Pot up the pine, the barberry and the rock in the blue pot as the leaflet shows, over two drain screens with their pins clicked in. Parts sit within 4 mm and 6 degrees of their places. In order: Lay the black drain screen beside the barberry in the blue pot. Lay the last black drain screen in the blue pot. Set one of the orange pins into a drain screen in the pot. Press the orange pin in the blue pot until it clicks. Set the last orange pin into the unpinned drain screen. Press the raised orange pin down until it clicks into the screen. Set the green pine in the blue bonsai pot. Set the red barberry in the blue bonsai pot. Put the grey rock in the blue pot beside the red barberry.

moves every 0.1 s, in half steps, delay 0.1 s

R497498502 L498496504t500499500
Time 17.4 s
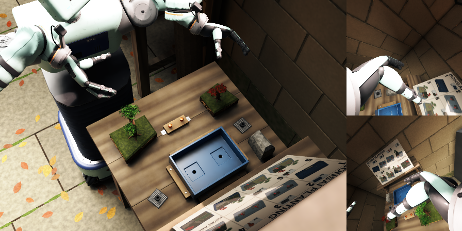C561 R461706396591530529516539409081t513490603i518589604m503590605e362712367 L545716422539519410415471457080t513510603i518411604m503411605e539711515

L501500502503500500500t500494501i500506501m500506500
L503508498508502501500t500489501i500511501m500512500
L506518495517502502500t500485501i500513501m500512500
L513530495525502503500t500487500i500511500m500512500
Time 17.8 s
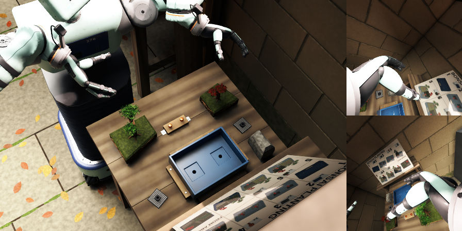C561 R461706396591530529516539409081t513490603i518589604m503590605e362712367 L546718421538523411414473456070t513502605i518420606m503419605e540712514

L517542492531502504500t500489500i500511500m500512500e525534470
R498496501 L517548492532500505500t500488500i500510500m500512500e521524468
L515556493535500508500t500487500i500511500m500512500e513512472
L515562496535498508500t500496500i500505500m500505500e510504474
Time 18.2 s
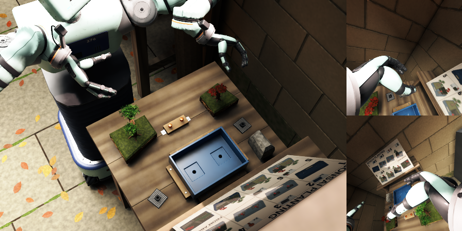C561 R461706396591530529516539409081t513490603i518589604m503590605e362712367 L550731419535549420415481451037t513485605i518435606m504435605e545718507

L515566496535498508500t501491498i500507499m500503499e508500471
L515568496534496511500t500499500i500504500m500503500e508498468
L513574497534494511500t500497500i500504500m500505500e509502463
L513578497534494511500t500491498i500507498m500504499e510506461
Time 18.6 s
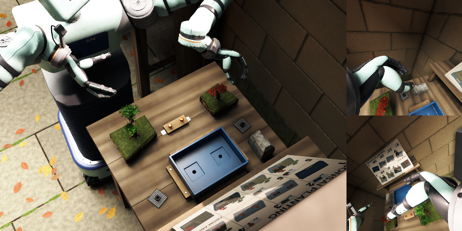C561 R461706396591530529516539409081t513490603i518589604m503590605e362712367 L554748418533570437417489445027t513480604i518441605m504440605e546718501

L515578496534494514500t502477492i499516495m500508497e511512456
L514578499532494515500t500498500i500502500m500501500e511516459
L514580499531494514500t500495499i500503500m500503500
L516580498531492514500t499513504i501491503m500497502
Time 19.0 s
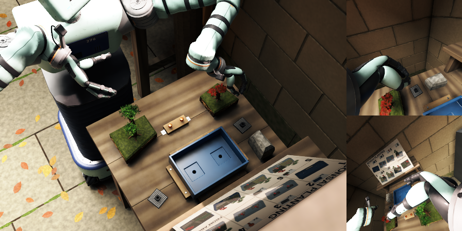C561 R461706396591530529516539409081t513490603i518589604m503590605e362712367 L557767418527587459421495439010t513470602i517449604m504445604e549721492

L518580494531492517500e505518445
L519580492529492518500i500494501e503518442
L522578493529492518500e502520440
L524576491528490519500e499526440
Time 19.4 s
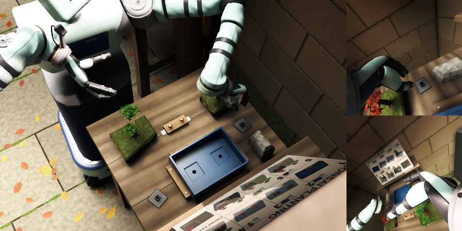C561 R461706396591530529516539409081t513490603i518589604m503590605e362711367 L561784417518596479425499434023t513478604i518443605m504443605e549724483

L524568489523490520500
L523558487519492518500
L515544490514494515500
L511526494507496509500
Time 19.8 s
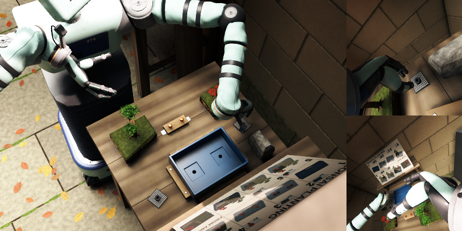C561 R461706395591530529516539409081t513490603i518589604m503590605e362711367 L567801415503600499430501428024t513479604i518442605m504442605e549732469

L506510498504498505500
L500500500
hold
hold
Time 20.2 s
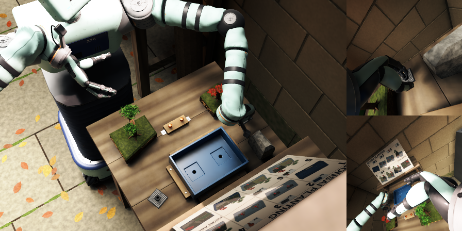C561 R461706396591530529516539409081t513490603i518589604m503590605e362711367 L567803414500600501431501428024t513479605i518442605m504442605e548733467

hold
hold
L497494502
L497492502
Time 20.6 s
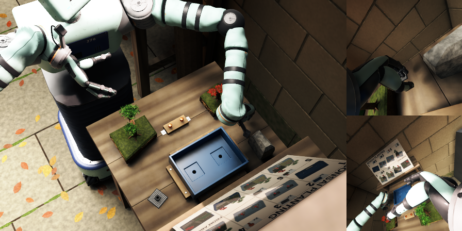C561 R461706396591530529516539409081t513490603i518589604m503590605e362711367 L567802414500600501431501428024t513479605i518442605m504442605e548733467

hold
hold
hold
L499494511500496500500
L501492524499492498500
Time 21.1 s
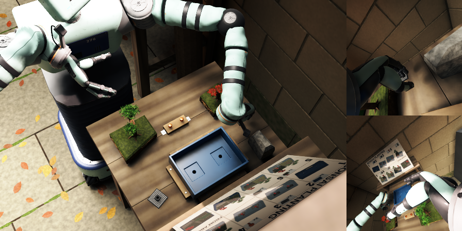C561 R461706396591530529516539409081t513490603i518589604m503590605e362711367 L567802414500600501431501428024t513479605i518442605m504442605e548733467

L506492541499486498500
L508492552500480500500
L508496552500480500500
L509502547500482500500
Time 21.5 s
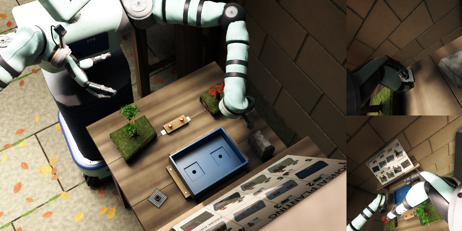C561 R461706396591530529516539409081t513490603i518589604m503590605e362711367 L569801424501600500440501420024t513479605i518442605m504442605e550731476

L506502533501488502500
L500502520501492502500
L497500510
hold
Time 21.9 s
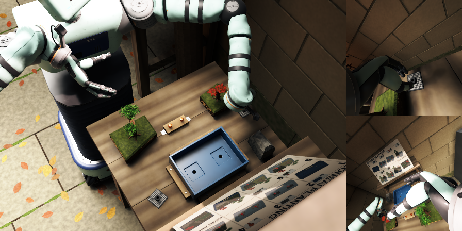C561 R461706396591530529516539409081t513490603i518589604m503590605e362712367 L570802430500600500447500415024t513479605i518442605m504442605e550731479

L498496501
hold
L498498501t500502500i500499500m500498500
L498506501
L498516501i500499500m500499500
L498524501
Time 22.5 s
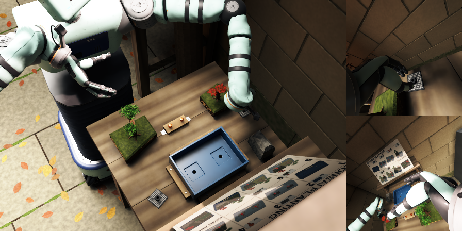C561 R461706396591530529516539409081t513490603i518589604m503590605e362712367 L571804430500600500447500415026t513480604i518442605m503441605e550733478

L498530501
L500522500
L498510501
L497504502
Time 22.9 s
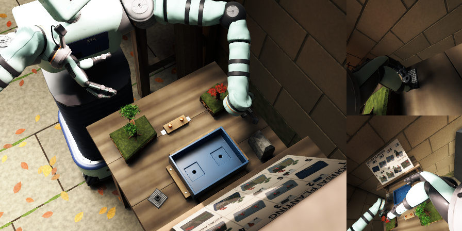C561 R461706396591530529516539409081t513490603i518589604m503590605e362712367 L571809430500600501448501415027t512480604i518441605m503441605e551735477

L498504501
hold
hold
Lt500498500i500502500m500503500
Lt500496500i500505500m500505500
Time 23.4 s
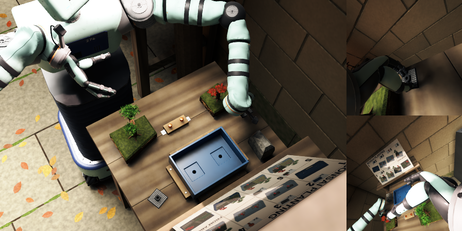C561 R461706396591530529516539409081t513490603i518589604m503590605e362712367 L571810430500600500448500415026t513480604i517441605m503441605e551735477

Lm500505500
Lt500495500i500505500m500505500
Li500505500m500501500
Lt500495500i500505500
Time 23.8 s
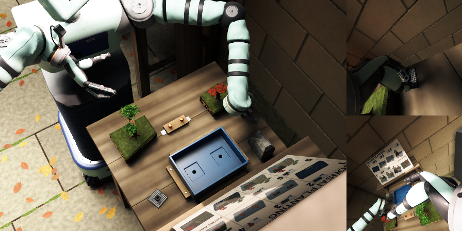C561 R461706396591530529516539409081t513490603i518589604m503590605e362712367 L571809430500600500448500415021t512479605i517446606m503445606e551735477

Lt500494500i500501500
Lt500494500
Lt500493500
Lt500493499
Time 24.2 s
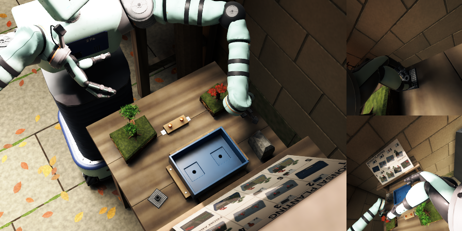C561 R461706396591530529516539409081t513490603i518589604m503590605e362712367 L571809430500600500448500415017t512476605i518446606m503445606e551735477

Lt500492499
Lt500491499i500501499
hold
Lt500492499
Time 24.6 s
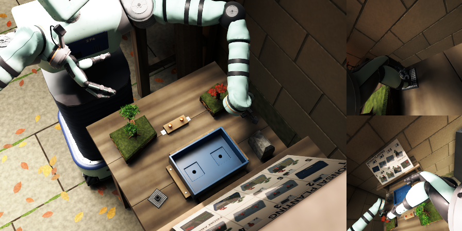C561 R461706396591530529516539409081t513490603i518589604m503590605e362712367 L571809430500600500447500415014t512472606i518445605m503445606e551735477

Lt500491499
Lt501493498i500503499m500503499
Lt501490496i500506498m500504498
Lt501488495i500509498m500506498
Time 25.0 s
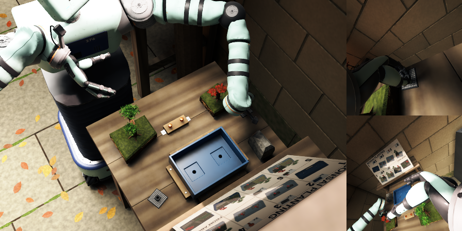C561 R461706396591530529516539409081t513490603i518589604m503590605e362712367 L571809430500600500447500415011t513469605i518446605m503444606e551735477

Li499508498
L498496504i499507498
L498486504
L500470503t501490497i500505499
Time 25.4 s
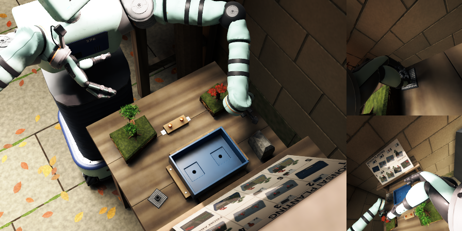C561 R461706395591530529516539409081t513490603i518589604m503590605e362712367 L571809430500600500447500415010t513469605i518447605m503445606e551735478

L498458501t500492497i500504499m501504498
L496464501
L496476501
L498486501m500504499
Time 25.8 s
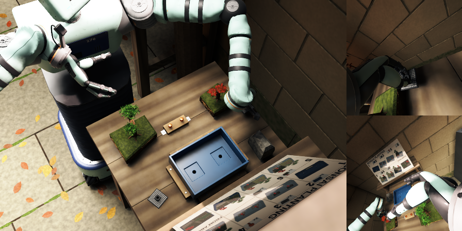C561 R461706396591530529516539409081t513490603i518589604m503590605e362711367 L571802430500600500447500415010t513469605i518447605m504445605e550731479

hold
hold
hold
L490490490
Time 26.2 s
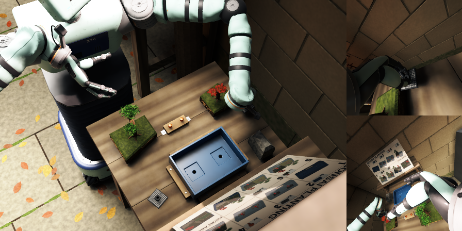C561 R461706396591530529516539409081t513490603i518589604m503590605e362711367 L571801430500600500447500415010t512469605i518447605m503445605e550731479

L482484474499498498500
L470476455
L458470436500498500500
L452464426500496500500
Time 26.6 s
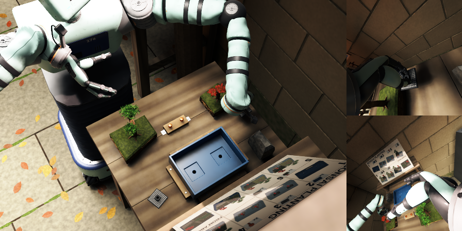C561 R461706396591530529516539409081t513490603i518589604m503590605e362711367 L565797420501600500449500414010t512469605i518447605m503445605e549730470

L448462421e473482420
L446466421e465476416
L447470419499500498500t501490497i499505498m500505498e459482415
L449478418t501489497i499506498
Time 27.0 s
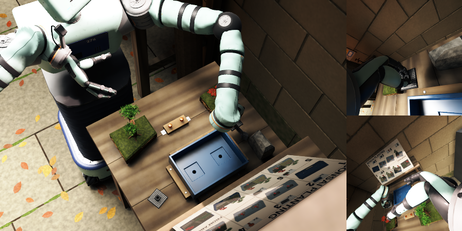C561 R461706396591530529516539409081t513490603i518589604m503590605e362712367 L554790402501600500450501413010t512469605i518447605m503445605e541725453

L451492419
L461514424497502500500
L471536437496502498500
L485548455498504497500
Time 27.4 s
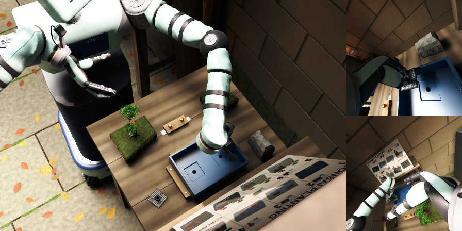C561 R461706395591530529516539409081t513490603i518589604m503590605e362712367 L545792387501600500450500414010t513469605i517447605m503445605e533727440

L497550474
L503538488
L503522498497502500500
L501510502t500490497i500505499
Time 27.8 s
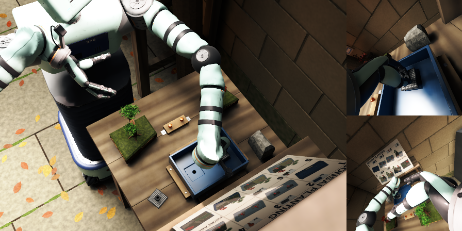C561 R461706395591530529516539409081t513490603i518589604m503590605e362712367 L545802381502600499448500414010t513469605i517447605m503445605e528736432

Lt500492497i500504499m501504499
hold
R498498501
hold
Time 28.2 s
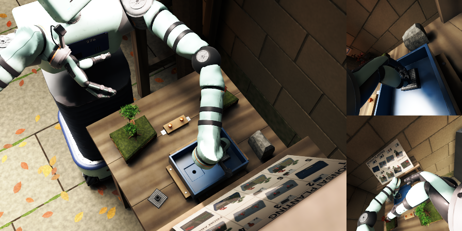C561 R461706396591530529516539409081t513490603i518589604m503590605e362712367 L545803381502600499448500415010t512469605i518447605m503445605e528737432

hold
L499496506
hold
hold
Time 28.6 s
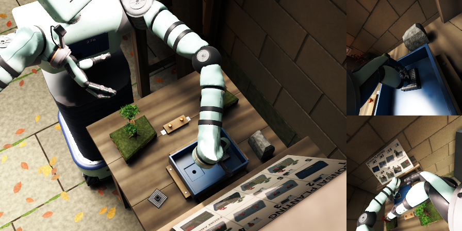C561 R461706396591530529516539409081t513490603i518589604m503590605e362712367 L545803381502600498448500415010t512469605i518447605m504445605e528737433

hold
L500502503
L500506503501500502500
L500508503
L500508503
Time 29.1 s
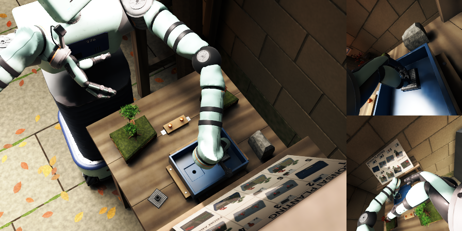C561 R461706395591530529516539409081t513490603i518589604m503590605e362712367 L545804381501600499448500415010t512469605i518447605m504445605e528738432

L500506503500498500500
L500504503
hold
hold
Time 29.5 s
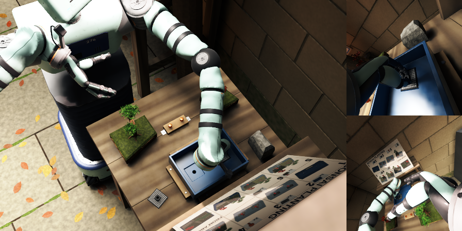C561 R461706396591530529516539409081t513490603i518589604m503590605e362712367 L545806381501600499448500414010t512469605i518447605m504445605e528739432

Lt500494498i500503499m500503499
Lt500498500i500501500m500501500
Lt500501500i500499500m500499500
Lt500501500i500499500
Lt500502500i500498500m500498500
Lt500503500i500498500m500497500
Lt500508500i500495500m500494500
Lt500510500
Lt500510500i500498500m500495500
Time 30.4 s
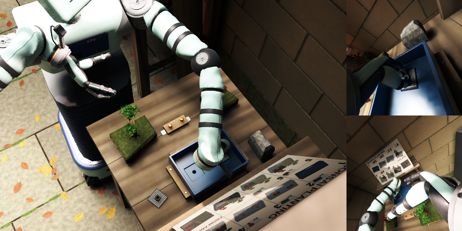C561 R461706395591530529516539409081t513490603i518589604m503590605e362712367 L545806381501600499448500414020t512474605i518442605m503440605e528739432

Lt501508499i500501500
hold
Lt500501500m500501500
L498494501t500497500m500505500
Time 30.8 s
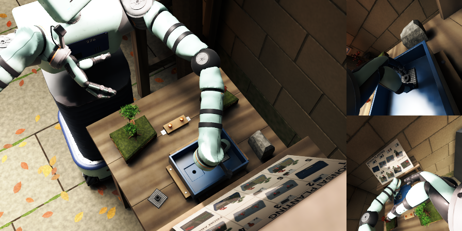C561 R461706395591530529516539409081t513490603i518589604m503590605e362712367 L545806381501600499448500414031t513483604i518442605m503437605e527739432

L497486502
L497474502t500498500i500502500m500500499
L490462497497506500500t500494499i500504499m500500499
L480454490493510498500t500501500i499500500m500500501
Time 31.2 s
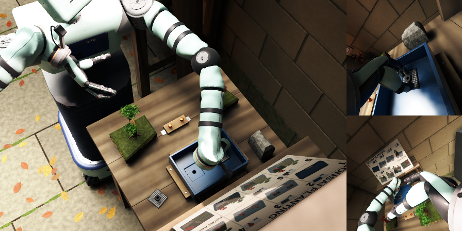C561 R461706395591530529516539409081t513490603i518589604m503590605e362712367 L545802381501600499448500415025t513480604i518443605m503440605e528735433

L464458480488518494500t500498500i500501500m500502501
L449466471487526493500t500495499i500503499m500504499e495488497
L442472464488528491500t500501500i500499500m500501499
L439476461489532493500t500502501i500497501
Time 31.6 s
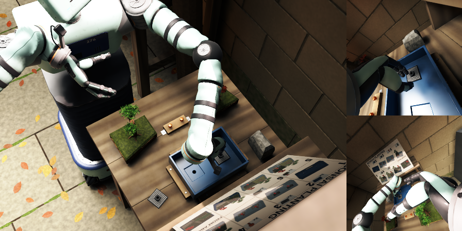C561 R461706396591530529516539409081t513490603i518589604m503590605e362712367 L536794375505599490435496425019t513476603i518446604m503443605e527731432

L439480461492534493500m500499501
L441482460497534492500
L442484462499536493500
L443488463501536494500e462490474
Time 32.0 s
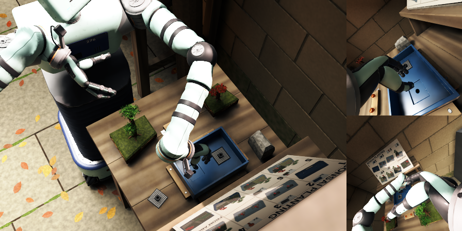C561 R461706395591530529516539409081t513490603i518589604m503590605e362712367 L524791366507598484419497442024t513479605i518442606m503442605e523729429

L446492464501536494500e461494472
L444496465502534496500
L447502468505534496500
L450508468505536496500
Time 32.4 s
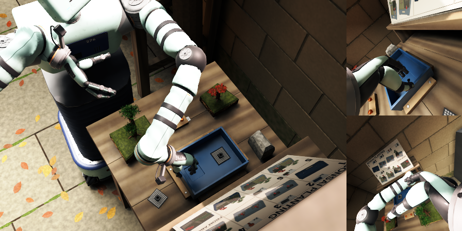C561 R461706395591530529516539409081t513490603i518589604m503590605e362712367 L510790357507598484405502469024t513479605i518442606m503442605e512727422

L453512469506536498500
L454518470509534498500
L456522473510534500500
L459526476511534501500
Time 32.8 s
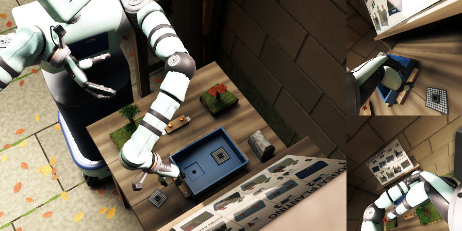C561 R461706395591530529516539409081t513490603i518589604m503590605e362712367 L501793350506599488400505493024t513479605i518442606m503442605e506729419

L464530480512532503500
L469530483511528504500
L477522487508520504500
L485514494507514502500
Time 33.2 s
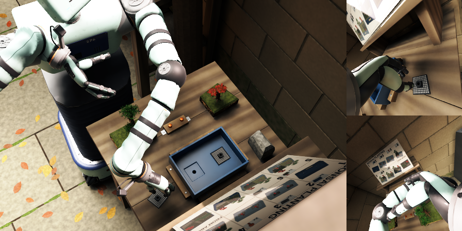C561 R461706395591530529516539409081t513490603i518589604m503590605e362712367 L492801345502600498402502519024t513479605i518442606m503442605e499735415

L494504499
hold
hold
hold
hold
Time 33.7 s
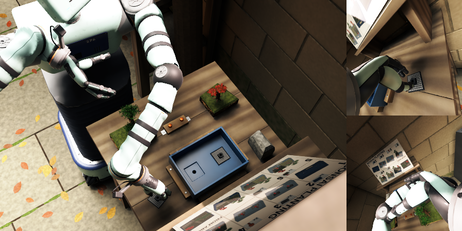C561 R461706395591530529516539409081t513490603i518589604m503590605e362712367 L490802344501600500403501524024t513479605i518442606m503442605e499736415

L500506503
L501516502
L502524503
L501528504
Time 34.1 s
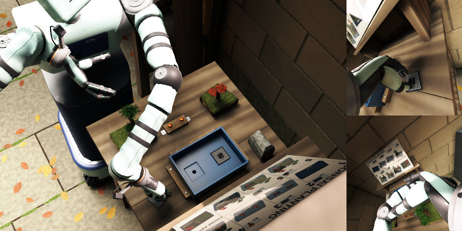C561 R461706395591530529516539409081t513490603i518589604m503590605e362712367 L490806344501600500403501524024t513479605i518442606m503442605e498739415

L501522504
L500512503
hold
hold
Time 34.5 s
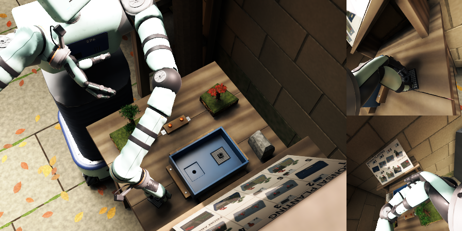C561 R461706396591530529516539409081t513490603i518589604m503590605e362712367 L490809344501600500403501523024t513479605i518442606m503442605e498741415

hold
Lt500497500i500504500m500503500
Lt500494500i500507500m500505500
Lm500505500
Lt500494500i500507500m500505500
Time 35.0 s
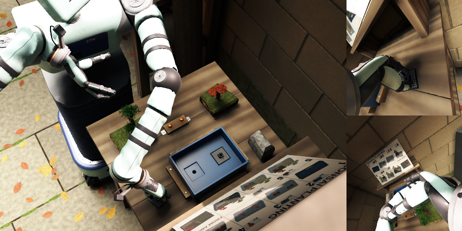C561 R461706395591530529516539409081t513490603i518589604m503590605e362712367 L490809344501600500403501524017t512476605i518447606m503445606e497741415

L502502503t500494500i500507500m500501500
Lt500494499i500502499m500500499
Lt500497500i500502499m500502500
L498502504501500502500t500494498i500507498m500503499
Lt501491497i500510497m500505498
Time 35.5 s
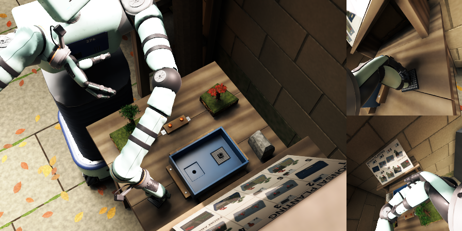C561 R461706395591530529516539409081t513490603i518589604m503590605e362712367 L491809344501600500403501524012t512473605i518450606m503447606e498741415

L501502504t501489496i499512496m500506498
Lt501488496i499509496
L501494504i499508497
L501484504
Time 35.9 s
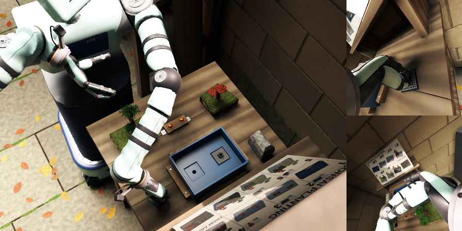C561 R461706395591530529516539409081t513490603i518589604m503590605e362712367 L491809344500600500403500524008t512472604i518454605m503448605e498741415

L500470503t501491497i499504499
L500460503t501493498i500503499m501504498
L500464503
L501476504
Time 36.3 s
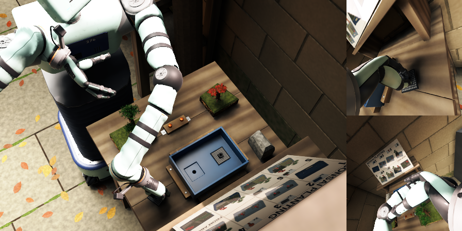C561 R461706395591530529516539409081t513490603i518589604m503590605e362712367 L491803344500600500403500523008t513472604i518454605m503448606e499736415

L500486503i499504499
Le498508501
hold
hold
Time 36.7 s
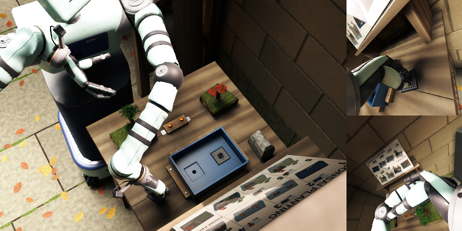C561 R461706395591530529516539409081t513490603i518589604m503590605e362711367 L490801344500600500403500524008t513472604i518454606m503448605e499736415

hold
hold
L509488511499502498500
L519476518497506500500
L536464530498510501500
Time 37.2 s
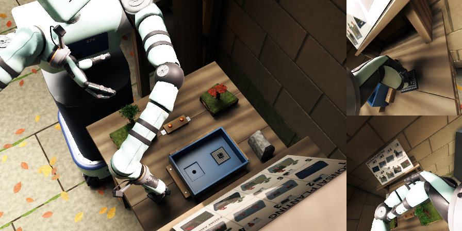C561 R461706395591530529516539409081t513490603i518589604m503590605e362712367 L491800345501600500403501524008t513472604i518454606m503448605e500735416

L549456543500514500500t501491497i500505498m500505498
L562456550499516498500t501490497m500506498
L570462554497516500500t501489497i499506498e584472561
L574476556498518501500i499505498e583488567
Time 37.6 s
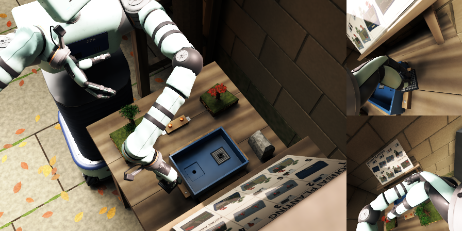C561 R461706395591530529516539409081t513490603i518589604m503590605e362712367 L502792353501600498406502534008t513471604i518454605m503448605e515726424

L573494554500520500500
L563516547500520500500m501506497
L548536536500520500500
L529546523500516500500
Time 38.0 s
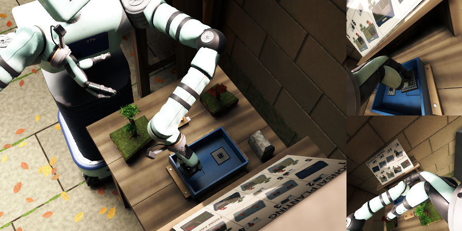C561 R461706396591530529516539409081t513490603i518589604m503590605e362712367 L517791364501600496412502548007t513471604i518454605m503448605e532724439

L513546513500512500500t500491497i499504499m501505498
L504536505500506500500t500493498i500502499
L498520501499504498500
L497508502i500503499
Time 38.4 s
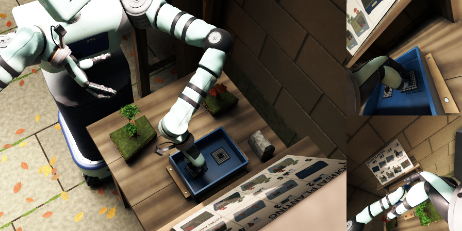C561 R461706395591530529516539409081t513490603i518589604m503590605e362712367 L522802367500600496417503556008t513472604i518454605m504448605e536730443

hold
L498496501
hold
hold
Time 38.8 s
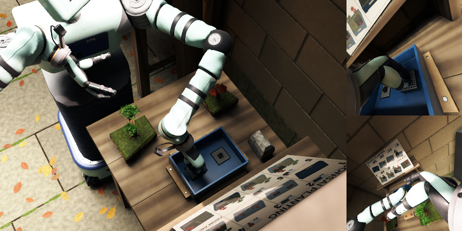C561 R461706395591530529516539409081t513490603i518589604m503590605e362711367 L521803367501600495418503557008t513472605i518454606m504448605e536730443

hold
L498500501500498503500
L501504502
L501508502501498502500
L500510500501498502500
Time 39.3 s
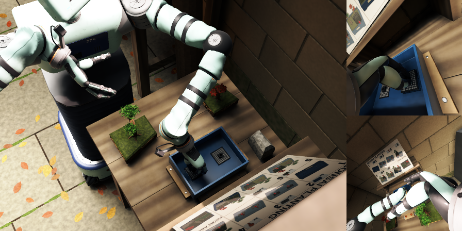C561 R461706396591530529516539409081t513490603i518589604m503590605e362712367 L521804367499600496417502556008t513472605i518454606m504448605e536732443

L498508501
L500504503
hold
Lt501491497i499504499
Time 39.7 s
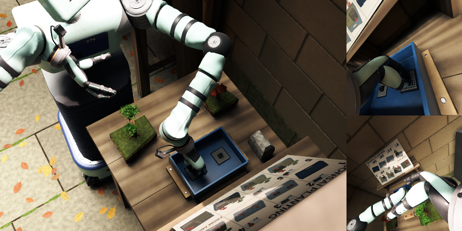C561 R461706396591530529516539409081t513490603i518589604m503590605e362711367 L521806366499600496417501555008t513472605i518454606m504448605e536732442

Lt501490497
Lt501489497i499505498m500506498
Lt501492497i499504498m500505498
Lt500497499i500501499m500502499
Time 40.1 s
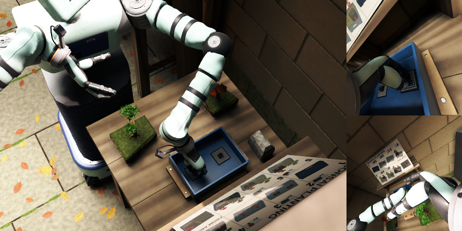C561 R461706395591530529516539409081t513490603i518589604m503590605e362712367 L521806366499600496417501555008t513472604i518454606m504448605e536733442

Lt500501500i500499500m500499500
Lt500501500i500498500m500498500
Lt500502500i500498500m500498500
Lt500503500i500497500m500497500
Lt500506500i500493500m501494500
Lt500507500i500490500m500494500
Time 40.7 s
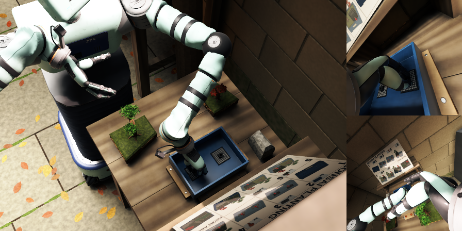C561 R461706395591530529516539409081t513490603i518589604m503590605e362712367 L522806366499600496417501555012t513474604i518451605m503446605e536733442

Lt500507500i500494500m500494500
hold
Lt500504501
Lt500500501m500503501
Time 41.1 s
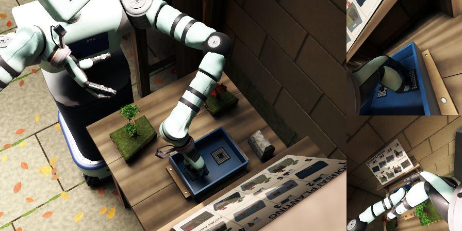C561 R461706395591530529516539409081t513490603i518589604m503590605e362712367 L522806367499600496417501555026t513480604i518443605m504439605e536733442

L498496501t500496500i500503499m500501500
L498488501t500492499i500506499m500502500
L498476504t501488497i499507498m500503499
L498458514500496500500
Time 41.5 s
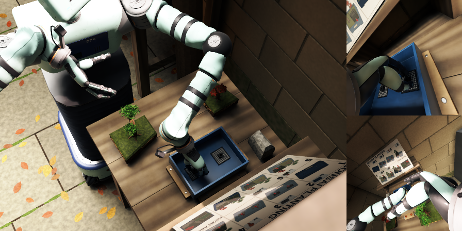C561 R461706395591530529516539409081t513490603i518589604m503590605e362712367 L521804367499600496417501555018t513475604i518447605m504441605e536732443

L498444527499492498500t499505501i500495501m500502500
L499442547498488497500
L497450568496482495500t499508502
L495468585499476496500
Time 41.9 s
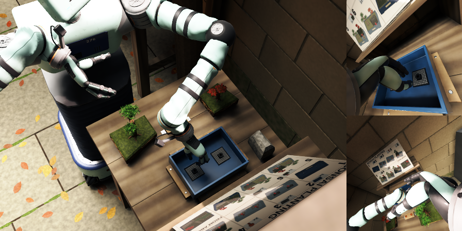C561 R461706395591530529516539409081t513490603i518589604m503590605e362711367 L521794374501600494413504549019t513476604i518444605m504443605e538725447

L493484595502474499500
L487500597503474500500
L481512596503474500500
L476520593505476503500
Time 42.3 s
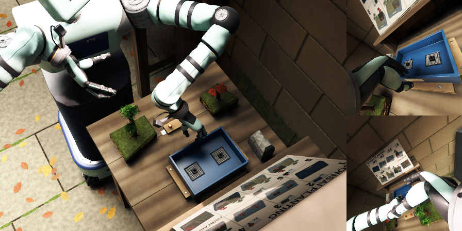C561 R461706396591530529516539409081t513490603i518589604m503590605e362712367 L519792398503600494404505529022t513478604i518444605m504443605e542719457

L471524583508480504500
L470522572508482504500
L472518558505484503500
L480512539504490502500
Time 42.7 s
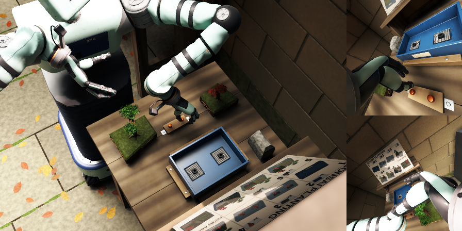C561 R461706396591530529516539409081t513490603i518589604m503590605e362712367 L513797413501600498401501516022t513478605i518444605m504443605e542720457

L487506523504494502500
L494502512
hold
hold
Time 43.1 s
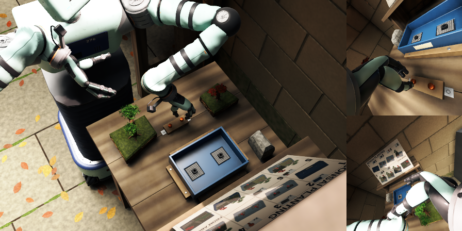C561 R461706396591530529516539409081t513490603i518589604m503590605e362712367 L512799416500600500401500513022t513478605i518444605m504443605e542721457

hold
hold
hold
L497498500
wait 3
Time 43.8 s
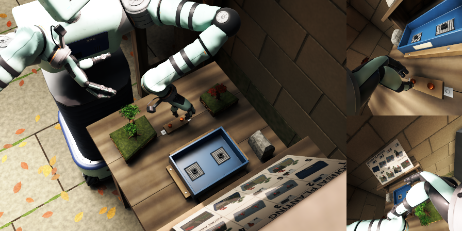C561 R461706395591530529516539409081t513490603i518589604m503590605e362712367 L511799416500600500401500513022t513478605i518444605m504443605e542721457

L498504501
L498514501
L498522501
L500526500e496510485
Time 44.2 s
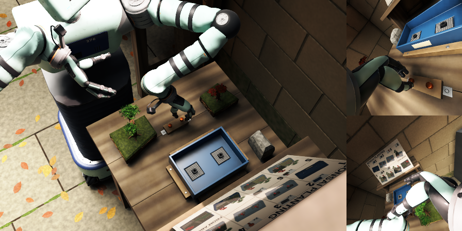C561 R461706396591530529516539409081t513490603i518589604m503590605e362712367 L511802416500600500401500513022t513478605i518444605m504443605e542723455

L498520501e495506487
L498508501
L498502501
hold
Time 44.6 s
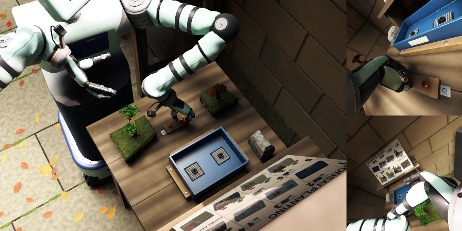C561 R461706396591530529516539409081t513490603i518589604m503590605e362711367 L511805416500600500401500513022t513478605i518444605m504443605e541724453

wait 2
Lt500494500i500505500m500504500
hold
Li500505500m500504500
Lt500495500i500505500m500504500
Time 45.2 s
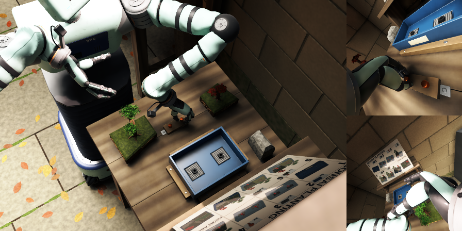C561 R461706395591530529516539409081t513490603i518589604m503590605e362712367 L511806416500600500401500513013t513473605i518448605m504446605e541724453

Lt500496500i500505500m500504500
Lt500495500i500505500m500505500
Lt500501500i500506500m500499500
Li500506500m500499500
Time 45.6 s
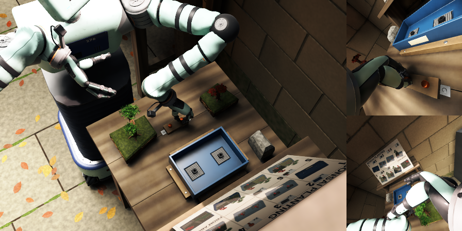C561 R461706396591530529516539409081t513490603i518589604m503590605e362712367 L511805416500600500401500513007t513471605i518453606m504449606e541724453

Lt500494498i500502499m500502499
Lt501491497i500501498
L498492501t501493498
L498484501t500494499i500501498m500504499
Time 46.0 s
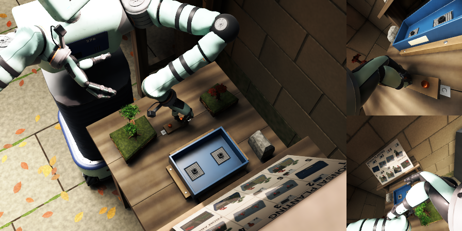C561 R461706395591530529516539409081t513490603i518589604m503590605e362712367 L511806416500600500401500513005t513470604i518455606m503449605e541724453

L500472503
L500460503
L498460501
L498470501m500505498
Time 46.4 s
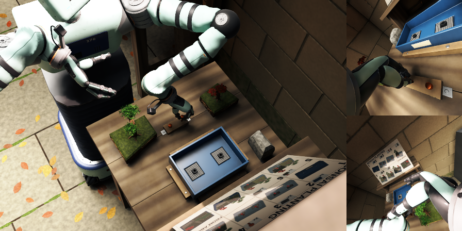C561 R461706396591530529516539409081t513490603i518589604m503590605e362712367 L511799416500600499401500514004t513469605i518455605m503448606e542719456

L498480501
hold
hold
hold
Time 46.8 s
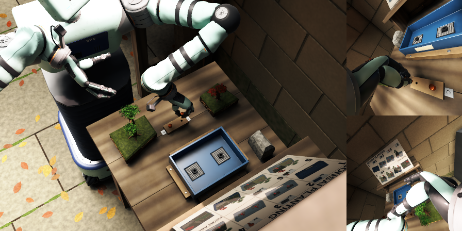C561 R461706395591530529516539409081t513490603i518589604m503590605e362712367 L511796416500600500401500513004t513469605i518455605m503449606e541718457

L507492492500502500500
L518484481500506500500
L533474467500512500500
L547466453500516500500
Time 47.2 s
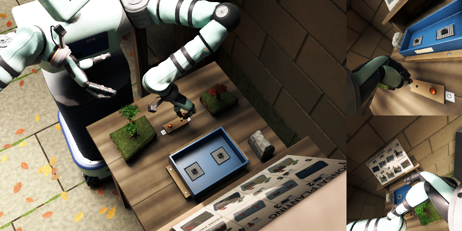C561 R461706395591530529516539409081t513490603i518589604m503590605e362712367 L514794413500600500401500517004t513469605i518455605m503449606e542716460

L557466443500522500500
L562470439499526498500t499494498i499502500m501506498
L565482437499528498500t499493498
L565496437499530498500
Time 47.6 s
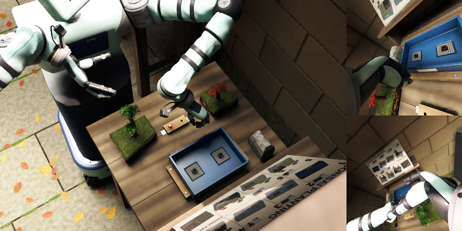C561 R461706396591530529516539409081t513490603i518589604m503590605e362712367 L527788399499600500406499534004t513468605i518455605m503449606e544715466

L563512441499530498500i500502499
L556524446497528500500m500506497
L545532457497524500500
L534534468499520498500
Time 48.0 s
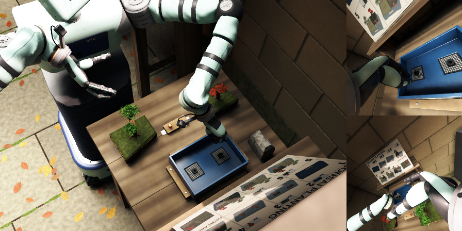C561 R461706395591530529516539409081t513490603i518589604m503590605e362712367 L539791387499600501414499551003t513468605i518456605m503449606e545719465

L520524480499514498500
L507514489497508500500
L500506497497504500500i499500500
L500500500t499495498i500499500m501505498
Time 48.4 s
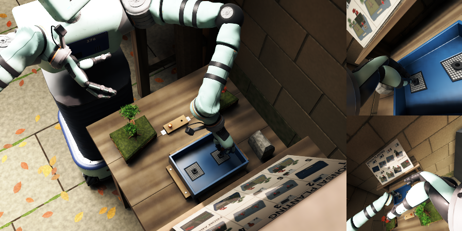C561 R461706396591530529516539409081t513490603i518589604m503590605e362711367 L545797382500600500420500561003t513469605i518456605m503449606e546724464

hold
Li500501500
hold
L496498501502500499500
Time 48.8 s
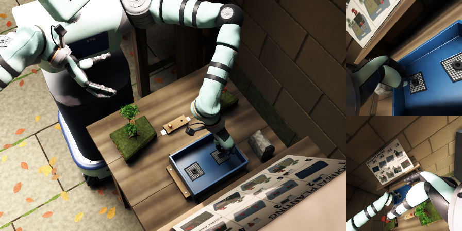C561 R461706396591530529516539409081t513490603i518589604m503590605e362711367 L545797382500600500421500561004t513469605i518455605m503449606e546724464

L494502499502500496500
L494506499503500495500
L494510499503500495500
L494512499
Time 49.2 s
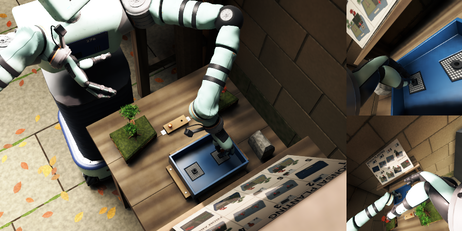C561 R461706396591530529516539409081t513490603i518589604m503590605e362711367 L545799381503600502421501561004t513469605i517456605m503449606e545725461

L496514501
L497510502
L497510502t499494498
Lt499493498
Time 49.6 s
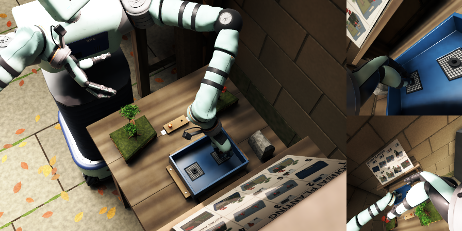C561 R461706396591530529516539409081t513490603i518589604m503590605e362711367 L544801381504600502421502561004t513469605i517456605m503449605e545726460

Lt500492498
hold
hold
Lt500495498m500504498
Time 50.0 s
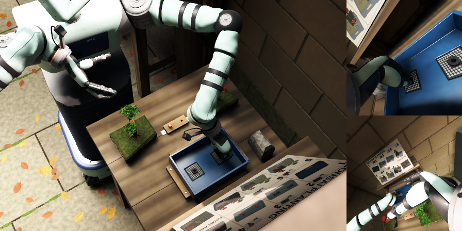C561 R461706395591530529516539409081t513490603i518589604m503590605e362712367 L544802381504600502421501561003t513468605i517456605m503449606e545726460

Lt500498500m500502500
Lt500501500i500499500m500499500
Lt500501500
Lt500502500i500497500m500498500
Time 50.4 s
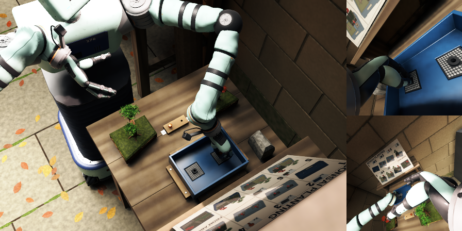C561 R461706396591530529516539409081t513490603i518589604m503590605e362711367 L544802381504600502421501561005t513469605i517456605m503448606e545726460

Lt500503500i500497500m500498500
Lt500506500i500492500m500495500
Lt500506499i500492500
Li500493500m500498499
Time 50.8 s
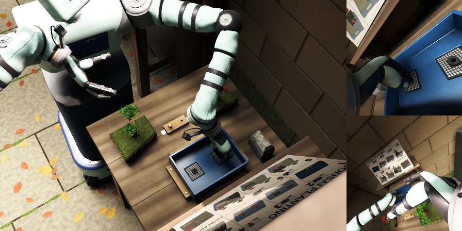C561 R461706396591530529516539409081t513490603i518589604m503590605e362711367 L544803381503600502421501561014t513474605i517450605m503444606e545726460

Lt500502500m500501500
hold
L498492501
L500486500
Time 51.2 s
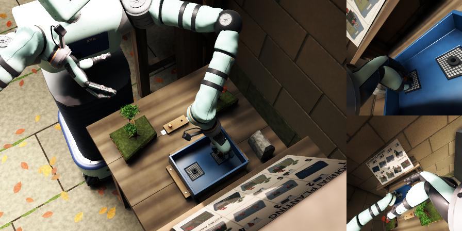C561 R461706396591530529516539409081t513490603i518589604m503590605e362711367 L544802381503600502421501561020t512477605i517445605m503444606e545726460

L503482500m500501499
L504482499
L510486497
L516492495
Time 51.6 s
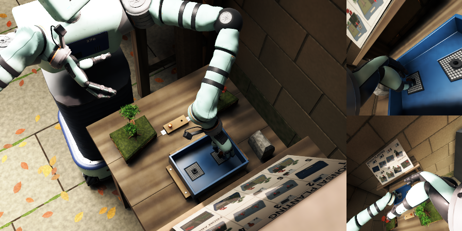C561 R461706396591530529516539409081t513490603i518589604m503590605e362711367 L545799381503600502421501561019t512477605i517445605m503445605e545725461

L515500496
L509506498
L504510499500500500500
L501516502
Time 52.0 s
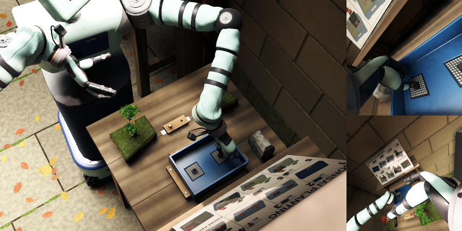C561 R461706396591530529516539409081t513490603i518589604m503590605e362711367 L548800380503600502421501561020t512477605i517445605m503445605e545726460

L501522502
L501526502
L502524499
L501524502t503498500
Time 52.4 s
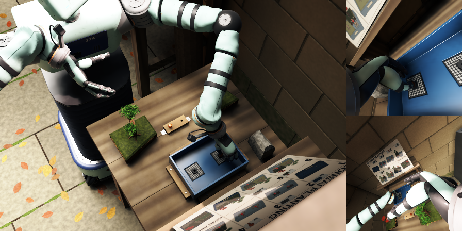C561 R460706396591530529516539409081t513490603i518589604m503590605e362712367 L548802379503600502421501561020t511478604i517445605m503445605e545727459

hold
Lt505498500
L506514501
L506504501t506498501
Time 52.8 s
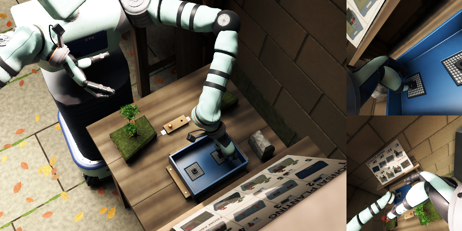C561 R460706396591530529516539409081t513490603i518589604m503590605e362712366 L547802380503600503421500561019t510477604i517445605m503445605e545727459

L504494502
L502488503
Lt505496500
Lt503496499
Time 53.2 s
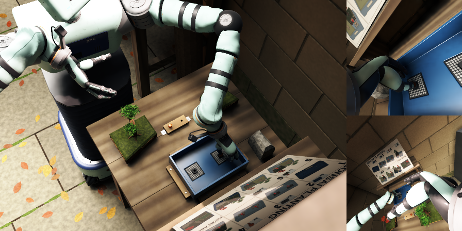C561 R461706395591530529516539409081t513490603i518589604m503590605e362712367 L548801380503600503421500561020t515477605i517445605m503445605e545726460

Lt499500499
Lt497501500
L498494501t497503500i500499500m500498500
L496488501500502500500t498502500
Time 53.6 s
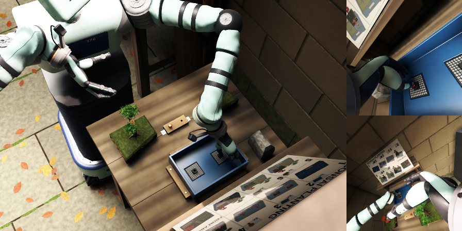C561 R461706396591530529516539409081t513490603i518589604m503590605e362711367 L548801380503600502421501561018t515476604i517445605m503445605e545726460

L492478503499504498500
L486470508495510497500
L478464514492516496500
L470468521491524495500
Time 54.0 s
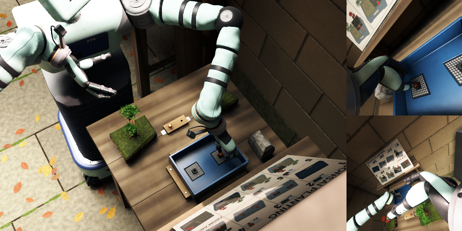C561 R461706395591530529516539409081t513490603i518589604m503590605e362711367 L546796381505600500424504565021t513478604i517444605m503443605e546723465

L463474524489530493500
L459480525491532492500
L457482526492534493500
L455484527496536495500
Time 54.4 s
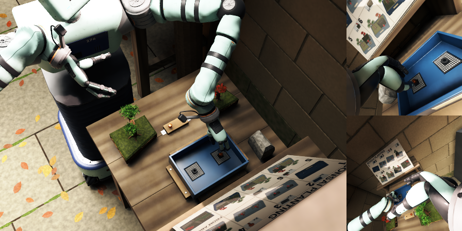C561 R461706396591530529516539409081t513490603i518589604m503590605e362712367 L538791385510599490442514580022t513478604i517444605m503443605e548722474

L457488529498536494500
L455492530499534496500
L453496531502534496500
L452498530502536496500
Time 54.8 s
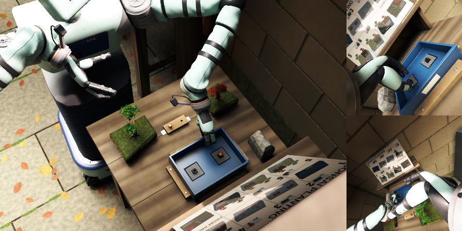C561 R461706396591530529516539409081t513490603i518589604m503590605e362712367 L529789392511598486466517592022t513478604i517444605m503443605e549721482

L454502529503536498500
L453506531506536498500
L453508531506536498500
L453510531507534499500
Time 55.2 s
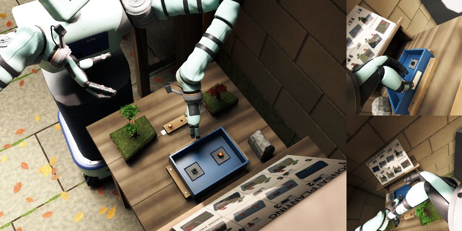C561 R461706396591530529516539409081t513490603i518589604m503590605e362712367 L520790397510598486490515598022t513478604i517444605m503443605e549721486

L453512531510534503500
L452516530511534504500e497494492
L454518529514534505500e497490487
L458518528514532505500e498492484
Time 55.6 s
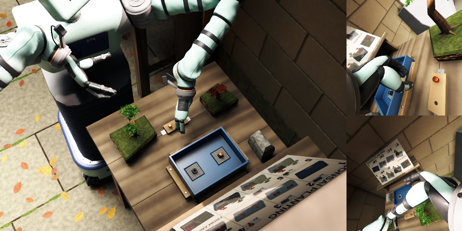C561 R461706396591530529516539409081t513490603i518589604m503590605e362712367 L508794405506599491520508598022t513478604i517444605m503443605e548720487

L463516524513526507500
L471512518511520507500
L480508513508512504500
L489502506504506502500
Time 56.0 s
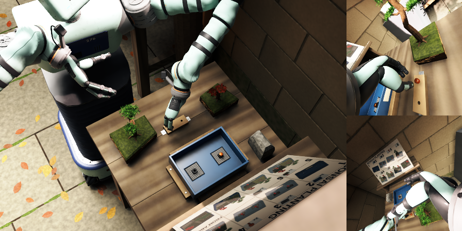C561 R461706396591530529516539409081t513490603i518589604m503590605e362712367 L502798409501600498536501593022t513478604i517444605m503443605e548719485

hold
hold
L498506504
L498516504
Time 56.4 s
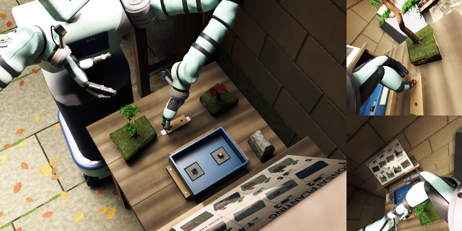C561 R461706396591530529516539409081t513490603i518589604m503590605e362712367 L501798410500600500539500592022t513478604i517444605m503443605e548718484

L498522501
L500526500
L500520500
L498510501
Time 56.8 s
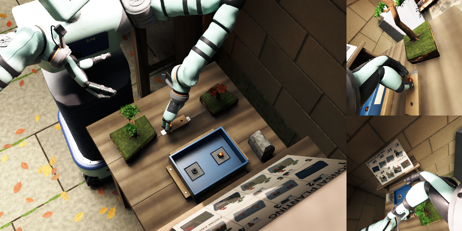C561 R461706396591530529516539409081t513490603i518589604m503590605e362712367 L501804410500600500539500592022t513478604i517444605m503443605e549721482

L497502502
hold
hold
L498498501
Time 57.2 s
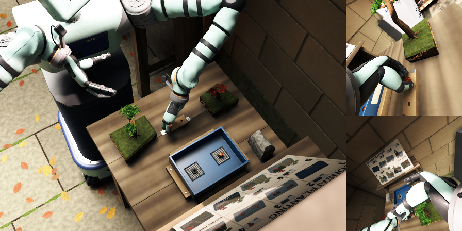C561 R461706396591530529516539409081t513490603i518589604m503590605e362711367 L501805410500600500539500592021t513477604i517444605m503443605e549723481

Lt500497500i500501500m500502500
Lt500495500i500504500m500504500
Lm500504500
Lt500496500i500504500m500504500
Lt499496500i500504500m500504500
Li500504500m500504500
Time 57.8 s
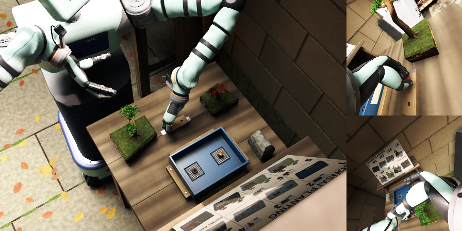C561 R461706396591530529516539409081t513490603i518589604m503590605e362712367 L501805410500600500539500592011t513472604i517449605m503448605e549723481

Lt500496500i500504500m500504500
Lt500501500i500504500m501500500
Lm500499500
Lt500495498i500502499m500502499
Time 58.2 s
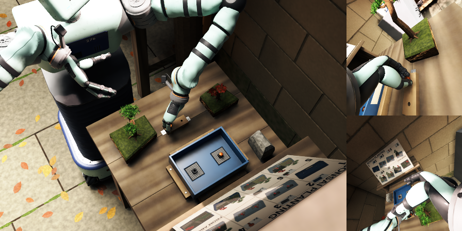C561 R461706396591530529516539409081t513490603i518589604m503590605e362712367 L501805410500600500539500592009t513473605i517452606m504450605e549723481

L498496501t501492498
L498488501t501493498i500500499
L498480501t500495499
L498468501i500502499
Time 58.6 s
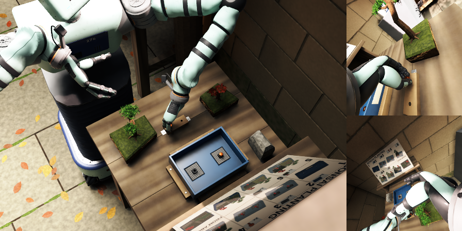C561 R461706396591530529516539409081t513490603i518589604m503590605e362712367 L501803410500600500539500592007t513470604i518451605m503450605e549721482

L497458502
L496462501
L497474500
L498486501
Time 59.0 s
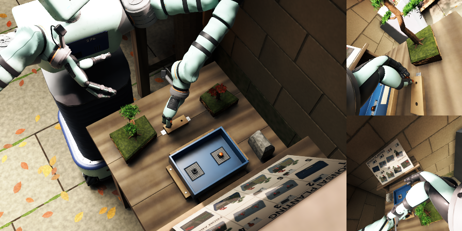C561 R461706396591530529516539409081t513490603i518589604m503590605e362712367 L500797410500600500539500592006t513470604i518452605m503450605e548718485

hold
L498498501
hold
L499496498
L503492490500496500500
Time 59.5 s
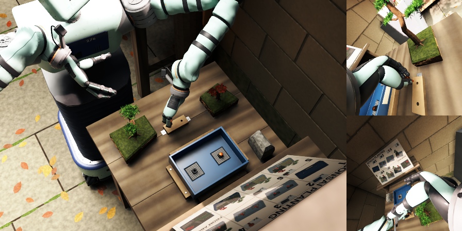C561 R461706396591530529516539409081t513490603i518589604m503590605e362712367 L501796410500600500539500592006t513470604i518452605m503450605e548718485

L510486477500490500500
L518476455500482500500
L526468439500476500500e491484459
L532468427500472500500
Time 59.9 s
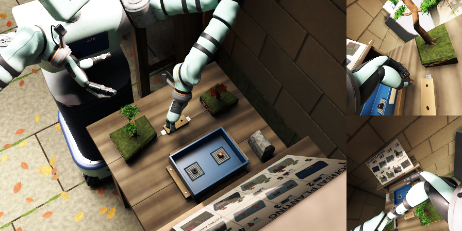C561 R461706396591530529516539409081t513490603i518589604m503590605e362712367 L505791401499600500527500596006t513470604i518452605m503450605e547715480

L535470419499470498500t499495499i500503500m501503499
L537478418499470498500t499494498i500503499
L538492419499470498500
L539510424499474498500m500504498
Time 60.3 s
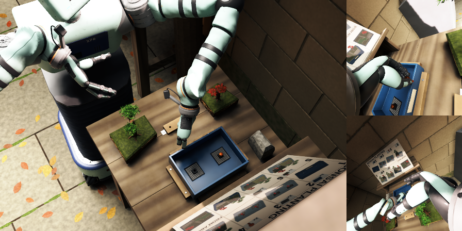C561 R461706396591530529516539409081t513490603i518589604m503590605e362711367 L513788382499600501504499600006t513470604i518452605m504450605e544715467

L537524430499476498500
L529532447499480498500e485520445
L523532462499486498500
L517524476499492498500
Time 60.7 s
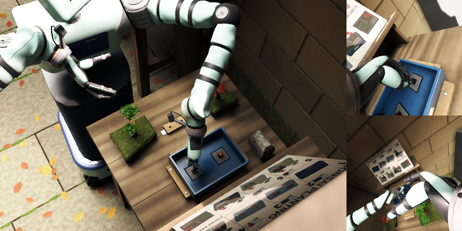C561 R461706395591530529516539409081t513490603i518589604m503590605e362712367 L520794369499600501489499599006t513470604i518452604m503450605e541719456

L509514488
L502506496499498498500
hold
L500498503499500498500
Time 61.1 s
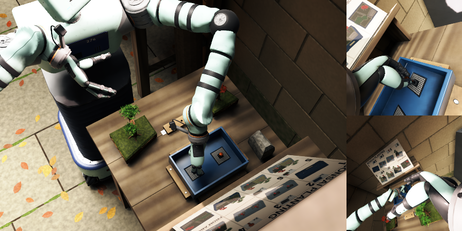C561 R461706396591530529516539409081t513490603i518589604m503590605e362712367 L521797367500600501487499599006t513470604i518452604m503450605e541720454

hold
hold
L498500504
L500502503498500501500
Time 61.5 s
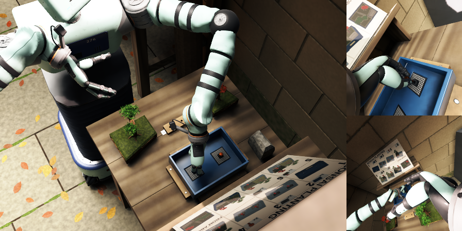C561 R461706395591530529516539409081t513490603i518589604m503590605e362712367 L522797367500600500488500599006t513470604i518452604m503450605e541720454

L500506503
L500510503
L498512501
L497514502
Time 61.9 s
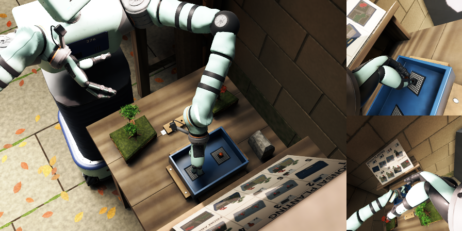C561 R461706396591530529516539409081t513490603i518589604m503590605e362712367 L522800367499600500488500599006t513470604i518452604m503450605e541722454

L497512502
L497508502
L498506501
hold
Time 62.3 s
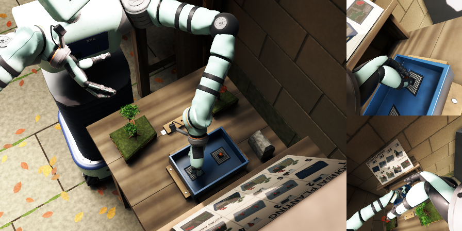C561 R461706396591530529516539409081t513490603i518589604m503590605e362712367 L522802367500600500488500599006t513470604i518453604m503450605e541724453

hold
hold
Lt500495499i500501500m500503499
Lt500498500m500501500
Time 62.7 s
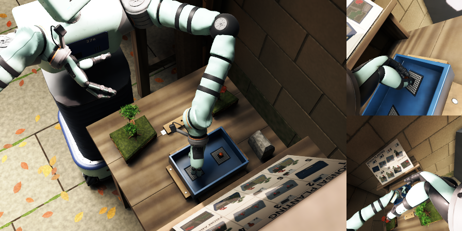C561 R461706396591530529516539409081t513490603i518589604m503590605e362712367 L522802367500600500488500599006t513470604i518452604m503450605e541724453

Lt500501500i500499500m500499500
Lt500501500m500499500
Lt500502500i500498500m500498500
Lt500503500i500497500m500497500
Lt500504500i500496500m500496500
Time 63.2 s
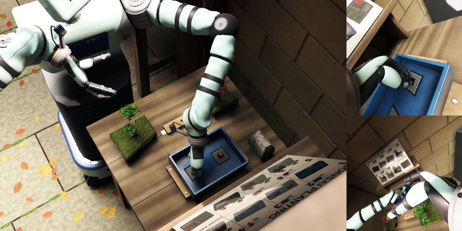C561 R461706395591530529516539409081t513490603i518589604m503590605e362712367 L522802367499600500488500599011t513472605i518450605m503448605e541724453

Lm500498500
Lt500503500i500497501m500499500
Li500497501
Lm500499500
L497492502
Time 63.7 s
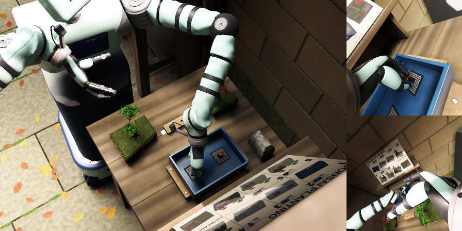C561 R461706396591530529516539409081t513490603i518589604m503590605e362712367 L522802367499600500488500599018t513476604i518446605m503445605e541724453

L498488501
L499484498
L501482494
L502488486
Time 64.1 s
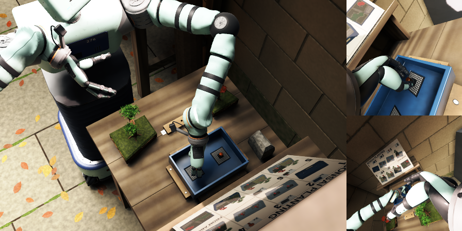C561 R461706396591530529516539409081t513490603i518589604m503590605e362712367 L522800367499600500488500599019t513476604i518445605m503444605e541722453

L502496483
L500502487
L501506494
L500512500
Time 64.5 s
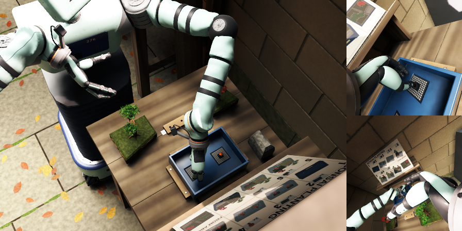C561 R461706395591530529516539409081t513490603i518589604m503590605e362712367 L522800363499600500488500599019t513476604i518445605m503444605e540723451

L500516500
L500520500
L501520502t499500500
L503520500t498497500
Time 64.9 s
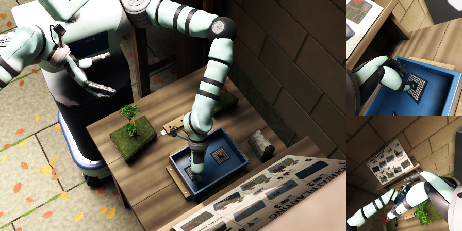C561 R461706396591530529516539409081t513490603i518589604m503590605e362712367 L522803364499600500488500599023t514481605i518445605m503444605e540725450

L503520500t498495499
Lt497493499
L503502500t496491499
L503492500t495489498
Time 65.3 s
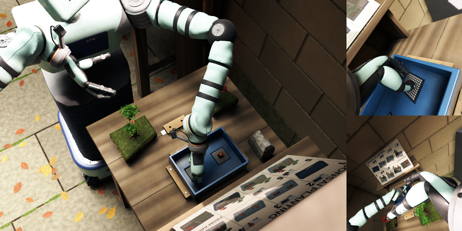C561 R461706395591530529516539409081t513490603i518589604m503590605e362712367 L522805364499600500487500599025t516483605i518445605m503444605e540726449

L503482500t494488498
L502478499t494488498
L502476499t495488497
L502480499t495487497
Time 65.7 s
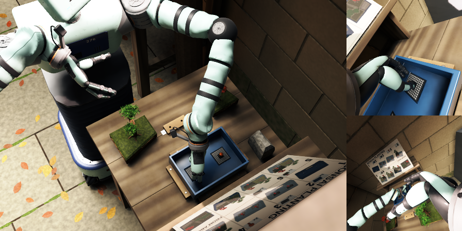C561 R461706395591530529516539409081t513490603i518589604m503590605e362712367 L522802363499600500487500599021t513478605i518445605m503444605e540724450

Lt496489497
Lt501501500
Lt503506501
Lt503507502
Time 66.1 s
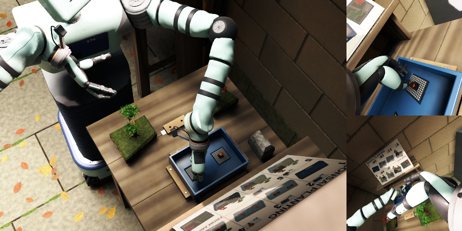C561 R461706395591530529516539409081t513490603i518589604m503590605e362712367 L522801363499600500488500599015t511472603i518445605m503444605e540724451

hold
L498496504
hold
hold
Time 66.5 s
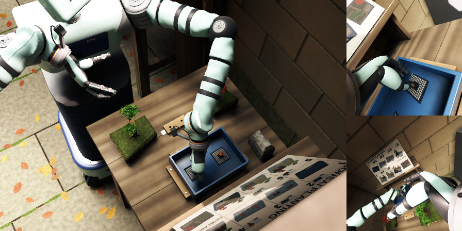C561 R461706396591530529516539409081t513490603i518589604m503590605e362712367 L522801363499600500488500599019t512476605i518445605m503444605e540724451

L497486502t500502500i500497500m500498500
L497474505t500508500i500492500m500492500
L494454512t500510500i500490500m500490500
L492434522
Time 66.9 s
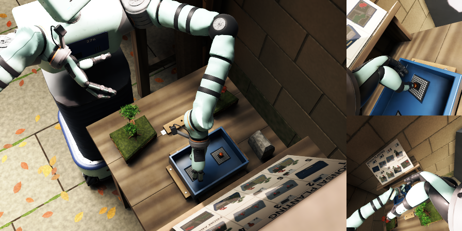C561 R461706395591530529516539409081t513490603i518589604m503590605e362712367 L522796364499600500487500599031t512482605i518438606m503438605e540721453

L488418530
L484412535
L484416535e497456535
L486424534
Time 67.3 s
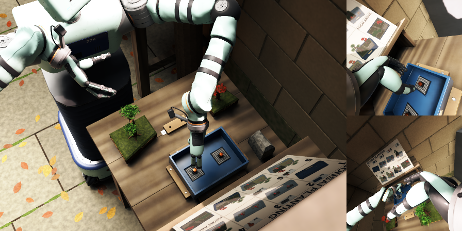C561 R461706396591530529516539409081t513490603i518589604m503590605e362712367 L520780371500600499488501599039t512486605i518435605m503434605e541713460

L490442526
L494462515
L496480508
hold
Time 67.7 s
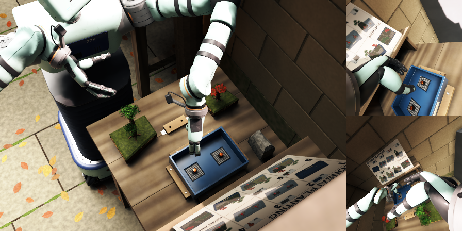C561 R461706396591530529516539409081t513490603i518589604m503590605e362712367 L518769375499600500488500599039t512487605i518435605m503434605e541707467

L498496501
hold
hold
L493496501498498504500
L483494498497494512500
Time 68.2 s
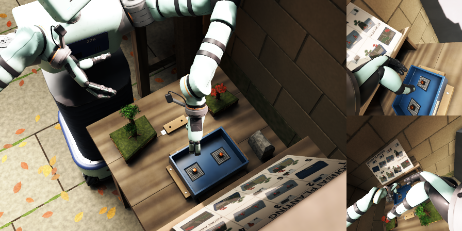C561 R461706396591530529516539409081t513490603i518589604m503590605e362712367 L518769375499600500487500599039t512487605i518435605m503434605e541707467

L469488493497488525500
L456482489495482539500e501504494
L442472484494476553500e499504493
L431460480495470568500e501508492
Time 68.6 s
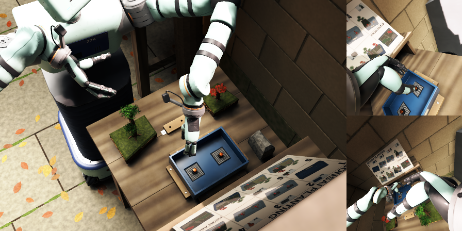C561 R461706395591530529516539409081t513490603i518589604m503590605e362712367 L511767373480598496479499598039t512487605i518435605m503434605e541708466

L426446477496464582500e504514492
L423428474498460595500e505516493
L429410471502456610500e506518495
L443394469509452622500e506518495
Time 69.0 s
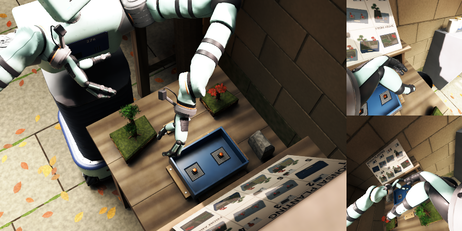C561 R461706396591530529516539409081t513490603i518589604m503590605e362712367 L491752366424562479457477587039t512487605i518435605m503434605e542710465

L461378467515450633500
L484372467523452642500
L513372467528456653500
L539380469533458662500
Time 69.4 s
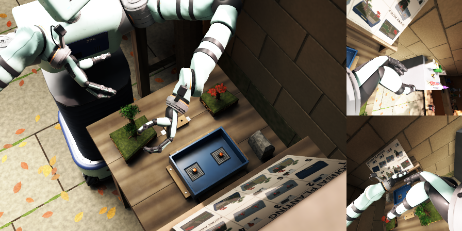C561 R461706396591530529516539409081t513490603i518589604m503590605e362712367 L484726359413488453473432568039t512487605i518435605m503434605e542712465

L563398473538464668500
L580420478539470673500
L590448485537474674500
L592476491537478674500e508532494
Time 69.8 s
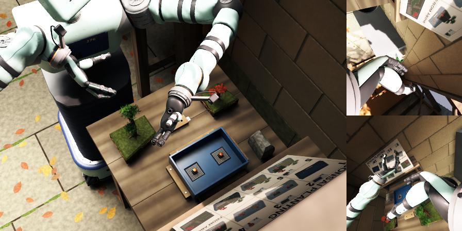C561 R461706396591530529516539409081t513490603i518589604m503590605e362712367 L503701350502439420565441547039t512487605i518435605m503434605e545719464

L584502497534480674500e506524498
L571520506532480671500e506520501
L553532512530482662500
L535542518528482653500
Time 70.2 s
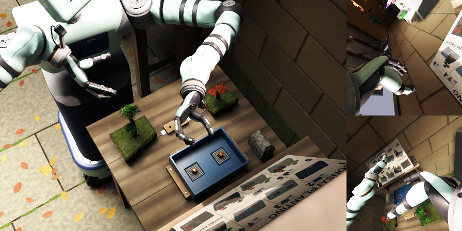C561 R461706395591530529516539409081t513490603i518589604m503590605e362711367 L521704350554499416582524552039t512487605i518435605m503434605e546722465

L520544522527480644500
L509542524525478633500e504522499
L498538527525478620500e504524499
L489532529524480606500e503516500
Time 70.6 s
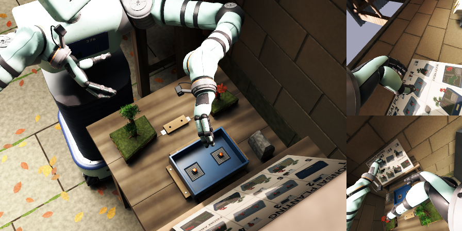C561 R461706396591530529516539409081t513490603i518589604m503590605e362712367 L525717354525567430512569571039t512487605i518435605m503434605e547727466

L483522531524482593500e502512499
L482518529523484578500e502514499
L484514525519486564500e502512499
L486508521517488550500e500508497
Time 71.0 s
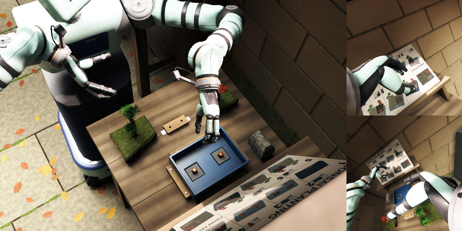C561 R461706396591530529516539409081t513490603i518589604m503590605e362712367 L521724362473580446454539580039t512487605i518435605m503434605e548730467

L488506517514492537500e500508497
L491500512510494523500e499504496
L493498508506496511500
hold
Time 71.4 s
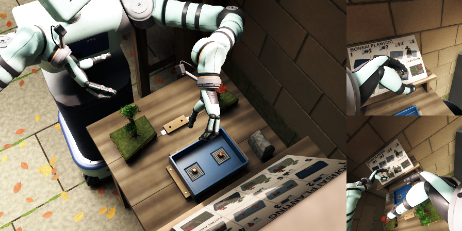C561 R461706396591530529516539409081t513490603i518589604m503590605e362712367 L518726365456576451442518580039t512487605i518435605m503434605e548731468

hold
L498498501
hold
hold
hold
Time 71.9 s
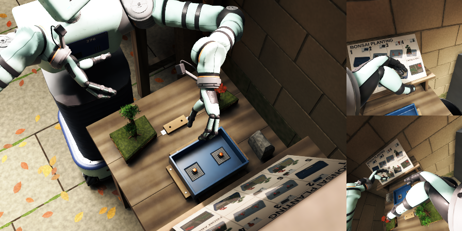C561 R461706396591530529516539409081t513490603i518589604m503590605e362712367 L518726365456576451442517579039t512487605i518435605m503434605e548731468

B500497505
B499491516
B497484528
B496477540
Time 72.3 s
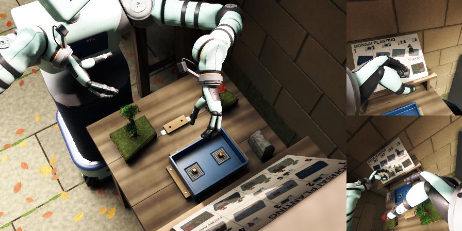C561 R462706397589531533520539410081t513490603i518589604m503590605e364712363 L521726369458575449438517577039t512487605i518435605m503434605e545731473

B496472550
B496467559
B496462567
B496459571
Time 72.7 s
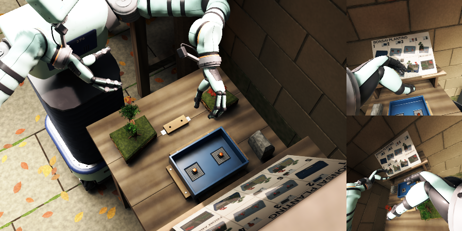C561 R463706402583530546533539414081t513490603i518589604m503590605e370712355 L525726383467575443427518566039t512487605i518435605m503434605e536731486

B495459573
B495459573
B496460571
B496462566
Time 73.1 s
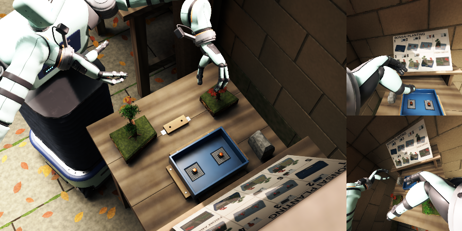C561 R463706409569530566554539426081t513490603i518589604m503590605e387712339 L528725407482575437413518546039t512487605i518435605m503434605e510731512

B496466559
B496472551
B497478540
B497484528
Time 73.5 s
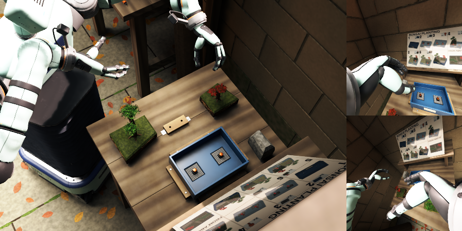C561 R462706413558530576565539435081t513490603i518589604m503590605e398712333 L527725421492576435407518531039t512487605i518435605m503434605e492731522

B498491516
hold
hold
hold
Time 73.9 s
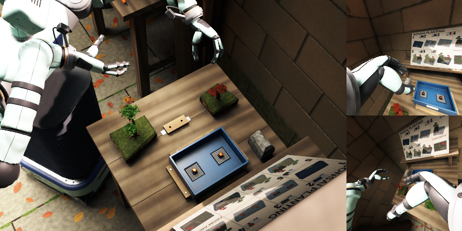C561 R462706414555530578567539437081t513490603i518589604m503590605e400712332 L526726424494576435406517529039t512487605i518435605m503434605e489731524

hold
hold
hold
R496498500
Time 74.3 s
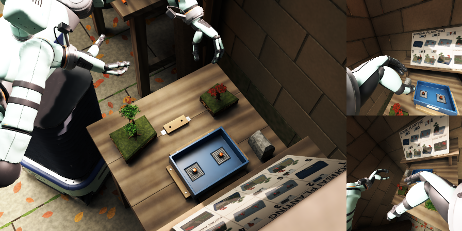C561 R462706414555530578567539437081t513490603i518589604m503590605e400712332 L526726424494576435406517529039t512487605i518435605m503434605e489731524

R496502502504498504500
R494506506508496510500e500508496
R492510508512494514500e500508498
R488512512518492518500e498512494
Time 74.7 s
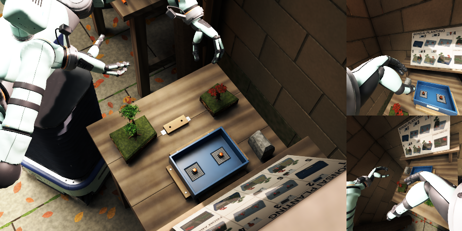C561 R462708416551529581566547441081t513490603i518589604m503590605e400713331 L526726424494576435406517529039t512487605i518435605m503434605e489731524

R484514514525490523500e496514494
R480516516529488529500e498518490
R476514519535488533500e496520490
R474506521541488537500e492518488
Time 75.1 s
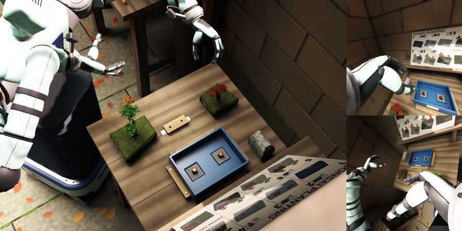C561 R458712420539519590556572460081t513490603i518589604m503590605e399716330 L526726424494576435406517529039t512487605i518435605m503434605e489731524

R472500521547488541500e492522488
R470490521555488547500e494528488
R472478517561490551500e494530488
R476466511565494555500e492528488
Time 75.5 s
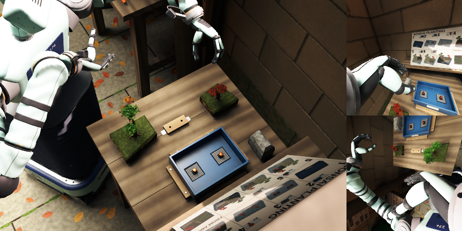C561 R451709425529492595528596499081t513490603i518589604m503590605e397720327 L526726424494576435406517529039t512487605i518435605m503434605e489731524

R484454500571496558500e488530486
R496442490577500564500e488532486
R509434476582504568500e488530488
R523434459586506570500e486536486
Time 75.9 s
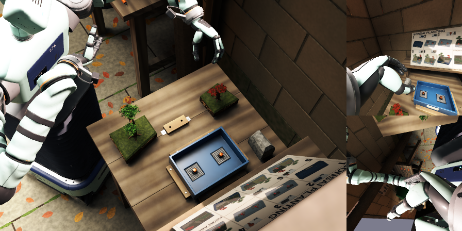C561 R451698423540461583487587547081t513490603i518589604m503590605e395724325 L526726424494576435406517529039t512487605i518435605m503434605e489731524

R541438441588510574500e486536488
R556448423588512580500e484534488
R568464406588514582500e482534488
R576486396588516584500e486538490
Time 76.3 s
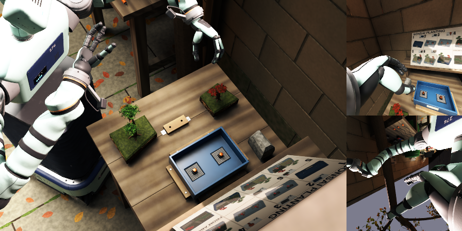C561 R465685404579454541459511591081t513490603i518589604m503590605e389731322 L526726424494576435406517529039t512487605i518435605m503434605e489731524

R578510388588516588500e482534490
R575536386586518588500e482530492
R570560390584518588500e482530492
R556582401580514588500e480530492
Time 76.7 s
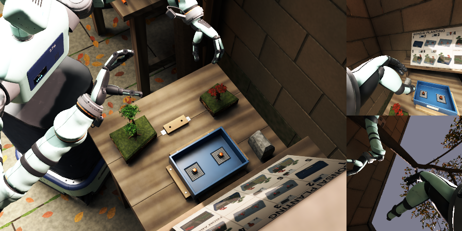C561 R483694378599501513491433574081t513490603i518589604m503590605e385737320 L526726424494576435406517529039t512487605i518435605m503434605e489731524

R542596411578512586500e480526494
R524604427574510584500e478522494
R509606442570508582500e482520496
R495604458566506579500e484518496
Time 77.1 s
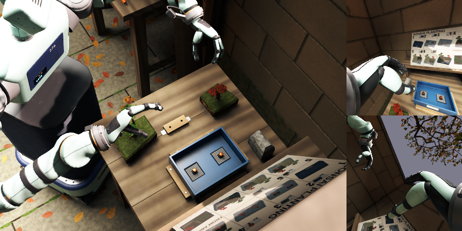C561 R489719362582553523547416526081t513490603i518589604m503590605e379742318 L526726424494576435406517529039t512487605i518435605m503434605e489731524

R481596472562504575500e482514496
R472584485556500569500e486514498
R466572495553498561500e486512498
R462560501549496555500e488510498
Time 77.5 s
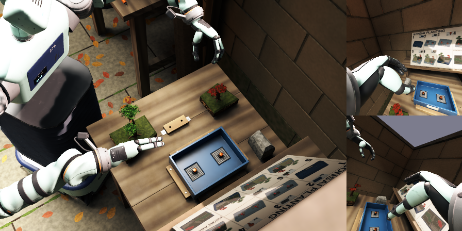C561 R484738358552571548582443496081t513490603i518589604m503590605e376744318 L526725424494576435406517529039t512487605i518435605m503434605e489731524

R462546505543494549500e494510500
R462534509539494543500e494510500
R464526509535494537500
R468516509529494531500
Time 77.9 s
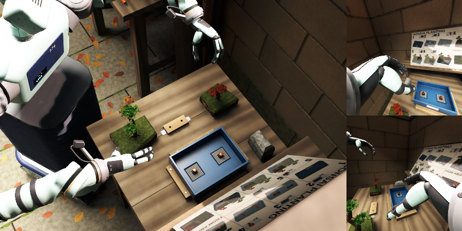C561 R474749360522563575597482486081t513490603i518589604m503590605e371746317 L526726424494576435406517529039t512487605i518435605m503434605e489731524

R474508509523494523500
R480506506516496518500
R484502504512496514500
hold
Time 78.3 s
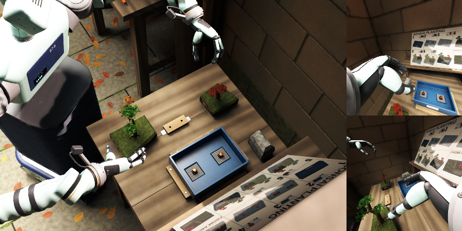C561 R469751362511554583599498488081t513490603i518589604m503590605e370747317 L526726424494576435406517529039t512487605i518435605m503434605e489731524

R496498502502500502500
hold
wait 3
R498496502
R496494502
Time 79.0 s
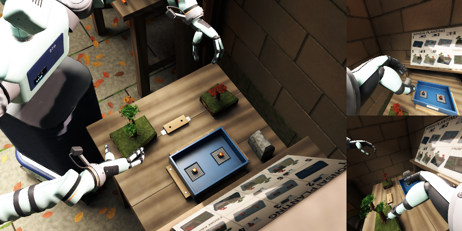C561 R468751362510553584599500488081t513490603i518589604m503590605e370747317 L526726424494576435406517529039t512487605i518435605m503434605e489731524

hold
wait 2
Rm500499500
Ri498500500m500487500
Ri497500500m500460488
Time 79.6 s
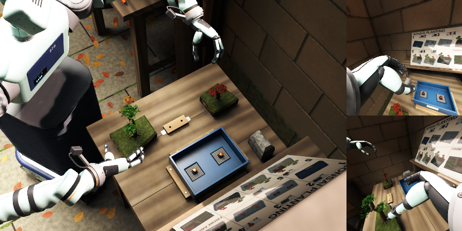C561 R468750362510553584599500488081t513490603i518589604m503589605e370746317 L526726424494576435406517529039t512487605i518435605m503434605e489731524

Ri496500500m501454471
Ri497500500m502465461
Rm502485469
hold
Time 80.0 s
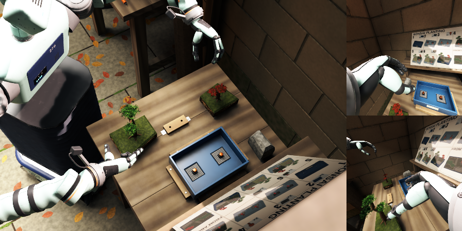C561 R468750362510553584599500488061t513490603i513589604m505538568e370746317 L526726424494576435406517529039t512487605i518435605m503434605e489731524

hold
hold
R498508510496498498500t500505501i500495501
R500520518492496496500t500511501i500489501
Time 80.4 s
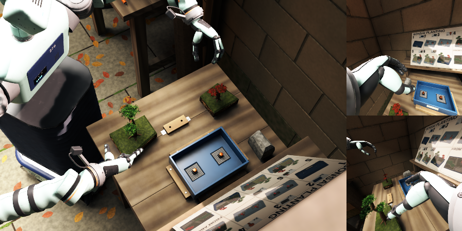C561 R468751363510554584599499489059t513491604i513587605m505537563e370747317 L526726424494576435406517529039t512487605i518435605m503434605e489731524

R503538528490492496500t500513501i500488501
R505556536486490496500t500512500i500491499
R507568538488486496500t500511500i500491499
R507576540492482498500t500502500i499500500
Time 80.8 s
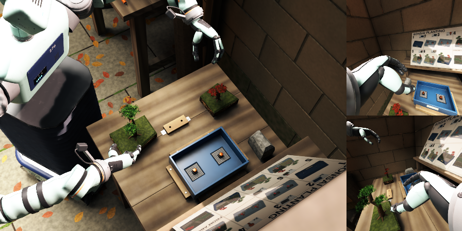C561 R469762369506560579600496495039t513504605i513574605m505537563e372750318 L526726424494576435406517529039t512487605i518435605m503434605e489731524

R507578542496482500500t500511500i500489500m500500499
R507578544500482502500t500501500i500497500m500499500
R505574544504480504500t500503500i500496500
R505566546508480506500t500503499i500495499
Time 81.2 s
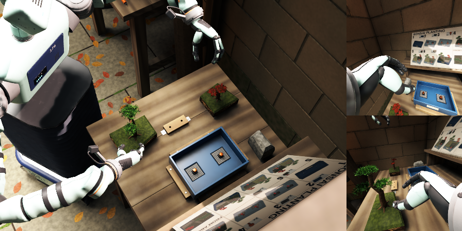C561 R471782379492561579599497512028t513511605i513567605m505536562e381765322 L526726424494576435406517529039t512487605i518435605m503434605e489731524

R503554546510484506500t501516498i501482497m500500498
R501542540510488504500t499500500i500499500m500501500
R499526526508492502500t500497501i500506501
R498512516506494502500m500500501
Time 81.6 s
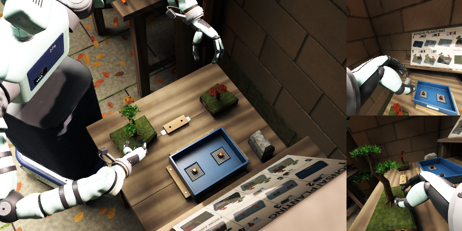C561 R472792388481554582597499522021t513515604i513562605m505537562e386774327 L526726424494576435406517529039t512487605i518435605m503434605e489731524

R498504508t500498500
hold
hold
hold
R496498508
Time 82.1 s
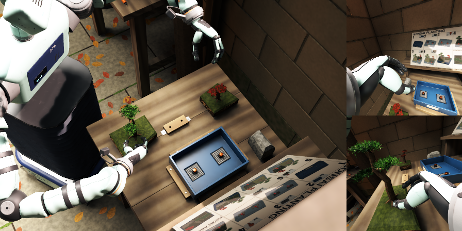C561 R472793389480553583597500524025t513513605i513566605m506536562e387775328 L526726424494576435406517529039t512487605i518435605m503434605e489731524

R494500518
R493502528
R489504538
R489504540
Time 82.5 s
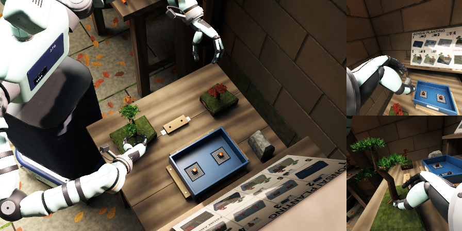C561 R471794393480553583597500524025t513513605i513566605m506536562e387776329 L526726424494576435406517529039t512487605i518435605m503434605e489731524

R489504534
R492502522
R496500512
hold
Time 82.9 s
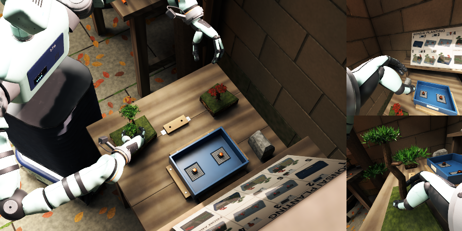C561 R469795400480553582597500524025t513513605i513566605m506536562e387777329 L526726424494576435406517529039t512487605i518435605m503434605e489731524

hold
hold
Rt500506500i500495500
hold
Ri500495500
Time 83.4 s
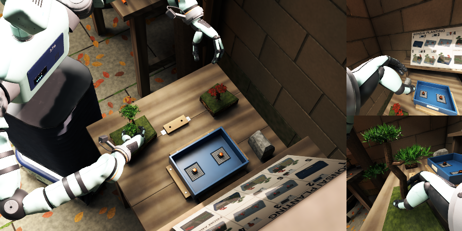C561 R469795400480553583597500524021t513516605i513563606m506536562e388777329 L526726424494576435406517529039t512487605i518435605m503434605e489731524

Rt500505500i500495500
Rt500504500i500495500
Rt500504500i500494500
Rt500504500i500494500
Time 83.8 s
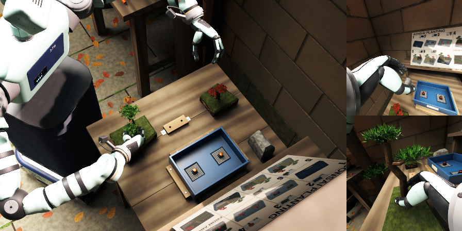C561 R469795400480553583597500524012t513522605i513556606m506536562e388777329 L526726424494576435406517529039t512487605i518435605m503434605e489731524

Rt500504500i500494500
Rt500504500i500494500
Rt499505500i500494500
Rt500505500i500499500
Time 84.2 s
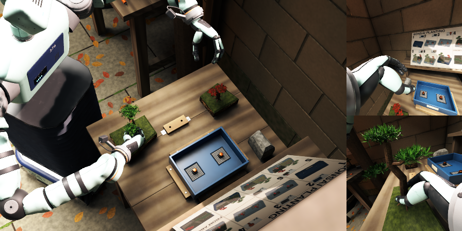C561 R469795400480553583597500524005t513527605i513551606m506536562e388777329 L526726424494576435406517529039t512487605i518435605m503434605e489731524

Rt500505500i500500499
Rt500502500i500498499
Rt501512495i503482494m500500499
Rt503524488i506470486m500500497
Rt504532481i508464478
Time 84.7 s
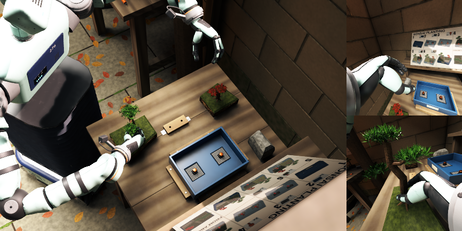C561 R469795400480553583597500524000t513531604i513548605m506536562e388778329 L526726424494576435406517529039t512487605i518435605m503434605e489731524

R496496500i507469480m500500497
Ri506472483m500500498
R498492500t503529484i506474484m500500498
R498490500m500500498
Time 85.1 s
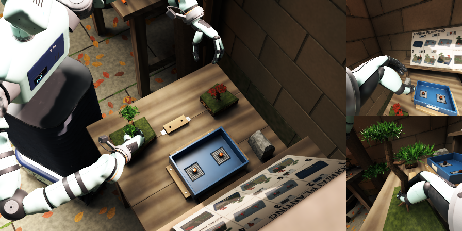C561 R469795400480553583597500524000t514533603i514542603m505537557e387778329 L526726424494576435406517529039t512487605i518435605m503434605e489731524

R498484500
R498480500t503530483m500500498
R498480500
R498482500
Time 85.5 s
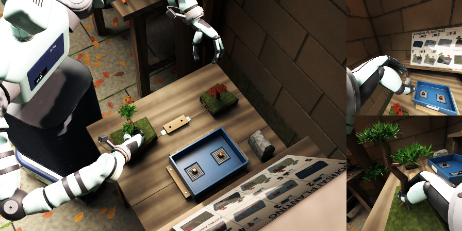C561 R469793400480553583597500524000t513533603i514542603m505538554e388776329 L526726424494576435406517529039t512487605i518435605m503434605e489731524

R498486500
R498492500498500500500
R498494500
hold
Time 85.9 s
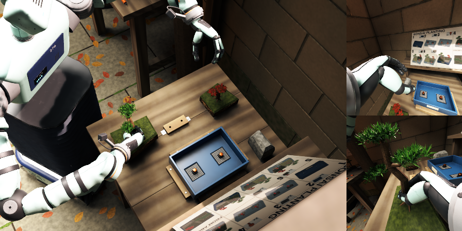C561 R469792400480553582597500524000t512533603i514542603m505538554e388775328 L526726424494576435406517529039t512487605i518435605m503434605e489731524

hold
R510486500500506500500
R526474497500514500500
R546462495500522500500
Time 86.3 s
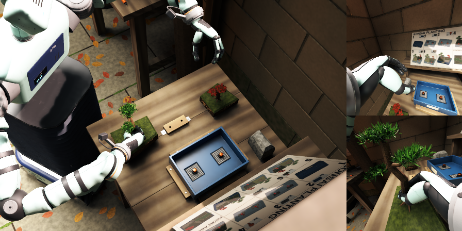C561 R471790400483553583598500520000t512533603i514542603m505538554e389774328 L526726424494576435406517529039t512487605i518435605m503434605e489731524

R562454493500530500500
R570452490502534500500t506529483i505475485m500500499
R574454486502536500500
R574458482502538498500
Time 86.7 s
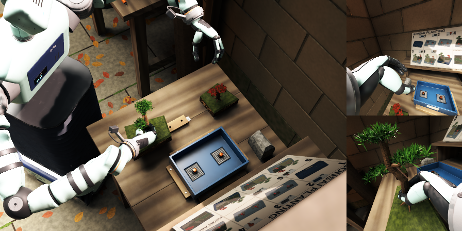C561 R486782398501551586600501498000t513534602i515542603m505539553e397767329 L527726424494576435406517529039t512487605i518435605m503434605e489731524

R572464482500540498500
R568470482500540500500
R568474482502538500500
R568478480502538498500
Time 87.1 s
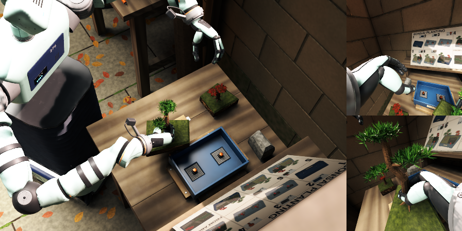C561 R503776394525550583595502470000t513534602i515542603m505539553e405762332 L526726424494576435406517529039t512487605i518435605m503434605e489731524

R566482481500540498500
R562484481500540500500
R560490483500540500500
R558494483500540500500
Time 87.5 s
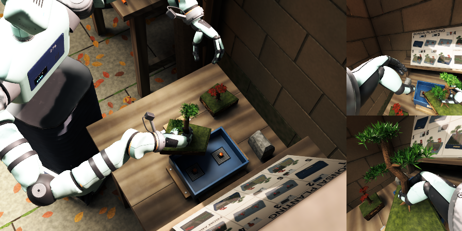C561 R519773389547549573583503445000t513534602i515542603m505539553e414765340 L527726424494576435406517529039t512487605i518435605m503434605e489731524

R556496483502540500500
R554500487502540498500
R552502487500540498500t507528484i505475485
R548506489500540500500
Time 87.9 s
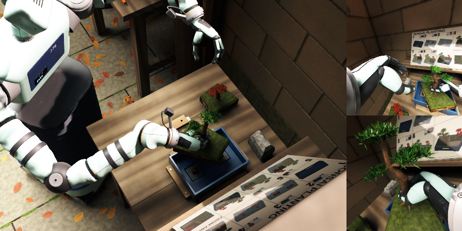C561 R533774385566548557564504423000t513534602i515542603m505539553e423769352 L527726424494576435406517529039t512487605i518435605m503434605e489731524

R544508489500538500500t507529483
R540508491500538500500e540488567
R534508493500536500500e538480567
R524506495500526500500
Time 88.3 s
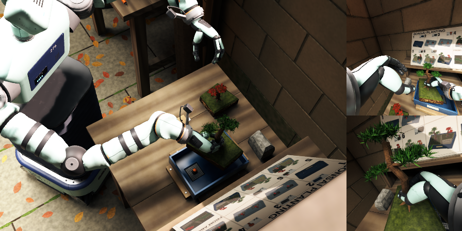C561 R544777382579548538540505409000t514534602i515542604m505539552e431767366 L527726424494576435406517529039t512487605i518435605m503434605e489731524

R512502498500518500500
hold
R496494498
hold
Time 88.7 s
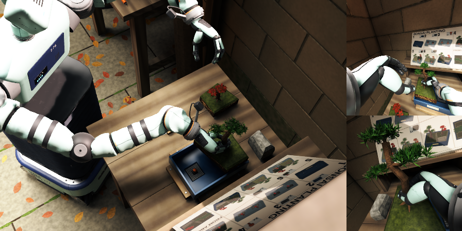C561 R548779382583548529530505405000t514534602i515542604m505539553e433766370 L527726424494576435406517529039t512487605i518435605m503434605e489731524

hold
hold
hold
R492492500
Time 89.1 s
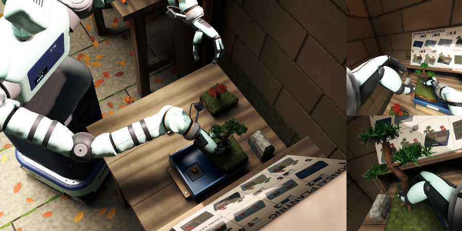C561 R548779382583548529530505405000t514534602i515542604m505539552e433766370 L527726424494576435406517529039t512487605i518435605m503434605e489731524

hold
R492492498
hold
hold
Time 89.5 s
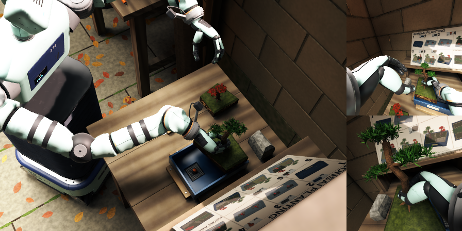C561 R547779382583548529530505405000t514534602i515542604m505539552e433766370 L527726424494576435406517529039t512487605i518435605m503434605e489731524

hold
R494496502
R494498506498498502500
R494502506496496502500
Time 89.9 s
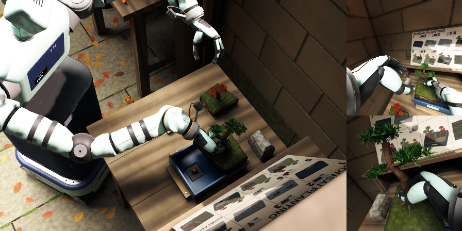C561 R547779382583548529530505405000t514534602i515542604m505539552e433766370 L527726424494576435406517529039t512487605i518435605m503434605e489731524

R494508504498496500500
R494516502
R494520500
R494522500
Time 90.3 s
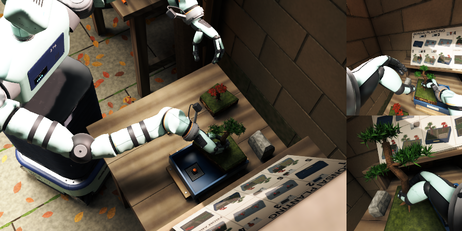C561 R547784383582549530532504405000t514534602i515542604m505539552e432768371 L527726424494576435406517529039t512487605i518435605m503434605e489731524

R494522500
R494520500
R494516498
R494508500
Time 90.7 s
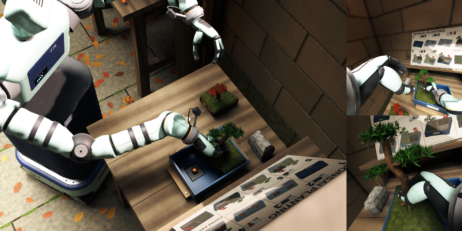C561 R547790383582549530532504405000t514534602i515542604m505539552e432771372 L527726424494576435406517529039t512487605i518435605m503434605e489731524

R494500500
R494496500
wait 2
Rt501500498i500502499m498494500
Rt499484500i499508501m497493498
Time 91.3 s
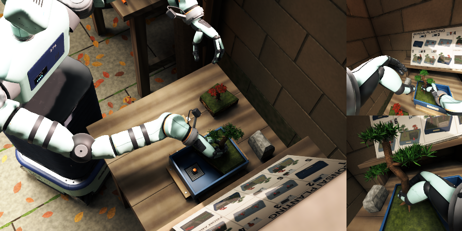C561 R547791383582549530532504405000t514534602i514543604m505539552e432771372 L527726424494576435406517529039t512487605i518435605m503434605e489731524

Ri499508500m496493497
Rt499485500i499508500m497494498
R498500500t499494500i498510500m500496501
Rt500502500i498513501m503500505
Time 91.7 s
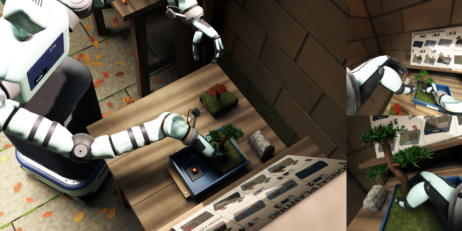C561 R547791383582549530532504405008t513520602i514550604m502531551e432771372 L526726424494576435406517529039t512487605i518435605m503434605e489731524

Rt500505500i498512501m504505505
Rt500505501m504507503
Rm503508503
Rt500502500m501507502
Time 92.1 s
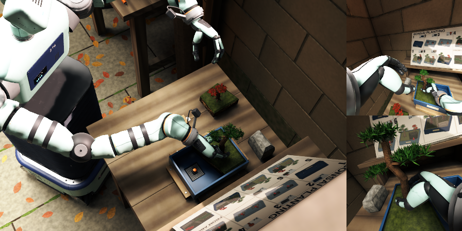C561 R547791383582549530532504405015t513522603i511564605m506534554e432771372 L526726424494576435406517529039t512487605i518435605m503434605e489731524

Rm499505501
Rm497499500
Rm497493498
Rm496493497
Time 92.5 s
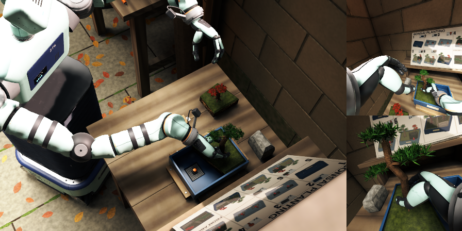C561 R547791383582549530532504405015t513524602i511565605m505539555e432771372 L527726424494576435406517529039t512487605i518435605m503434605e489731524

Rm496493497 Lt503495500i500499500m500502501
Rm497493496 Lm500504499
Rm501495498 Lm500504499
Rm505500500 Lm500504499
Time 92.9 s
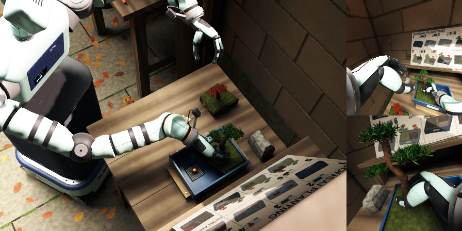C561 R547791383582549530532504405010t513524602i511565605m501529552e432771372 L526726424494576435406517529035t515483605i518434605m503437605e489731524

Rm505507503 Lm500504499
Rm504507504 Lm500504499
Rm502508503 Lm500504499
Rm500507503 Lm500504499
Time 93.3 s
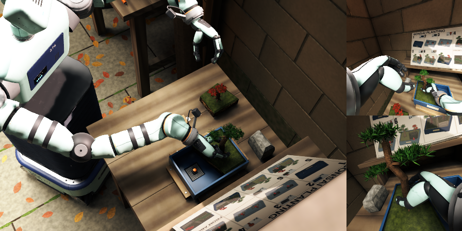C561 R547791383582549530532504405013t513524602i511565605m507534554e432771372 L526726424494576435406517529031t515482605i518434605m503441604e489731524

Rm498505502 Lm500504499
Rm497500502 Lm500504499
Rm497494499 Lm500504498
Rm496493497 Lm500504498
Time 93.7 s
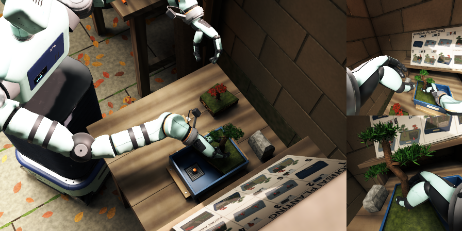C561 R547791383582549530532504405015t513524602i511565605m505539556e432771372 L526726424494576435406517529029t515482605i518434605m503446603e489731524

R496496500m496493497 Lm500504498
Rm498493496 Lm500504498
Rm502495497 Lm501504498
R492494498m505499498 L498502500502498498500m501503498
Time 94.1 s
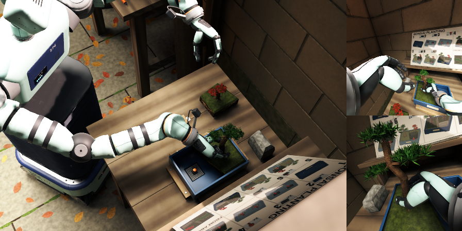C561 R547791383582549530532504405011t513524602i511565605m501529552e432771372 L527726424494576435406517529026t515482605i518434605m503451600e489731524

R482494494m505504501 L500514504502494498500m500503498
R466490487t499498501i501501500m502505503e481514466 L504532510504488496500m500503498
R450486481498500500500t499497502i504501501e471522453 L506552518506480496500m500503498
R437482473496500504500t499496502i505501501m499502502e463526449 L509568526506474496500m500503498
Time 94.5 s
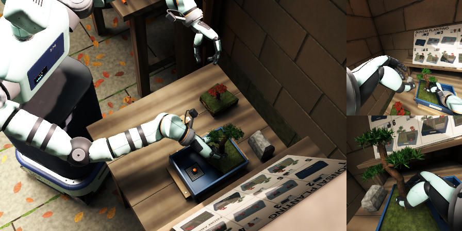C561 R543790382582549530532504405012t513524603i512565605m506532552e429773368 L528730425499577436405519524024t515481605i518434605m504455598e489732526

R429480468492500508500e461524447 L511576532504472496500m500503498
R423478464484502514500i503500500e461516449 L511582538500472498500m500503498
R417476458478502518500t500499500e461510451 L509584540496472500500m500503498
R415474456476500521500e461504451 L509584538494474500500m500503498
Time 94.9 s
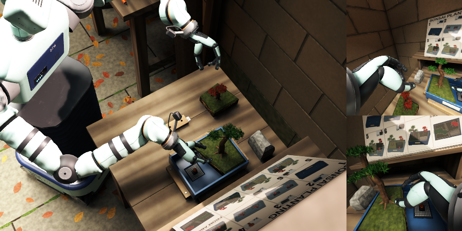C561 R526786374578558524531497405018t512520605i517566605m505534554e418779353 L532750434515578439402520502022t515481605i518434605m504459595e485738534

R413476454477500523500e461500453 L509584536492474502500m500503498
R413478452475500523500e459498455 L511586534490476506500m500503498
R415478452475498523500e457496455 L515586530490478508500m501503498
R413480450475496523500e453492453 L517588524488478508500m501503498
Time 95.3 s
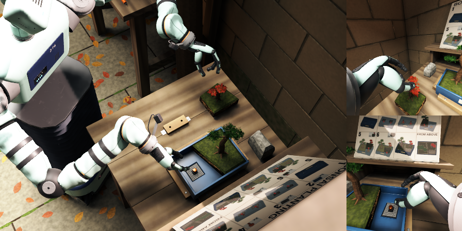C561 R507782363567573512533484407018t512519604i518566605m505534554e408779342 L535770442524574437403516482021t515481605i518434605m504462593e483747538

R413482450474494521500e447490453 L516586518486480510500
R415482450474494519500e443486453 L514576514484484510500m501502498
R415482448474494519500e437478453 L514564510486486510500m501502498
R417482448476492517500e431474454 L510548504490490508500m501502499
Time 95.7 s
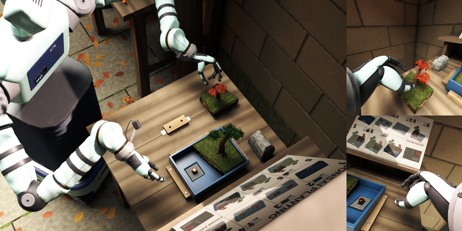C561 R487779352556583499540472413018t512519604i518566605m505534554e394776332 L539789446527569433406505467019t515481605i518434605m505465590e481757538

R423482448478492512500e427468456 L506528500494494506500m500502499
R435486457482492510500 L502512500496498504500m500502499
R455488471488494508500 L500502500
R476492483494496504500
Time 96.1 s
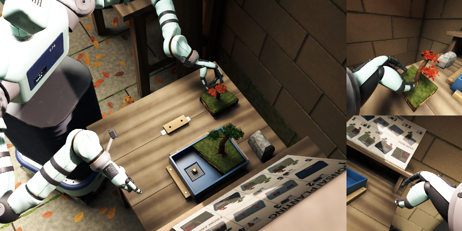C561 R472776341549587490548463421018t512519604i518566605m505534554e380770324 L541795446527567431407500464018t515482605i518434605m505468589e481760537

R490494494
R496496500
hold
hold
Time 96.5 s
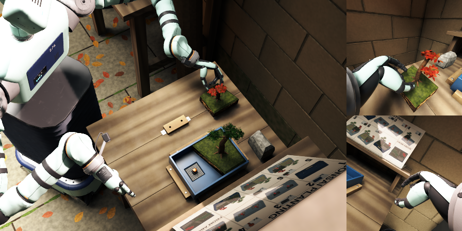C561 R470775340548587489550462422018t512519604i518566605m505534554e378769323 L541795446527567431407500464018t515482605i518434605m505468589e481760537

hold
hold
R500498500
hold
R500498500
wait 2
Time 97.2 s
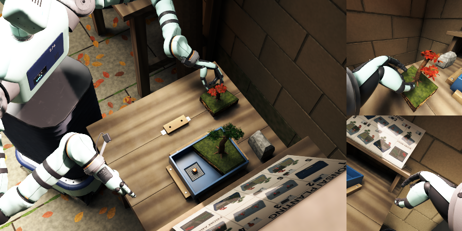C561 R471775340548587489550462422018t512519604i518566605m505534554e378770323 L541795446527567431407500464018t515482605i518434605m505468589e481760537

L500498496m499500500
L504500488
L507502478
L511504472500498498500
L509504470
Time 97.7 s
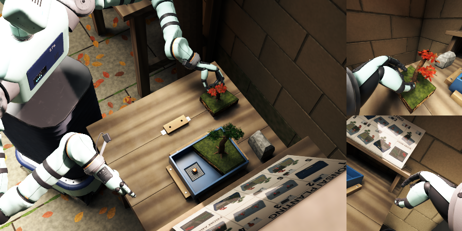C561 R471775340548587489550462422018t512519604i518566605m505534554e378770323 L542796443527567431407500464018t515482605i518434605m504468589e482762534

L507502474
L506500484
L502498492
hold
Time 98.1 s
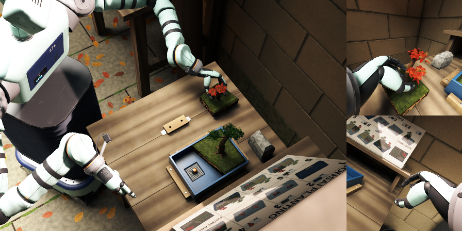C561 R471775340548587489550462422018t512519604i518566605m505534554e378770323 L544797437528567431407500463018t515482605i518434605m504468588e484765529

Lm501501500
hold
hold
Lt500488500i500509500
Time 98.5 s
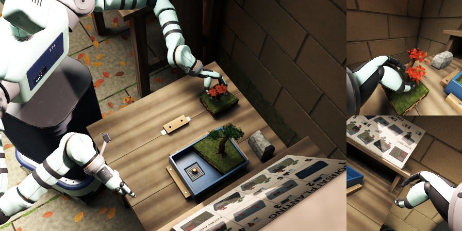C561 R471775340548587489550462422018t512519604i518566605m505534554e378770323 L544797437528567431407500463017t515482605i518434605m505469588e484765528

Lt500485499i501511499
Lt501484499i500511499m499499500
Lt501489498i500511498
Lt501491498i499510498m499498499
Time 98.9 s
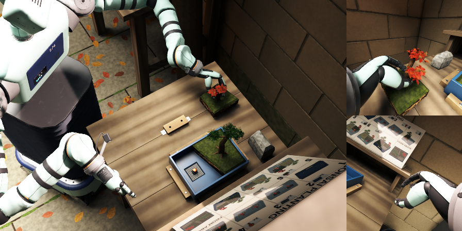C561 R471775340548587489550462422018t512519604i518566605m505534554e378770323 L544797437528567431407500463000t516468604i519445605m505469588e484765528

Lt501487496i499510498
Lt501483494i499510498
Lt501480492i499511497m500500501
Lt501478490m501502502
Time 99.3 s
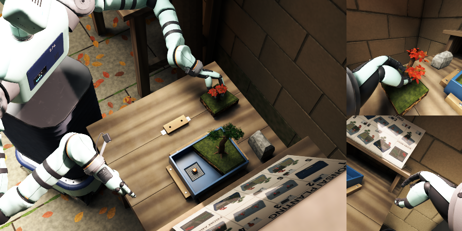C561 R470775340548587489550462422018t512519604i518566605m505534554e378770323 L544797437528567431407500463000t516465604i519447605m504467588e484765528

Lt500478489m501504501
hold
hold
hold
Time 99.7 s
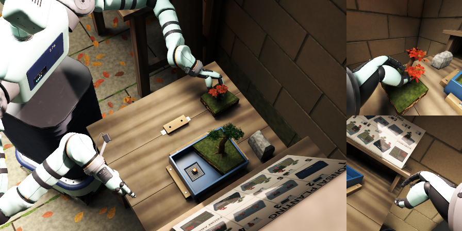C561 R471776340548587489550462422018t512519604i518566605m505534554e378770323 L544797437528567431407500463000t516464604i519447606m505469589e484765528

hold
L498492500
L498490502
L498484502
L498480500
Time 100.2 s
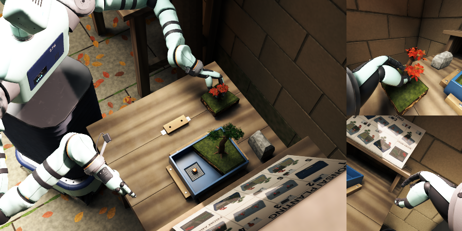C561 R471776340548587489550462422018t512519604i518566605m505534554e378770323 L545796437528567431407500463000t516463604i519446606m505469589e484765529

L496480500
L496484500
hold
L498492502
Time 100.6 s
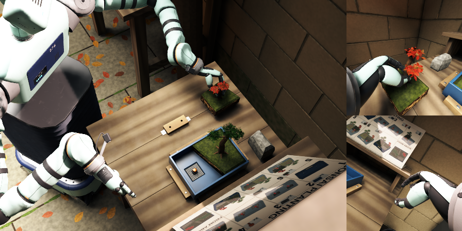C561 R471775340548587489550462422018t512519604i518566605m505534554e378769323 L544794437528567431407500463000t516463603i519446606m505469589e484764529

hold
hold
L488488490
L477478477
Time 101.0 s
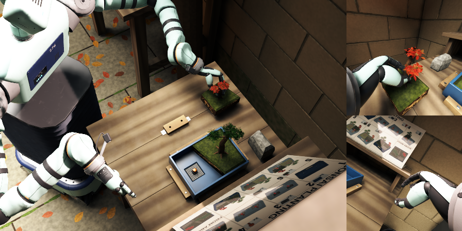C561 R471775340548587489550462422018t512519604i518566605m505534554e378770323 L544793436528567431407500463000t516463603i519446606m505470589e485764528

L465468461e513500468
L455460445e519502456
L446456433502502498500e521506440
L444458427
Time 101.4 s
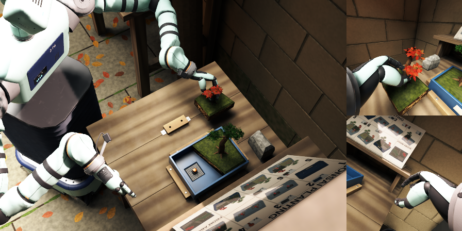C561 R471776340548587489550462422018t512519604i518566605m505534554e378770323 L535786424528567431407501464000t516463603i519446606m505470589e488765519

L446458421e508534414
L446462419502500498500e494558398
L450466419e481564388
L456470415e471558383
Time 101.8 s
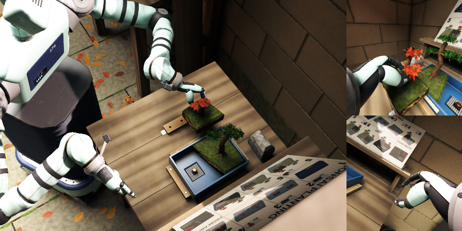C561 R471775340548587489550462422018t512519604i518566605m505534554e378770323 L523778406528568432407502464000t516462603i519446606m505470589e487775498

L464478411500502498500e465544383
L472484409502502496500
L482490406
L494496406
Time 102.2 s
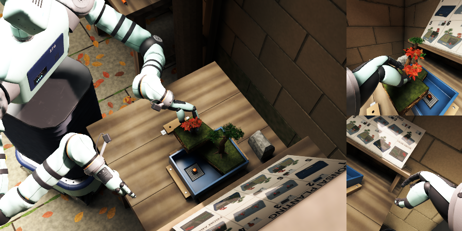C561 R471776339548587489550462422018t512519604i518566605m505534554e378770323 L518776388527569433406503465000t516462603i519446606m505470589e482780479

L508504410500502498500
L518508418e493450436
L525510433500502496500
L527508451
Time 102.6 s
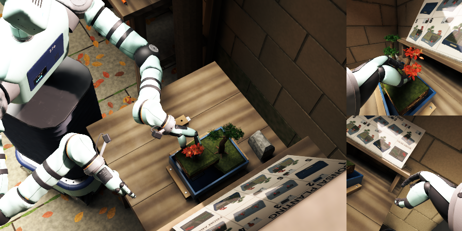C561 R470776339548587489550463422018t512519604i518566605m505534554e378770323 L520778367527570434406504466000t516462603i519446606m505470589e479772462

L521506470
L516500486500500498500e500474484
Le506480494
L504494506
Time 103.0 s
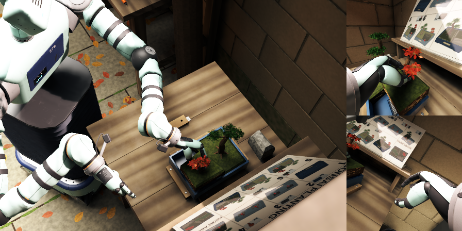C561 R470776339548587489550463422018t512519604i518566605m505534554e378770323 L524781360528570434406506466000t516462603i519446606m505470589e477765455

hold
hold
L498494504
hold
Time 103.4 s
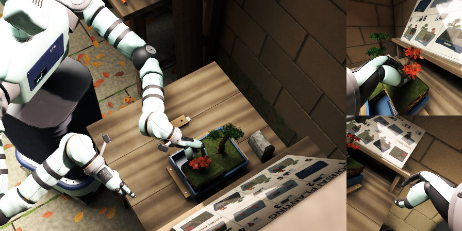C561 R470776339548587489550463422018t512519604i518566605m505534554e378770323 L524781360528569434406506466000t516462603i519446606m505470589e478765455

hold
L498494506
hold
hold
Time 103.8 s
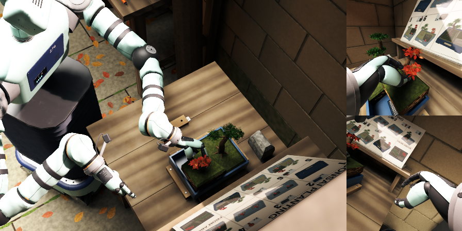C561 R470776339548587489550463422018t512519604i518566605m505534554e378770323 L524781361528569434406506466000t516462603i519446606m505470589e478765455

hold
L498498502502500500500
L498502502506500502500
L496506502506500502500
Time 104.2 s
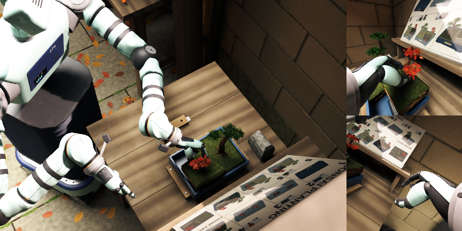C561 R470776339548587489550463422018t512519604i518566605m505534554e378770323 L524782360528571435406506466000t516462603i519446606m505470589e477764454

L496510502506500500500
L498516504
L498520504
L498522504
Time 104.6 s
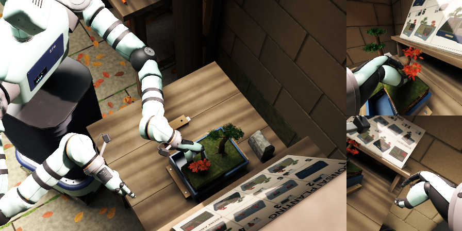C561 R470776339548587489550463422018t512519604i518566605m505534554e378770323 L524786360528573437406506466000t516462603i519446606m505470589e476766453

L498524504
L496520504
L496514504
L498506504
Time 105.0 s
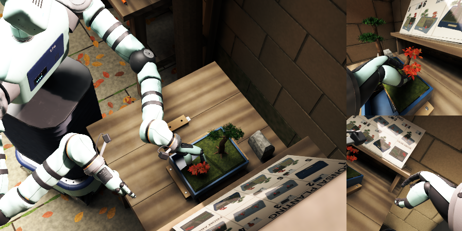C561 R470776339548587489550463422018t512519604i518566605m505534554e378770323 L524792360528573437406507466000t516462603i519446606m505470589e475768454

L498500504
L498498504
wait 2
Lt501516502i500491500m499496499
Lt505515502i499492500m499495500
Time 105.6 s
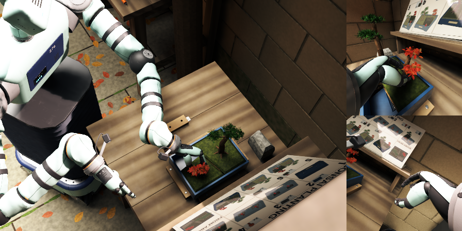C561 R470776339548587489550463422018t512519604i518566605m505534554e378770323 L524793360528573437406507466000t516462603i519445606m505470588e475768454

Lt507517501i499492499m499493500
Lt501517501i500490500m500494502
L500498502t497510500i501495500m500497503
Lt495505500i501498500m501501503
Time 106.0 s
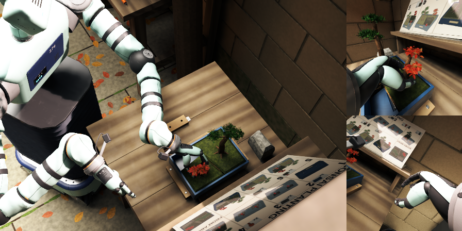C561 R470776340548587489550462422018t512519604i518566605m505534554e378770323 L524793361528573437406507466016t522479604i518436605m504465586e475769454

Lt497500500i501502500m501505500
Lm501507499
L498496502m502507499
Lm502505499
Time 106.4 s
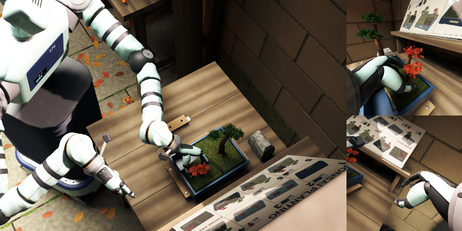C561 R470776339548587489550463422018t512519604i518566605m505534554e378770323 L524793360528573437406507466019t517483605i520434606m504469588e475768454

Lt499499500i499500500m500499500
Li499499500m499496501
L498496504t499499500i499499500
L494494512i499499500m499497501
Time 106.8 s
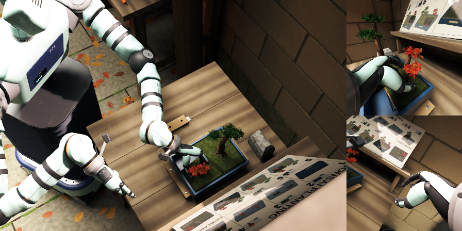C561 R470776339548587489550462422018t512519604i518566605m505534554e378770323 L524793360528573437406507466017t516483605i519434606m505471588e475769454

L489490524
L481486542m500499500e517516538
L473482557504502498500e519520550
L465476565512506494500e517524552
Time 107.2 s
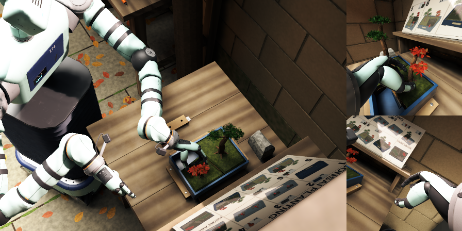C561 R470776339548587489550463422018t512519604i518566605m505534554e378770323 L522791365528573437406507466018t516482605i518434606m504469588e478771459

L460472567518510492500e517522552
L460472567524514489500e515514548
L461470565528518489500e515508546
L463470561528520489500e515502542
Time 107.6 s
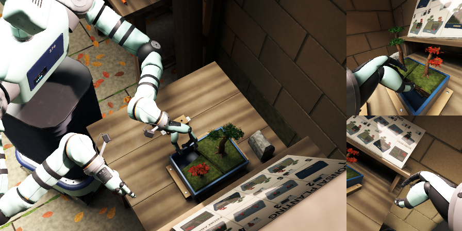C561 R470776339548587489550463422018t512519604i518566605m505534554e378770323 L514786380528578444405517475018t516482605i518434606m505469588e481776471

L465474559528520489500e515498540
L467474557528522489500e513492538
L469476555528522491500e513490538
L473478553528522491500
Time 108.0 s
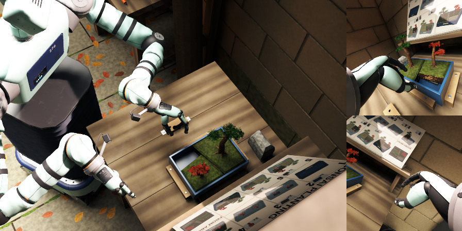C561 R470775339548587489550462422018t512519604i518566605m505534554e378770323 L505780395528587458404529498018t516482605i518434606m505469588e485776483

L475480551528522491500
L475480549528522491500
L477482547528524491500
L479484544528524491500
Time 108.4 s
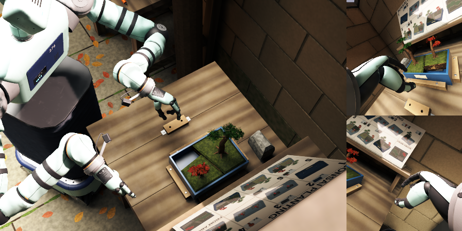C561 R470776340548587489550463422018t512519604i518566605m505534554e378770323 L500777406528592472408534521018t516482605i518434606m505469588e488773491

L481484542528524491500
L481484540526524493500
L483486540526524493500e513470536
L485488540526524491500
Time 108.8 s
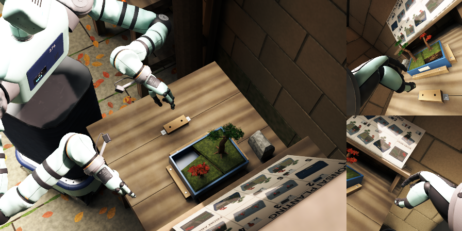C561 R470776340548587489550462422018t512519604i518566605m505534554e378770323 L496774416530594485417534544018t516482605i518434606m505469588e490768499

L487488538524524491500
L487488534522524494500
L489492530522522496500
L492494522516516496500
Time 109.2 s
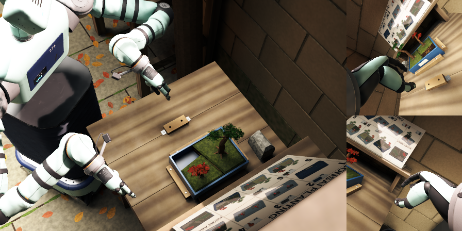C561 R470775340548587489550462422018t512519604i518566605m505534554e378770323 L494772423534594494428530562018t516482605i518434606m505469588e491764505

L494494514510510498500
hold
L498496502502502500500
hold
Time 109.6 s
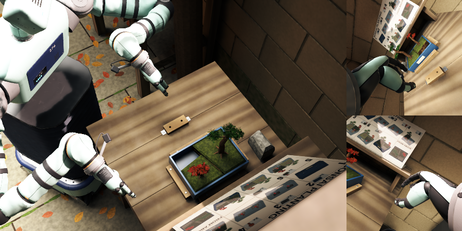C561 R470776340548587489550462422018t512519604i518566605m505534554e378770323 L493772427536593499434526571018t516482605i518434606m505469588e491761508

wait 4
L498498500
hold
hold
hold
B500502497
B502508487
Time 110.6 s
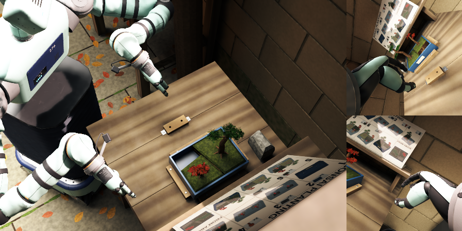C561 R470776340548587489550462422018t512519604i518566605m505534554e378770323 L493772426536593499435526571018t516482605i518434606m505469588e492762508

B505517473
B508526459
B510533448
B512539439
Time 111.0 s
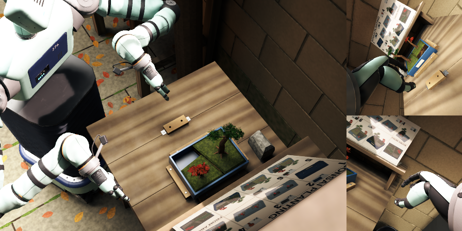C561 R465776336547587484542463417018t512519604i518566605m505534554e370770331 L496772421536593496442526577018t516482605i518434606m505469588e505762501

B513543433
B514544429
B514544429
B514543432
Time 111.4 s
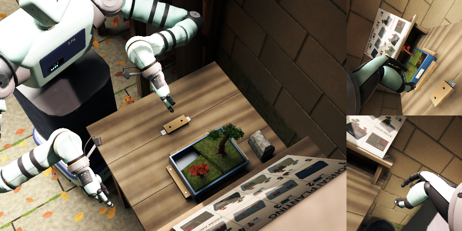C561 R452775333542587475523462410018t512519604i518566605m505534554e358770348 L501772409534593488460526588018t516482605i518434606m505469588e526762484

B513539438
B510533447
B507526458
B505518471
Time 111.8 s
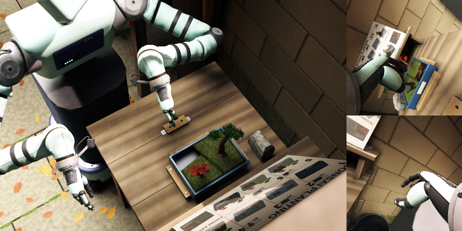C561 R442776332537587467507462408018t512519604i518566605m505534554e351770362 L503772397531593482476526594018t516482605i518434606m505469588e540762468

B503510486
hold
hold
hold
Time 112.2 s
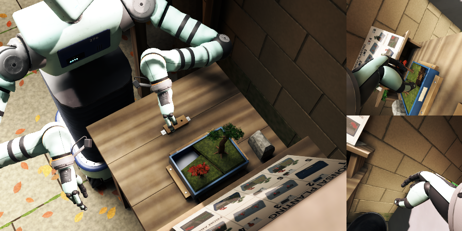C561 R439775332536587466503462407018t512519604i518566605m505534554e351770364 L503772395531593481480526595018t516482605i518434606m505469588e542762466

hold
L499498503
hold
hold
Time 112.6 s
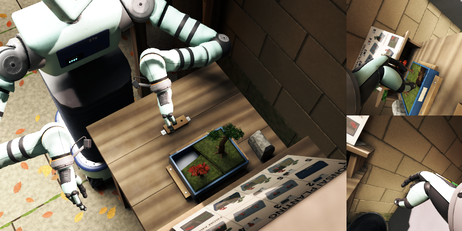C561 R439775331536587466503462407018t512519604i518566605m505534554e351770364 L502772395531593481480526594018t516482605i518434606m505469588e542762466

Lt497500500i500503500m500497503
Lt497505500i500500499m499469515
Lt497511500i500494500m499466516
Lt499516500i500488500m500465511
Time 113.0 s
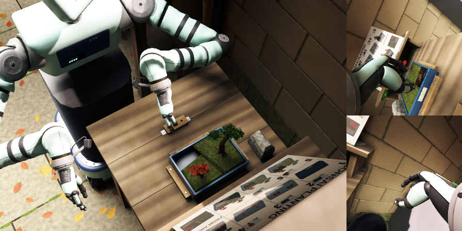C561 R439775331536587466503462407018t512519604i518566605m505534554e351770364 L502772395531593481480526594034t513486605i518433605m503445602e542762466

Lt500516500i500487500m500473503
Lt500517499i500484499m500482501
Lt500513499i500487499m500484500
Lt500509499m500489500
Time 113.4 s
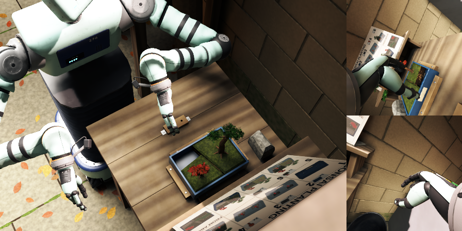C561 R439776331536587466503462407018t512519604i518566605m505534554e351770364 L502772395531593481480526594079t513507604i518413605m503417606e542762466

Lt500504499
Lt500501500i500501500m500499499
L505498504502504499500t500494502i500505501m500507500
L511498507503508498500t500495501i500505501m500510500
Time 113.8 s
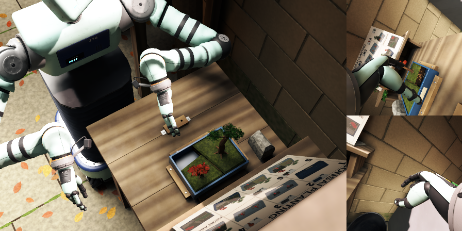C561 R439776331536587466503462407018t512519604i518566605m505534554e351770364 L503772395531593481481525595080t513509604i518415606m503413605e542762467

L523500511506516499500t500496501i500502500m500505500
L537502517511524498500t500495500i500499499m500504500
L549502522510530496500t500495500i500497499
L557504524510534496500i500496498
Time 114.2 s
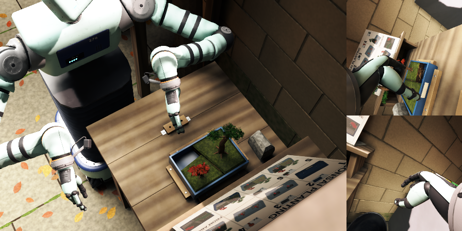C561 R439776331536587466503463407018t512519604i518566605m505534554e351770364 L511773398529594482498519598068t513502605i518421607m503420605e546762479

L560506524511536495500i500496498e509506579
L564508524510536494500t500497501i500495499m500502500e504506571
L566510523507534493500t500488501i500501500m500505500e500506566
L569512521506534494500t500501500i500497499m500499500e497506556
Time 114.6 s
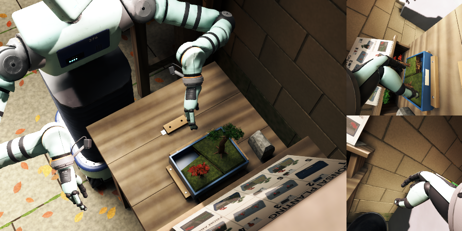C561 R439776332536587466503463407018t512519604i518566605m505534554e351770364 L523775402528594481522513597066t513499605i517419607m503422606e547762493

L574514520506536494500i500498499m500498500e495506545
L576514521505536492500i500499499e496510531
L578516515503536493500i500502499
L579518510502536492500i500502500
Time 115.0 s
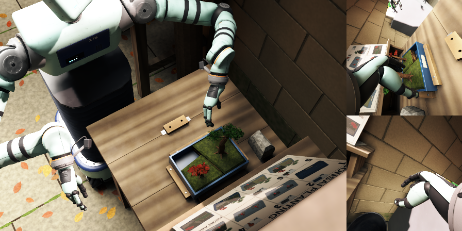C561 R439776332536587466503462407018t512519604i518566605m505534554e351770364 L542779407525594476551508585067t513500605i517420606m503421606e546764504

L583520505501536490500t500491501i500503501m500503500
L584522500501536490500t500500499i500501500m500500499
L584520488499534487500t500495500i500504500m500502500
L583520479496532486500t500490500i500508500m500504500
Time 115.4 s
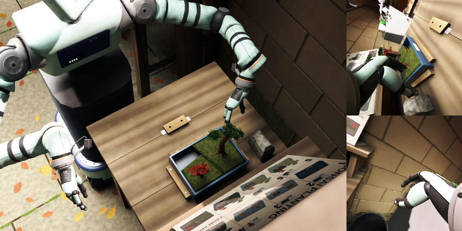C561 R439775332536587466503462407018t512519604i518566605m505534554e351770364 L561784406523592468573505568062t513497605i517423606m503422605e546767498

L575520470493528485500t500503499i500498499m500499500
L563516466492522486500t500506499
L545510470494516487500
L523504481495510489500t500504500
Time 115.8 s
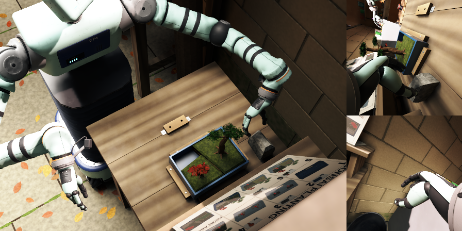C561 R439776331536587466503462407018t512519604i518566605m505534554e351770364 L576789398524588459585502553064t513499604i517421605m503422605e545767484

L510498489
hold
hold
hold
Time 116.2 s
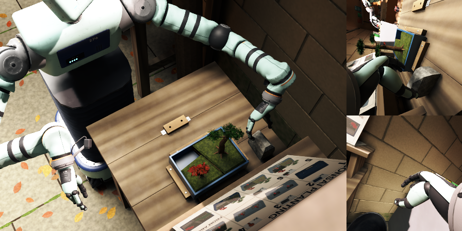C561 R439775332536587466503462407018t512519604i518566605m505534554e351770364 L578789397525587457586500552067t513500605i517421605m503421605e545767481

hold
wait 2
L497496499
hold
hold
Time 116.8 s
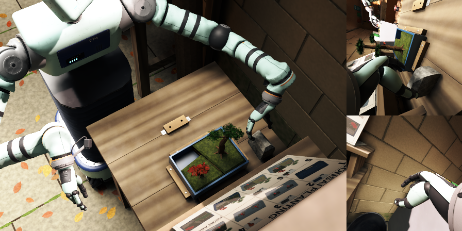C561 R439775332536587466503462407018t512519604i518566605m505534554e351770364 L578789396526587457586500552067t513500605i517421605m503421605e545767481

hold
L499502498
L501510494
L505522490
L508530486500502500500
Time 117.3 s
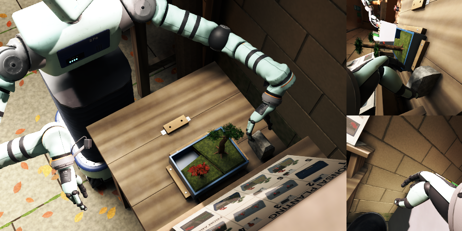C561 R439775332536587466503462407018t512519604i518566605m505534554e351770364 L578791395526587457586500552067t513500605i517421605m503421605e544767479

L508530486
L504524488
L503514493
L501506497
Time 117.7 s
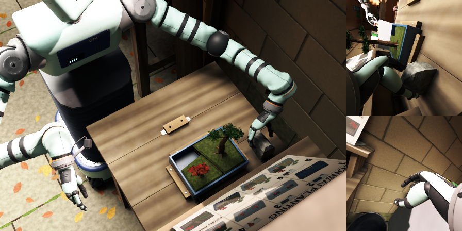C561 R439776331536587466503462407018t512519604i518566605m505534554e351770364 L580798392525587457586501551067t513500605i517421605m503421605e543768474

hold
hold
L498496501
hold
Lt500497500i500504500m500503500
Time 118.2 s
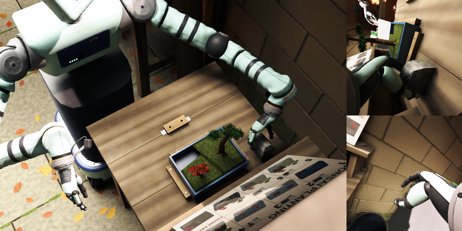C561 R439775332536587466503462407018t512519604i518566605m505534554e351770364 L580799391525587457586500551067t513500605i517421605m503421605e542768473

Lt500495500i500506500m500505500
Li500506500m500505500
Lt500495500i500506500m500505500
Lt500495500i500506500m500505500
Li500506500m500505500
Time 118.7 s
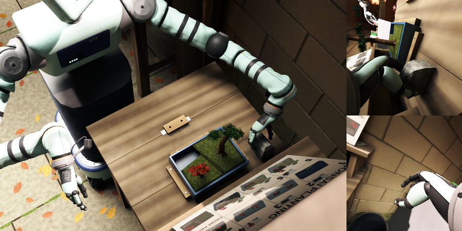C561 R439775332536587466503462407018t512519604i518566605m505534554e351770364 L580799391525587457586500551054t513495605i517429605m503427605e542768473

Lt500496500i500505500m500505500
Lt500496500i500505500m500505500
Lt500496500i500505500m500505500
Lt500496500i500499500m500505500
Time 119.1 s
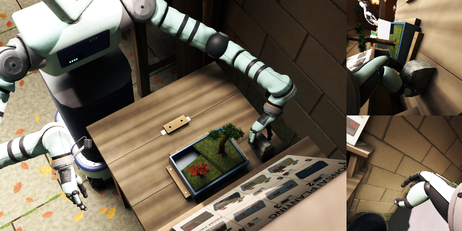C561 R439775332536587466503462407018t512519604i518566605m505534554e351770364 L580799391525587457586500551044t513491605i517434605m504433605e542768473

Lt500496500i500499500m500505500
Lt500496500i500504500m500501500
Lt501485498i500511499m500504499
Lt502476495i500517497m500508498
Lt502473493i500517496m500510497
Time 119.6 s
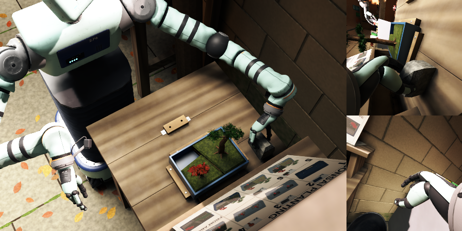C561 R439775332536587466503462407018t512519604i518566605m505534554e351770364 L580799391525587457586500551038t513486605i518436605m503436605e542768473

L499494503t502472492i499519495m500512497
L499490503
L497484502
L497478502
L497478502
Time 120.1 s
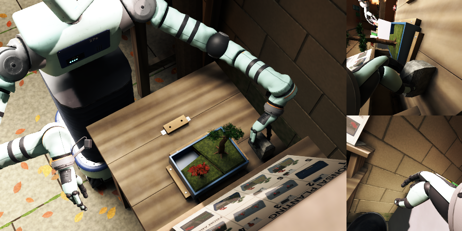C561 R439776331536587466503462407018t512519604i518566605m505534554e351770364 L581798391525587457586500551037t514486605i517436605m503436605e543767474

L494482501
L495486503
hold
hold
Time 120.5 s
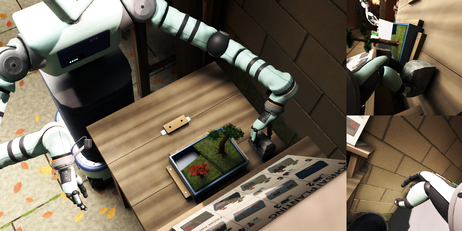C561 R439775332536587466503462407018t512519604i518566605m505534554e351770364 L581796392525587457586500551037t514486605i517436605m503437605e543767474

Lt499473492
L493490504
L486482511499504498500
L477472519499510498500
L459458532500516500500
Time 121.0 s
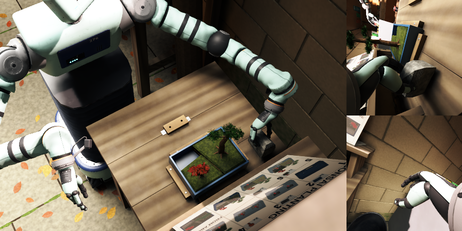C561 R439776331536587466503462407018t512519604i518566605m505534554e351770364 L579794393525586456587500549037t514486605i517436605m503437605e544767477

L441448541501524502500
L428446547500528500500
L418450546500530500500
L410458541501532502500
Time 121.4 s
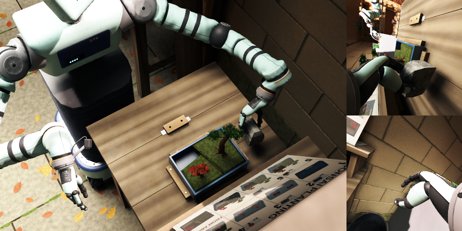C561 R439775332536587466503462407018t512519604i518566605m505534554e351770364 L565784402517586452595499533037t513486605i517436605m503437605e546767489

L407466536502532503500
L403476534501532502500
L398484530501530502500
L398492525501530502500
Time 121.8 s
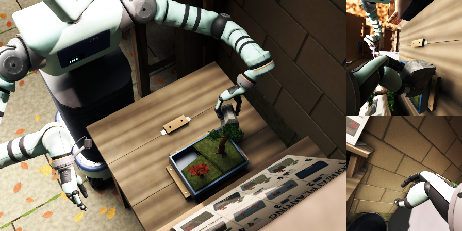C561 R439776332536587466503462407018t512519604i518566605m505534554e351770364 L547779409507586450599499512037t513486605i517436605m503437605e546766495

L397498524501530502500
L397504519501528502500e493522493
L397508516501528502500
L397514516501528502500
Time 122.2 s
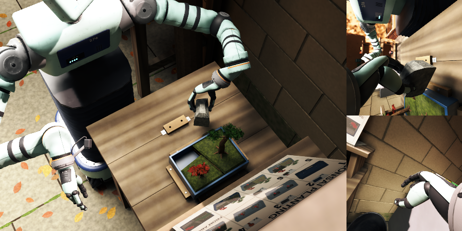C561 R439776332536587466503462407018t512519604i518566605m505534554e351770364 L522780414495587450599499488037t513486605i517436605m503437605e545770496

L397518516499528503500
L398522514499528503500t499473493
L401526512501526502500
L406530511501524502500
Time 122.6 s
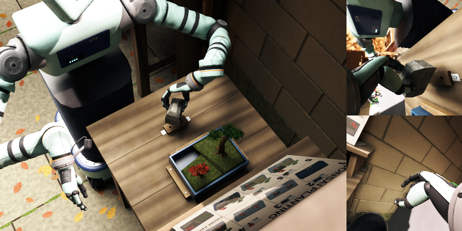C561 R439775332536587466503462407018t512519604i518566605m505534554e351770364 L499786417485587453595499468037t513486605i517436605m503437605e542776491

L409530512501524502500e472544463
L420526512499520503500e472542466
L437522508498516501500
L458514507500512500500
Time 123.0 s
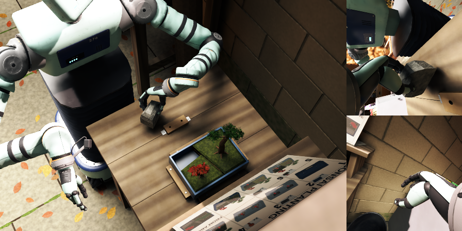C561 R439776331536587466503463407018t512519604i518566605m505534554e351770364 L482792419478587456589500455037t512487605i517437605m503437605e538783485

L475504506
L489500505
L495496503500502500500
hold
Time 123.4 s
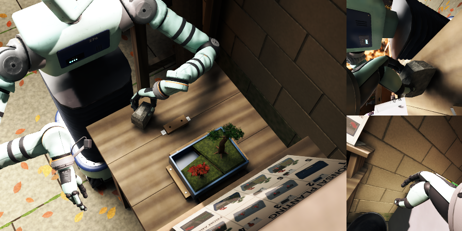C561 R439776331536587466503462407018t512519604i518566605m505534554e351770364 L476796420475587457586500450037t512487605i517437605m503437605e535786482

hold
hold
hold
L501496502
hold
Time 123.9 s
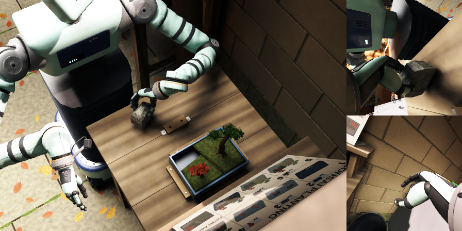C561 R439776331536587466503462407018t512519604i518566605m505534554e351770364 L476796419475587457586500449037t512487605i517437605m503437605e535786482

hold
hold
L499498503
L499502503499500498500
L498508504
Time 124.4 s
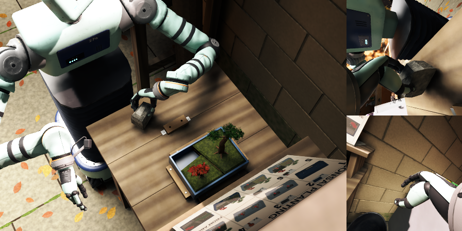C561 R439776331536587466503462407018t512519604i518566605m505534554e351770364 L476796419475587457586500449037t512487605i517437605m503437605e535787483

L497510502501500497500
L498506501
L499502503499500498500
hold
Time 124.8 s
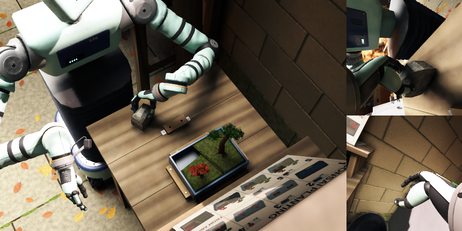C561 R439775331536587466503462407018t512519604i518566605m505534554e351770364 L476799419476587458586499449037t512487605i517437605m503437605e535787483

Lt502471492i501517496
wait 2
Rt500499500i500502500
Rt500493501i500507501m500498509
Rt500483501i500513501m499509534
Rt501479500i500519499m499535548
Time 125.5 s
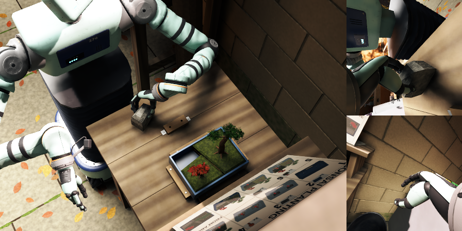C561 R439776331536587466503463407024t512515605i518571606m505532560e351770364 L476799419477587457586498449037t512487605i518437605m503437605e534788483

Rt501478498i500513499m499555539
Ri500508499m499547518
Rt500491498i500504499
Rm500510499
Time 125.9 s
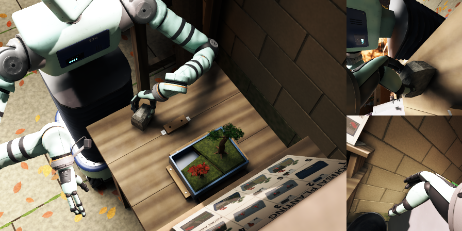C561 R439776331536587466503462407077t513493604i518586605m504580606e351770364 L476799419476587457586498449037t512487605i518437605m503437605e534788483

hold
hold
hold
hold
hold
hold
hold
Lt503471492
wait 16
Lt504471492i499517496
hold
hold
L499494503500500500500
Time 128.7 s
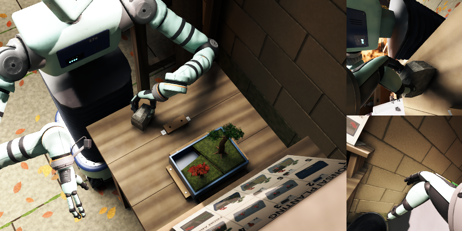C561 R439776331536587466503462407081t513489603i518589604m504589605e351770364 L476799419477587457586498449037t512487605i517437605m503437605e535788483

hold
hold
hold
L499494503
hold
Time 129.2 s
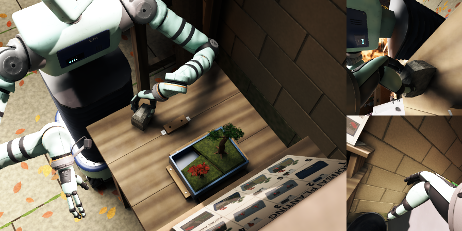C561 R439775331536587466503462407081t513489603i518589604m504589605e351770364 L476799419476587457586498449037t514487605i517437605m503437605e535787483

hold
hold
hold
R505498516500496500500t500510501i500492501m500495500 L499502503t500484497i500510498m501506498
R514502531503490501500m500490500 L499504503t500498500i500501500m500501500
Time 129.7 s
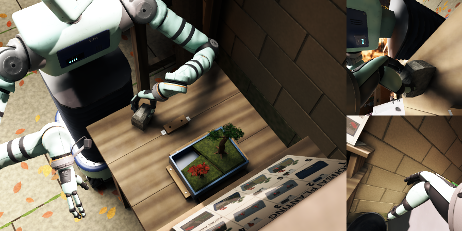C561 R439775331536587466503462407081t513489603i518589604m504589605e351770364 L476798419476587457586498449037t514487605i517437605m503437605e535787483

R524506551507480503500t500508501i500493501m500495500 Lt500501500i500499500m500499500
R534508571509474504500i500497500m500495500 L501500502t501501500i500498500m500498500
R540508581511470503500t500504501i500497501m500499500 L503492505t501501500i500498500m500498500
R542506587513468502500t500508501i500495501m500498500 L506482510t501502500i500498500m500497500
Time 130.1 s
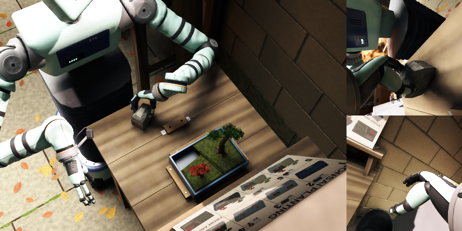C561 R445778345539589477519467407069t513499605i518580605m504581605e355772364 L476799420476587457586498449042t514489605i517434605m503435605e535787484

R540506591513468502500t500501500i499500500m499500500e532506494 L509466518t500507500i500493500m500493500
R541508592515466502500t500503500i500498500m500498500 L515452524502498499500t499510500i500488500m500488500
R538508592515466502500t500496499i500502499m500499500 L524448523503490498500t499509500i501489500m500489500
R538508592515468502500 L535448518505484497500i501494500
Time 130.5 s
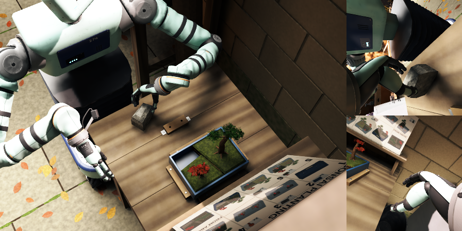C561 R455780365541591496543477412063t513504605i517577606m503580605e363774363 L479791424478588457587498451059t514497605i517425605m503426606e540780487

R538510592515468502500 L545452512508478497500
R537510590515468502500t500498500 L554456507510472496500
R535512591515468502500 L560458505511470495500e519454531
R534512589515468502500 L563458503512468497500
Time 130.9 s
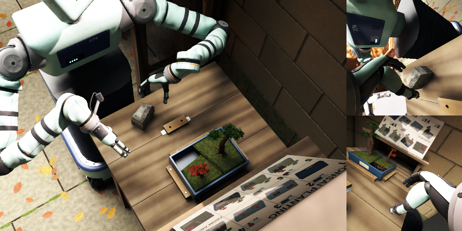C561 R463783386537591516563487423067t513500604i518579605m503580605e374778364 L491781426488591460595498468066t513501605i518421605m503421605e546768494

R531514589517468501500 L566458504513468499500
R528516584517470501500 L566460504513470499500
R525514571514474501500 L561464504513472499500
R520512558512478500500 L557468505512474500500
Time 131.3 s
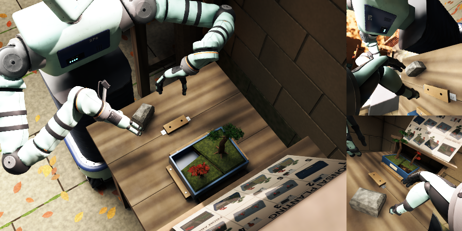C561 R470787405530589534579497439068t513499605i518579605m503580605e384783367 L506772427498595468600499491067t513501605i518421605m503421605e548756501

R511508540509484499500 L542476503509480499500
R506504525506490499500 L524484504507488500500
R502500511 L509490504
hold
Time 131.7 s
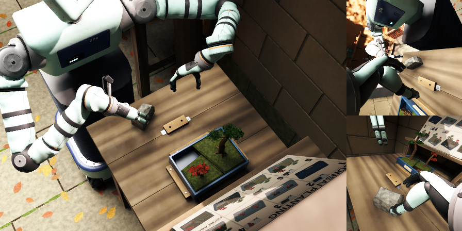C561 R473789414526587542585500448068t513499605i518579605m503580605e387785369 L515768428501597474600501504067t513501605i518421605m503421605e549751504

hold
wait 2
L496498500
hold
hold
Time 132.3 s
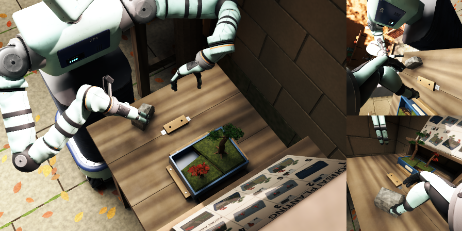C561 R473789413526587542585500448068t513499605i518579605m503580605e387785369 L515768428501597474600500504067t513501605i518421605m503421605e549752504

hold
R498504504500496500500
R503512508500494500500
R506522513500492500500 L497498499
R506528517500492500500
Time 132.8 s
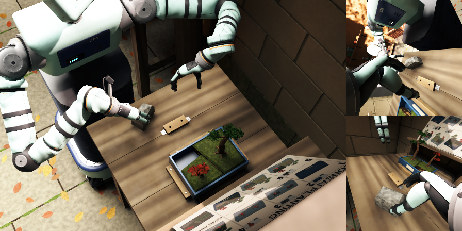C561 R474791414525587543587500450068t513499605i518579605m503580605e387787370 L515768428501597474600500504067t513501605i518421605m503421605e549752503

R507528519
R505526516500498500500
R502518511
R500508507
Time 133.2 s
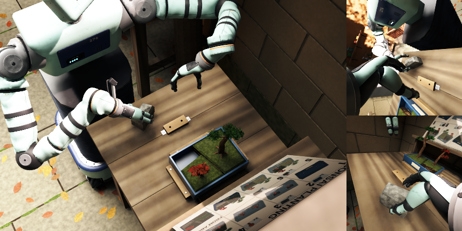C561 R476798418523587544588500453067t513499605i518579605m503580605e387791374 L515768428501597474600500504067t513501605i518421605m503421605e549752503

hold
hold
hold
Rt500505500i500495500m500495500
hold
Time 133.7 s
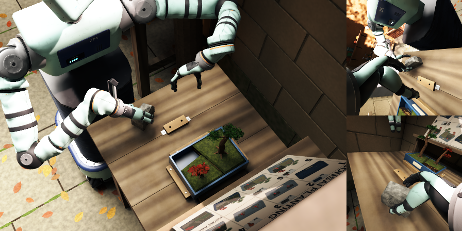C561 R476799419523587544588500453066t513500605i518578605m503579605e387792374 L515768427501597474600500504067t513501605i518421605m503421605e549752503

Ri500495500m500495500
Rt500504500i500495500m500495500
Rt500504500i500495500m500495500
Rt500504500i500495500m500495500
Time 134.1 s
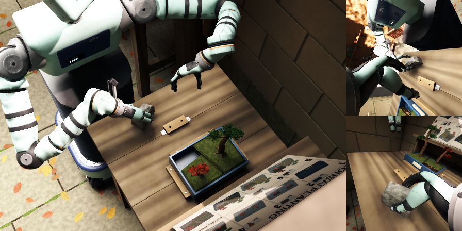C561 R476799419523587544588500453055t513505605i518572605m503573605e387792374 L515768428501597474600500504067t513501605i518421605m503421605e549752503

Rt500504500i500495500m500495500
Rt500504500i500495500m500495500
Rt500504500i500495500m500495500
Rt500504500i500495500m500500499
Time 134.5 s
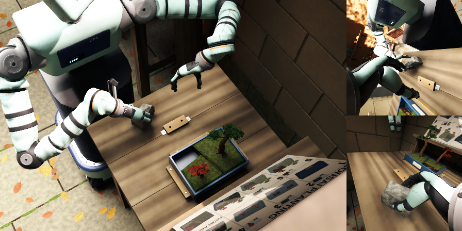C561 R476799418523587544588500453044t513510605i518566605m503567606e387792374 L515768427501597474600500504067t513501605i518421605m503421605e549752503

Rt500504500i501500500
Rt500504500i500501500m500501500
Rt500505500i500496500m500497500
Rt501514498i499488498m500493499
Rt502524494i499481496m500489498
Rt502525493i499481495
R497496499t502527492i500480495m500489497
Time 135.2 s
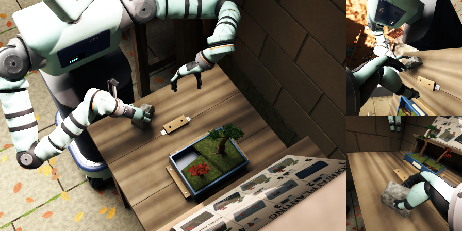C561 R476799418523587544588500453038t513514604i518564605m503566605e387792374 L515768428501597474600500504067t513501605i518421605m503421605e549752503

R497494499
R497488499
R498482501i499481495
R497480502
R497482502 L497496502
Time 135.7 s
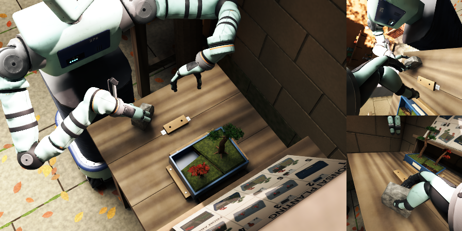C561 R476797418523587544588500453038t512514604i518563605m503566605e388790373 L515768427501597474600500504067t513501605i518421605m503421605e549752503

R497484499
R497488499
hold
hold
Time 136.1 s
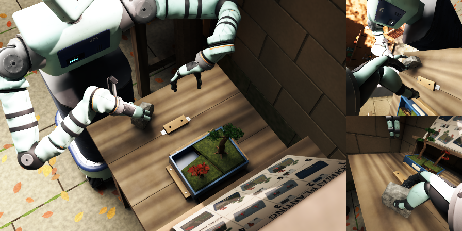C561 R476795418523587544588500453038t512514604i518563605m503566605e389789373 L515768427501597474600500504067t513501605i518421605m503421605e549752503

R504488491500502500500
R513482480500504500500
R526474465500508500500e516488495
R536466452500514500500t505527492e524480492
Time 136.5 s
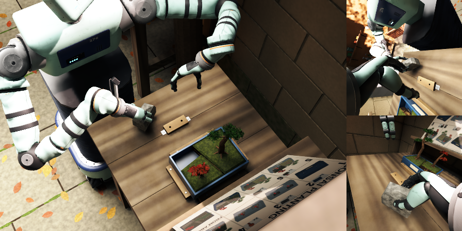C561 R480793414524587543587501450038t512514604i518563605m503566605e391787372 L515768427501597474600500504067t513501605i518421605m503421605e549752503

R547460443499516498500
R552456440499518498500
R554458439500520500500
R558462438499520498500
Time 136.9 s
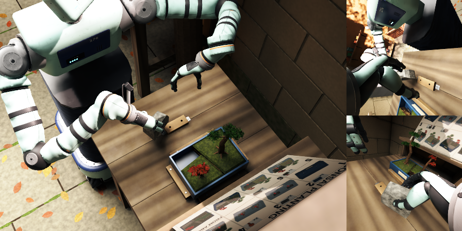C561 R492785400529587540579501439038t513514604i518563605m503566605e399780369 L515768427501597474600500504067t513501605i518421605m503421605e549752503

R558468438499522498500
R558474438499524498500
R555484440499522498500
R550492443499522498500
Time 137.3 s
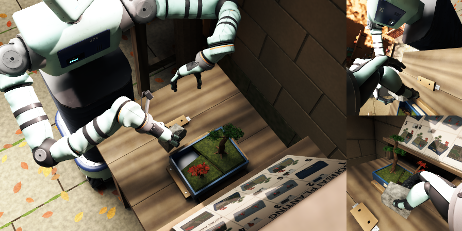C561 R506781386535587535568501427038t513514604i518563605m503565605e408773370 L515768427501597474600500504067t513501605i518421605m503421605e549752503

R541498451499520498500
R531502462499516498500
R518502475498512497500t502527492
R508502486498508497500
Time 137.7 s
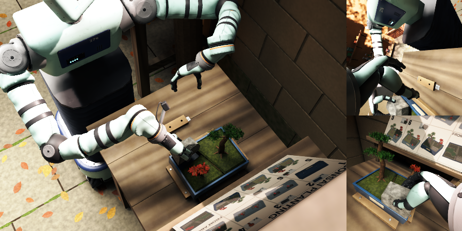C561 R513782377539587531560501420038t513514604i518563605m503565605e412771372 L515768427501597474600500504067t513501605i518421605m503421605e549751503

R501498494
hold
hold
R496494500
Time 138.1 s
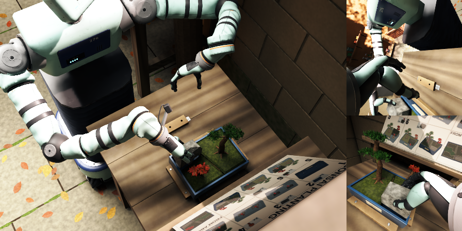C561 R514783376541586529558500418038t513514604i518563605m503565605e413772372 L515768427501597474600500504067t513501605i518421605m503421605e549751503

hold
R496496500
R497500502500498500500
R497506502500496500500
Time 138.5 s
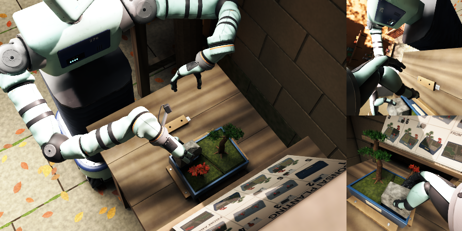C561 R514783376541587529558500419038t513514604i518563605m503565605e413772373 L515768427501597474600500504067t513501605i518421605m503421605e549752503

R496512500499496498500
R496518500
R496520500
R496520500
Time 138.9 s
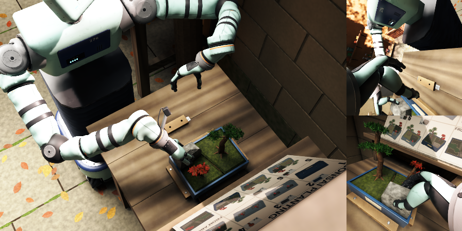C561 R514789376541586530560499420038t513514604i518563605m503565605e412775373 L515768427501597474600500504067t513501605i518421605m503421605e549752503

R496520500
R497518502
R497514502
R496506500
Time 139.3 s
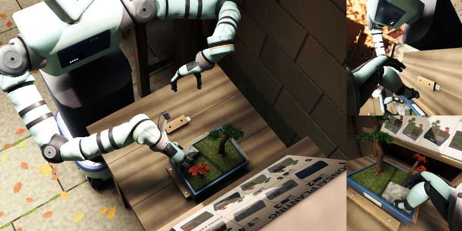C561 R514794376541586530560500420038t513514604i518563605m503565605e411777374 L515768427501597474600500504067t513501605i518421605m503421605e549752503

R496500500
hold
hold
R497494499
hold
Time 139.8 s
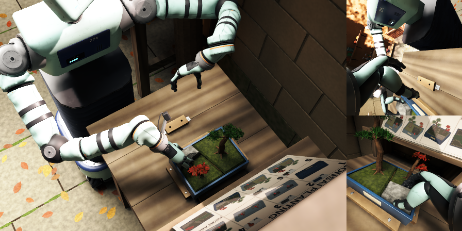C561 R514794376541586530560500420038t513514604i518563605m503565605e411778374 L515768428501597474600500504067t513501605i518421605m503421605e549752503

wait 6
Rt501526494i499482496m501490498
R497498502t500513498i499491498m500495499
R497500502t500500499i501500500m499500500
Rt500499500i500501500m500501500
Rt500499500i500501500m500502500
Rt500498500i500502500m500502500
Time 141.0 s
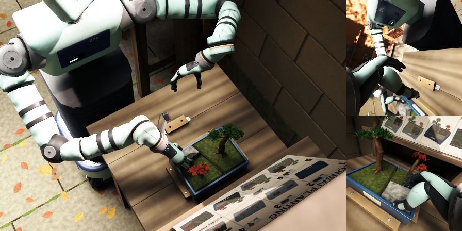C561 R514795376541586530560499420043t513511604i518565605m503568605e410778374 L515768428501597474600500504067t513501605i518421605m503421605e549752503

R497498502t500497500i500503500m500503500
Rt500491500i500509500m500509500
Rt500489500i500512500m500515500
Rt500492500i500509500m500517500
Rm500516500
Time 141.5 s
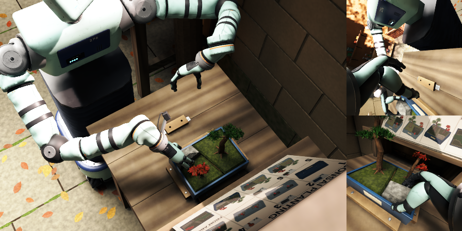C561 R514794377541586530560499420059t513502604i518576606m504573605e410778374 L514768428501597474600500504067t513501605i518421605m503421605e549752503

Rm500516499
hold
hold
Rm499501500
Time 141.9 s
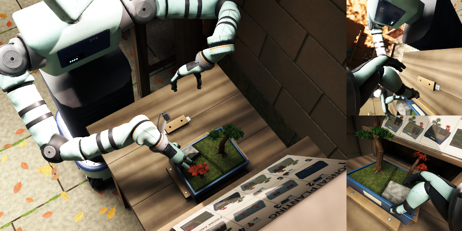C561 R514795376541586529560499420070t513500604i518578605m504587604e410778374 L515768427501597474600500504067t513501605i518421605m503421605e549752503

R494490499m499499501
R490480495m499497501
R482466490m500493501
R472450485497500499500m500492501
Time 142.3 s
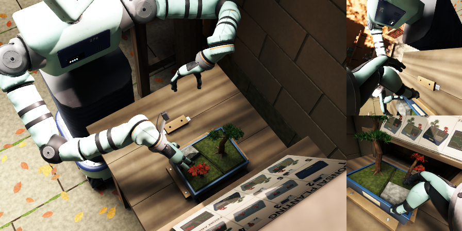C561 R513792375541586530560499420070t513500604i518578605m503587605e410778374 L515768427501597474600500504067t513501605i518421605m503421605e549752503

R458444477490502499500m500493500
R444448471483504499500
R434456466476506496500m500498500
R424466460469508496500
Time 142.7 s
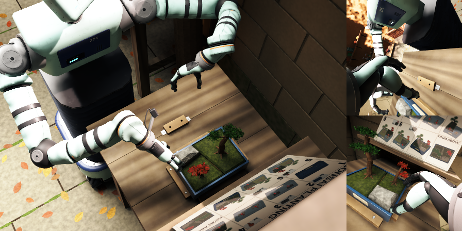C561 R503781369543588520558491419066t513500604i518578605m503579605e404774369 L515768428501597474600500504067t513501605i518421605m503421605e549752503

R423474458466510495500
R424480460468508494500
R437486466475506497500
R455492476482506497500e457498491
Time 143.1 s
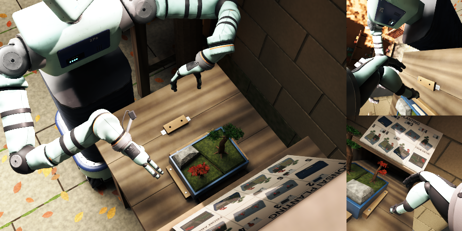C561 R485776359547588494551467421065t513500604i518578605m503578605e386776364 L515768427501597474600500504067t513501605i518421605m503421605e549752503

R474496488489504497500
R488498496
hold
R498496501
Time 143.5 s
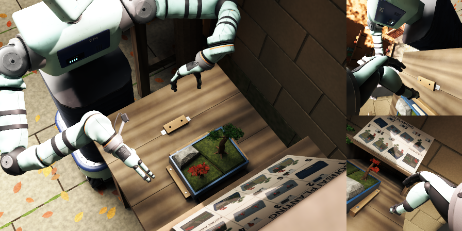C561 R482776357548587489549463422065t513500604i518578605m503578605e383776363 L515768427501597474600500504067t513501605i518421605m503421605e549752503

hold
hold
hold
hold
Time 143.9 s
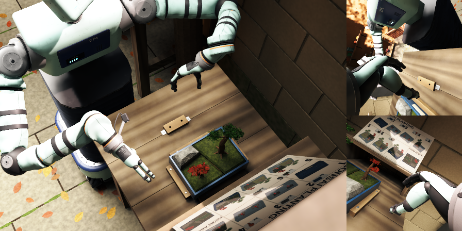C561 R482776357548587489549463421065t513500604i518578605m503578605e383775363 L515768427501597474600500504067t513501605i518421605m503421605e549752503

hold
hold
hold
hold
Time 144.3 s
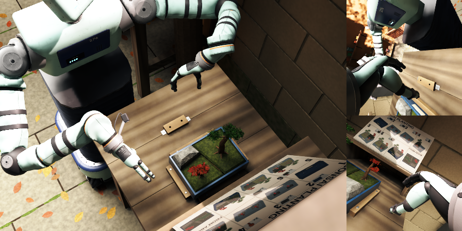C561 R482776357548587489549463421065t513500604i518578605m503578605e383775363 L515768427501597474600500504067t513501605i518421605m503421605e549752503

done
